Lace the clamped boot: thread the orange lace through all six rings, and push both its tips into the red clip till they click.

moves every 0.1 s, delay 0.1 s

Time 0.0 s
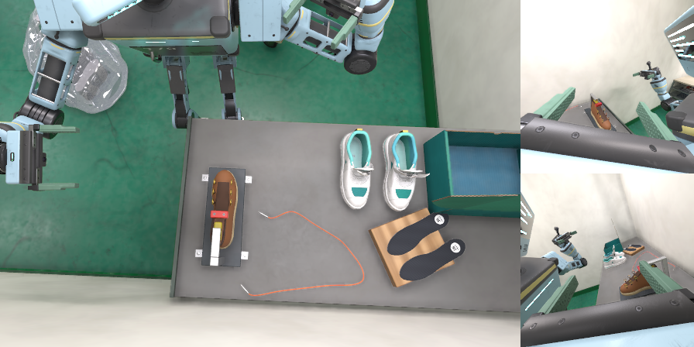C576 R400668302600508503502520402110e336723348 L525645362440507420421512560110e575716398

hold
R500496500e494494502 L500497501
R500487501499500500500e486481506 L500489502499500500500e500490500
R499478502e483470508 L500480502e499481500
R499475501e485465508 L500476502e499477501
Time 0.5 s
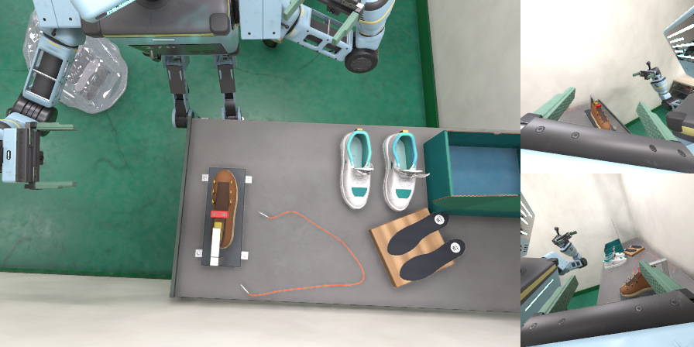C576 R400664302600508503502518402110e333720349 L525641363440506420421512560110e575714398

R500477500e488466509 L500477500e499477502
R501483499e491470510 L500482499e496482501
R500494498501500500500e493481510 L500491497501500500500e495492501
R500502498e495492506 L500499497
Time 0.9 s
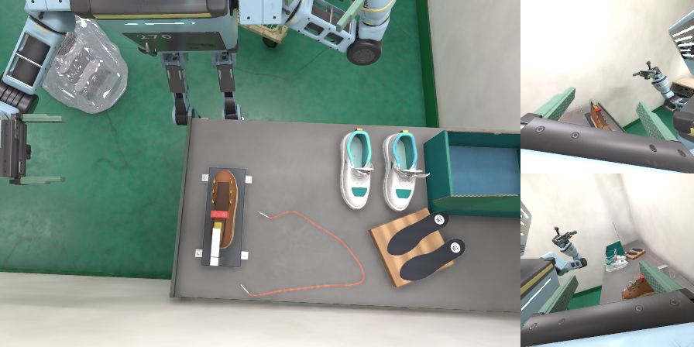C576 R400655302600508503502519402110e328705352 L525632363440506420421512560110e575704399

hold
R500500500 L500500500
hold
hold
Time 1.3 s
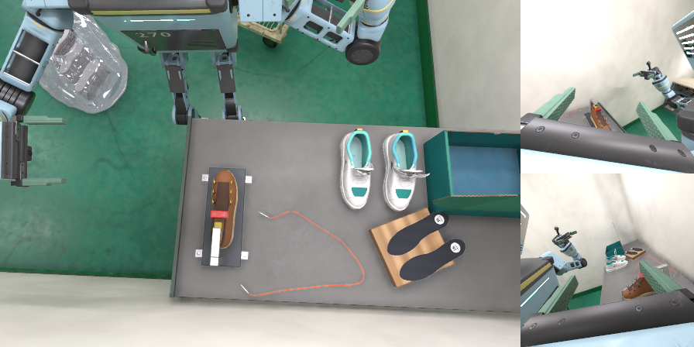C576 R400656302600508503502520402110e326703354 L525633362440507420421512560110e574704399

B501501500
B503506499
B506513497
B509519496
B512525495
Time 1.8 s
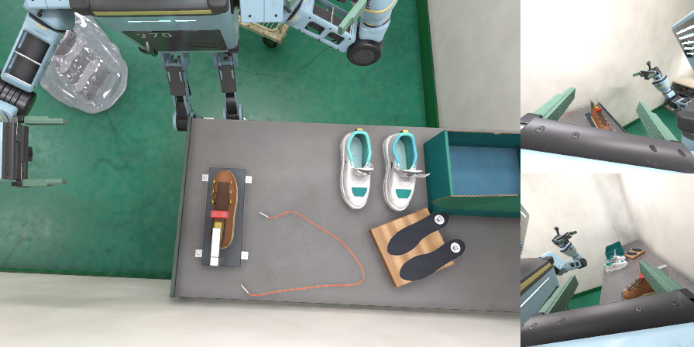C576 R401656301600508503501519402110e329703353 L526632361440507420421512560110e576704397

B514529495
B516532494
B517534493
B517535493
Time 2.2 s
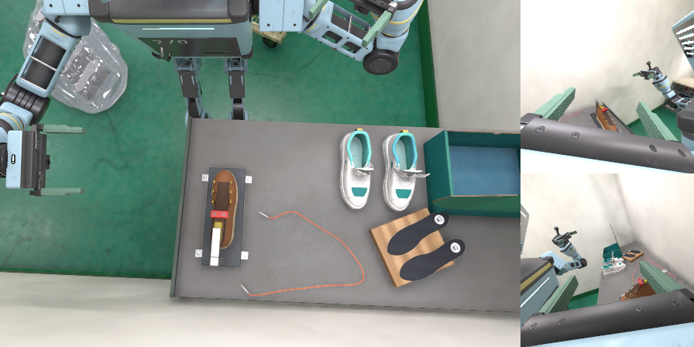C576 R412656296600508501500519402110e340703349 L538633354439507421422512561110e588704390

B517534494
B516532494
B514529494
B512524495
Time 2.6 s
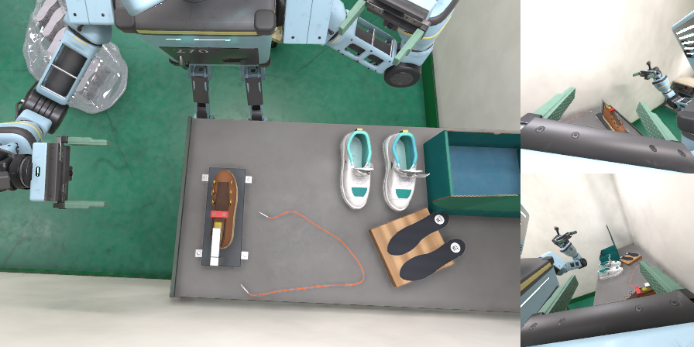C576 R425656289600508499498519402110e353703344 L552633345437507422423512563110e602704380

B510519496
B507513497
B503507499
hold
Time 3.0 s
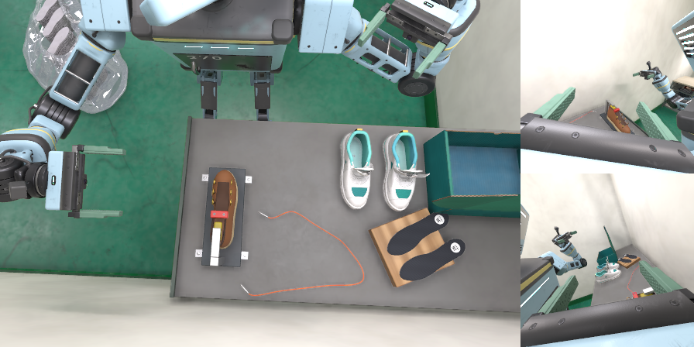C576 R432656285600508498497519402110e361703341 L560633339436507423424512564110e610704373

hold
hold
hold
hold
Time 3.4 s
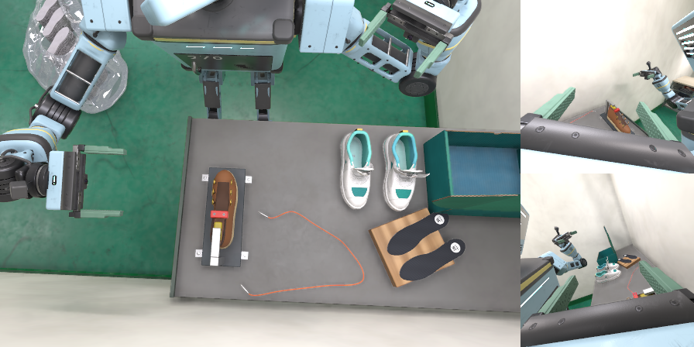C576 R432656285600508498497519402110e361703341 L559632339436507423424512564110e611704373

hold
hold
hold
hold
L500500498
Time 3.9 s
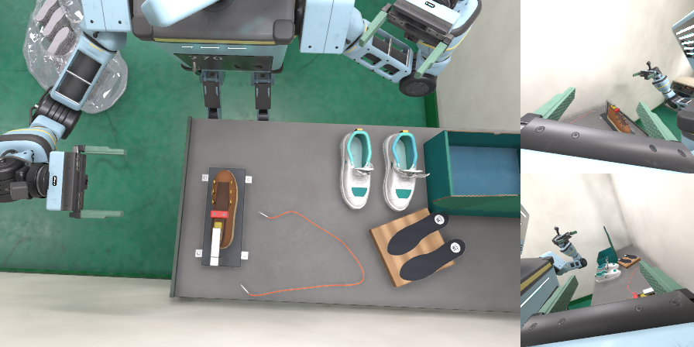C576 R432656285600508498497519402110e361703341 L560633339436507423424512564110e611704373

L499500497500501500500
L498501496501502499500
L498501495501503499500e499500494
L498501493500503499500e497500491
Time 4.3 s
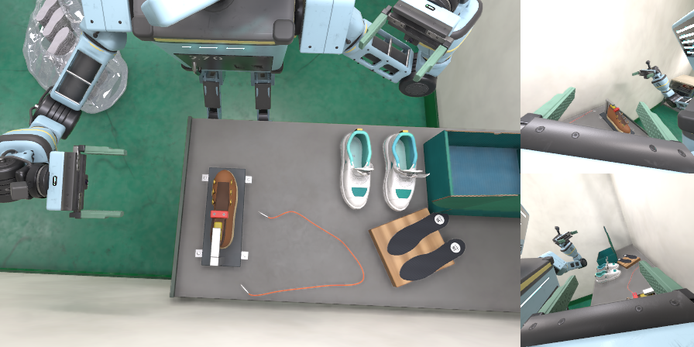C576 R432656285600508498497519402110e361703341 L559633338435508425425512566110e611704373

L497501491500503499500e497500492
L496502490501504498500e498499493
L495502490501504498500e498499492
L494502488501505498500e497499490
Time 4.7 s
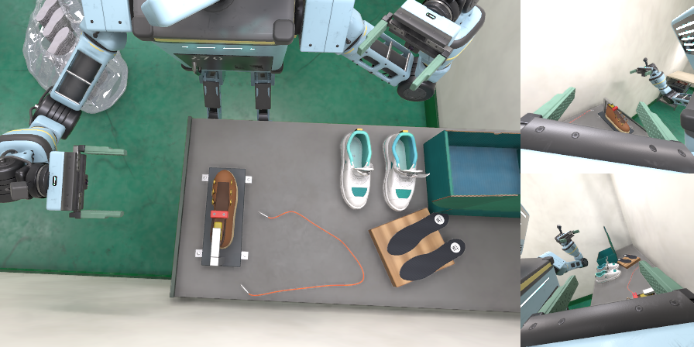C576 R432656285600508498497519402110e361703341 L558633334431510428430513570110e610704370

L493503486501505498500e496499489
L491504485502506497500e497498489
L490504484502506497500e496498488
L489504483501506497500e496498487
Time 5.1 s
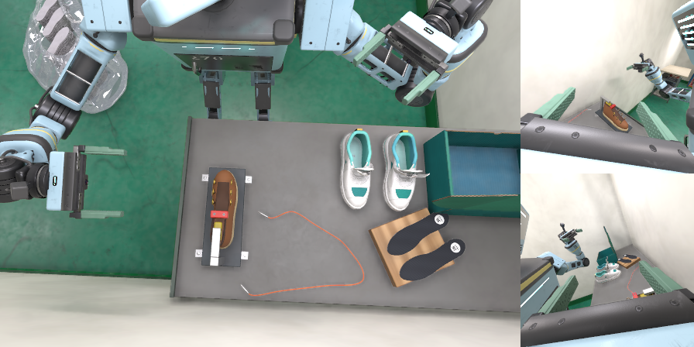C576 R432656285600508498497519402110e361703341 L554635327426515435436514576110e609703365

L487505482501507496500e495498486
L485507481502508496500e495497486
L484507481501508495500e494496485
L482509480501508495500e494497485
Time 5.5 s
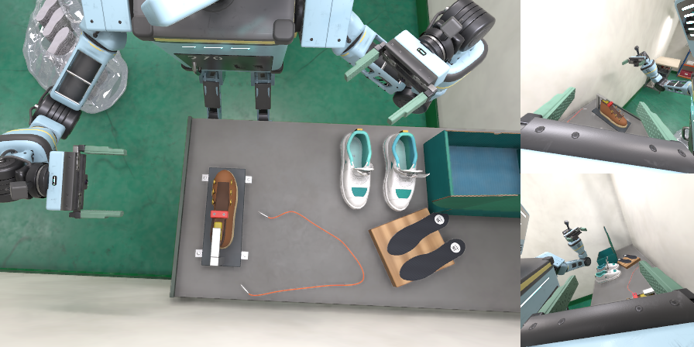C576 R432656285600508498497519402110e361703341 L548638319420521444446515583110e607702359

L480509480501508494500e494495484
L479511480502508494500e493495484
L477513480502508493500e493494484
L475515480501508492500
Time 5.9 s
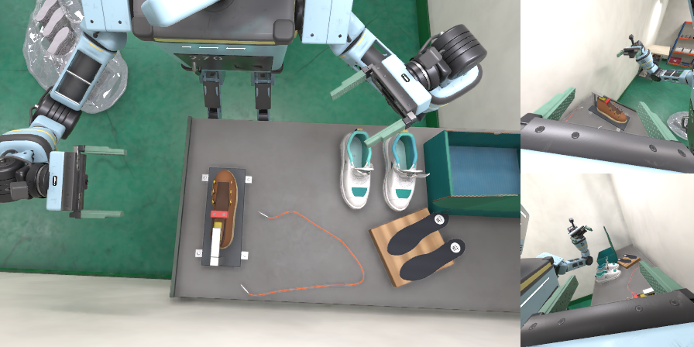C576 R432656285600508498497519402110e361703341 L540642311416529454458518589110e604700352

L474516481501509492500
L473517482501509492500
L473519482501509491500e493491485
L472522483501509490500e494489486
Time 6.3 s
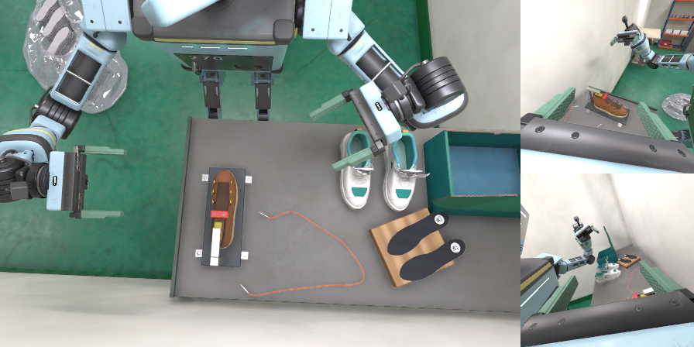C576 R432656285600508498497519402110e361703341 L528650302415541466473521594110e600697345

L473523485501509490500e492490486
L473525486500509490500e491490486
L475526487500508489500e492489487
L476529488500508488500e492488486
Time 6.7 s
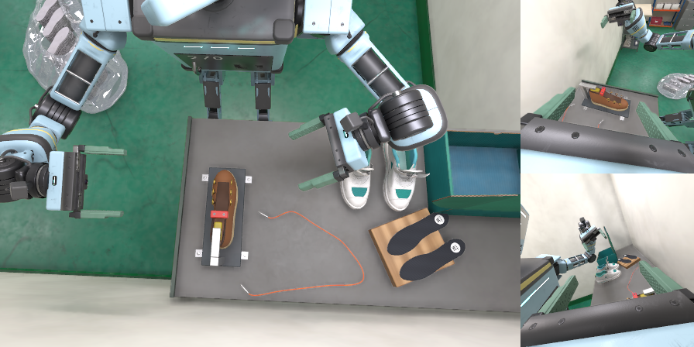C576 R432656285600508498497519402110e361703341 L516660295419554478489522597110e597692339

L477529489500508488500e492487487
L479532489500508488500e492488488
L482532490500508488500e492487489
L485534491500508487500e492487489
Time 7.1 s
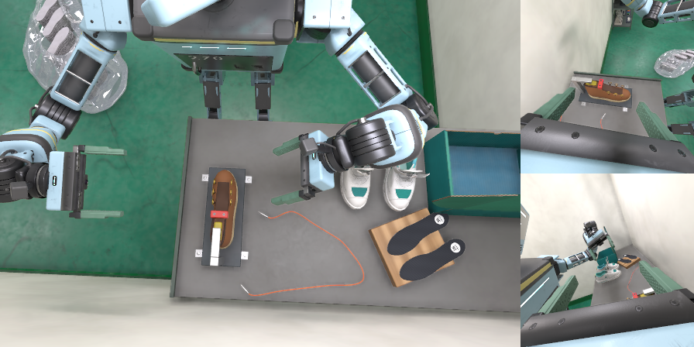C576 R432656285600508498497519402110e361703341 L507673290428568488505522597110e593687333

L488533493499507487500e492486490
L491533493499507487500e493487491
L494532493499506487500e493486492
L497532493500506487500e493487492
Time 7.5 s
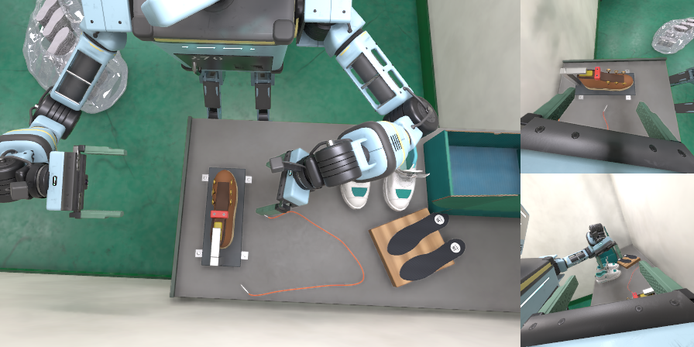C576 R432656285600508498497519402110e361703341 L502688287442581495520520596110e590682328

L500531493500506487500e494487493
L504531494500506488500e495488494
L506527494499505488500e495487495
L508526494499504488500e495488496
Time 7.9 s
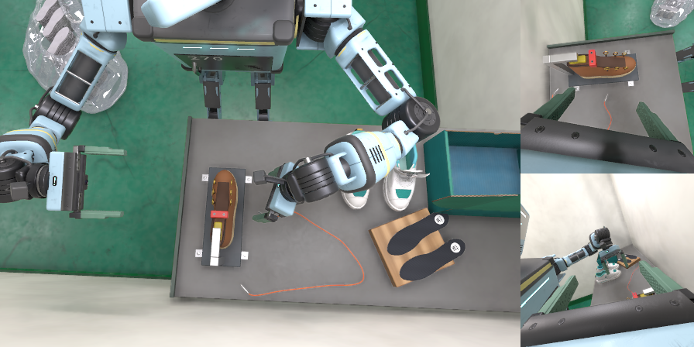C576 R432656285600508498497519402110e361703341 L503702284458591500532515593110e587676325

L509524494499505489500e495488496
L511524494500504489500e495490496
L512522494500504490500e495490496
L513518495499503491500e496490497
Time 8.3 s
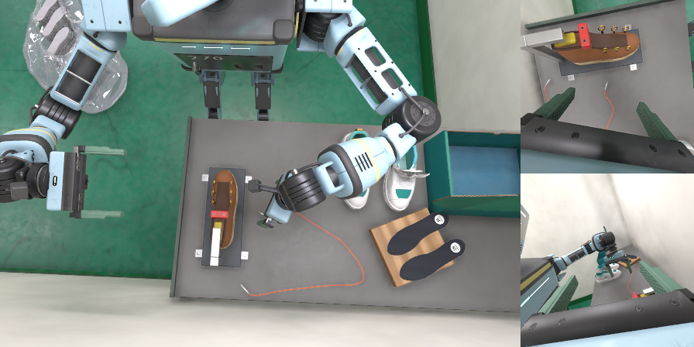C576 R432656285600508498497519402110e361703341 L507712282474596502540509591110e585671323

L513516496499503491500e499492499
L513514495500503492500e497492498
L512512495500502493500e497493498
L511510496500502494500e498494499
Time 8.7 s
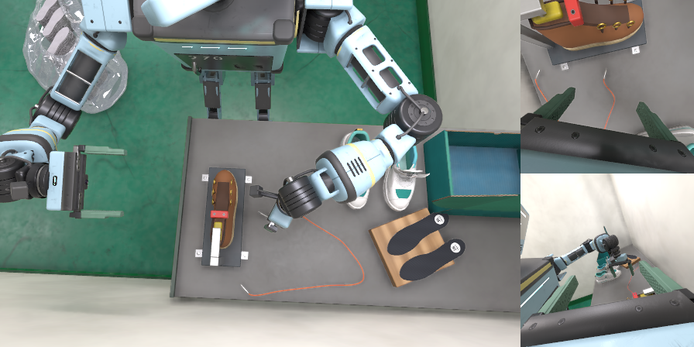C576 R432656285600508498497519402110e361703341 L513719280486599502545504589110e584667322

L510509497500502495500e498495499
L509507498500501496500e498495499
L507505498500501496500e499497499
L504503498e499497499
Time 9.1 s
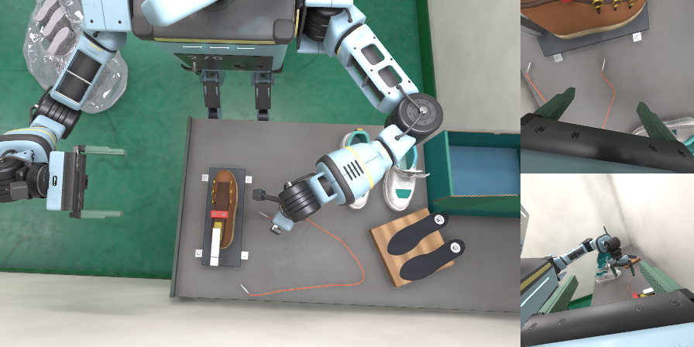C576 R432656285600508498497519402110e361703341 L517722279493600503548501588110e583665322

L502502499
L501500500500500499500
hold
hold
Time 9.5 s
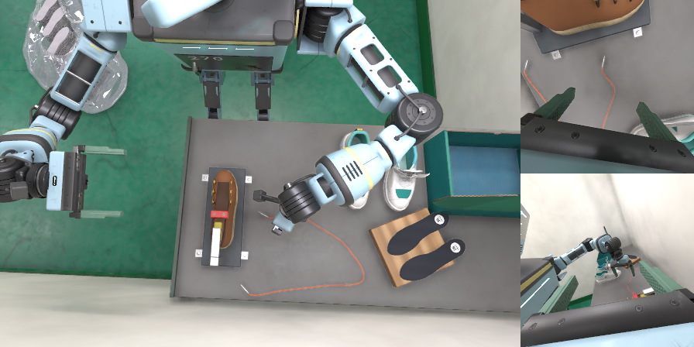C576 R432656285600508498497519402110e361703341 L518723278496600503548500588110e582664322

hold
R501504501499500502500 L498509500
R503509502498500504500 L495517500
R505516504497501507500 L495516501
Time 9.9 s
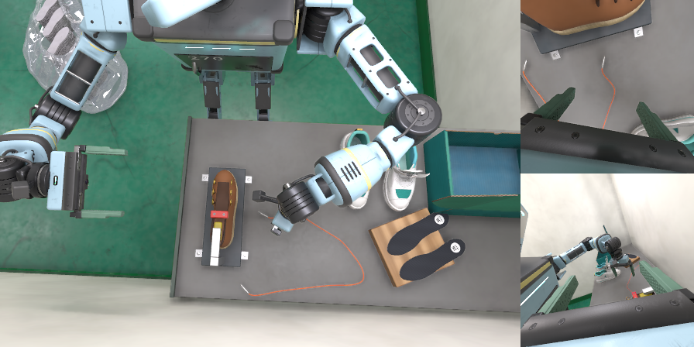C576 R432657285600510498496518402110e361703341 L517725278496600503548500588110e582665322

R506523506495501511460 L496510500500500500460
R508529508493502514460 L495508501500500501460
R509533509493502515460 L494510501500500501460
R509534509493502516460 L494510500499500500460
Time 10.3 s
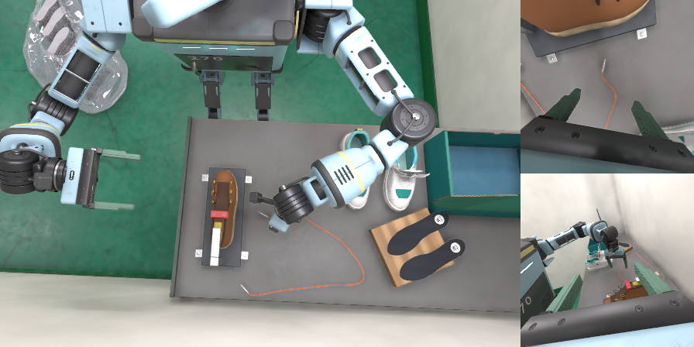C576 R435668288596526494492509401086e359704343 L515730278495600503548500588084e581668321

R509534508492501517460 L495510499499500500460
R509535508492501517460 L495510500500500500460
R508534508493502516465 L495510501500500500468
R508534509492502516500 L494510501
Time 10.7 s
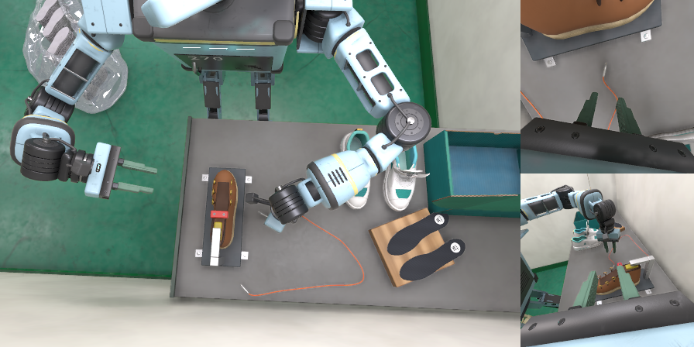C576 R439683292587548488489495401028e355703347 L513735278495600502548500588026e579670320

R508533508492502516500 L495509500
R508533508493501516500 L495510500
R508533508493501516500 L495510500
R509534508492502517500 L495510500
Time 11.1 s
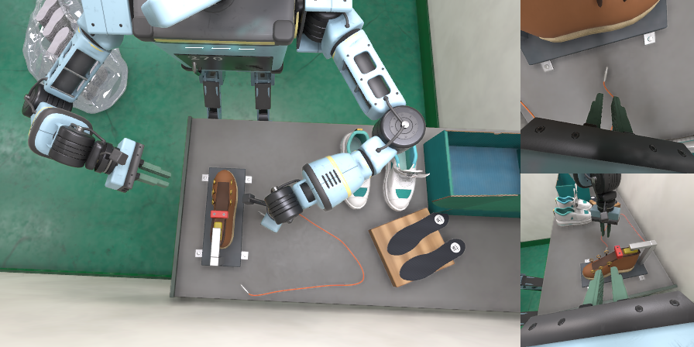C576 R443697296573565480490481402015e354703349 L511739279495600502548500588016e577672319

R510534508492502516500 L496510500
R511534508493502515500 L497510500
R511533506494501514500 L497509500
R512528505495501511500 L497508500
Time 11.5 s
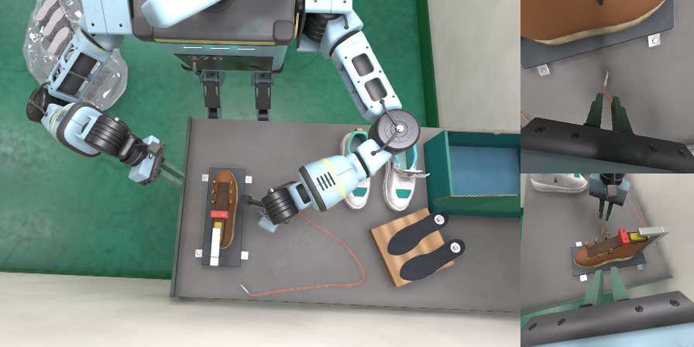C576 R447712299556577470493468405015e355705348 L509743278495600502548500588016e575674318

R511522503496501507500 L498506500
R509516502498501504500 L499504500
R506509501500500502500
R504504500
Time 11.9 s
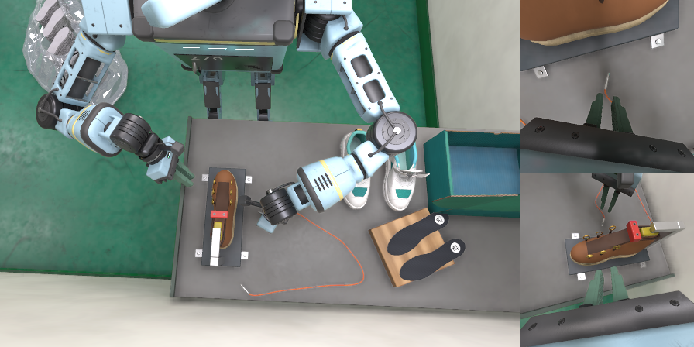C576 R451720300548581466496463407015e360708346 L508746278495600502548500588016e574676318

hold
hold
hold
L498505500500499500500
L497511500
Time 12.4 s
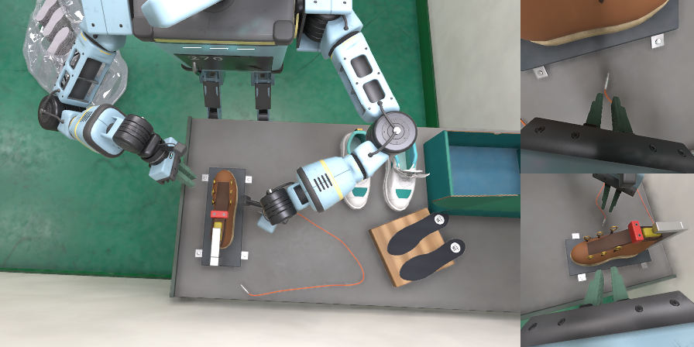C576 R452721300548581466496463407015e361709345 L508746278495600502548501588016e574676318

L496515500
L495515500
L496514500500499500500
L497513500
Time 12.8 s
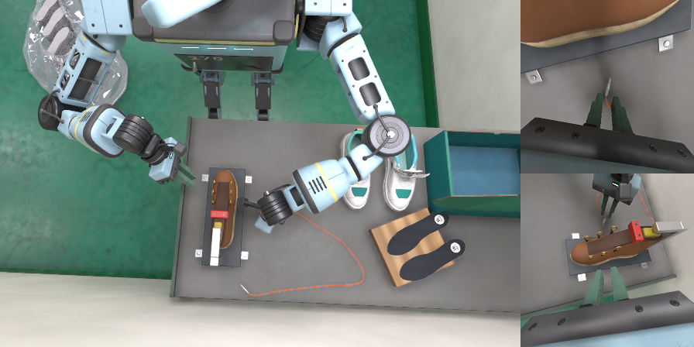C576 R452721300548581466496464407015e361709345 L506752278495600502547500588016e572679317

L498511500
L500509500
L500507500
L500506500
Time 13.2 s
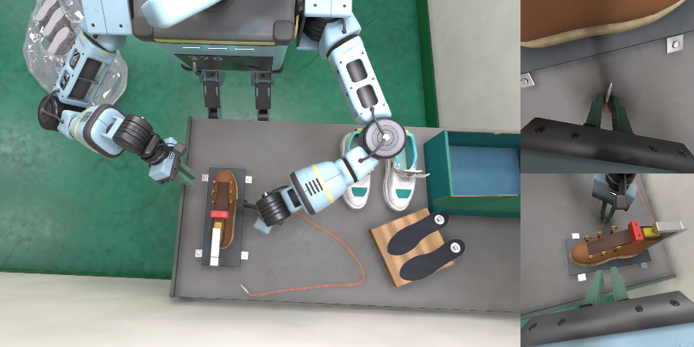C576 R452721300548581466496464407015e361709345 L506756278495600502547500588016e571681317

hold
hold
L501501500500500500484
hold
hold
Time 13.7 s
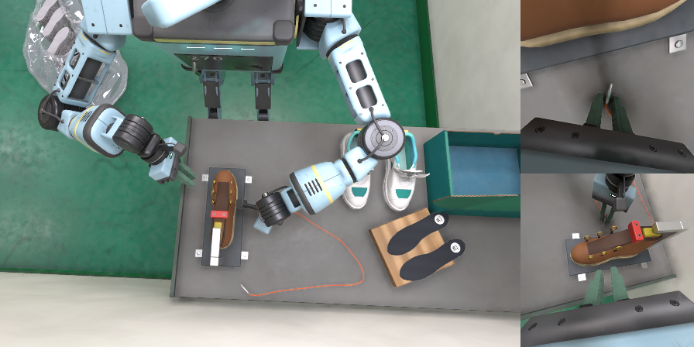C576 R452721300548581466496464407015e361709345 L506757279496600502547500588014e571682317

hold
L499500500
R501502500501500499500 L499495502499499500500e501494500
R501504501502500498500 L499489503
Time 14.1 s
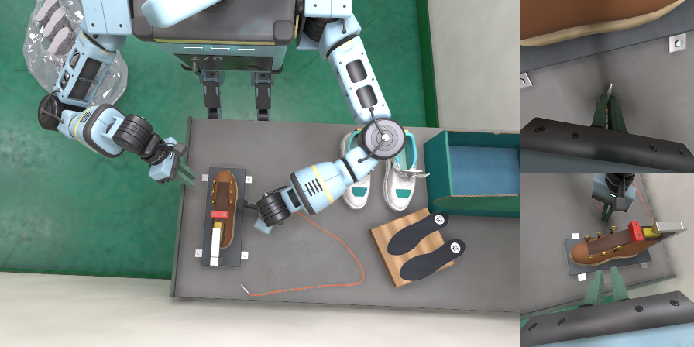C576 R452721300548581466496464407015e361709345 L506757278496600502547500588004e571682317

R502505502503500497500 L499484505498497501500
R503506501504499496500 L498482507498496501500
R503507501504499496500 L497477510496495501500
R503508501504499495500 L497475515495494501500
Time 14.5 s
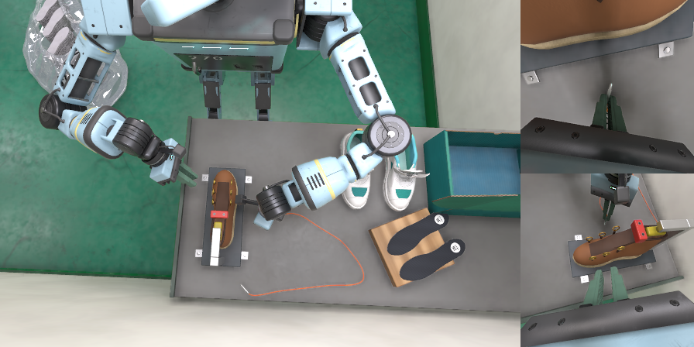C576 R453723301552580470495468405015e361710347 L505751281495600499543503590004e573678318

R504508502505499495500 L495474520493492502500
R504508502505499495500 L494475522492490503500
R505508502505499495500 L492478523492490503500
R504509501506500494500 L490483523492490502500
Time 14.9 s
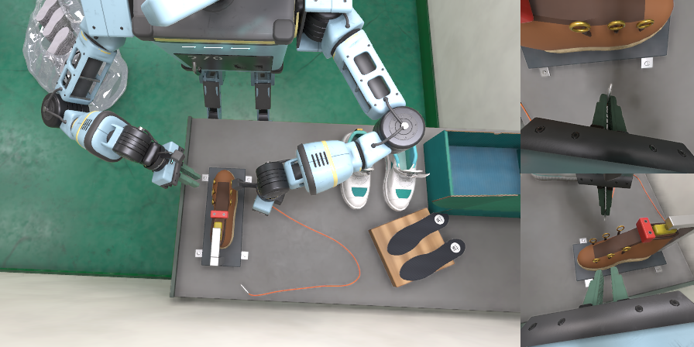C576 R454727302558578477495475403015e360713349 L503740288492599488532514594004e579673320

R504509502506500494500 L486488523492490502500
R504510502506499494500 L481492525492489502500e488497493
R505509502505499494500 L475495526492489502500e477499488
R504509502505499494500 L471496525492490502500e468502485
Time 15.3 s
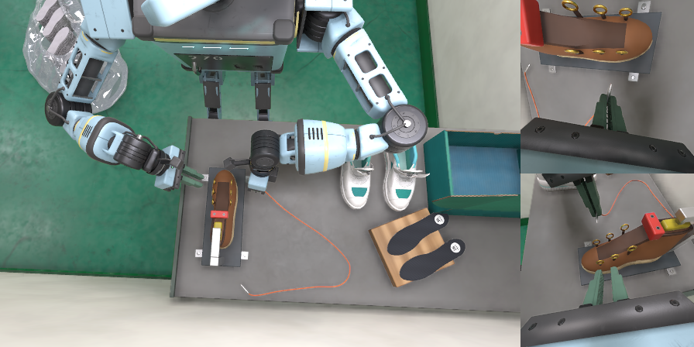C576 R456730302564575484494484401015e361715352 L497734298492596474517527595004e577671319

R504509502506499494500 L469497520493491502500e464503485
R504509502506499495500 L470498514495494502500
R504508502505499495500 L472500506497497501500
R504508502505499495500 L475502499
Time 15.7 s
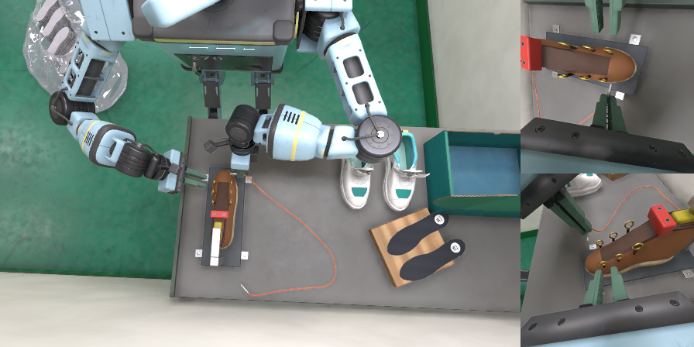C576 R458734303571570491494493400015e362718354 L484733307493593463504537593004e562672313

R504507501504499495500 L479503493
R504507501504499496500 L485504492
R504506502504500496500 L492505492
R503505502503500497500 L497507493
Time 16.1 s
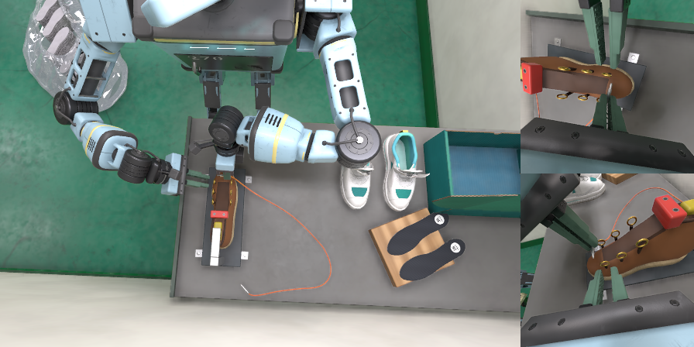C576 R460738304576565497495500400015e363721355 L475734305494592463504538593004e553674311

R502505501503499498500 L499508495
R501504501502499498500 L499507497
R500502500501500499500
R500500500 L500501499
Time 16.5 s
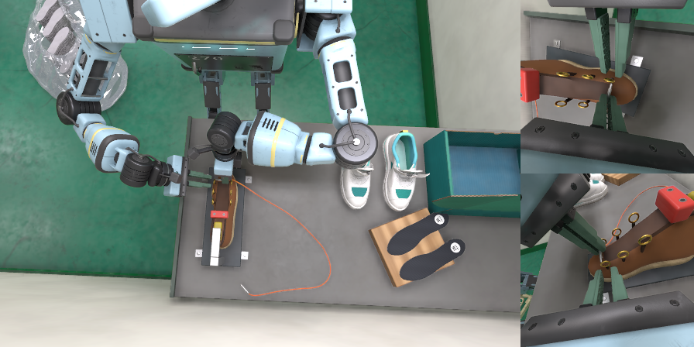C576 R461740305578562500496505400015e364722356 L474737303493592463504538593004e552676311

hold
hold
hold
R501500500 L497500500500499500500
R502500500 L493500499
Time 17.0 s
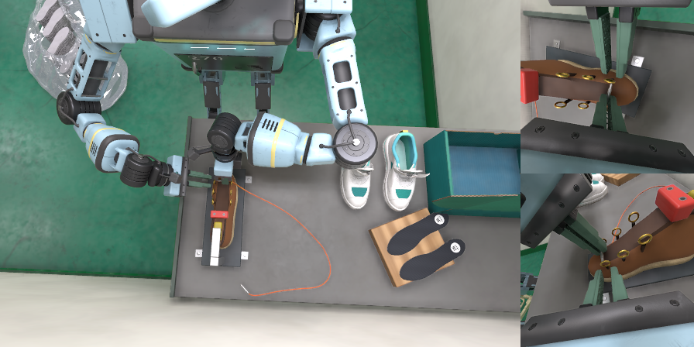C576 R461740305578562500496505400015e364722356 L474737302493592462503538592004e552676311

R503500500501500499500 L490500499
R503500500 L490500499
R502500500 L491500499
R502500500 L493499499
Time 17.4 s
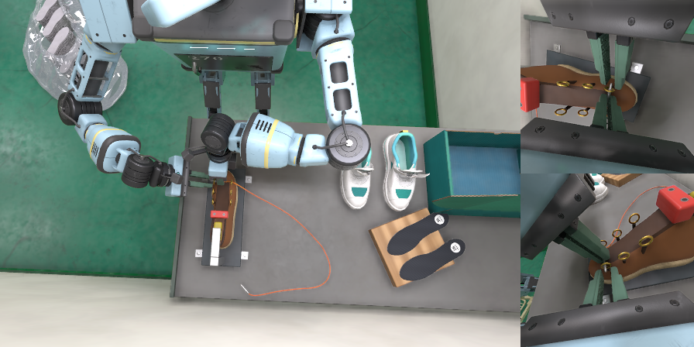C576 R462740305579562501496506400015e364723356 L470737302494592462503538593004e549676310

L496499499
hold
hold
R500500500500500500485
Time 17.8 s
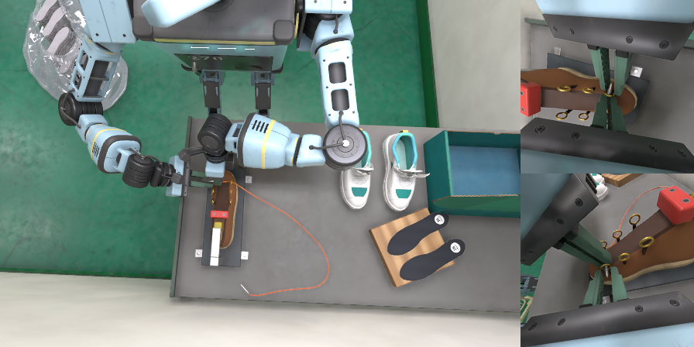C576 R462740305579562500496506400015e365723356 L468737302494592462503538593004e547676310

hold
hold
hold
L500500500500499500511
hold
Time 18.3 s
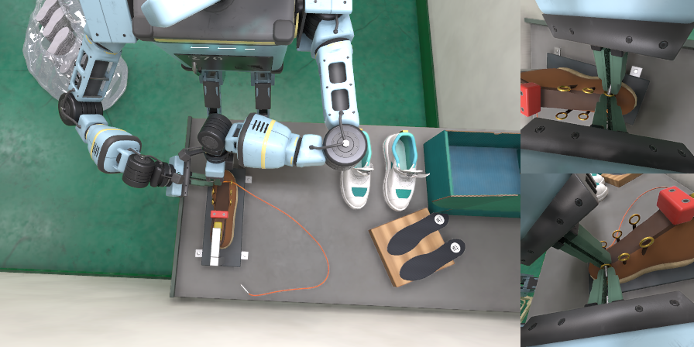C576 R462740304579562500496506400005e365723356 L468737302494593463503538593004e547676310

hold
hold
R499500500
R494499500 L501496502
R489499501 L502492504
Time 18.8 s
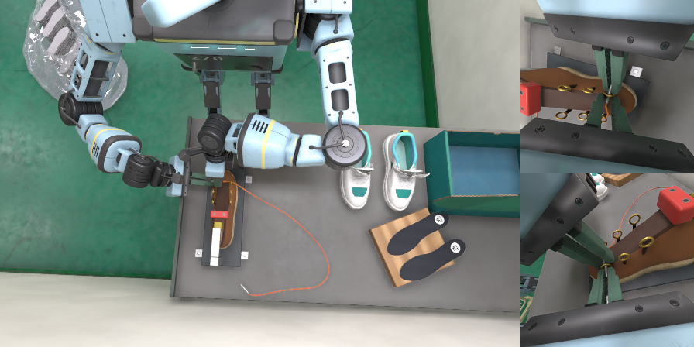C576 R462740305579562500496506400005e365723356 L468737302494593463502538593015e547676310

R487499501 L504488504
R488498501499500500500 L506487503501501500500
R492493500497500502500 L510486499504503503500
R495488500494501506500 L515486496507505507500
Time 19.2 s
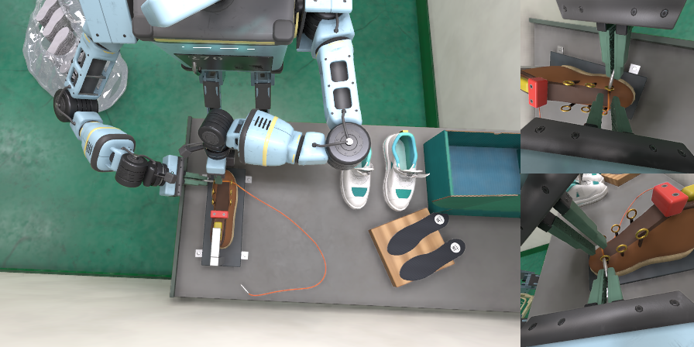C576 R457739305579562500496505400005e361721358 L470733303494593463503537593015e548674310

R498483499491501509500 L520487493510506509500
R499480499488502511500 L521488493512507511500
R499481499488502511500 L520489492512507512500
R499484499489502510500 L519490493512508511500
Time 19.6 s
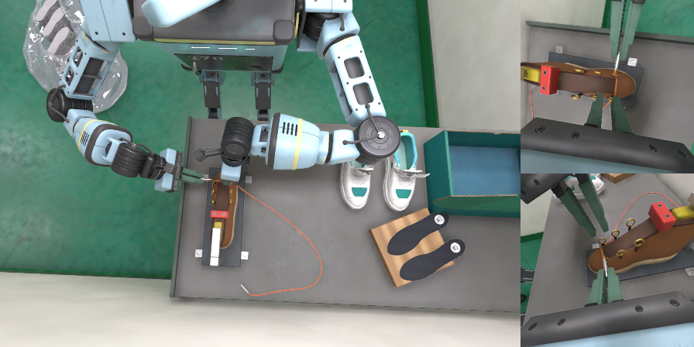C576 R456732305571570490494492401005e359717355 L477727301479595477507525597015e566674314

R503490499489502509500 L518492493513508511500
R508494498490502509500 L515493494512507511500
R518497495491501509500 L508496496509505508500e515503509
R527497493490501509500 L501499498506504505500
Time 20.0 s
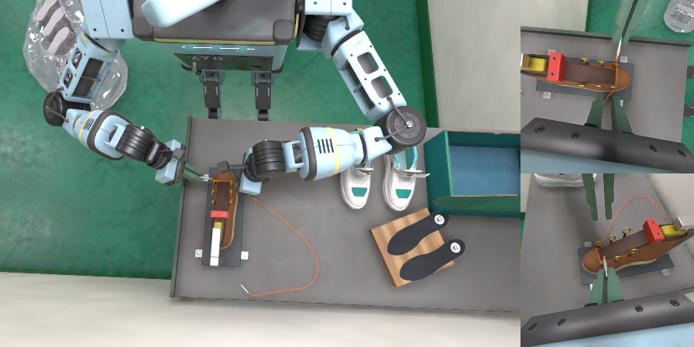C576 R457727304560576476494475403005e361714350 L485723298462592497515509599015e580677321

R532498493491502508500 L496501499504503503500
R532498494492502507500 L493503501502501503500
R526498495494501505500 L492503501501501502500
R518499497496500503500 L493505501
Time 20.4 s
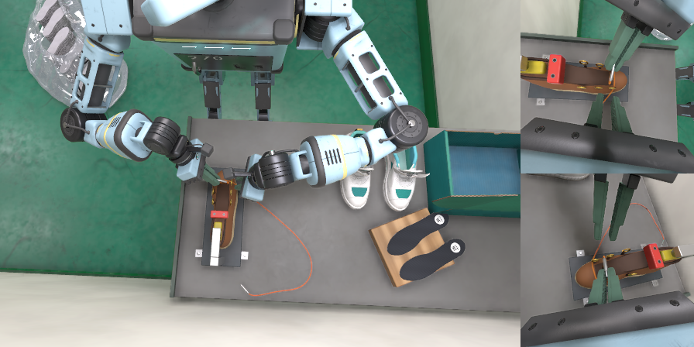C576 R470726301550579465496461408005e375715339 L484723298456590505518504598015e581678321

R509500498 L493506500
L494507500
hold
hold
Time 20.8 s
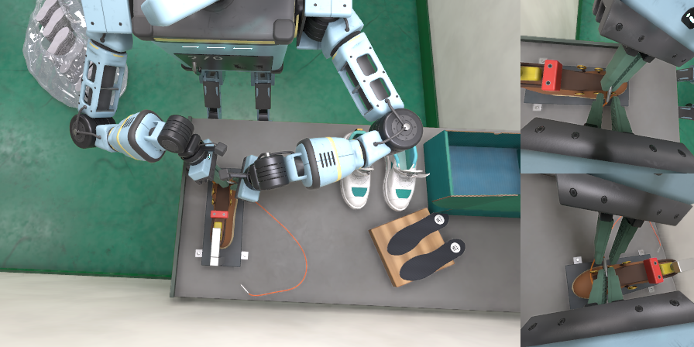C576 R475726300548579462497458409005e381715336 L481726298455589506519503598015e578679320

hold
L500500500500500500485
hold
hold
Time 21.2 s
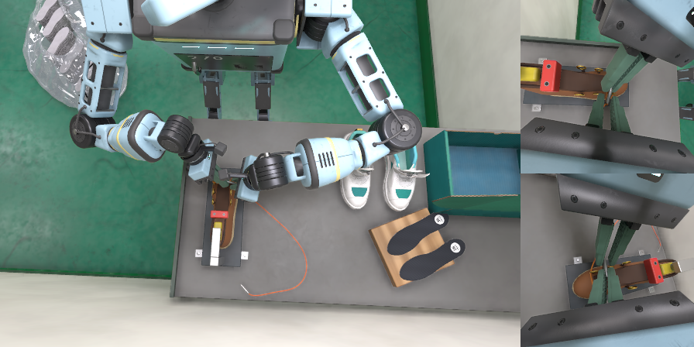C576 R475726300548579462497458409005e381715336 L481726298455589506519503598006e578679320

hold
R500500501500500500510
hold
hold
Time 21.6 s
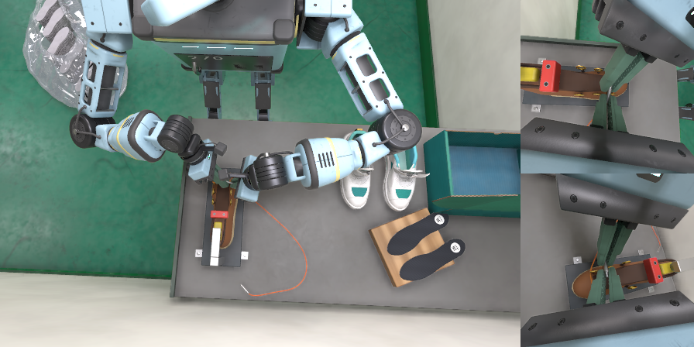C576 R475726300548579461497458409014e380715336 L481726298455589506519503598005e578680320

hold
R499500500 L503502498500500501500
R498499500 L508506496500500502500
R497499500 L511510494501501504500
R497499500 L512512493501501504500
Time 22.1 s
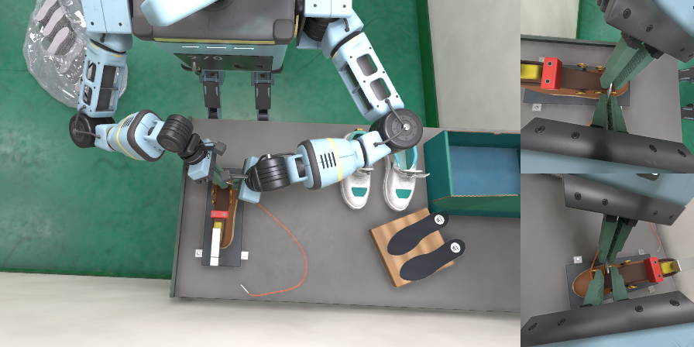C576 R474726300548579461497458409015e380715336 L483727297454589506519503598005e580680321

R498501499501501501500 L510512492500501503500
R499504498501501502500 L505512493
R501506496500501502500 L501512494
R501508494500501503500 L499513494
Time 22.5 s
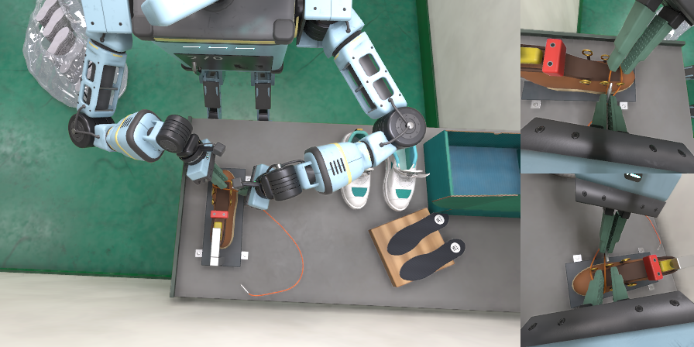C576 R473727300546580462496459409015e380715336 L487732294450587507521504598005e583684324

R501508494500501503500 L499512495
R501507495500502503500 L499509496
R501505497 L500506497
hold
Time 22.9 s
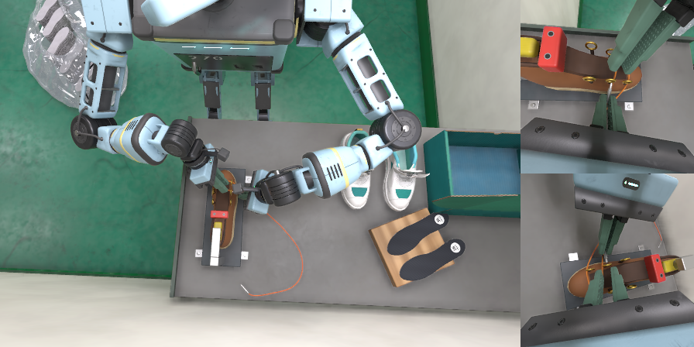C576 R474730297542582461496458409015e382715335 L486737292451587507521504598005e582686324

hold
hold
R500503499 L497498501
R500506497 L493497502
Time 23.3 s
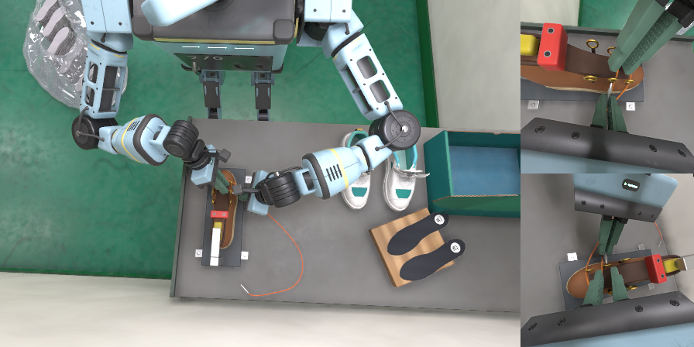C576 R474730297542582460496458409015e382715335 L486738292451587507520504598005e581687324

R500508496 L491496502
R501508496499499500500 L491496502
R501507497 L492496502
R501505497 L493497502
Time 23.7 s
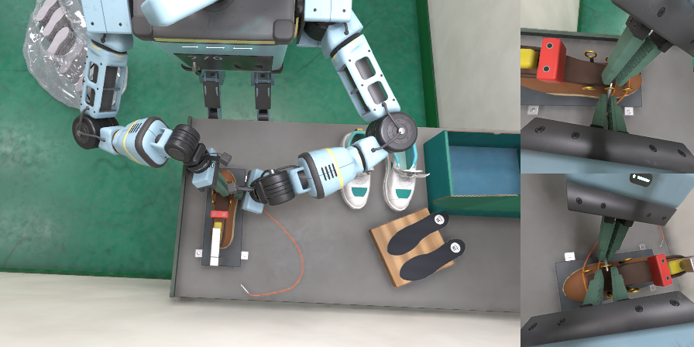C576 R474734296542582460497458409015e382716336 L483737293451587507521504598005e579686322

R501503498
hold
hold
R500501499500500500485
hold
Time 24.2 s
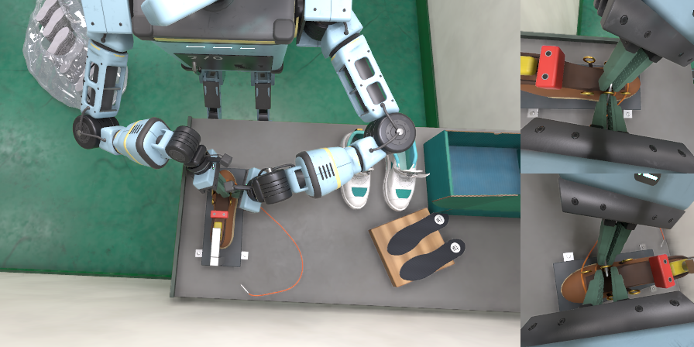C576 R474735295542582460497458410015e382717336 L481736293451587507521504598005e578686322

hold
hold
L499500499500500500510
hold
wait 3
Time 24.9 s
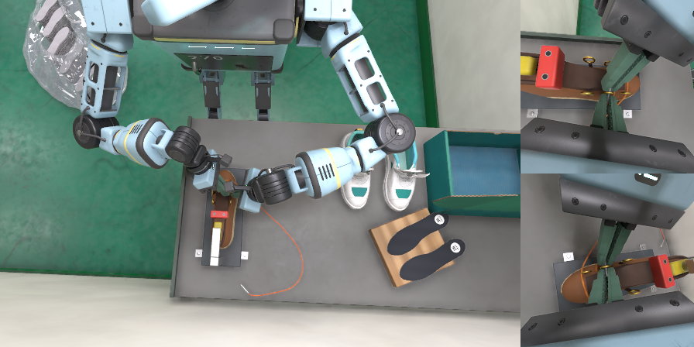C576 R475735295542582460497458409005e382717336 L481736293451587508521503598005e578686322

hold
R499501499
hold
R497500500 L500498495
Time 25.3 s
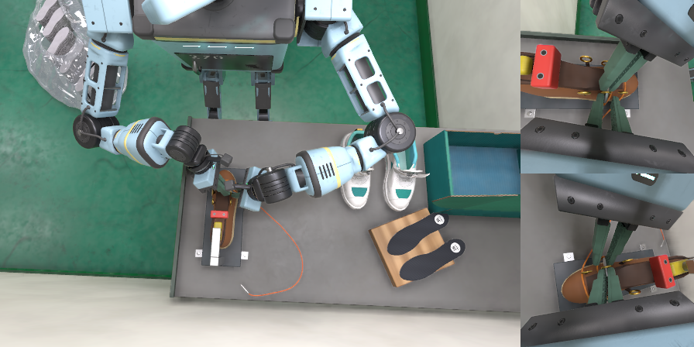C576 R475735295542582460497457410005e382717336 L482736294451587508521503598014e578686322

R494499501 L503496495499499501500
R492497501 L506492495
R491495502 L507491499
R489493502502499499500 L505490500498498500500
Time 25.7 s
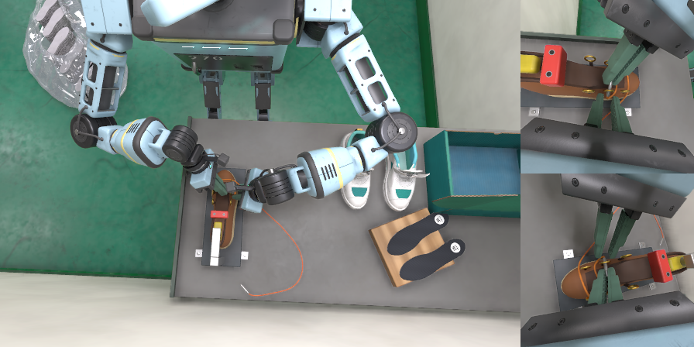C576 R472734295542582460497458409005e380716337 L483734293450586508521503598015e579686322

R487490499504498498500 L503490500496495500500
R487488495507497496500 L501490500493491501500
R488488493510496495500 L500490500491488502500e511491505
R489488493512496495500 L499491500489486502500
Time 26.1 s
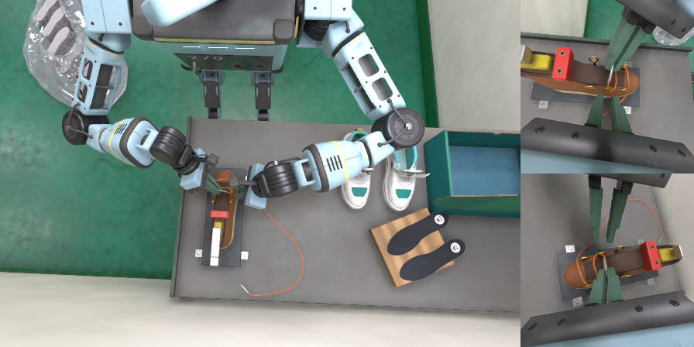C576 R467730295545582466498463407005e375714338 L484730293450586499514510599015e583683324

R490488493512496495500 L499491500488485501500
R492489493512495494500 L499492500489486500500
R495492495512495494500 L499493499489488500500
R499496497511495495500 L494494498490490498500
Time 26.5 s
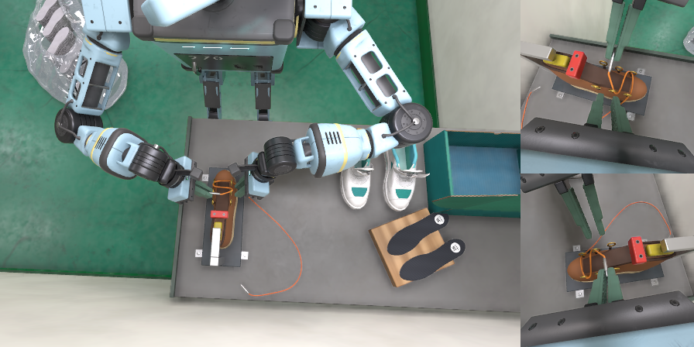C576 R463725292554583485502480402005e373710336 L484726293451583474493526596015e585681325

R505500500510496495500 L487494498492491494500
R510502501509497496500 L483495498494493493500
R512504501507497497500 L482497499496495494500
R511503501505498497500 L486500498497497496500
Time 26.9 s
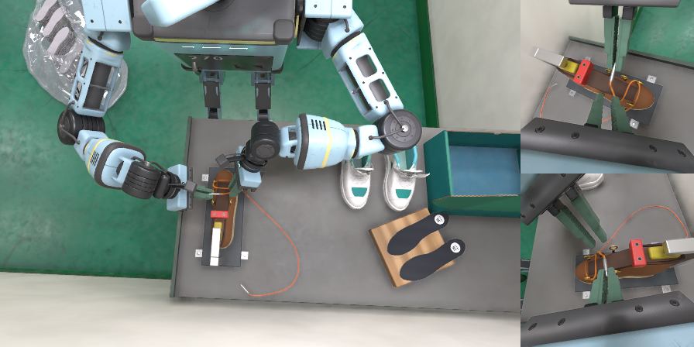C576 R464725292560580501507495400005e375710335 L479723292461582458483539591015e577681320

R506501500 L492502497499499498500
R502500500 L496504497
R501500500500500500500 L497505498
L498505498
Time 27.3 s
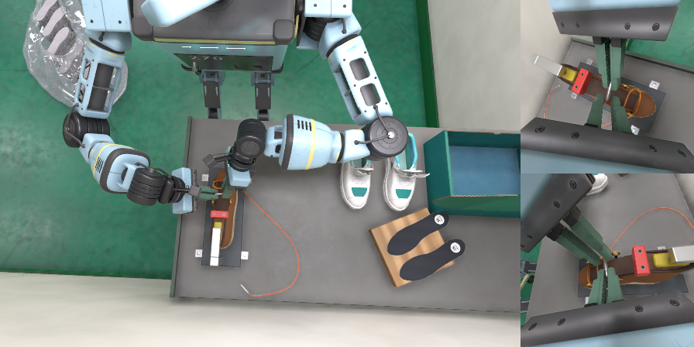C576 R467725292562578505509500400005e378711334 L475724291465582455482541589015e571681317

hold
hold
hold
L500500500500500500485
hold
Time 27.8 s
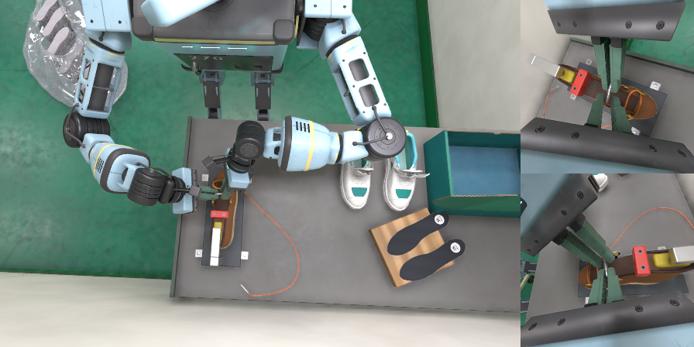C576 R468725292562578506509500400005e378711334 L474725290465582455482541589015e570682317

hold
hold
R500500500500499500510
hold
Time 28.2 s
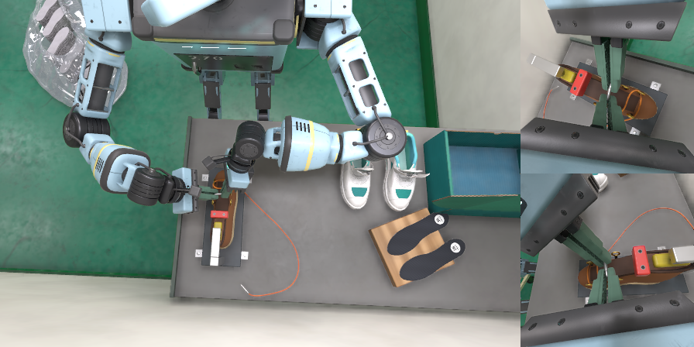C576 R468725292562578505509500400005e378711334 L474725290465582455482541589004e570682317

hold
hold
R497499500
R493498500
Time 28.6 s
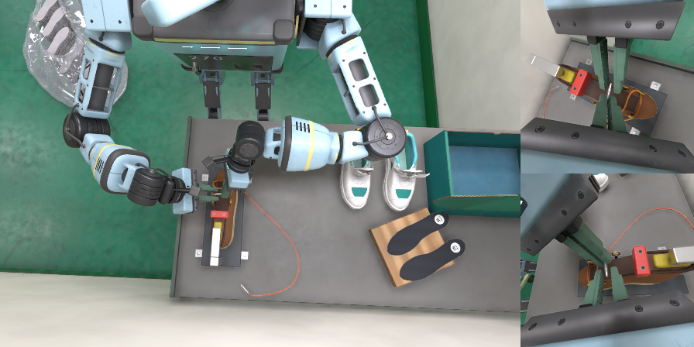C576 R468725292562578506510500400015e378711334 L474725290465582455482541589004e570682317

R491498500 L500500499499500499500
R491499499 L500502498499501497500
R492502497500502499500 L500504496498503495500
R493506496498504498500 L500506494497505493500
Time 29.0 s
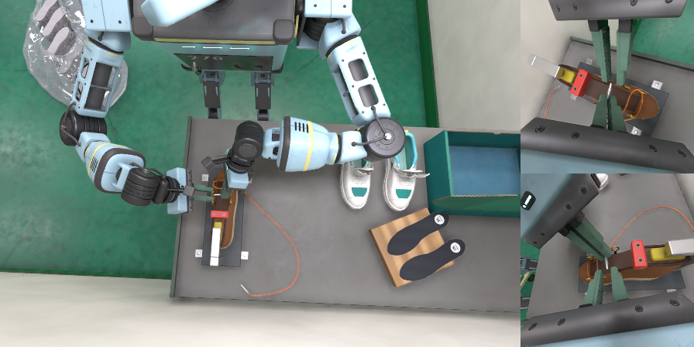C576 R464725291562578506509500400015e376710335 L474726290467583454484543589004e570681316

R495510495497505496500 L500507493497505491500
R496512494496506494500 L500507492496505490500
R496512494496506494500 L500507493496505491500
R497511494496505495500 L500505494497504493500e493493496
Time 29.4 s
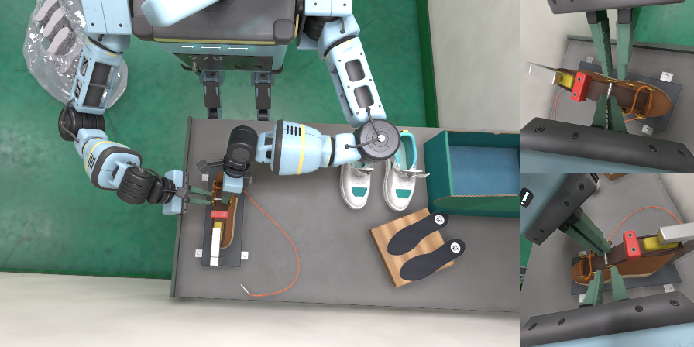C576 R462729289567574497501495400015e372713339 L475729286475584452497549587004e566680315

R498507496497504497500 L501503496498503496500
R499503498
L500500500500500499500
L500500500
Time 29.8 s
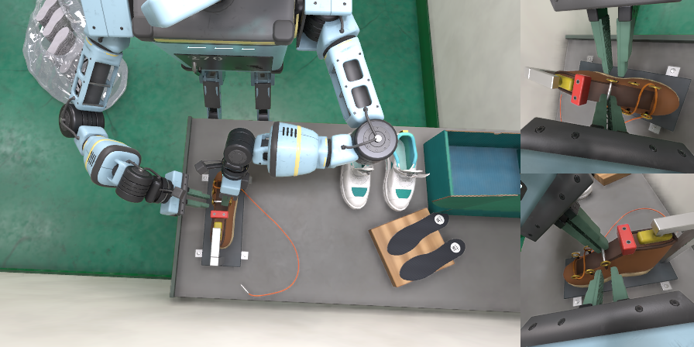C576 R461731288570571491497492400015e370717343 L475730285477584451503551586004e564678314

L500500500500500500500
R501500501 L498500500
R502500501500500499500 L495500501
R503501500 L492500501
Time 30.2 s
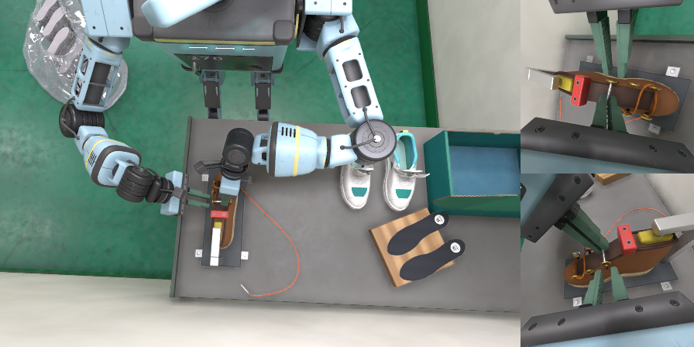C576 R461731288570571492497492400015e371717343 L474730285478584451503551586004e563678314

R503501500 L490501500
R503500500 L489501500
R502500500 L491500500
L494500501
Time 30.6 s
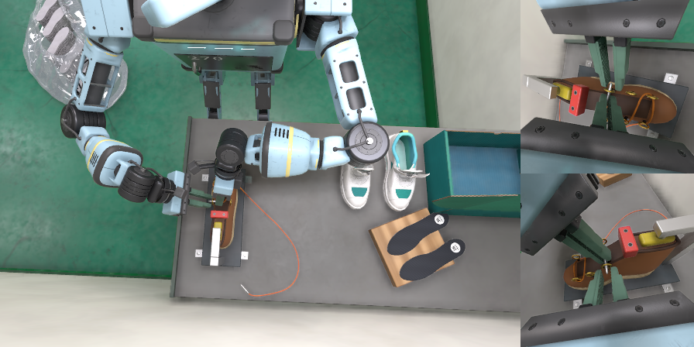C576 R463732288570571492497492400015e371717343 L470730285478584451503551586004e559678312

L498500500500499500500
hold
hold
R500500500500501500485
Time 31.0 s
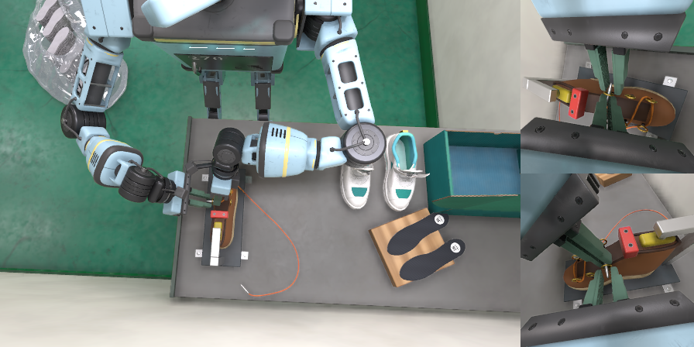C576 R463732288570571492497492400015e371717343 L469730285478584451502551586004e558679312

hold
hold
hold
L500500499500500500511
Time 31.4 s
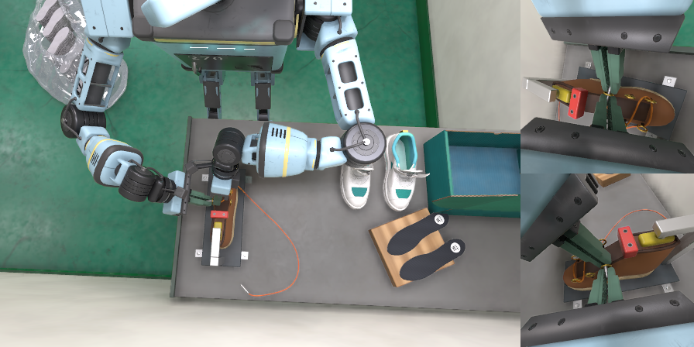C576 R463732288570571491495491400005e371717343 L469730285478585451502550586004e558679312

hold
L500500500
hold
R497499500 L500498502
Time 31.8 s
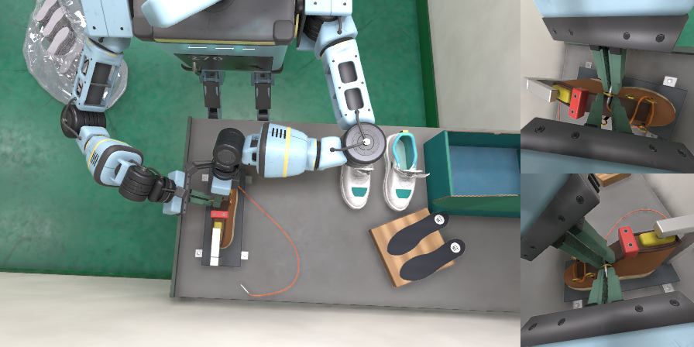C576 R463732288570571491496492400005e371717343 L469730285478585451502550586015e558679312

R492499500 L502494504
R488499501 L503491506
R487499501 L503489506
R489497501500499499500 L503486503501501502500
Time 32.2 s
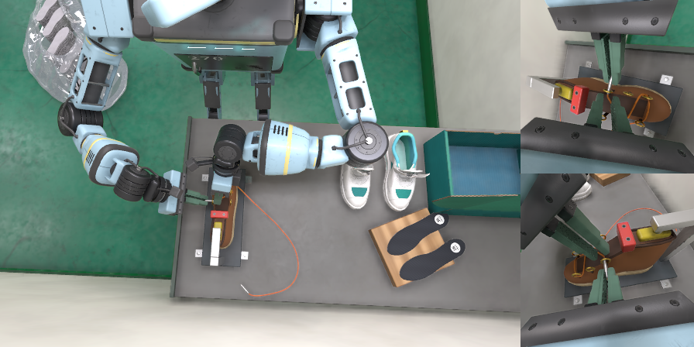C576 R459731288570571491496492400005e369717344 L470727287478585451502550586015e558677312

R493494500500499497500 L503484499502503506500
R497490500499499494500 L503483498504504510500
R498486499499498492500 L503483497505506514500
R499485500499498491500 L502484497505507516500
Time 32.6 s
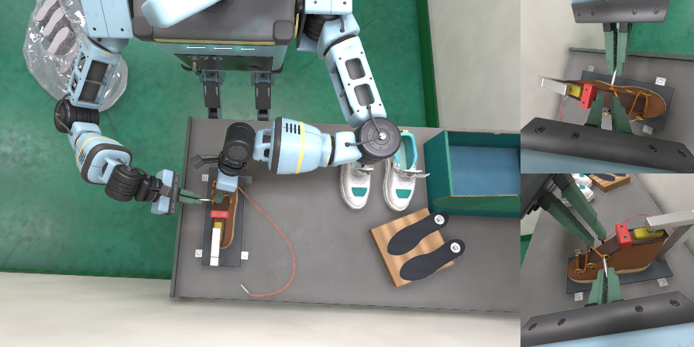C576 R456728288575566492497491400005e366716346 L471720287467583456501547588015e564676314

R500485499499498491500 L501485497505507516500
R500487499498498492500 L501486497506506516500e525504513
R501489499499498493500 L501487497506506516500
R502490500499499493500 L500489498505507516500
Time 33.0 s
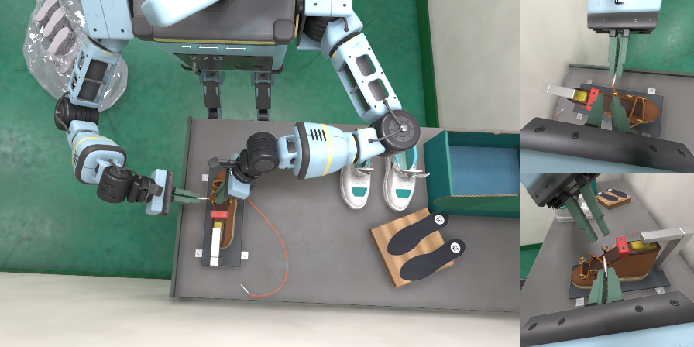C576 R456722288582556493499489401005e366717348 L472714286444576467499540592015e576678319

R504490500499499493500 L500492499506507516500
R506489499498499493500 L499492500506507517500
R507491499499498493500 L497493500506506517500
R506492499499498494500 L495495501506506516500
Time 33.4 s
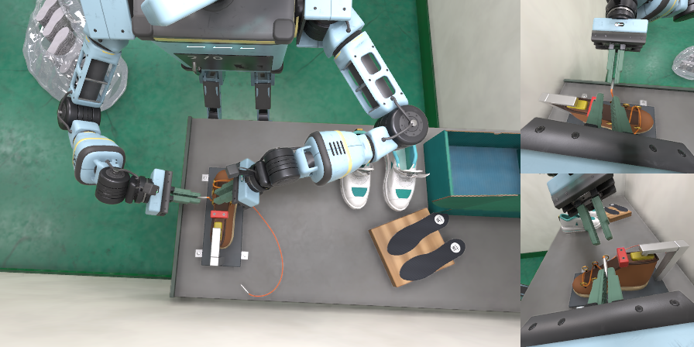C576 R458718288588547493499488401005e367719349 L471710286424562479500532595015e584683324

R506492499499499494500 L494495502505507516500
R506494499499499495500 L494496502504506515500
R505496500500499497500 L493497501504504512500
R503497500 L492500500502503507500
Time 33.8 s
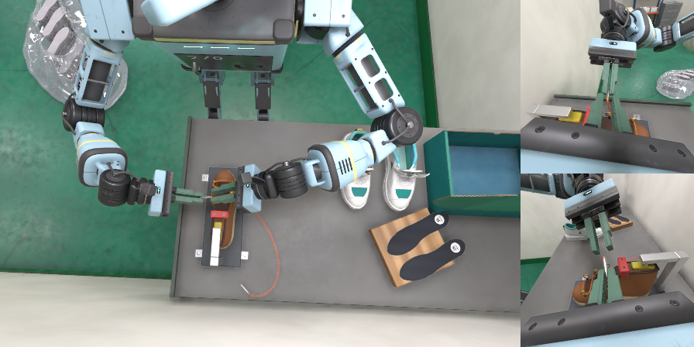C576 R461715287592540495500487401005e369720349 L469708286411544490502525597015e585691328

R501499500500500499500 L492504500501502503500
R500500500e503504501 L492507499
L493509499
L496507499
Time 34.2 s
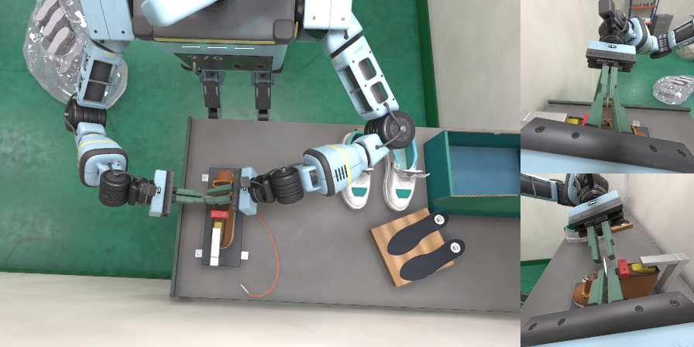C576 R461714287592539495500487401005e370721349 L465710286409540493503524597015e582696328

L498503499
hold
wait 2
L500499500500500500485
hold
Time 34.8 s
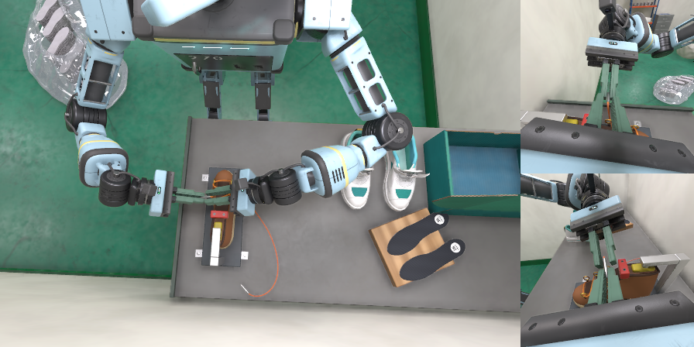C576 R461714287592539495500487401005e370721349 L465712286409540493503524597015e581697327

hold
L500500500
R500500500500500500510
hold
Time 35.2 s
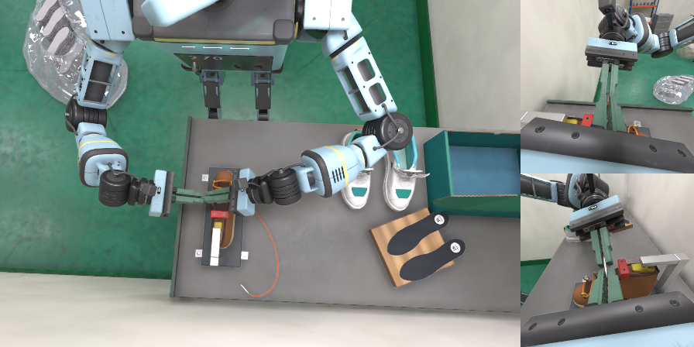C576 R461714287592539495500487401005e370721349 L464712286409540493503524597004e581697327

hold
hold
R497501500
R493502500
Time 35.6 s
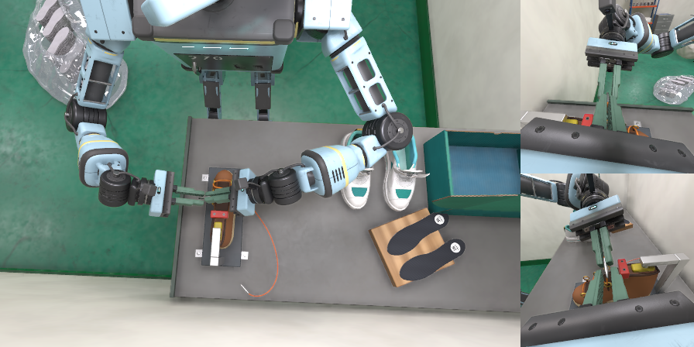C576 R461714287592539495500487401015e370721349 L464712286409540493503524597004e581697327

R489502500 L501500499500499496500
R487503500 L502500497501499489500e498478490
R488503500 L502500495502498484500
R490503500500500501500 L503501495503498482500
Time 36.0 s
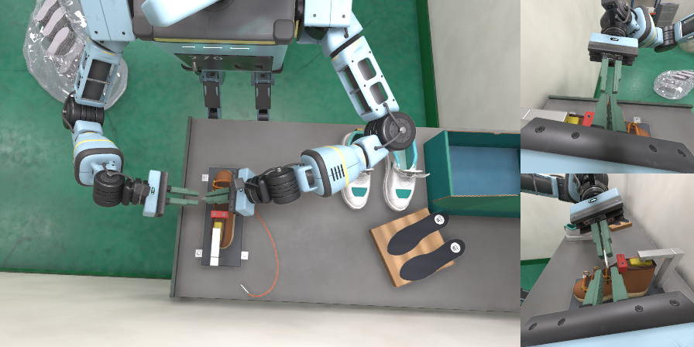C576 R456715287592539495500487401015e368721350 L465711285413549492504523597004e581693325

R492502500500501502500 L503502495503498481500
R493502500501503502500 L503501495502498481500
R493502500501504503500 L503500495502497481500
R493502500501505504500 L503500495502497481500
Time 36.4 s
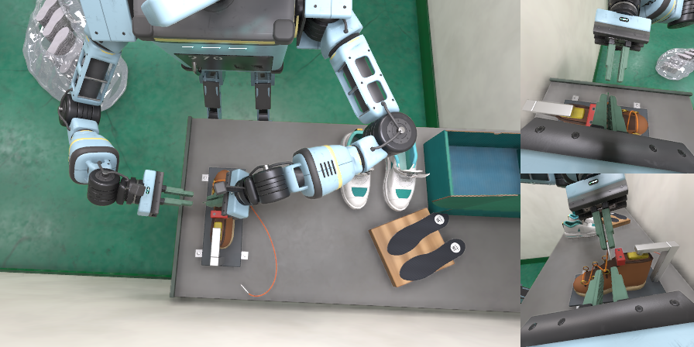C576 R453716287591541493498488401015e366721352 L466712283430571492506517598004e575681319

R493502500501506505500 L503500494502498481500
R492502500501507506500 L503500494502498481500
R492502500502508507500 L502500495502498482500
R492502500502509507500 L502500495502498482500
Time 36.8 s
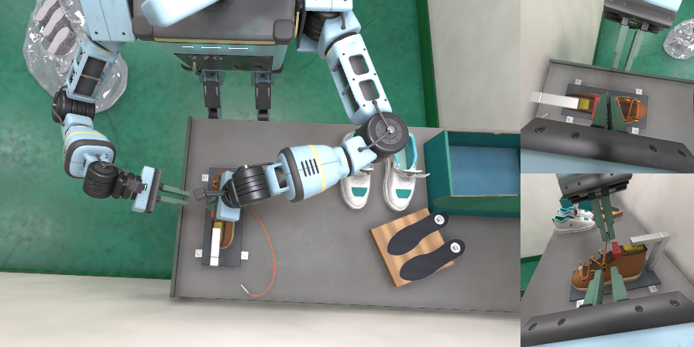C576 R450717287586549485489488401015e362719354 L468712280453588493507511599004e566671314

R491502500502510508500 L502501495502498481500
R490503499502511509500 L502500495503498481500
R490503500503512510500 L502501495502498483500
R490503500503513512500 L502501496501498486500
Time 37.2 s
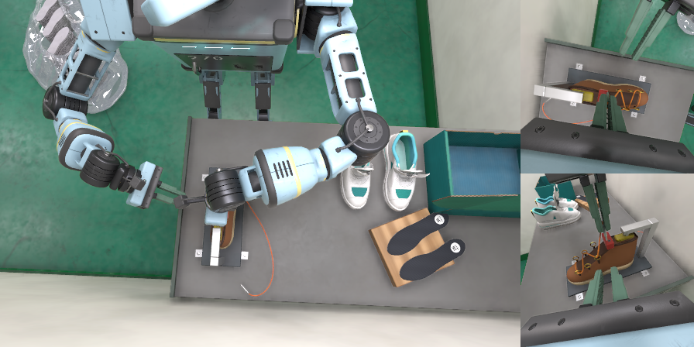C576 R446718287576560474475489404015e358715355 L469711278478598496506505600004e553662311

R491503500503514512500 L501501497501498488500
R491503500503515512500 L501503497502499488500
R491503501504514511500 L501504497501499489500
R491502500503512510500 L501504497501499491500
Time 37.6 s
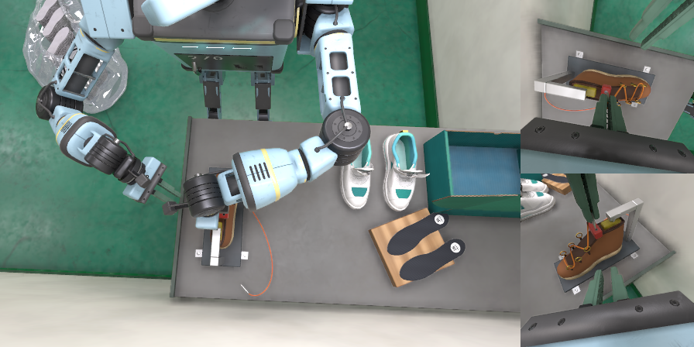C576 R442720287557573463457487410015e356711353 L469712277497600498504502600004e542659310

R494501500502508507500 L501503498501499494500
hold
R500500500500501501500
hold
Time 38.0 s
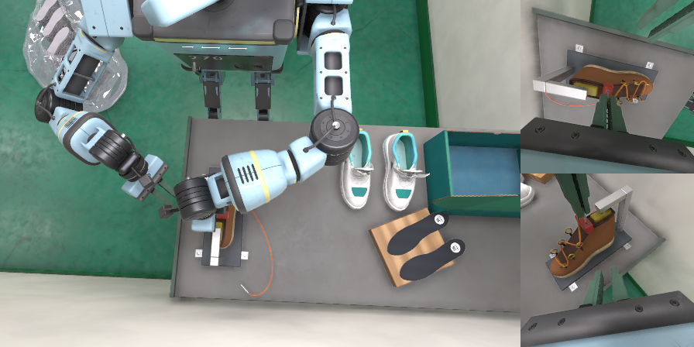C576 R439720287547578459450486415015e357710350 L469713276504600499503501600004e536658310

hold
L500503499500500499500
L500505499
L499507500500500499500
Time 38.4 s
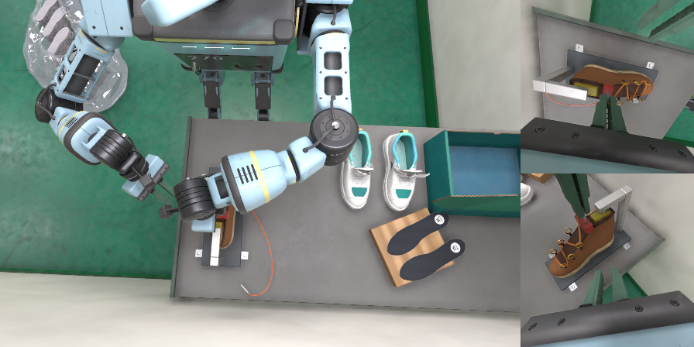C576 R439720287547578459450485415015e357710350 L470714276505600499503501600004e536658310

L499506500500500499500
hold
hold
L500504500
hold
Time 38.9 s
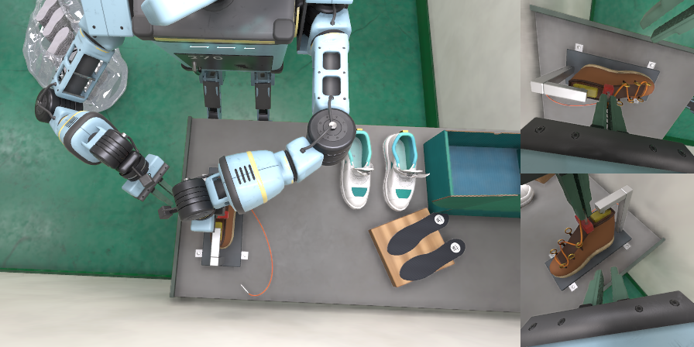C576 R439720287547578459450485415015e357710350 L469715276506600499503501600004e535659310

hold
L500506500
L500508500
hold
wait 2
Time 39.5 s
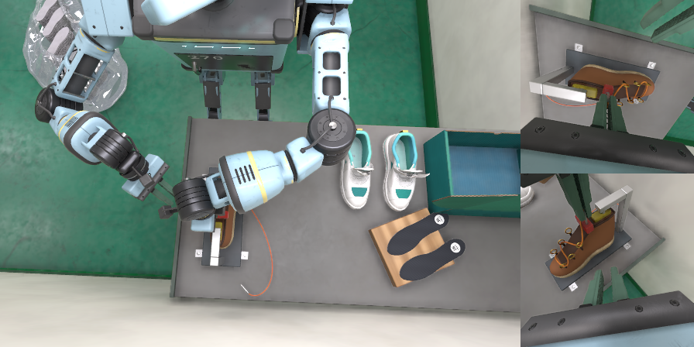C576 R439720287547578459450485415015e357710350 L469715276506600499503501600004e535659310

hold
hold
hold
R500501499
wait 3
L500504499
L500502499500500500511
hold
L500501500
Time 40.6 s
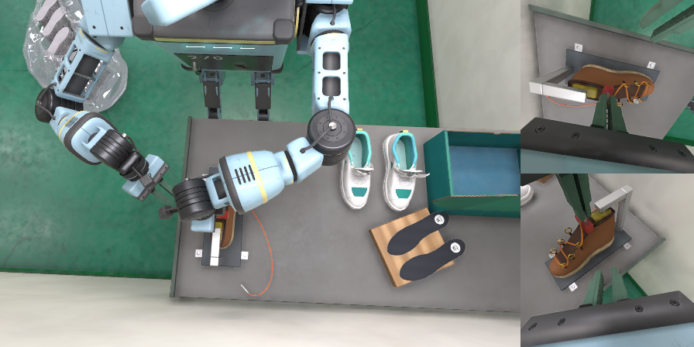C576 R439720287547578459450485415015e357710350 L469715276506600499503501600007e535659310

hold
L501498500
L503494500
L505489499499502500500
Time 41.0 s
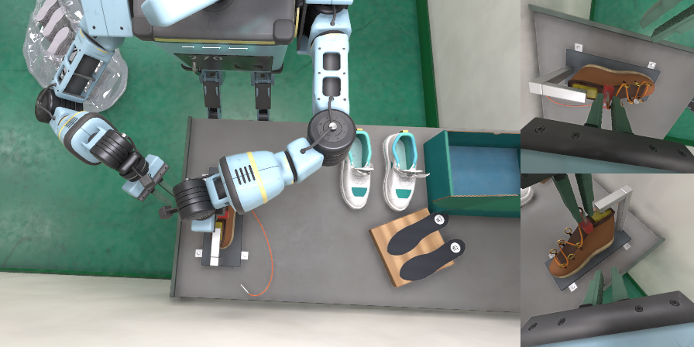C576 R439720287547578459450485415015e357710350 L469716276506600499503501600015e535659310

L507486499499503500500
L510487499499503500500e509489501
L513491499499505500500
R500500500500499500500 L517496497498507500500
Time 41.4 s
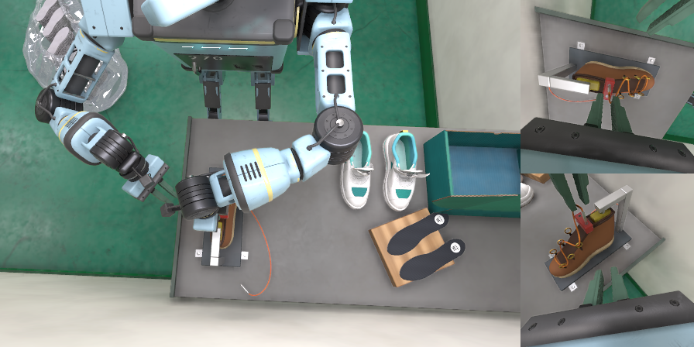C576 R439720287547578459450485415015e357710350 L472710275506600497507502600015e539655310

R502500501500498501500 L523500494496511500500
R503500503499496502500 L529502491495514501500
R505501505498495502500 L531503489494517501500
R506501506497494502500 L530503488494518500500
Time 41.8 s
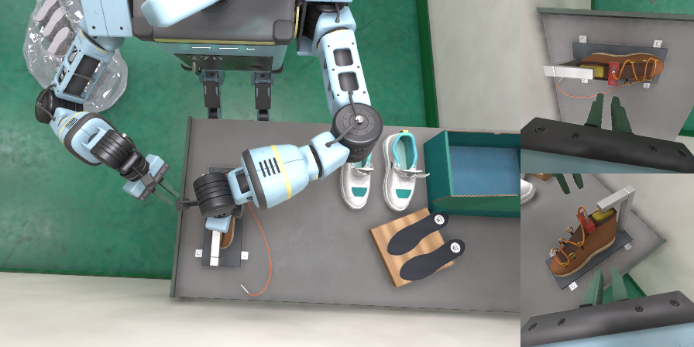C576 R440720288547579460453484413015e357710350 L482710273505600491522507597015e549654311

R507501508497493503500 L527503487494518500500
R507501508497492504500 L524503485494517500500
R509501509496492504500 L520505484494517500500
R510501510496491504500 L516508481494517499528
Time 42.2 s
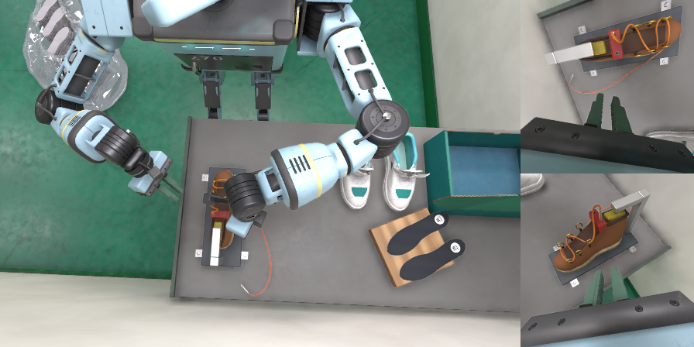C576 R443720291548579461463479410015e358709349 L494711268501598482547516587015e562656313

R510501510496490504500 L513514477494517499500
R510501510496489504500 L510519472493517498500
R510501510496489505500 L509523468492517498500
R509501510496491504500 L508525467492516497500
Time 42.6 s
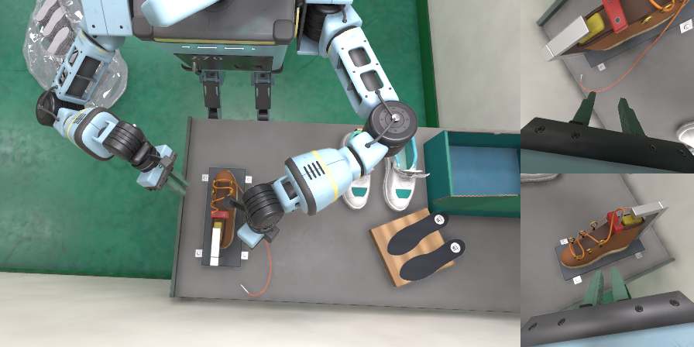C576 R447721295549579463478471407015e359709348 L500716258497596473568522570043e567660314

R508501509496492504500 L506526467492516497500
R508501508497492503500 L503527468492517496500
R506500505498494503500 L501526470491516496500e491512497
R504500504498496502500 L498523474491516496500
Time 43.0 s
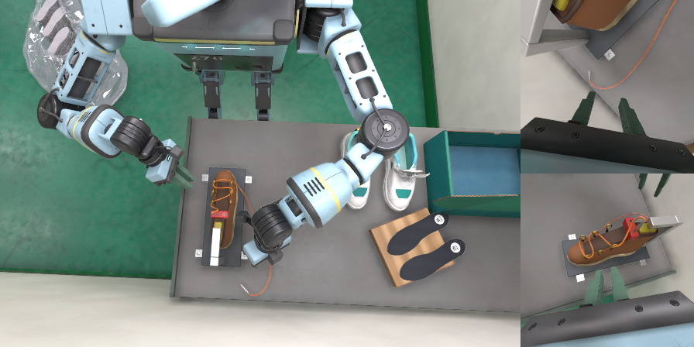C576 R451721299548580465492465407015e360709346 L503727244494593463584525549043e565667313

R503500503499497501500 L494520478492516495500
L491519480492516494500
L489518482491515494500
L488517483491515494500
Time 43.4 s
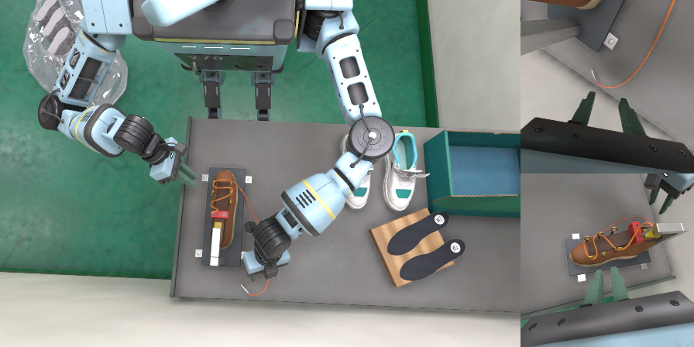C576 R452721300548581466497463407015e361709345 L501737234491589454595522524043e559672312

L486517484491515494500
L484517484491515494500
L484518485491514493500
L485518486491513493500
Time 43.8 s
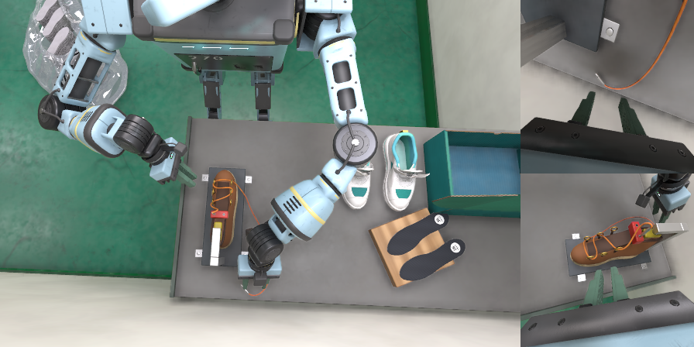C576 R452721300548581466497463407015e361709345 L496744226488583446599514499043e552677311

L487517489494510495500
L490515491496507498500
L494513495498503499500
L497511497
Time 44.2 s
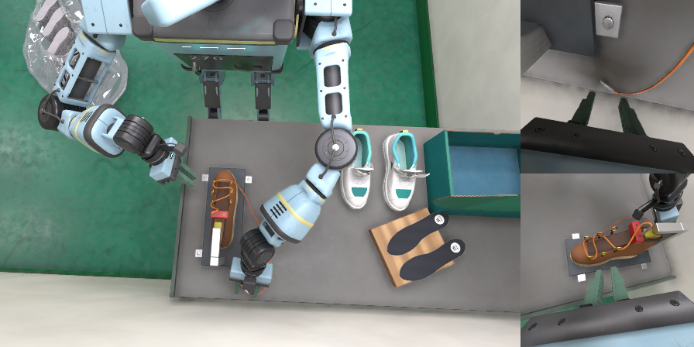C576 R452721300548581466497463407015e361709345 L490751221485579440598506483043e544683311

L498509498
L498507499
hold
hold
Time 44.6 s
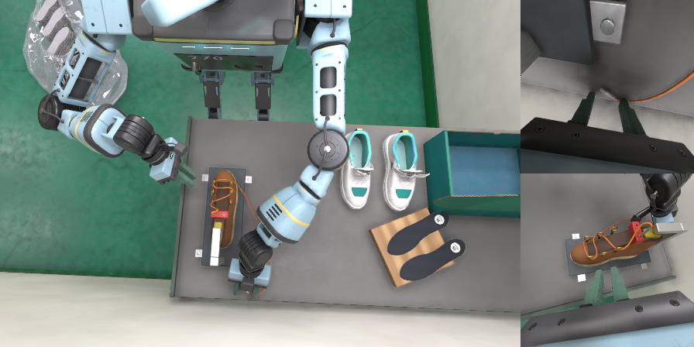C576 R452721300548581466497463407015e361709345 L489755220485579440598505482043e541685311

hold
L500502504
L500501507500500501460
R500500500 L500501507500500501460
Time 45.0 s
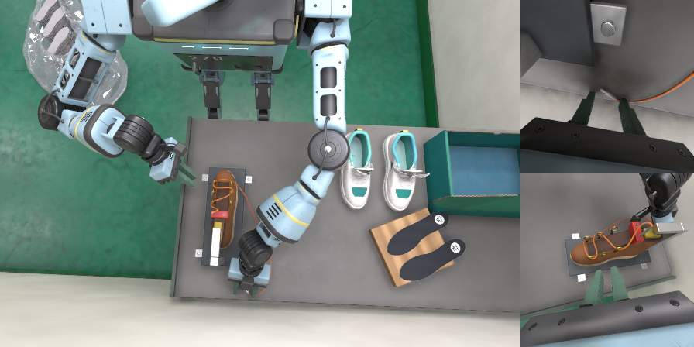C576 R452721300548581466497463407015e361709345 L489755221485578440598505482040e541685311

L498501505501500501467
L499501502
L500503500501500500500
hold
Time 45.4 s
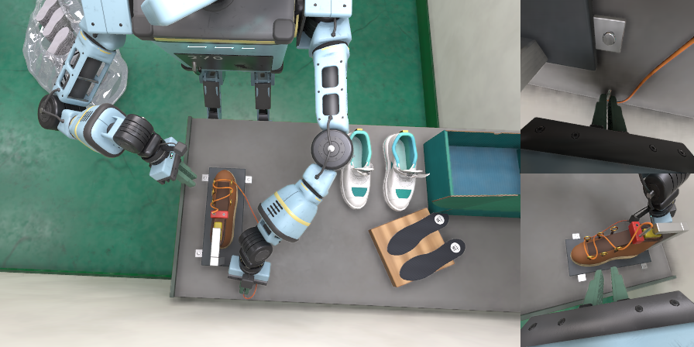C576 R452721300548581466497463407015e361709345 L489755222485578440598505482004e543685311

L501502502
L506501508500499499500
L511500517500498499500
L515499524501497499500
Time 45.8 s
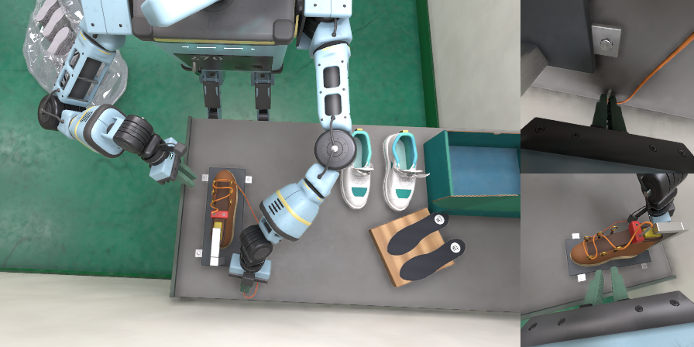C576 R452721300548581466497463407015e361709345 L490755224486578439598505483003e545684311

L517498527501496499500
L515497527500496498500
L512498527500496498500
L510500529500496498500
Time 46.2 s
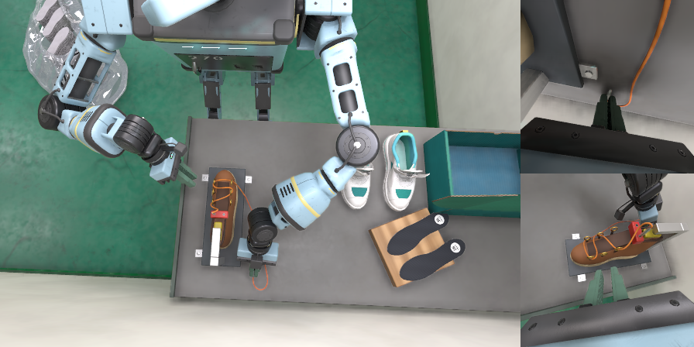C576 R452721300549581466497463407015e361709345 L497754236491578439599503489002e557681312

L509502530500495498500
L508503530500495499500
L507504529500496499500
L506503524500497499500
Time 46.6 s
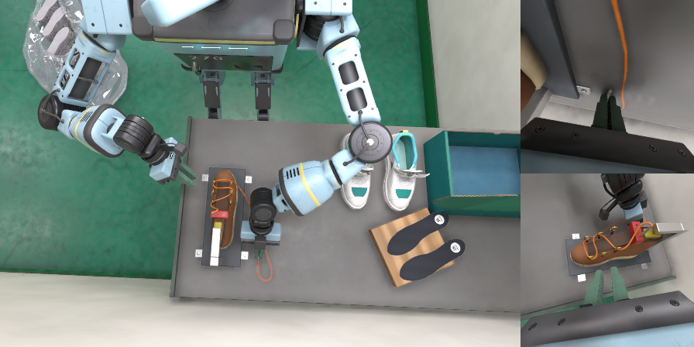C576 R452721300549581466497463407015e361709345 L500755249497578438600501495002e564681314

L504502519500498499514
L502502510
L501502504501499499500
hold
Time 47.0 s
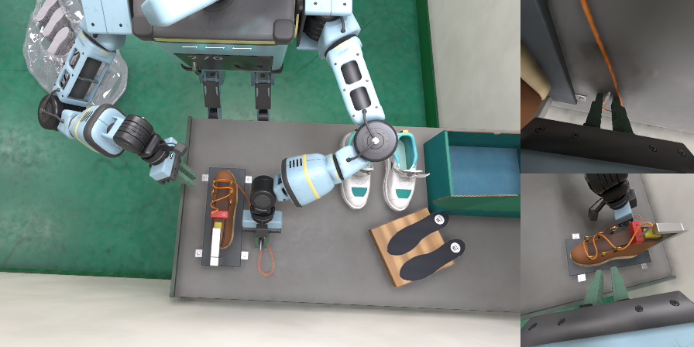C576 R452721300548581466497463407015e361709345 L501755255499578437600500498016e567681316

L500501499501500500500
L500502499506500500500
L500502498512499500500
L500502498516498500500
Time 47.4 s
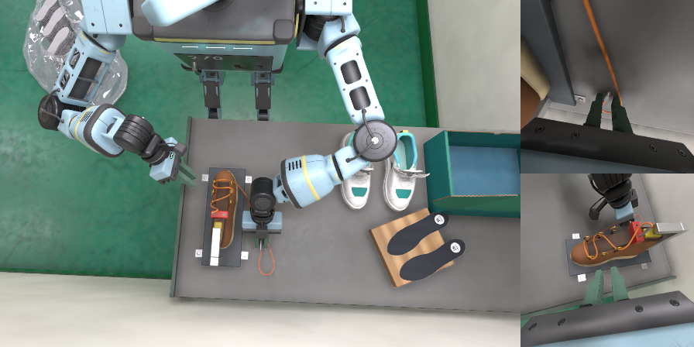C576 R452721300548581466497463407015e361709345 L502756256500582442600499499016e567681315

L500500497518498500500
L499500498518498500500
L499500498517499500500
L499501499517499500500
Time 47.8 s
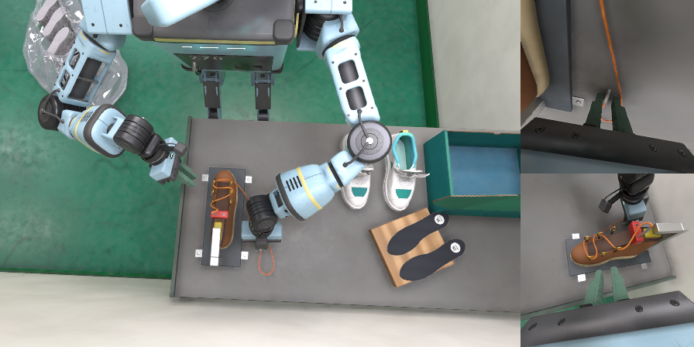C576 R452721300548581466497463407015e361709345 L502756255501594465600499502016e562678313

L500502499518498500500
L500503499518498500500
L500503499517498500500
L500503500514499501500
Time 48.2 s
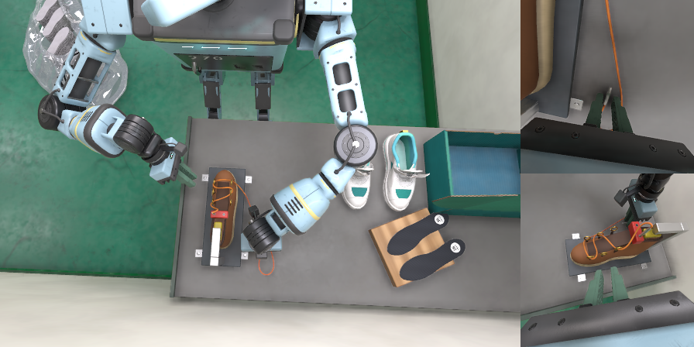C576 R452721300548581466497463407015e361709345 L502757254501600491600499504016e554680312

L500503500511499501500
L500503500507499500500
hold
hold
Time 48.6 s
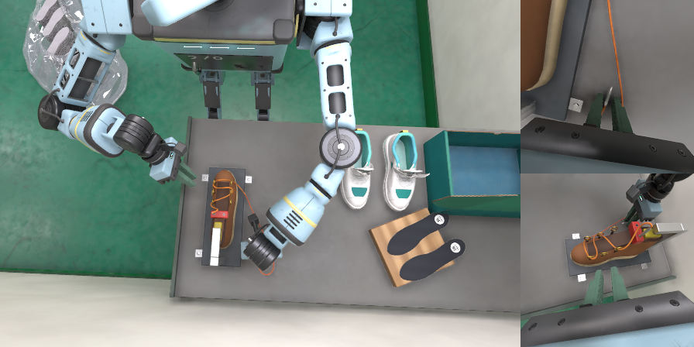C576 R452721300548581466497463407015e361709345 L501757254500600505600500506016e546682311

hold
L500502498
L499502496499500500483
L499502495499500500500
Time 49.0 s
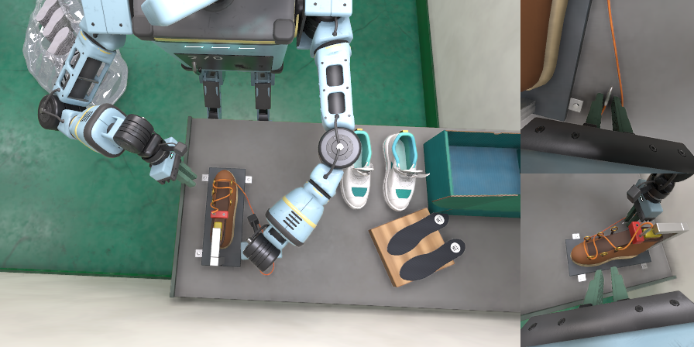C576 R452721300548581466497463407015e361709345 L501757254500600506600499506016e546682311

hold
hold
L500500500
R503502500 L501494503500498500500
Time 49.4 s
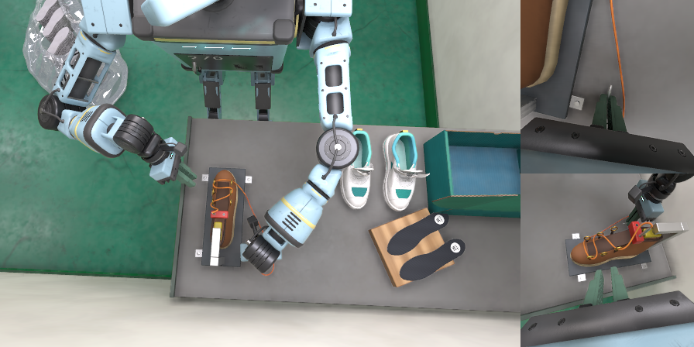C576 R452721300548581466497463407015e361709345 L501757253500600505600499506004e544682311

R506503501 L501487505501495501500
R509505502500500501500 L502482508502493502500
R510506503 L502481511503491502500
R510506503500501501500 L502483515504487502500
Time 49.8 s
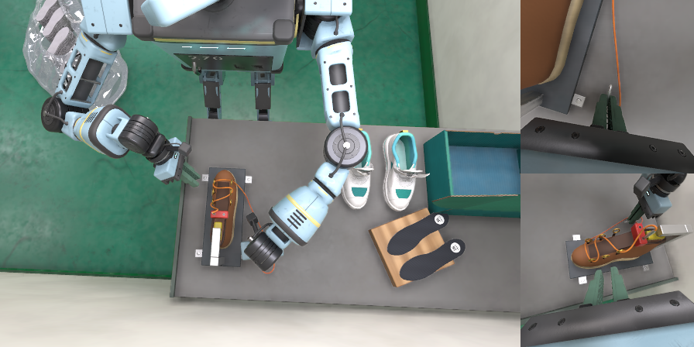C576 R455723301548581466497463407015e363710344 L501751256498600507599501514004e548680311

R510506502500501501500 L500485519505483503500e521490503
R510506502 L500486522505482504500
R510506502500500501500 L500488523505482504500
R509505502 L499490523505482504500
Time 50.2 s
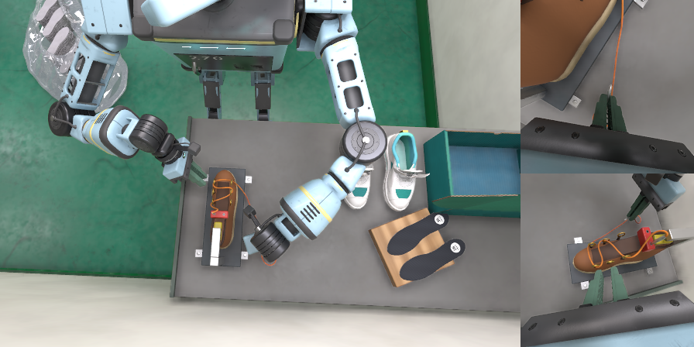C576 R459725302547582466497463407015e367712343 L502745264491599512593504538004e558676312

R509505502500500501500 L499491523505481504500
R509506502 L498493523505481503500
R510505502500501501500 L498495523505482503500
R510506502 L496497524505482504500
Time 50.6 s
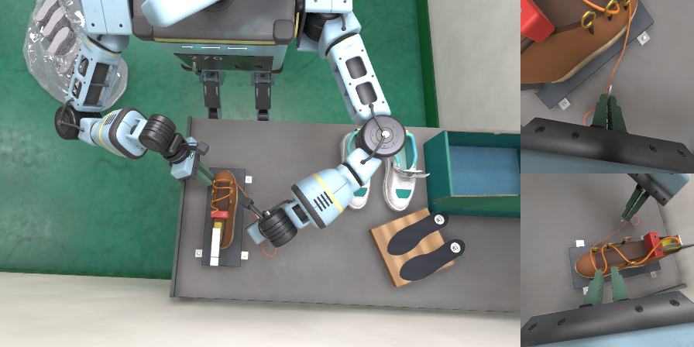C576 R463728303546582466497463407015e370714341 L501741274482597514578505562004e567675315

R511506502500500501500 L495500524505481504500
R511506503500500501500 L492501524505481504500
R511506503 L489500523505482504500
R510506502500501501500 L487500524505482504500e511500506
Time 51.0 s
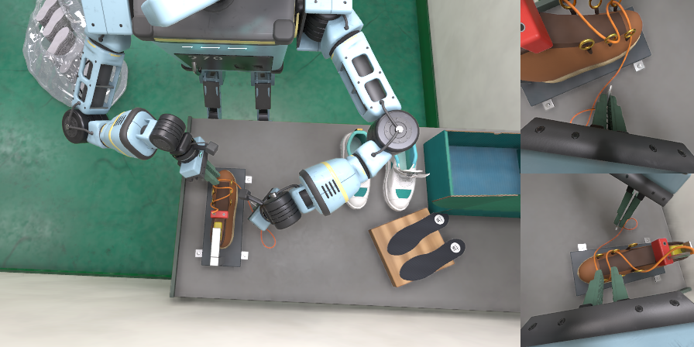C576 R468730304544583465497463407015e375716339 L498741284472595514558505581004e575676318

R509505501 L485501524505482504500e509500505
R509505502500500501500 L484501524505482504500e508502504
R508506502 L485501523505483504500e507504504
R507504501 L487500519504486504500e505503503
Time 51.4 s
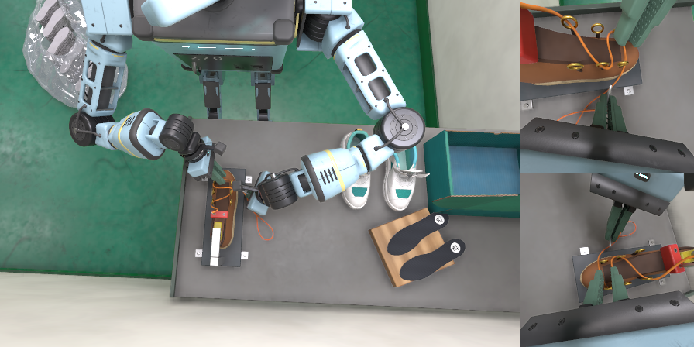C576 R472733305543583465497463407015e379717338 L491742295463592512534501594004e579676320

R505503501 L489500514503489503500
R503502501500500501500 L494501508502494501500
hold
R500500500
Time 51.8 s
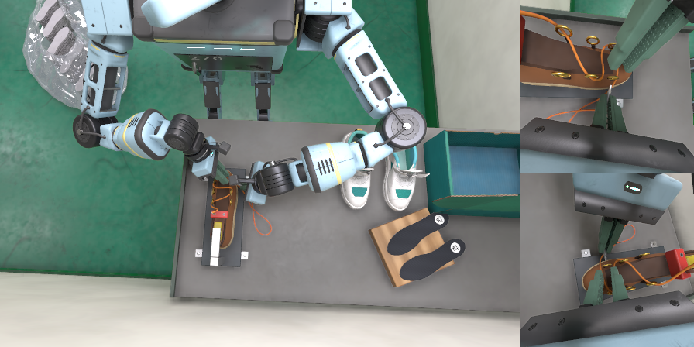C576 R474733305542584465497463407015e381718338 L487742300458590510521499598004e581677321

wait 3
L500500500
R500500501
hold
hold
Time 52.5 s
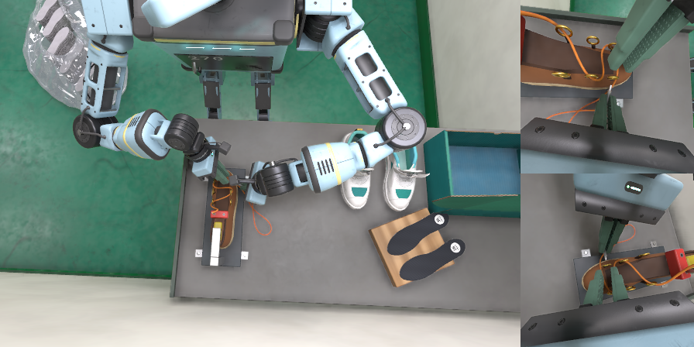C576 R474734305542584465497463407015e381718338 L487742300458590510521499598004e581677321

hold
R500502499 L496499501
R501505497500501500500 L492497502
R501508496 L490495502
R501508496 L490495502500500501500
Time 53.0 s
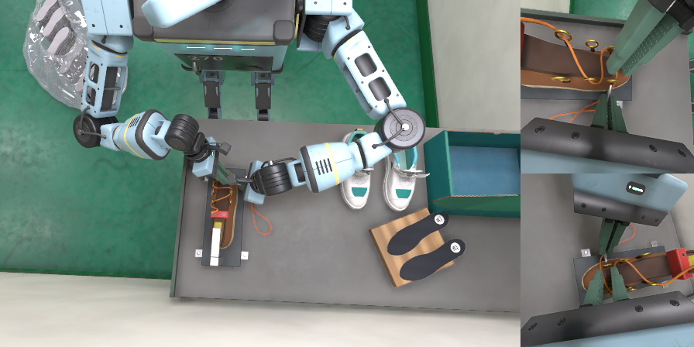C576 R474735305542584465497463407015e381719338 L486741300458590510521499598004e579677320

R501507497500500499500 L490496503
R501506498 L492497502
L496498501
hold
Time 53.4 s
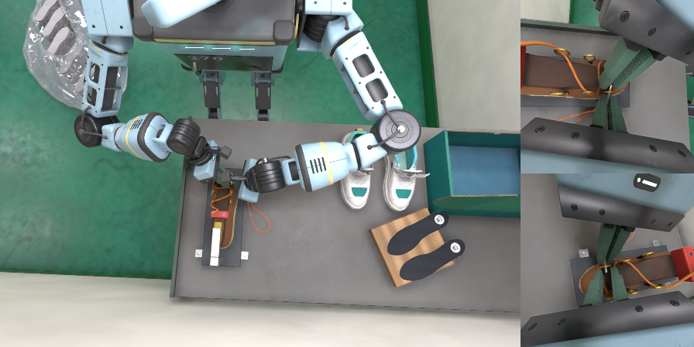C576 R474738303543583465496463407015e381720339 L482739301458590510521499598005e577677319

R500501499
R500501499500500500485
hold
hold
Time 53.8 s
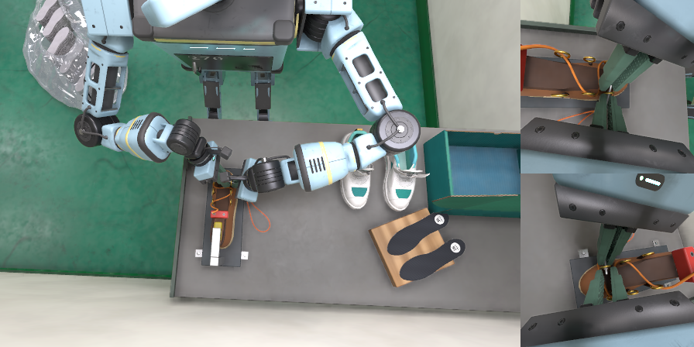C576 R474738303543583465496463407007e381720339 L481739301458590510521499598005e577677319

hold
L500500500501499500510
L499500500
L499500500500500500500
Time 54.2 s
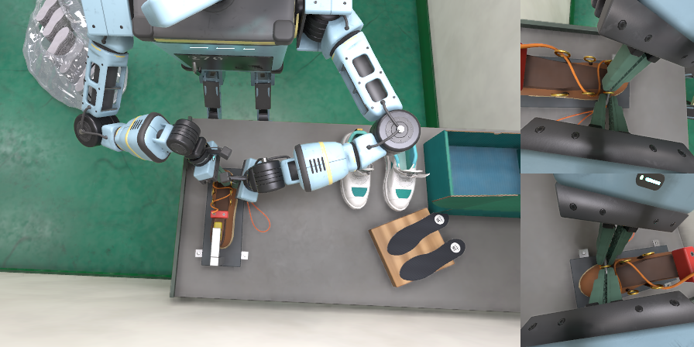C576 R474738303543583465496463407003e381720339 L481739301457590510520499598014e577677319

hold
L500500500
R497499501 L503497500
R493498502 L506494500
R490496503 L507492499
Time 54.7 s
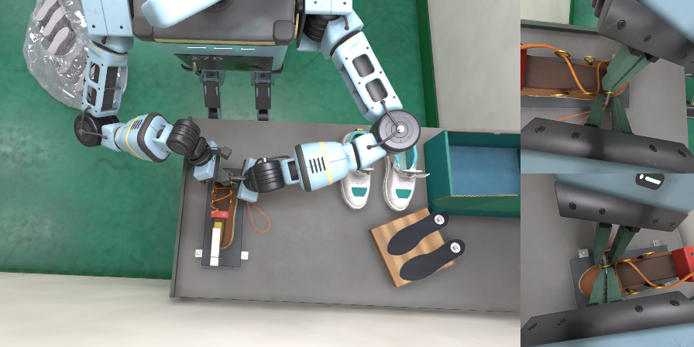C576 R474738303543583465496463407003e381720339 L482739301458590510521499598015e577676319

R489494502 L506491499
R487491499503499499500 L503490500497497501500
R486489496505498497500 L501490500493493502500
R486489493508497496500 L500491499490489502500
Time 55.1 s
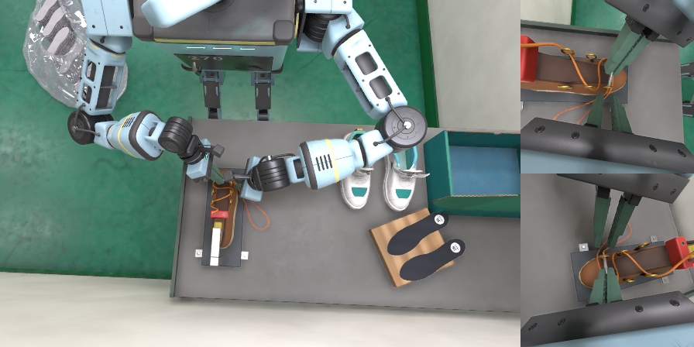C576 R469735304543584466496464407003e376718340 L484735301457590508519501598015e580675321

R487489492509496495500 L500492499488487503500
R489489492510495494500 L499493498487487503500
R490490493510495494500 L499493498487487503500
R492492494511495494500 L498493498488488503500
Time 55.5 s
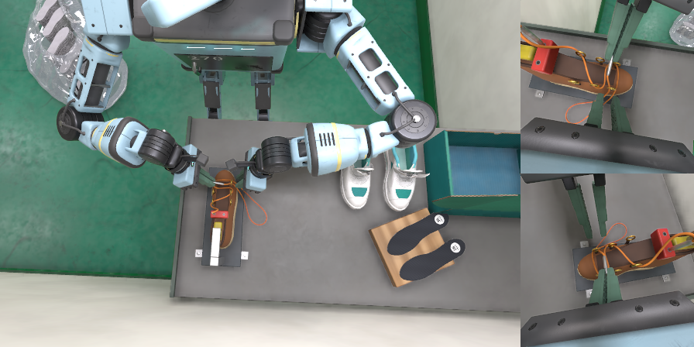C576 R463731301551584480500477403003e371714341 L484731300454588485501518598015e584672323

R495494495510496494500 L497494498488489502500
R502498497509496495500 L491494498489491499500e485501491
R508501500508496496500 L484495499491492496500e473498484
R511502501507497496500 L482496498494494495500
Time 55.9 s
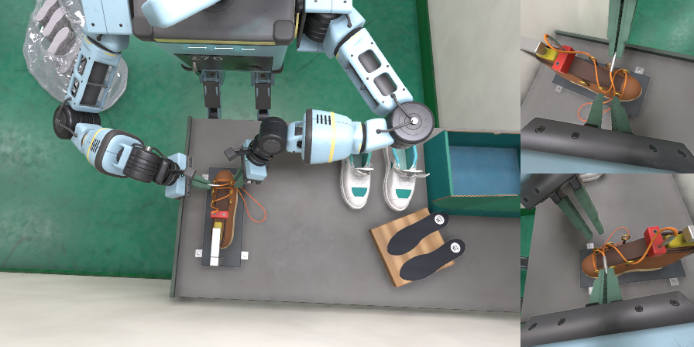C576 R462728299558581496505492400003e370713340 L482728300457582462485535593015e582674322

R511503502506498497500 L483498498496496495500
R508503501504498498500 L489500497498497497500
R505501500 L493503497
L497505497
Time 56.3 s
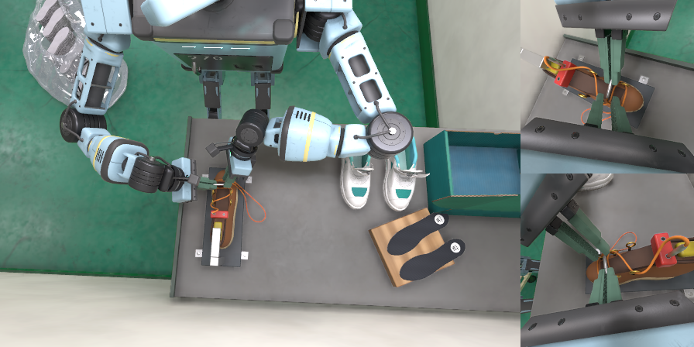C576 R466729299562578505509500400003e374714339 L475727299465582454482542589015e570673316

L498505498
L498503499
L499502500
hold
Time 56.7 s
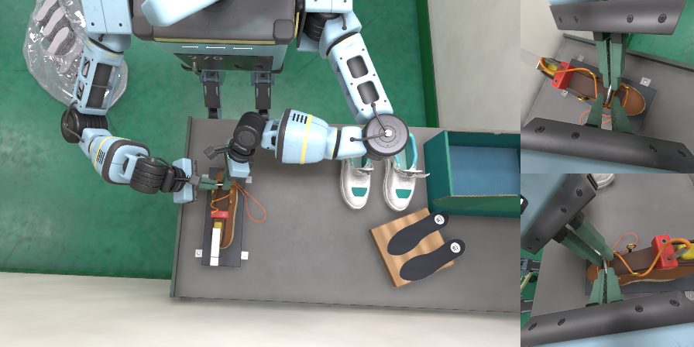C576 R467729299562578506509500400003e374714338 L474729298465582454481542589015e569675315

hold
L501499499500501499500
L502499499500502499485
hold
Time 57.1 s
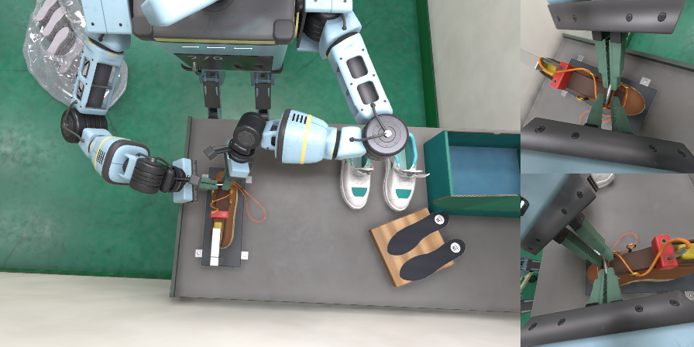C576 R466729299562578506509500400003e374714338 L474729298465582454482542589015e569674315

hold
hold
R500500501500500500512
hold
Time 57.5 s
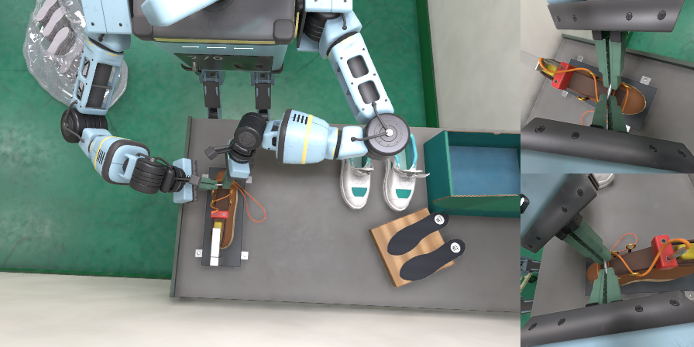C576 R467729299562578506509500400003e374714338 L474729297465582455483542589005e570674316

R500500500
L500500500
R499500500
R496499500
R492498500
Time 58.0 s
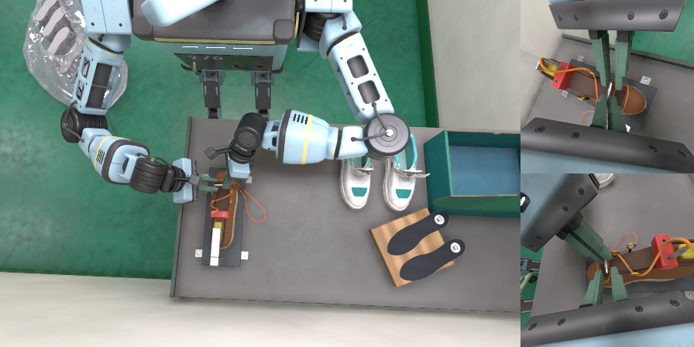C576 R466729299562578506509500400015e374714338 L475729297465582455483542589005e570674316

R491498499 L500502499500501498500
R492500498 L500503497500502496500
R494505497500502498500 L500505495500503494500
R495509496500504496500 L500507495500505492500
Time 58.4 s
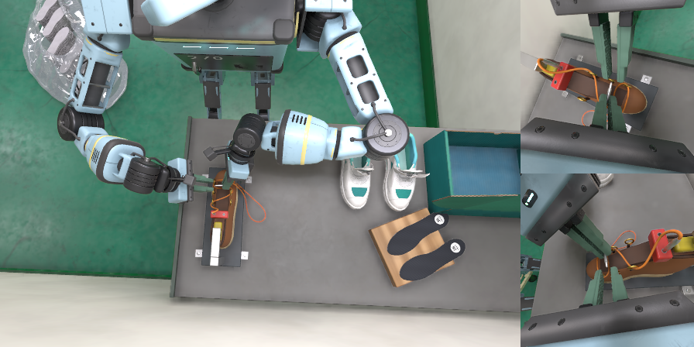C576 R463729299562578505509500400015e372713340 L475730297467583455486543589005e569674315

R496512496500506495500 L499508494500506491500
R497513495500507495500 L499508494501505491500
R498513496500506495500 L500507494501504492500
R498511497500505496500 L500505495500504494500
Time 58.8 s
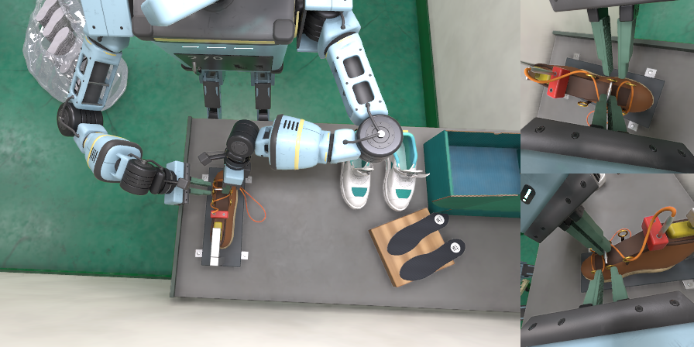C576 R461733297567574500501500400015e369717345 L474733294474587458498543590005e564672313

R499506498
R500502499500501499500 L500501500500501499500
L500500500
hold
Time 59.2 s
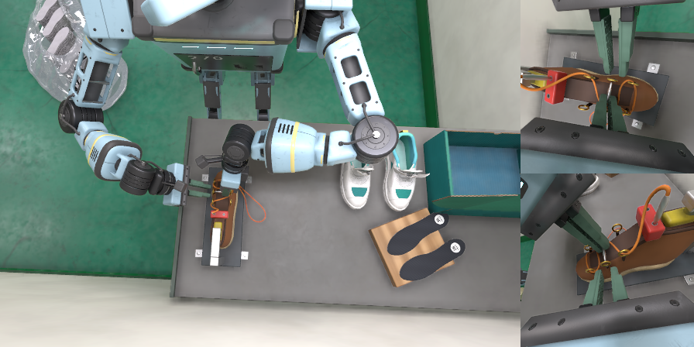C576 R461736296570571497496500400015e368719348 L474734293478588459503543590005e562671313

hold
R501499500 L496500501e496497498
R502499500 L492500501e492497497
R502499500 L490500501
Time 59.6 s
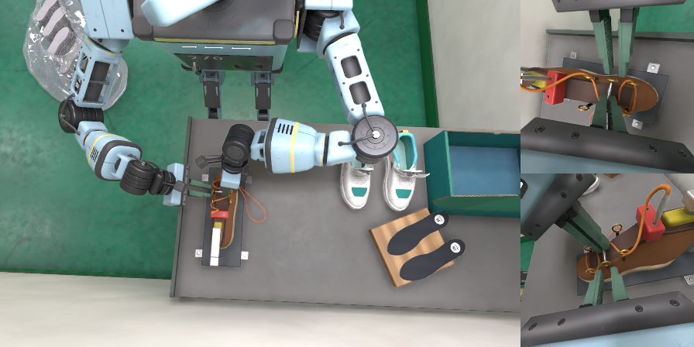C576 R461736296570571497496500400015e368719348 L474734293478588459504543590005e561670312

R502499499 L489500500500499501500
R502501500 L490501501
R502500500 L492500501
hold
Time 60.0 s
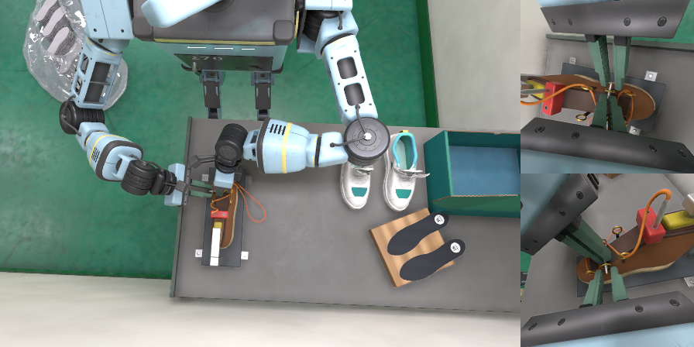C576 R462736296570571497496500400015e369719347 L469734293477588459503543590005e557671311

hold
hold
R500500500500500500485 L500500500
hold
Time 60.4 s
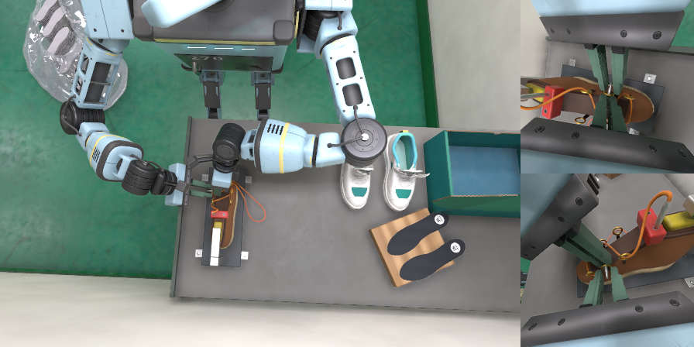C576 R462736296570571497496500400015e369719347 L468734293477588459503543590005e556671311

hold
hold
L500500500500500500510
hold
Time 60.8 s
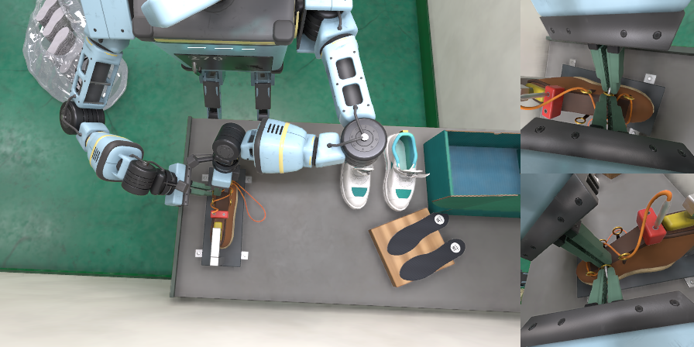C576 R462736296570571497496500400005e369719347 L468734293477588459502543590005e556671311

hold
hold
R497500500 L500498501
R492500501 L501494504
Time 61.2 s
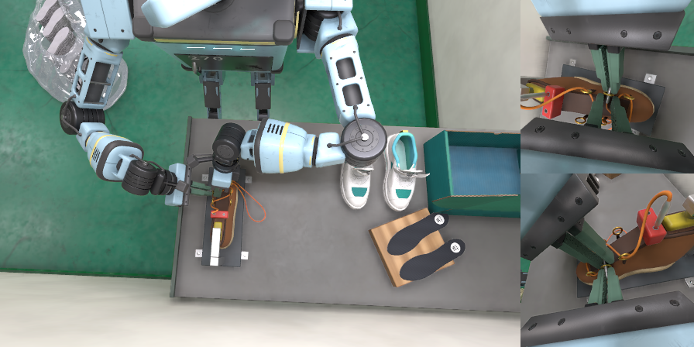C576 R462736296570571497496500400005e369719347 L468734293477588459502543590015e556671311

R488500501 L502490505
R487499501 L503489505
R489496501499500500500 L506487501501501502500
R494490500497500500500 L511485498503502505500
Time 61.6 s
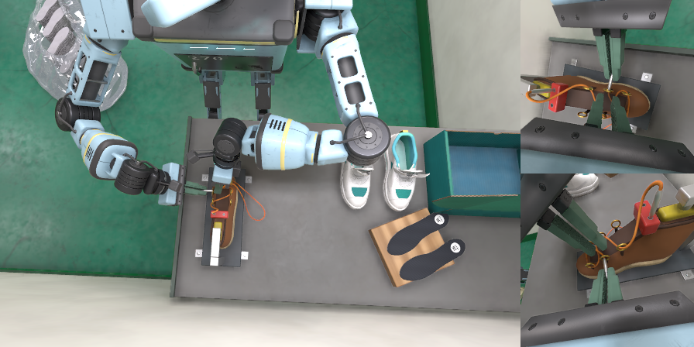C576 R457735297570571497496500400005e366718349 L469730295477588459502543590015e557669311

R497484499495500500500 L517485494506502509500
R498477499492500501500 L521485492508503512500
R499478499490500501500 L522486492509504514500e546501520
R500483499491500500500 L521487492510505515500
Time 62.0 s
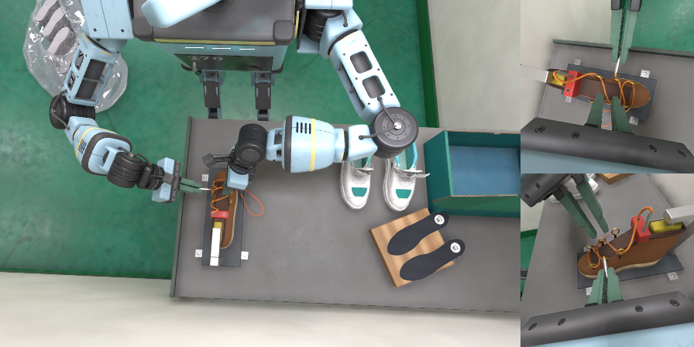C576 R456728296570571490496490401005e363716349 L477723293463587468501535594015e571668316

R504490498491500500500 L518488492510505515500
R511494497491500500500 L515491493509504514500
R519497495490500501500 L510495495508504512500
R526498494489500501500 L504498498507503510500
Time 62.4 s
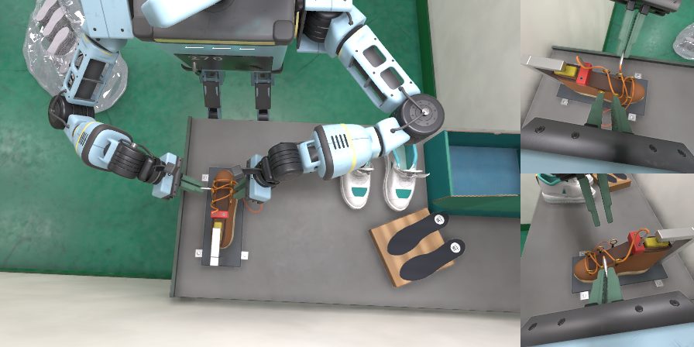C576 R459724295570569481496477403005e363715349 L484719290443580483501521598015e587671325

R530498493490500500500 L498501500506502508500
R531499493491500500500 L495503500505502507500
R527499494493500500500 L494505500503502505500
R519499496495500500500 L494506500501501503500
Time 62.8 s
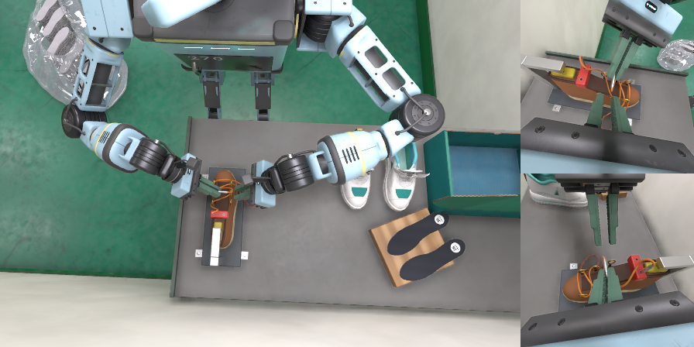C576 R472723292569566471497463407005e371718344 L484720290433574492502513599015e590675327

R510499498497500500500 L494506501
R503500499 L495507501
R501500500 L497505500
hold
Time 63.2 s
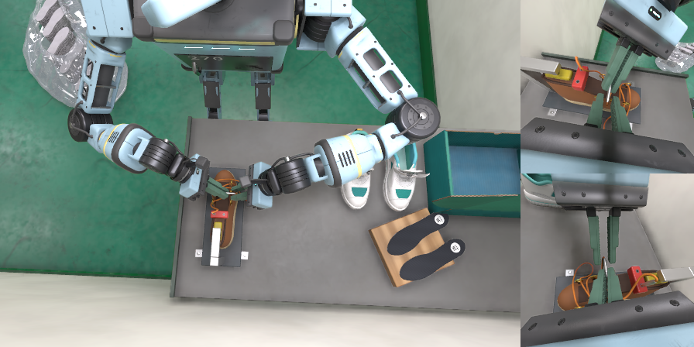C576 R475723291569565469497459409005e376719342 L481722290432573492503513599015e588677327

R500500500
hold
hold
L500500500501500500485
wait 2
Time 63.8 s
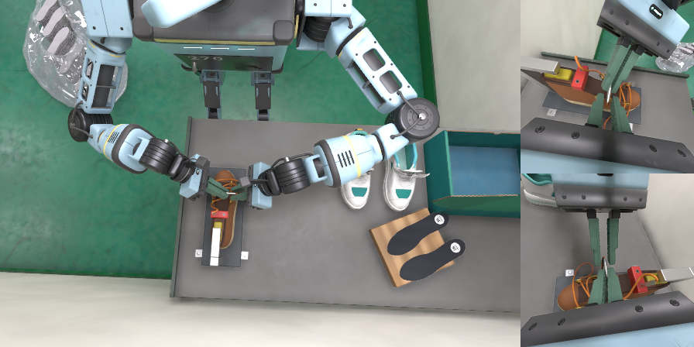C576 R475723291569565469497460409005e376719342 L481723290432573492503513599008e588678326

hold
R500500500500500500511
hold
hold
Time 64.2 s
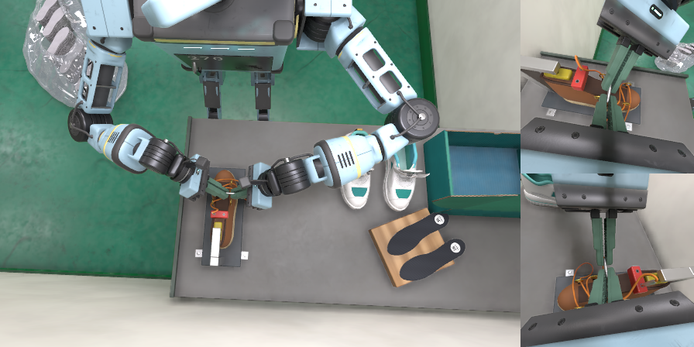C576 R475723291569565469497460409010e376719342 L481723290432573493503512599004e588678326

hold
R499500501500501502500 L503501500
R497500501499503505500 L507503498501500500500
R497499500499504508500 L511504497502500500500
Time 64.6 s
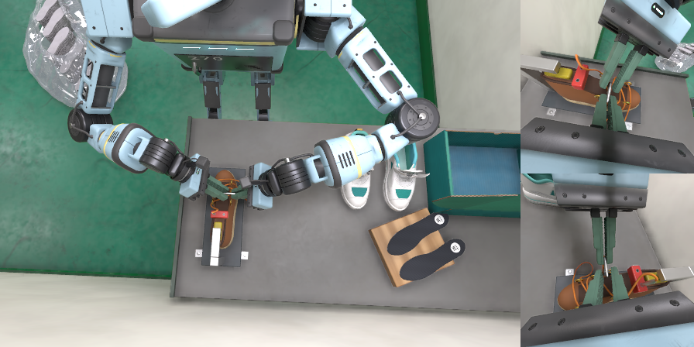C576 R475723292568566468496459409016e376719341 L482723290432573493503512599005e588678327

R496499500499505510500 L514506496503500500500
R497500500498506512500 L513507496
R499501499498506512500 L508507496501501500500e503500503
R500502498498506513500 L504507496
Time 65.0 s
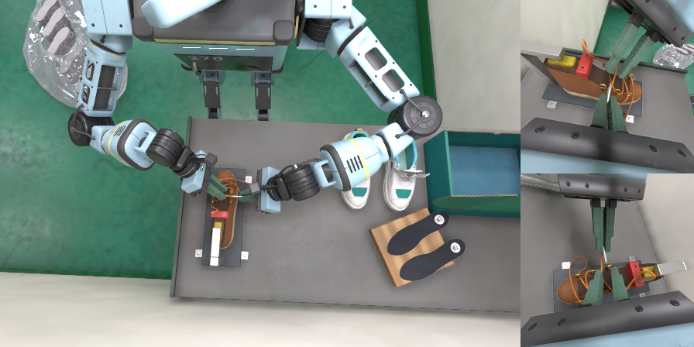C576 R474723292554575461496456410016e378716337 L487726288432573495503509600005e591679329

R500504497498507514500 L501507496
R501506497498508514500 L500509496
R501505497498507514500 L499508495
R501504497498506512500 L499507496
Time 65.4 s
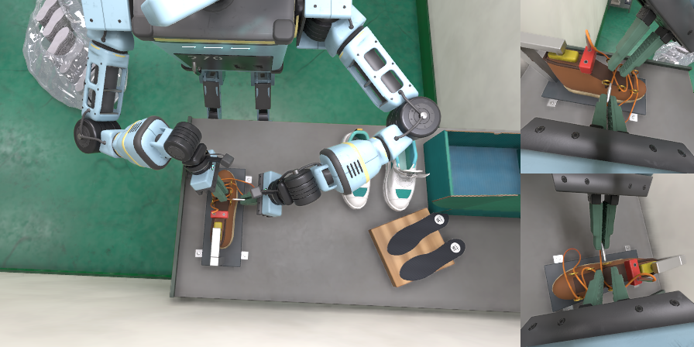C576 R474724290534582454496452412016e386712331 L488729286432573496504509600005e590680329

R501504497498505510500 L499506496
R500503499499504507500e509492492
L500501499
L500500500
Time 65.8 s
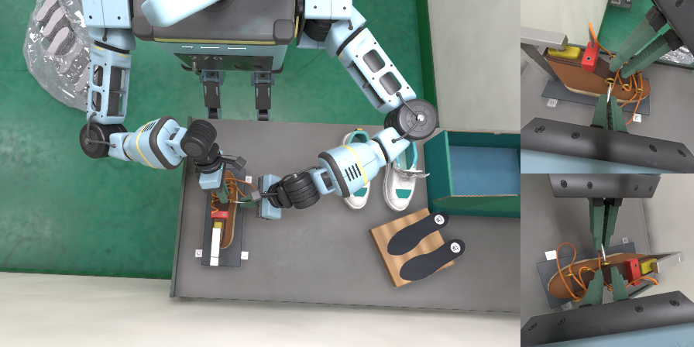C576 R474726289520584450496450414016e393709327 L488731285432573496504509600005e589682328

R500500500
hold
R500501499 L498500500
R501504497 L494500500500500499500
R501506496 L491500500
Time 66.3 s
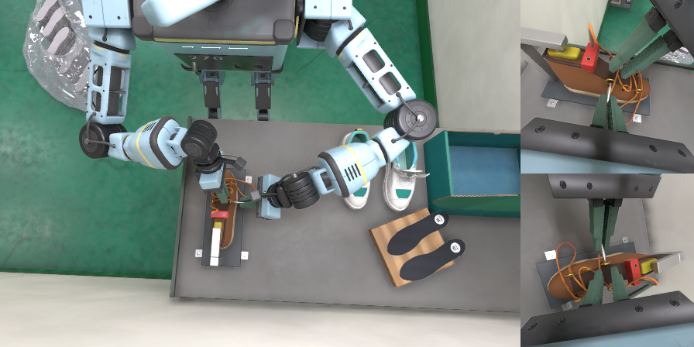C576 R474726289520585450496450413016e393708326 L487731285432573496504509600005e589682328

R501508495500499500500 L489500500500499499500
R501508495 L489500500
R501507496 L491500501
R501504498 L494501500
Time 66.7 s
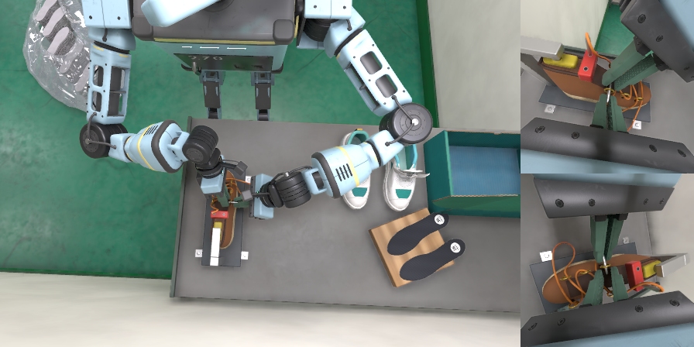C576 R474729287520585451497450413016e392709327 L483731285433574495503509600005e586681326

hold
hold
hold
R500500500500500499485
hold
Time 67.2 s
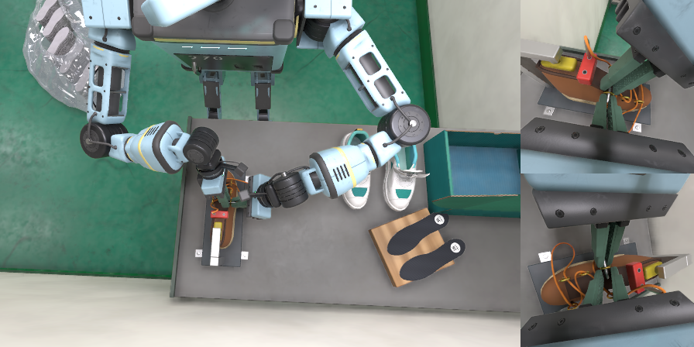C576 R475730287520585451497450413015e393709327 L481731285433574495503509600005e585681325

R500500500500500500500 L500500500500500499500
hold
L500500501500500500510
hold
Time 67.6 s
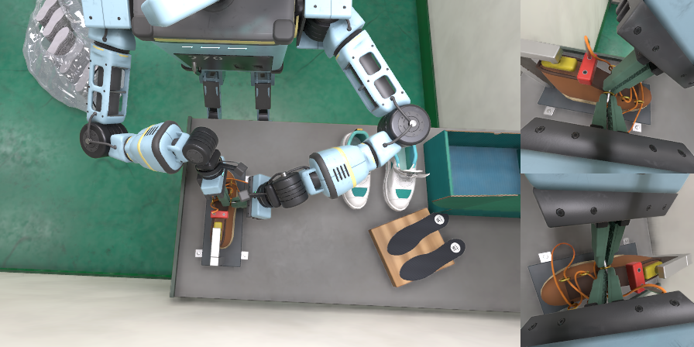C576 R475730287521584450497450413005e392710327 L481731285433574495503509600005e585681325

hold
hold
R497500500 L502498499
R494500500 L505496499
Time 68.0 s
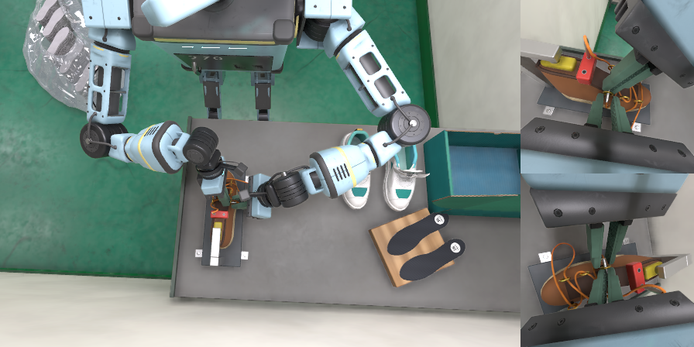C576 R475730287521584451497450413005e392710327 L481731285433574495503509600015e585681325

R491500501 L506493499
R490500501 L506491500
R490499501 L505489500
R492498502500500499500 L501487501500500501500
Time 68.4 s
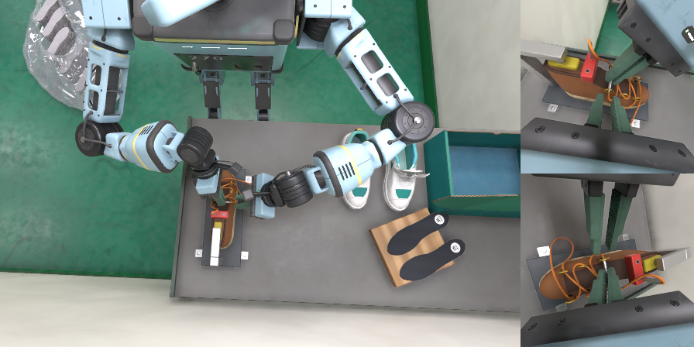C576 R471730287520584451497450413005e389709328 L484728285433574495503509600015e587680326

R495496504501499497500 L497484501499501504500
R496493506502498495500 L494481500497501507500
R497490505503497494500 L492478501497501508500
R498488504503497492500 L491476501497502510500e503498502
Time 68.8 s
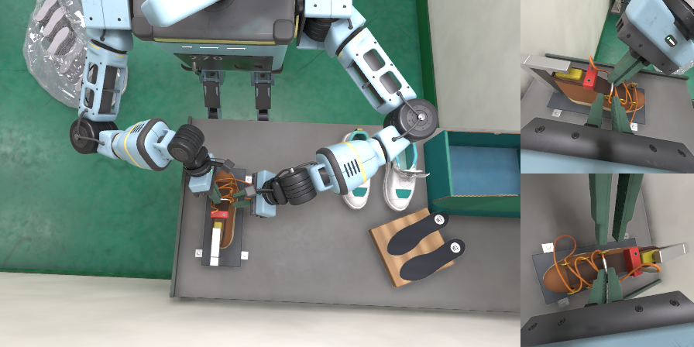C576 R469728289526584453496452412005e385710330 L483721285428569494503512599015e588679327

R498488501504496490500 L490477501497502510500e503499502
R498488499506495487500 L490479501496501510500
R499487497507494484500 L490481501497501509500
R499487497506494483500 L491485501498501508500
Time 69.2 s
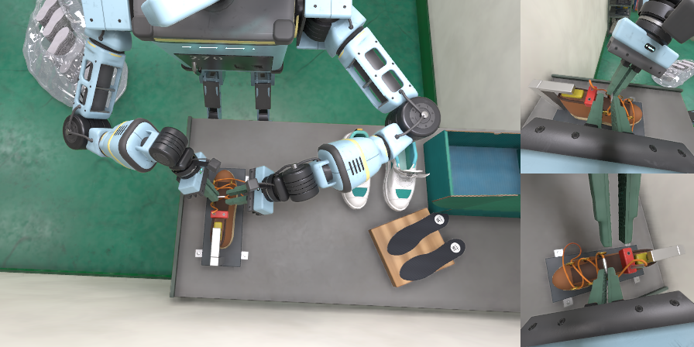C576 R468723289543582461494460409005e379710332 L478711286419558492503517598015e590679328

R499487497506494484500 L491488501498501507500
R499487496506494484500 L493491501498501505500
R500488496507494483500 L494495501499501503500
R500489497507493483500 L494500500
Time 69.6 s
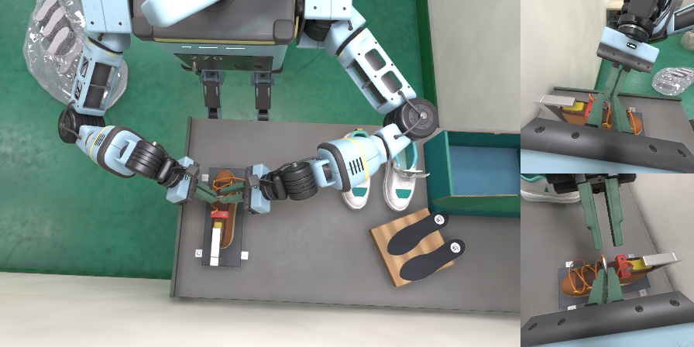C576 R468717288564572473494470405005e374712337 L475706286414550492503521598015e589681328

R500490497506494486500 L494504499
R500492497504496490500 L494508498
R501496499502498494500 L494510498
R501498500501499497500 L495509498
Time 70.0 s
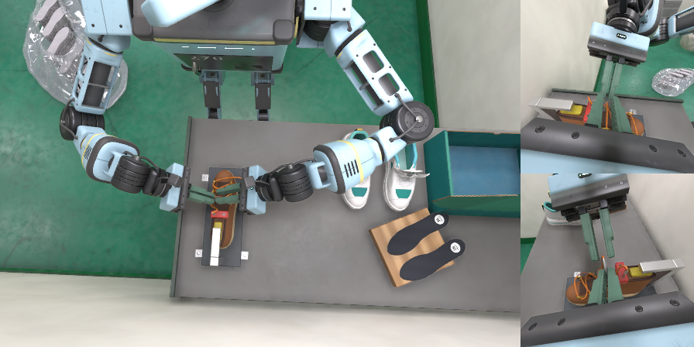C576 R468713286578560484497479402005e372714340 L472708286414550493503520598015e587682327

R500500500 L497507499
hold
hold
hold
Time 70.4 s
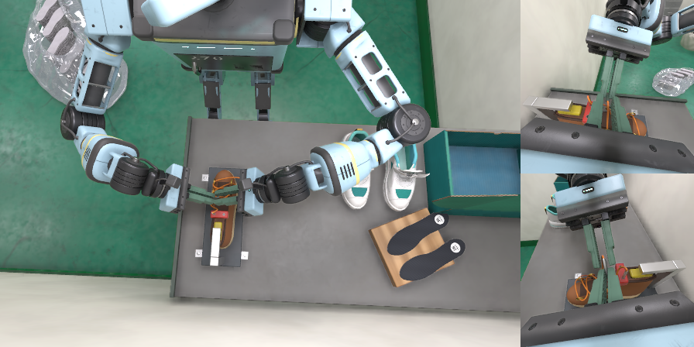C576 R468713286579559485497479402005e373715340 L471711285414550492503520598015e586684326

L500500500500500500485
hold
hold
hold
R500500500500500500510
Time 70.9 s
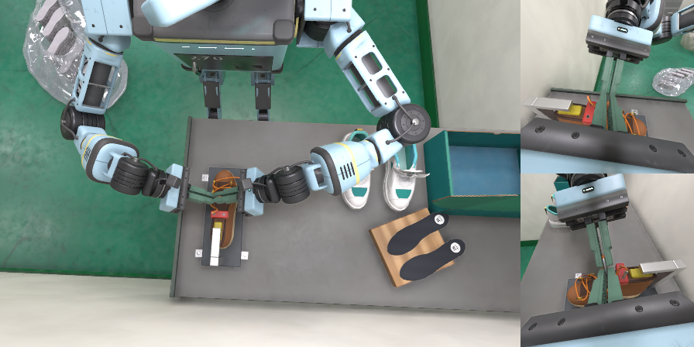C576 R468713287579559485497480402005e373715340 L471711285414550492503521598005e586684326

hold
hold
hold
R498501500
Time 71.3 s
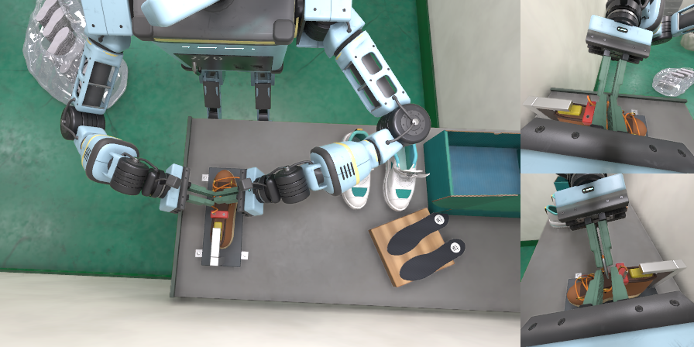C576 R468713287579559485497480402015e373715340 L471711285414550492503520598005e586684326

R494503499
R490504499 L501500499500499497500
R487505499 L502500497501499491500
R487505500500501500500 L502500495502499485500
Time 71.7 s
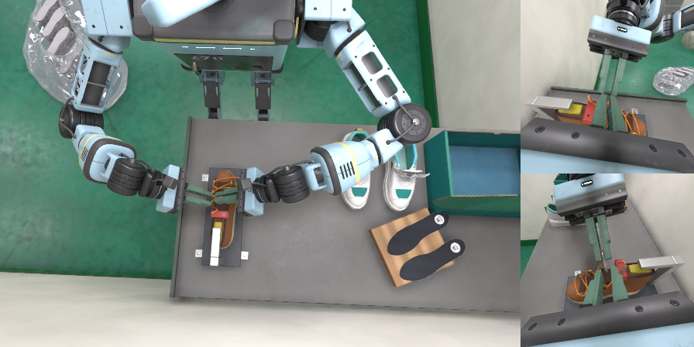C576 R465714286579559485497480402015e371715341 L471711285415553492503520598005e586683326

R488505500500502501500 L503501493503498482500
R490504500500503501500 L504501492503498481500
R490503500501504502500 L504502493503498481500
R490503500502506503500 L504502493503498481500
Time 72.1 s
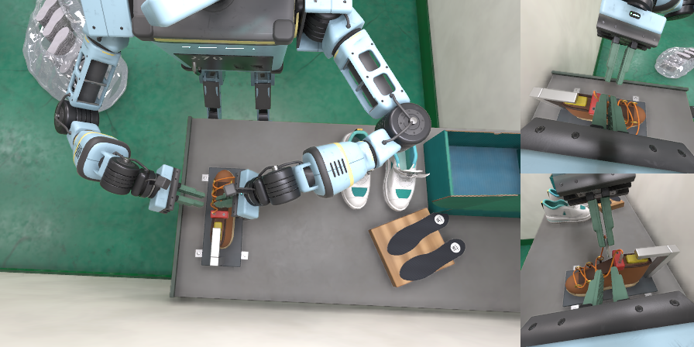C576 R460716286578560483494480402015e367715344 L473711282432573493505514599005e580673321

R489503500502508503500 L503501493503498481500e477474489
R488504500502510504500 L503501493502498481500e473474489
R487503500503511505500 L503501493502498481500
R486504501504513506500 L503502494503498483500
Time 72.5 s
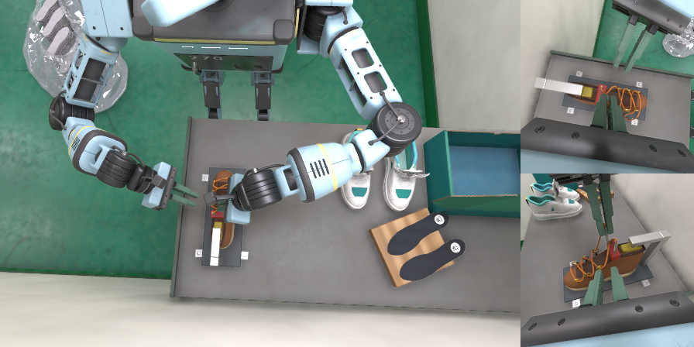C576 R455718286572565475482482403015e364714347 L474711279455589495505509599005e570663316

R486503501504515506500 L503501494503498484500
R485503501504516507500 L503503495502499486500
R485504501504516507500 L501504496501499488500
R487504501504515506500 L501505496501499490500
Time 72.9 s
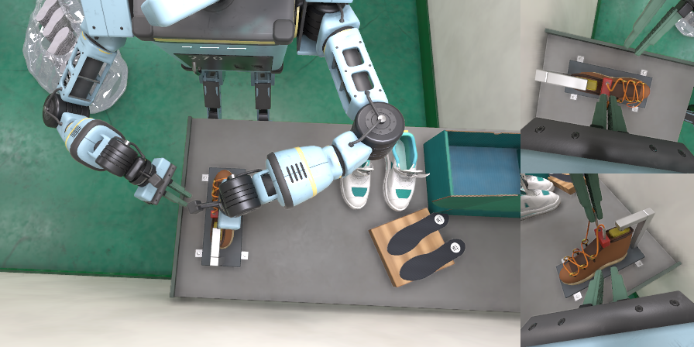C576 R448719287558573464463485408015e361712348 L476712277476597498504503600005e559657312

R489503501504512505500 L501504497501499492500
R493502501502508504500 L501503498501499495500
R497501500
L500500500500500499500
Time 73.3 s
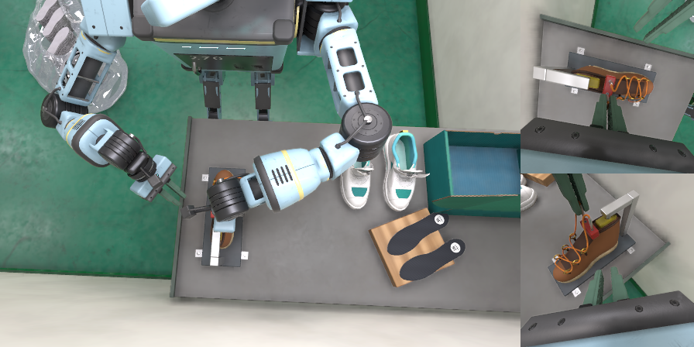C576 R444720287547578459450486415015e361711347 L476714276486599499503501600005e552655311

hold
hold
L500503500
L500506500
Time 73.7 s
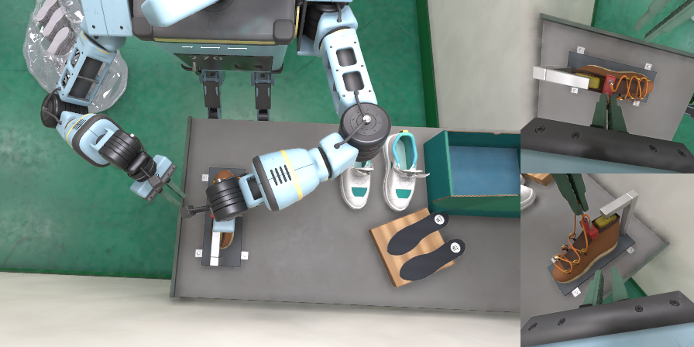C576 R444720287547578459450485415015e361711347 L476714276487599499503501600005e551655311

L500507500501500501500
L499506500
hold
L500505500
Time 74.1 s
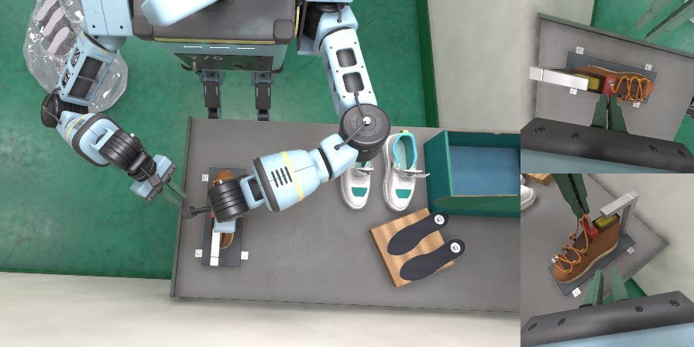C576 R445720287547578459450485415015e361711347 L476715276486599500503501600005e552656311

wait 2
L500506500
L500509500
L500512500
L500514499
L500517499
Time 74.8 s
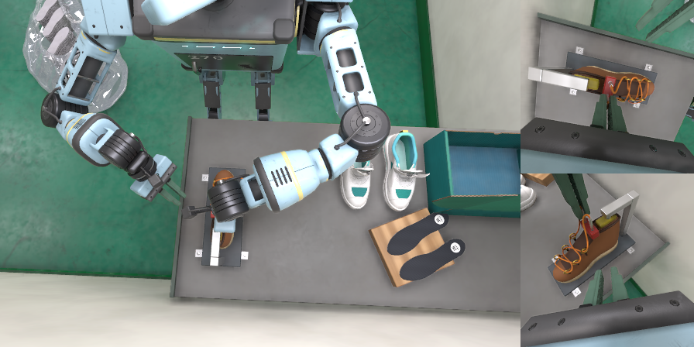C576 R445720287547578459450485415015e361711347 L476716276485599499503501600005e552657311

L500520499
L500521500
L500522500
L500521499
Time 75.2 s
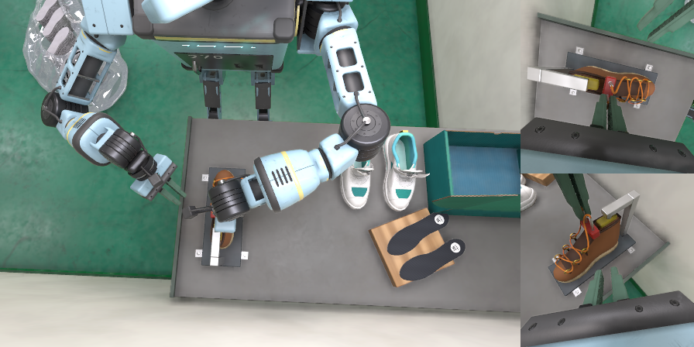C576 R445720287547578459450485415015e361711347 L476717276485599499503501600005e552657311

L500518499
L500512500
L500506500
L500504500
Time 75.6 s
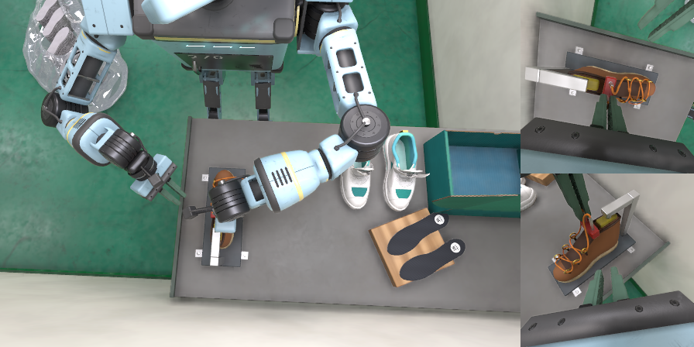C576 R445720287547578459450485415015e361711347 L476717276485599499503501600005e552658311

hold
hold
hold
L500502500
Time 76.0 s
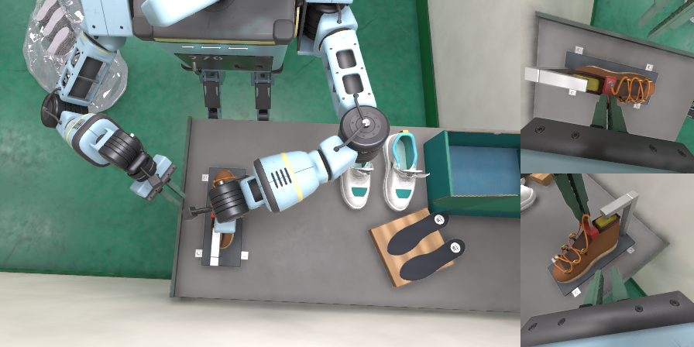C576 R444720287547578459450485415015e361711347 L476717276485599500503501600005e552658311

L500499500
hold
L500498500
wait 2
L500498500500501500510
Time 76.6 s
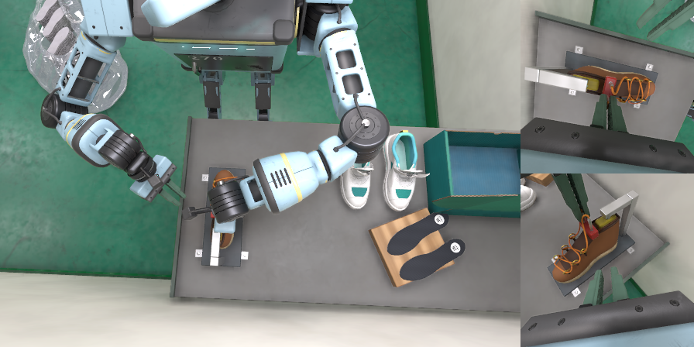C576 R444720287547578459450485415015e361711347 L476717276486599500503500600005e552657311

hold
hold
L501501500
L499498500500500497500
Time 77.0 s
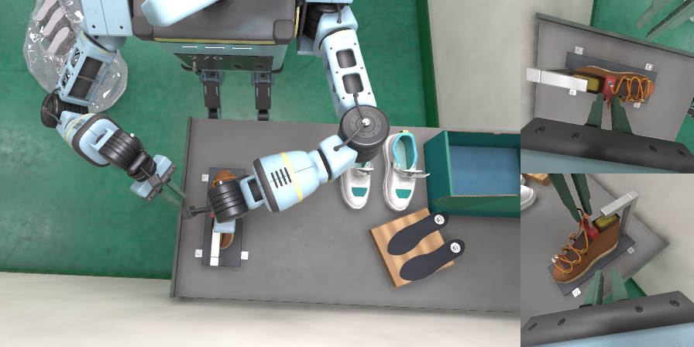C576 R445720287547578459450485415015e361711347 L476717276486599500504500600015e552657311

L496491500500500492500
L492488501499500490500
L491490501499500491500
L491495500500499494500
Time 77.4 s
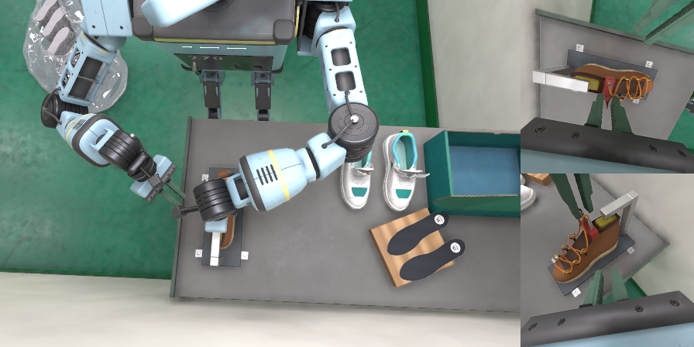C576 R444720287547578459450485415015e361711347 L473713276496600499504501600015e545654311

L491498500
L491500501
L492500500
L494501500
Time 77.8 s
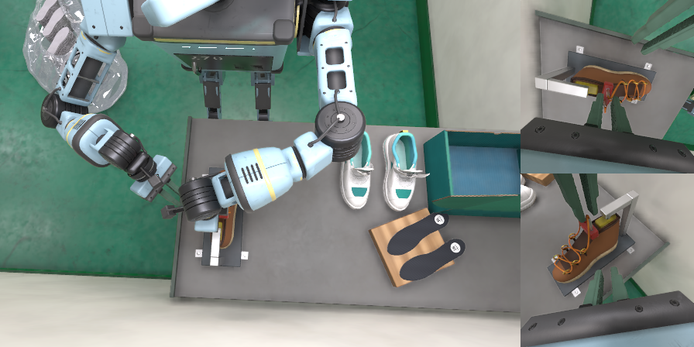C576 R445720287547578459450485415015e361711347 L470712276500600500503500600015e539652310

hold
hold
L500500500500500500485
hold
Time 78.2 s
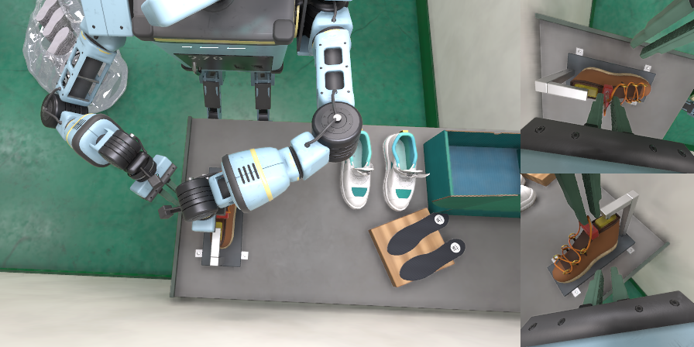C576 R445720287547578459450485415015e361711347 L469712276500600500503500600013e537653310

hold
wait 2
L500504500
L500508500
L501513500
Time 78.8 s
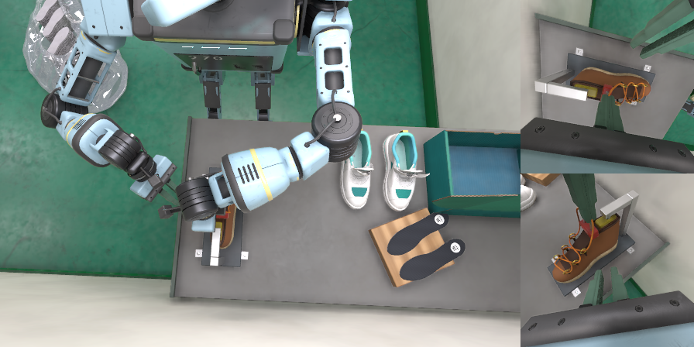C576 R444720287547578459450485415015e361711347 L468712276500600500503500600000e537653310

L501518500
L501521500
L502523500e500507499
L502523500501501499500
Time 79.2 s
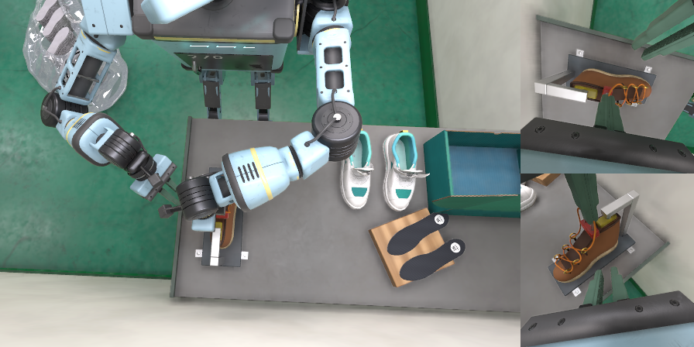C576 R444720287547578459450485415015e361711347 L468713276499600498503502600000e537653310

L502518500
R500501498 L499501498500500500500
hold
hold
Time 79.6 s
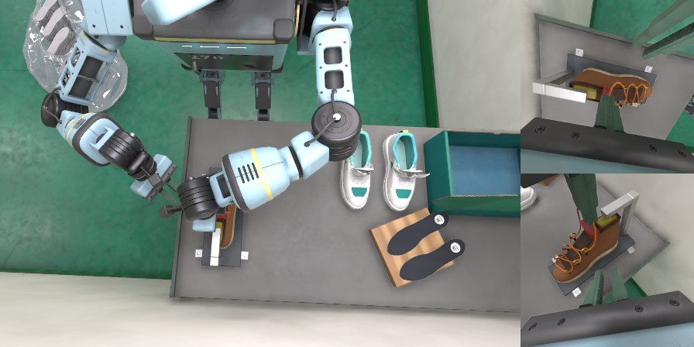C576 R445720287547578459450485415015e361711347 L468714276500600499503501600000e537653310

hold
hold
L500500499
L500498499
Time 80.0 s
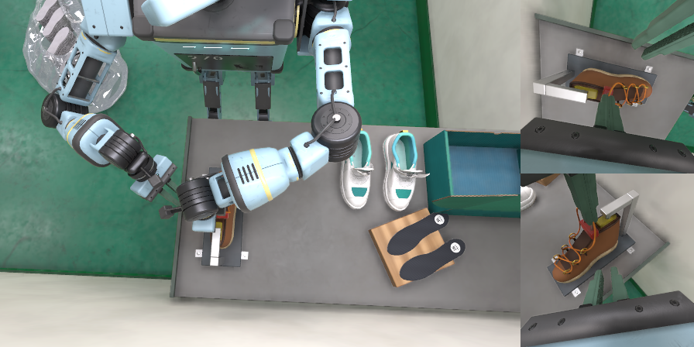C576 R445720287547578459450485415015e361711347 L468714276500600499503501600000e537653310

hold
L499498499
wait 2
L500498499500500500520
hold
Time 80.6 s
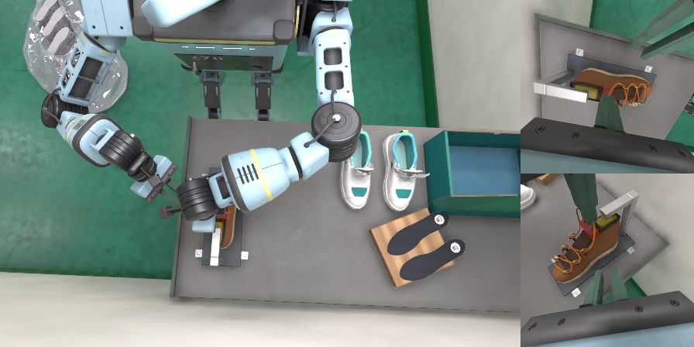C576 R445720287547578459450485415015e361711347 L468713276500600499503501600004e537653310

hold
hold
R499498502500499501500 L500498500
R498494504500498502500 L500492500
R496490507500496504500 L500487500
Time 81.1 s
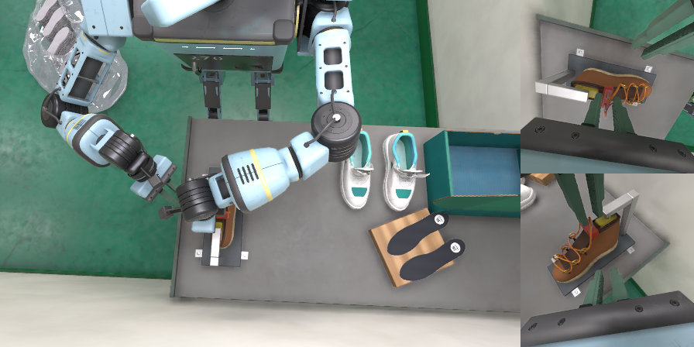C576 R444720287547578459450485414015e361711347 L468712275500600499503501600020e537652310

R495487509501495505500 L500485500
R495486510501495505535 L505485503499500503530
R495484510501494505500 L514486508497501507500
R496484510501494505500 L526488513495501511500
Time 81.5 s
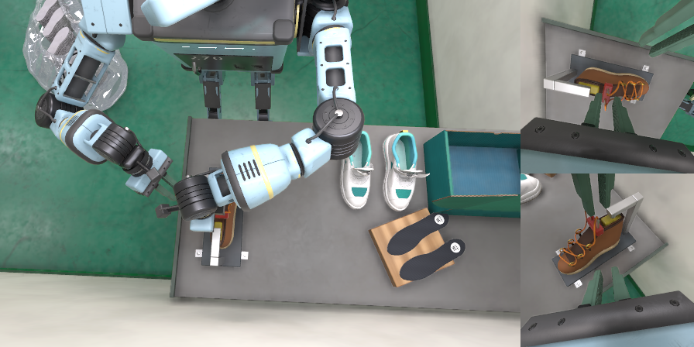C576 R442715291545581463457483411025e360707345 L469706276498600499503501600024e539649311

R497486509500495505500 L536491519494501514500
R496488508500496505500 L540492522494502517500
R496489508501496504500 L541492523493502518500e576509527
R497490507501496503500 L538493522494502517500e569511532
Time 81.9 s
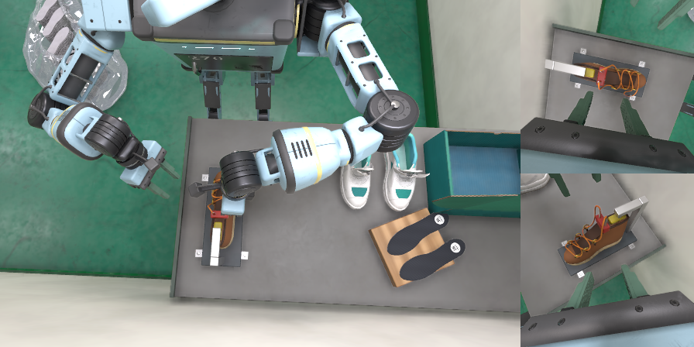C576 R440709294541585466465480408050e359702342 L482702283478597490504511599050e566649316

R497491505500497503500 L534494520494502515500
R498495503500498502500 L524497514496502510500
R499498501500499501500 L511499506
L501501501500500501500
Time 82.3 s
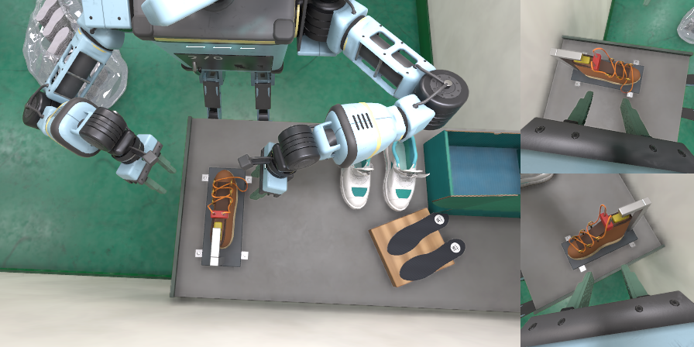C576 R439705297539586468470479407050e359699341 L497699292458589481503522598050e591654330

hold
L500500500
hold
hold
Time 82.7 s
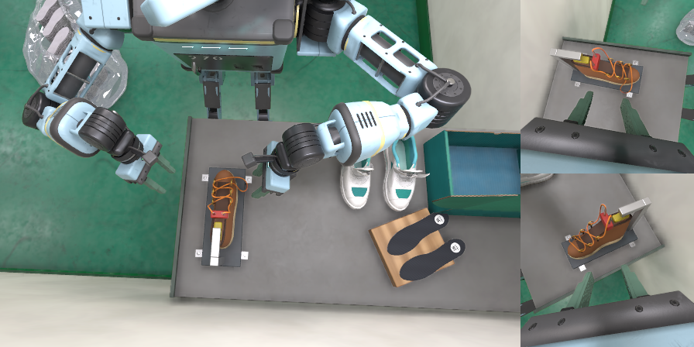C576 R439705297539587469471479407050e359699341 L497699292457588481503522598050e592655330

R501500500 L501500499
hold
hold
L500500500
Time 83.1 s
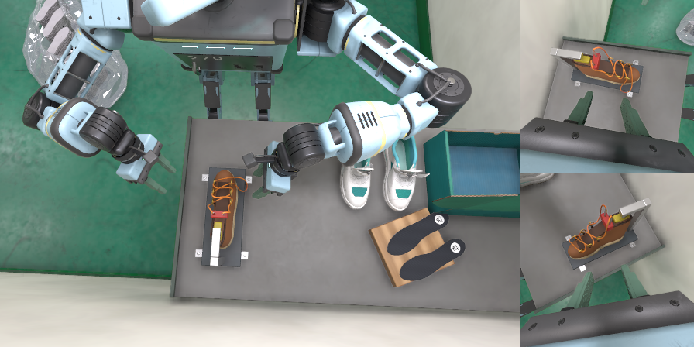C576 R439705297539587469471479407050e359699340 L498699292457588481503522598050e592655330

hold
hold
hold
hold
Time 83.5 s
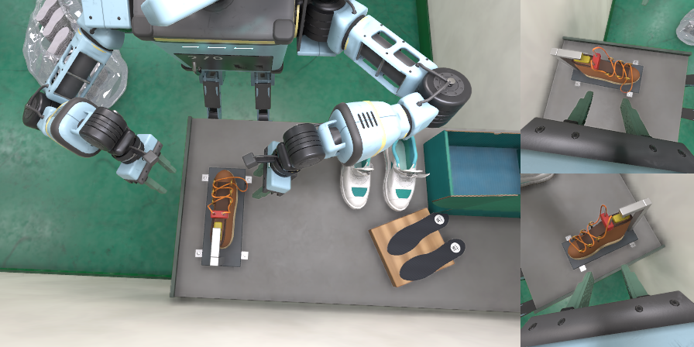C576 R439705297539587469471479407050e359699340 L498699292457588481503522598050e592655330

hold
hold
hold
hold
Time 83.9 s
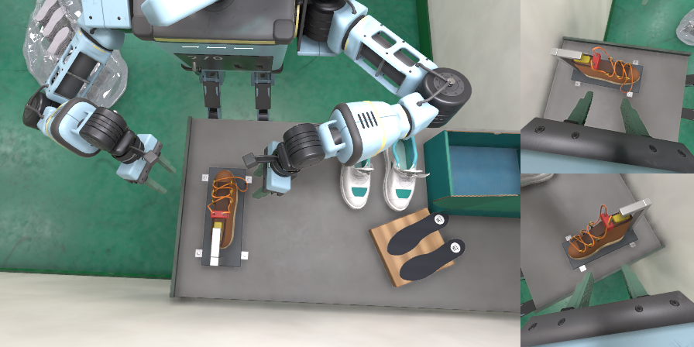C576 R439705297539587469471479407050e359699340 L498699292457588481503522598050e592655330

done
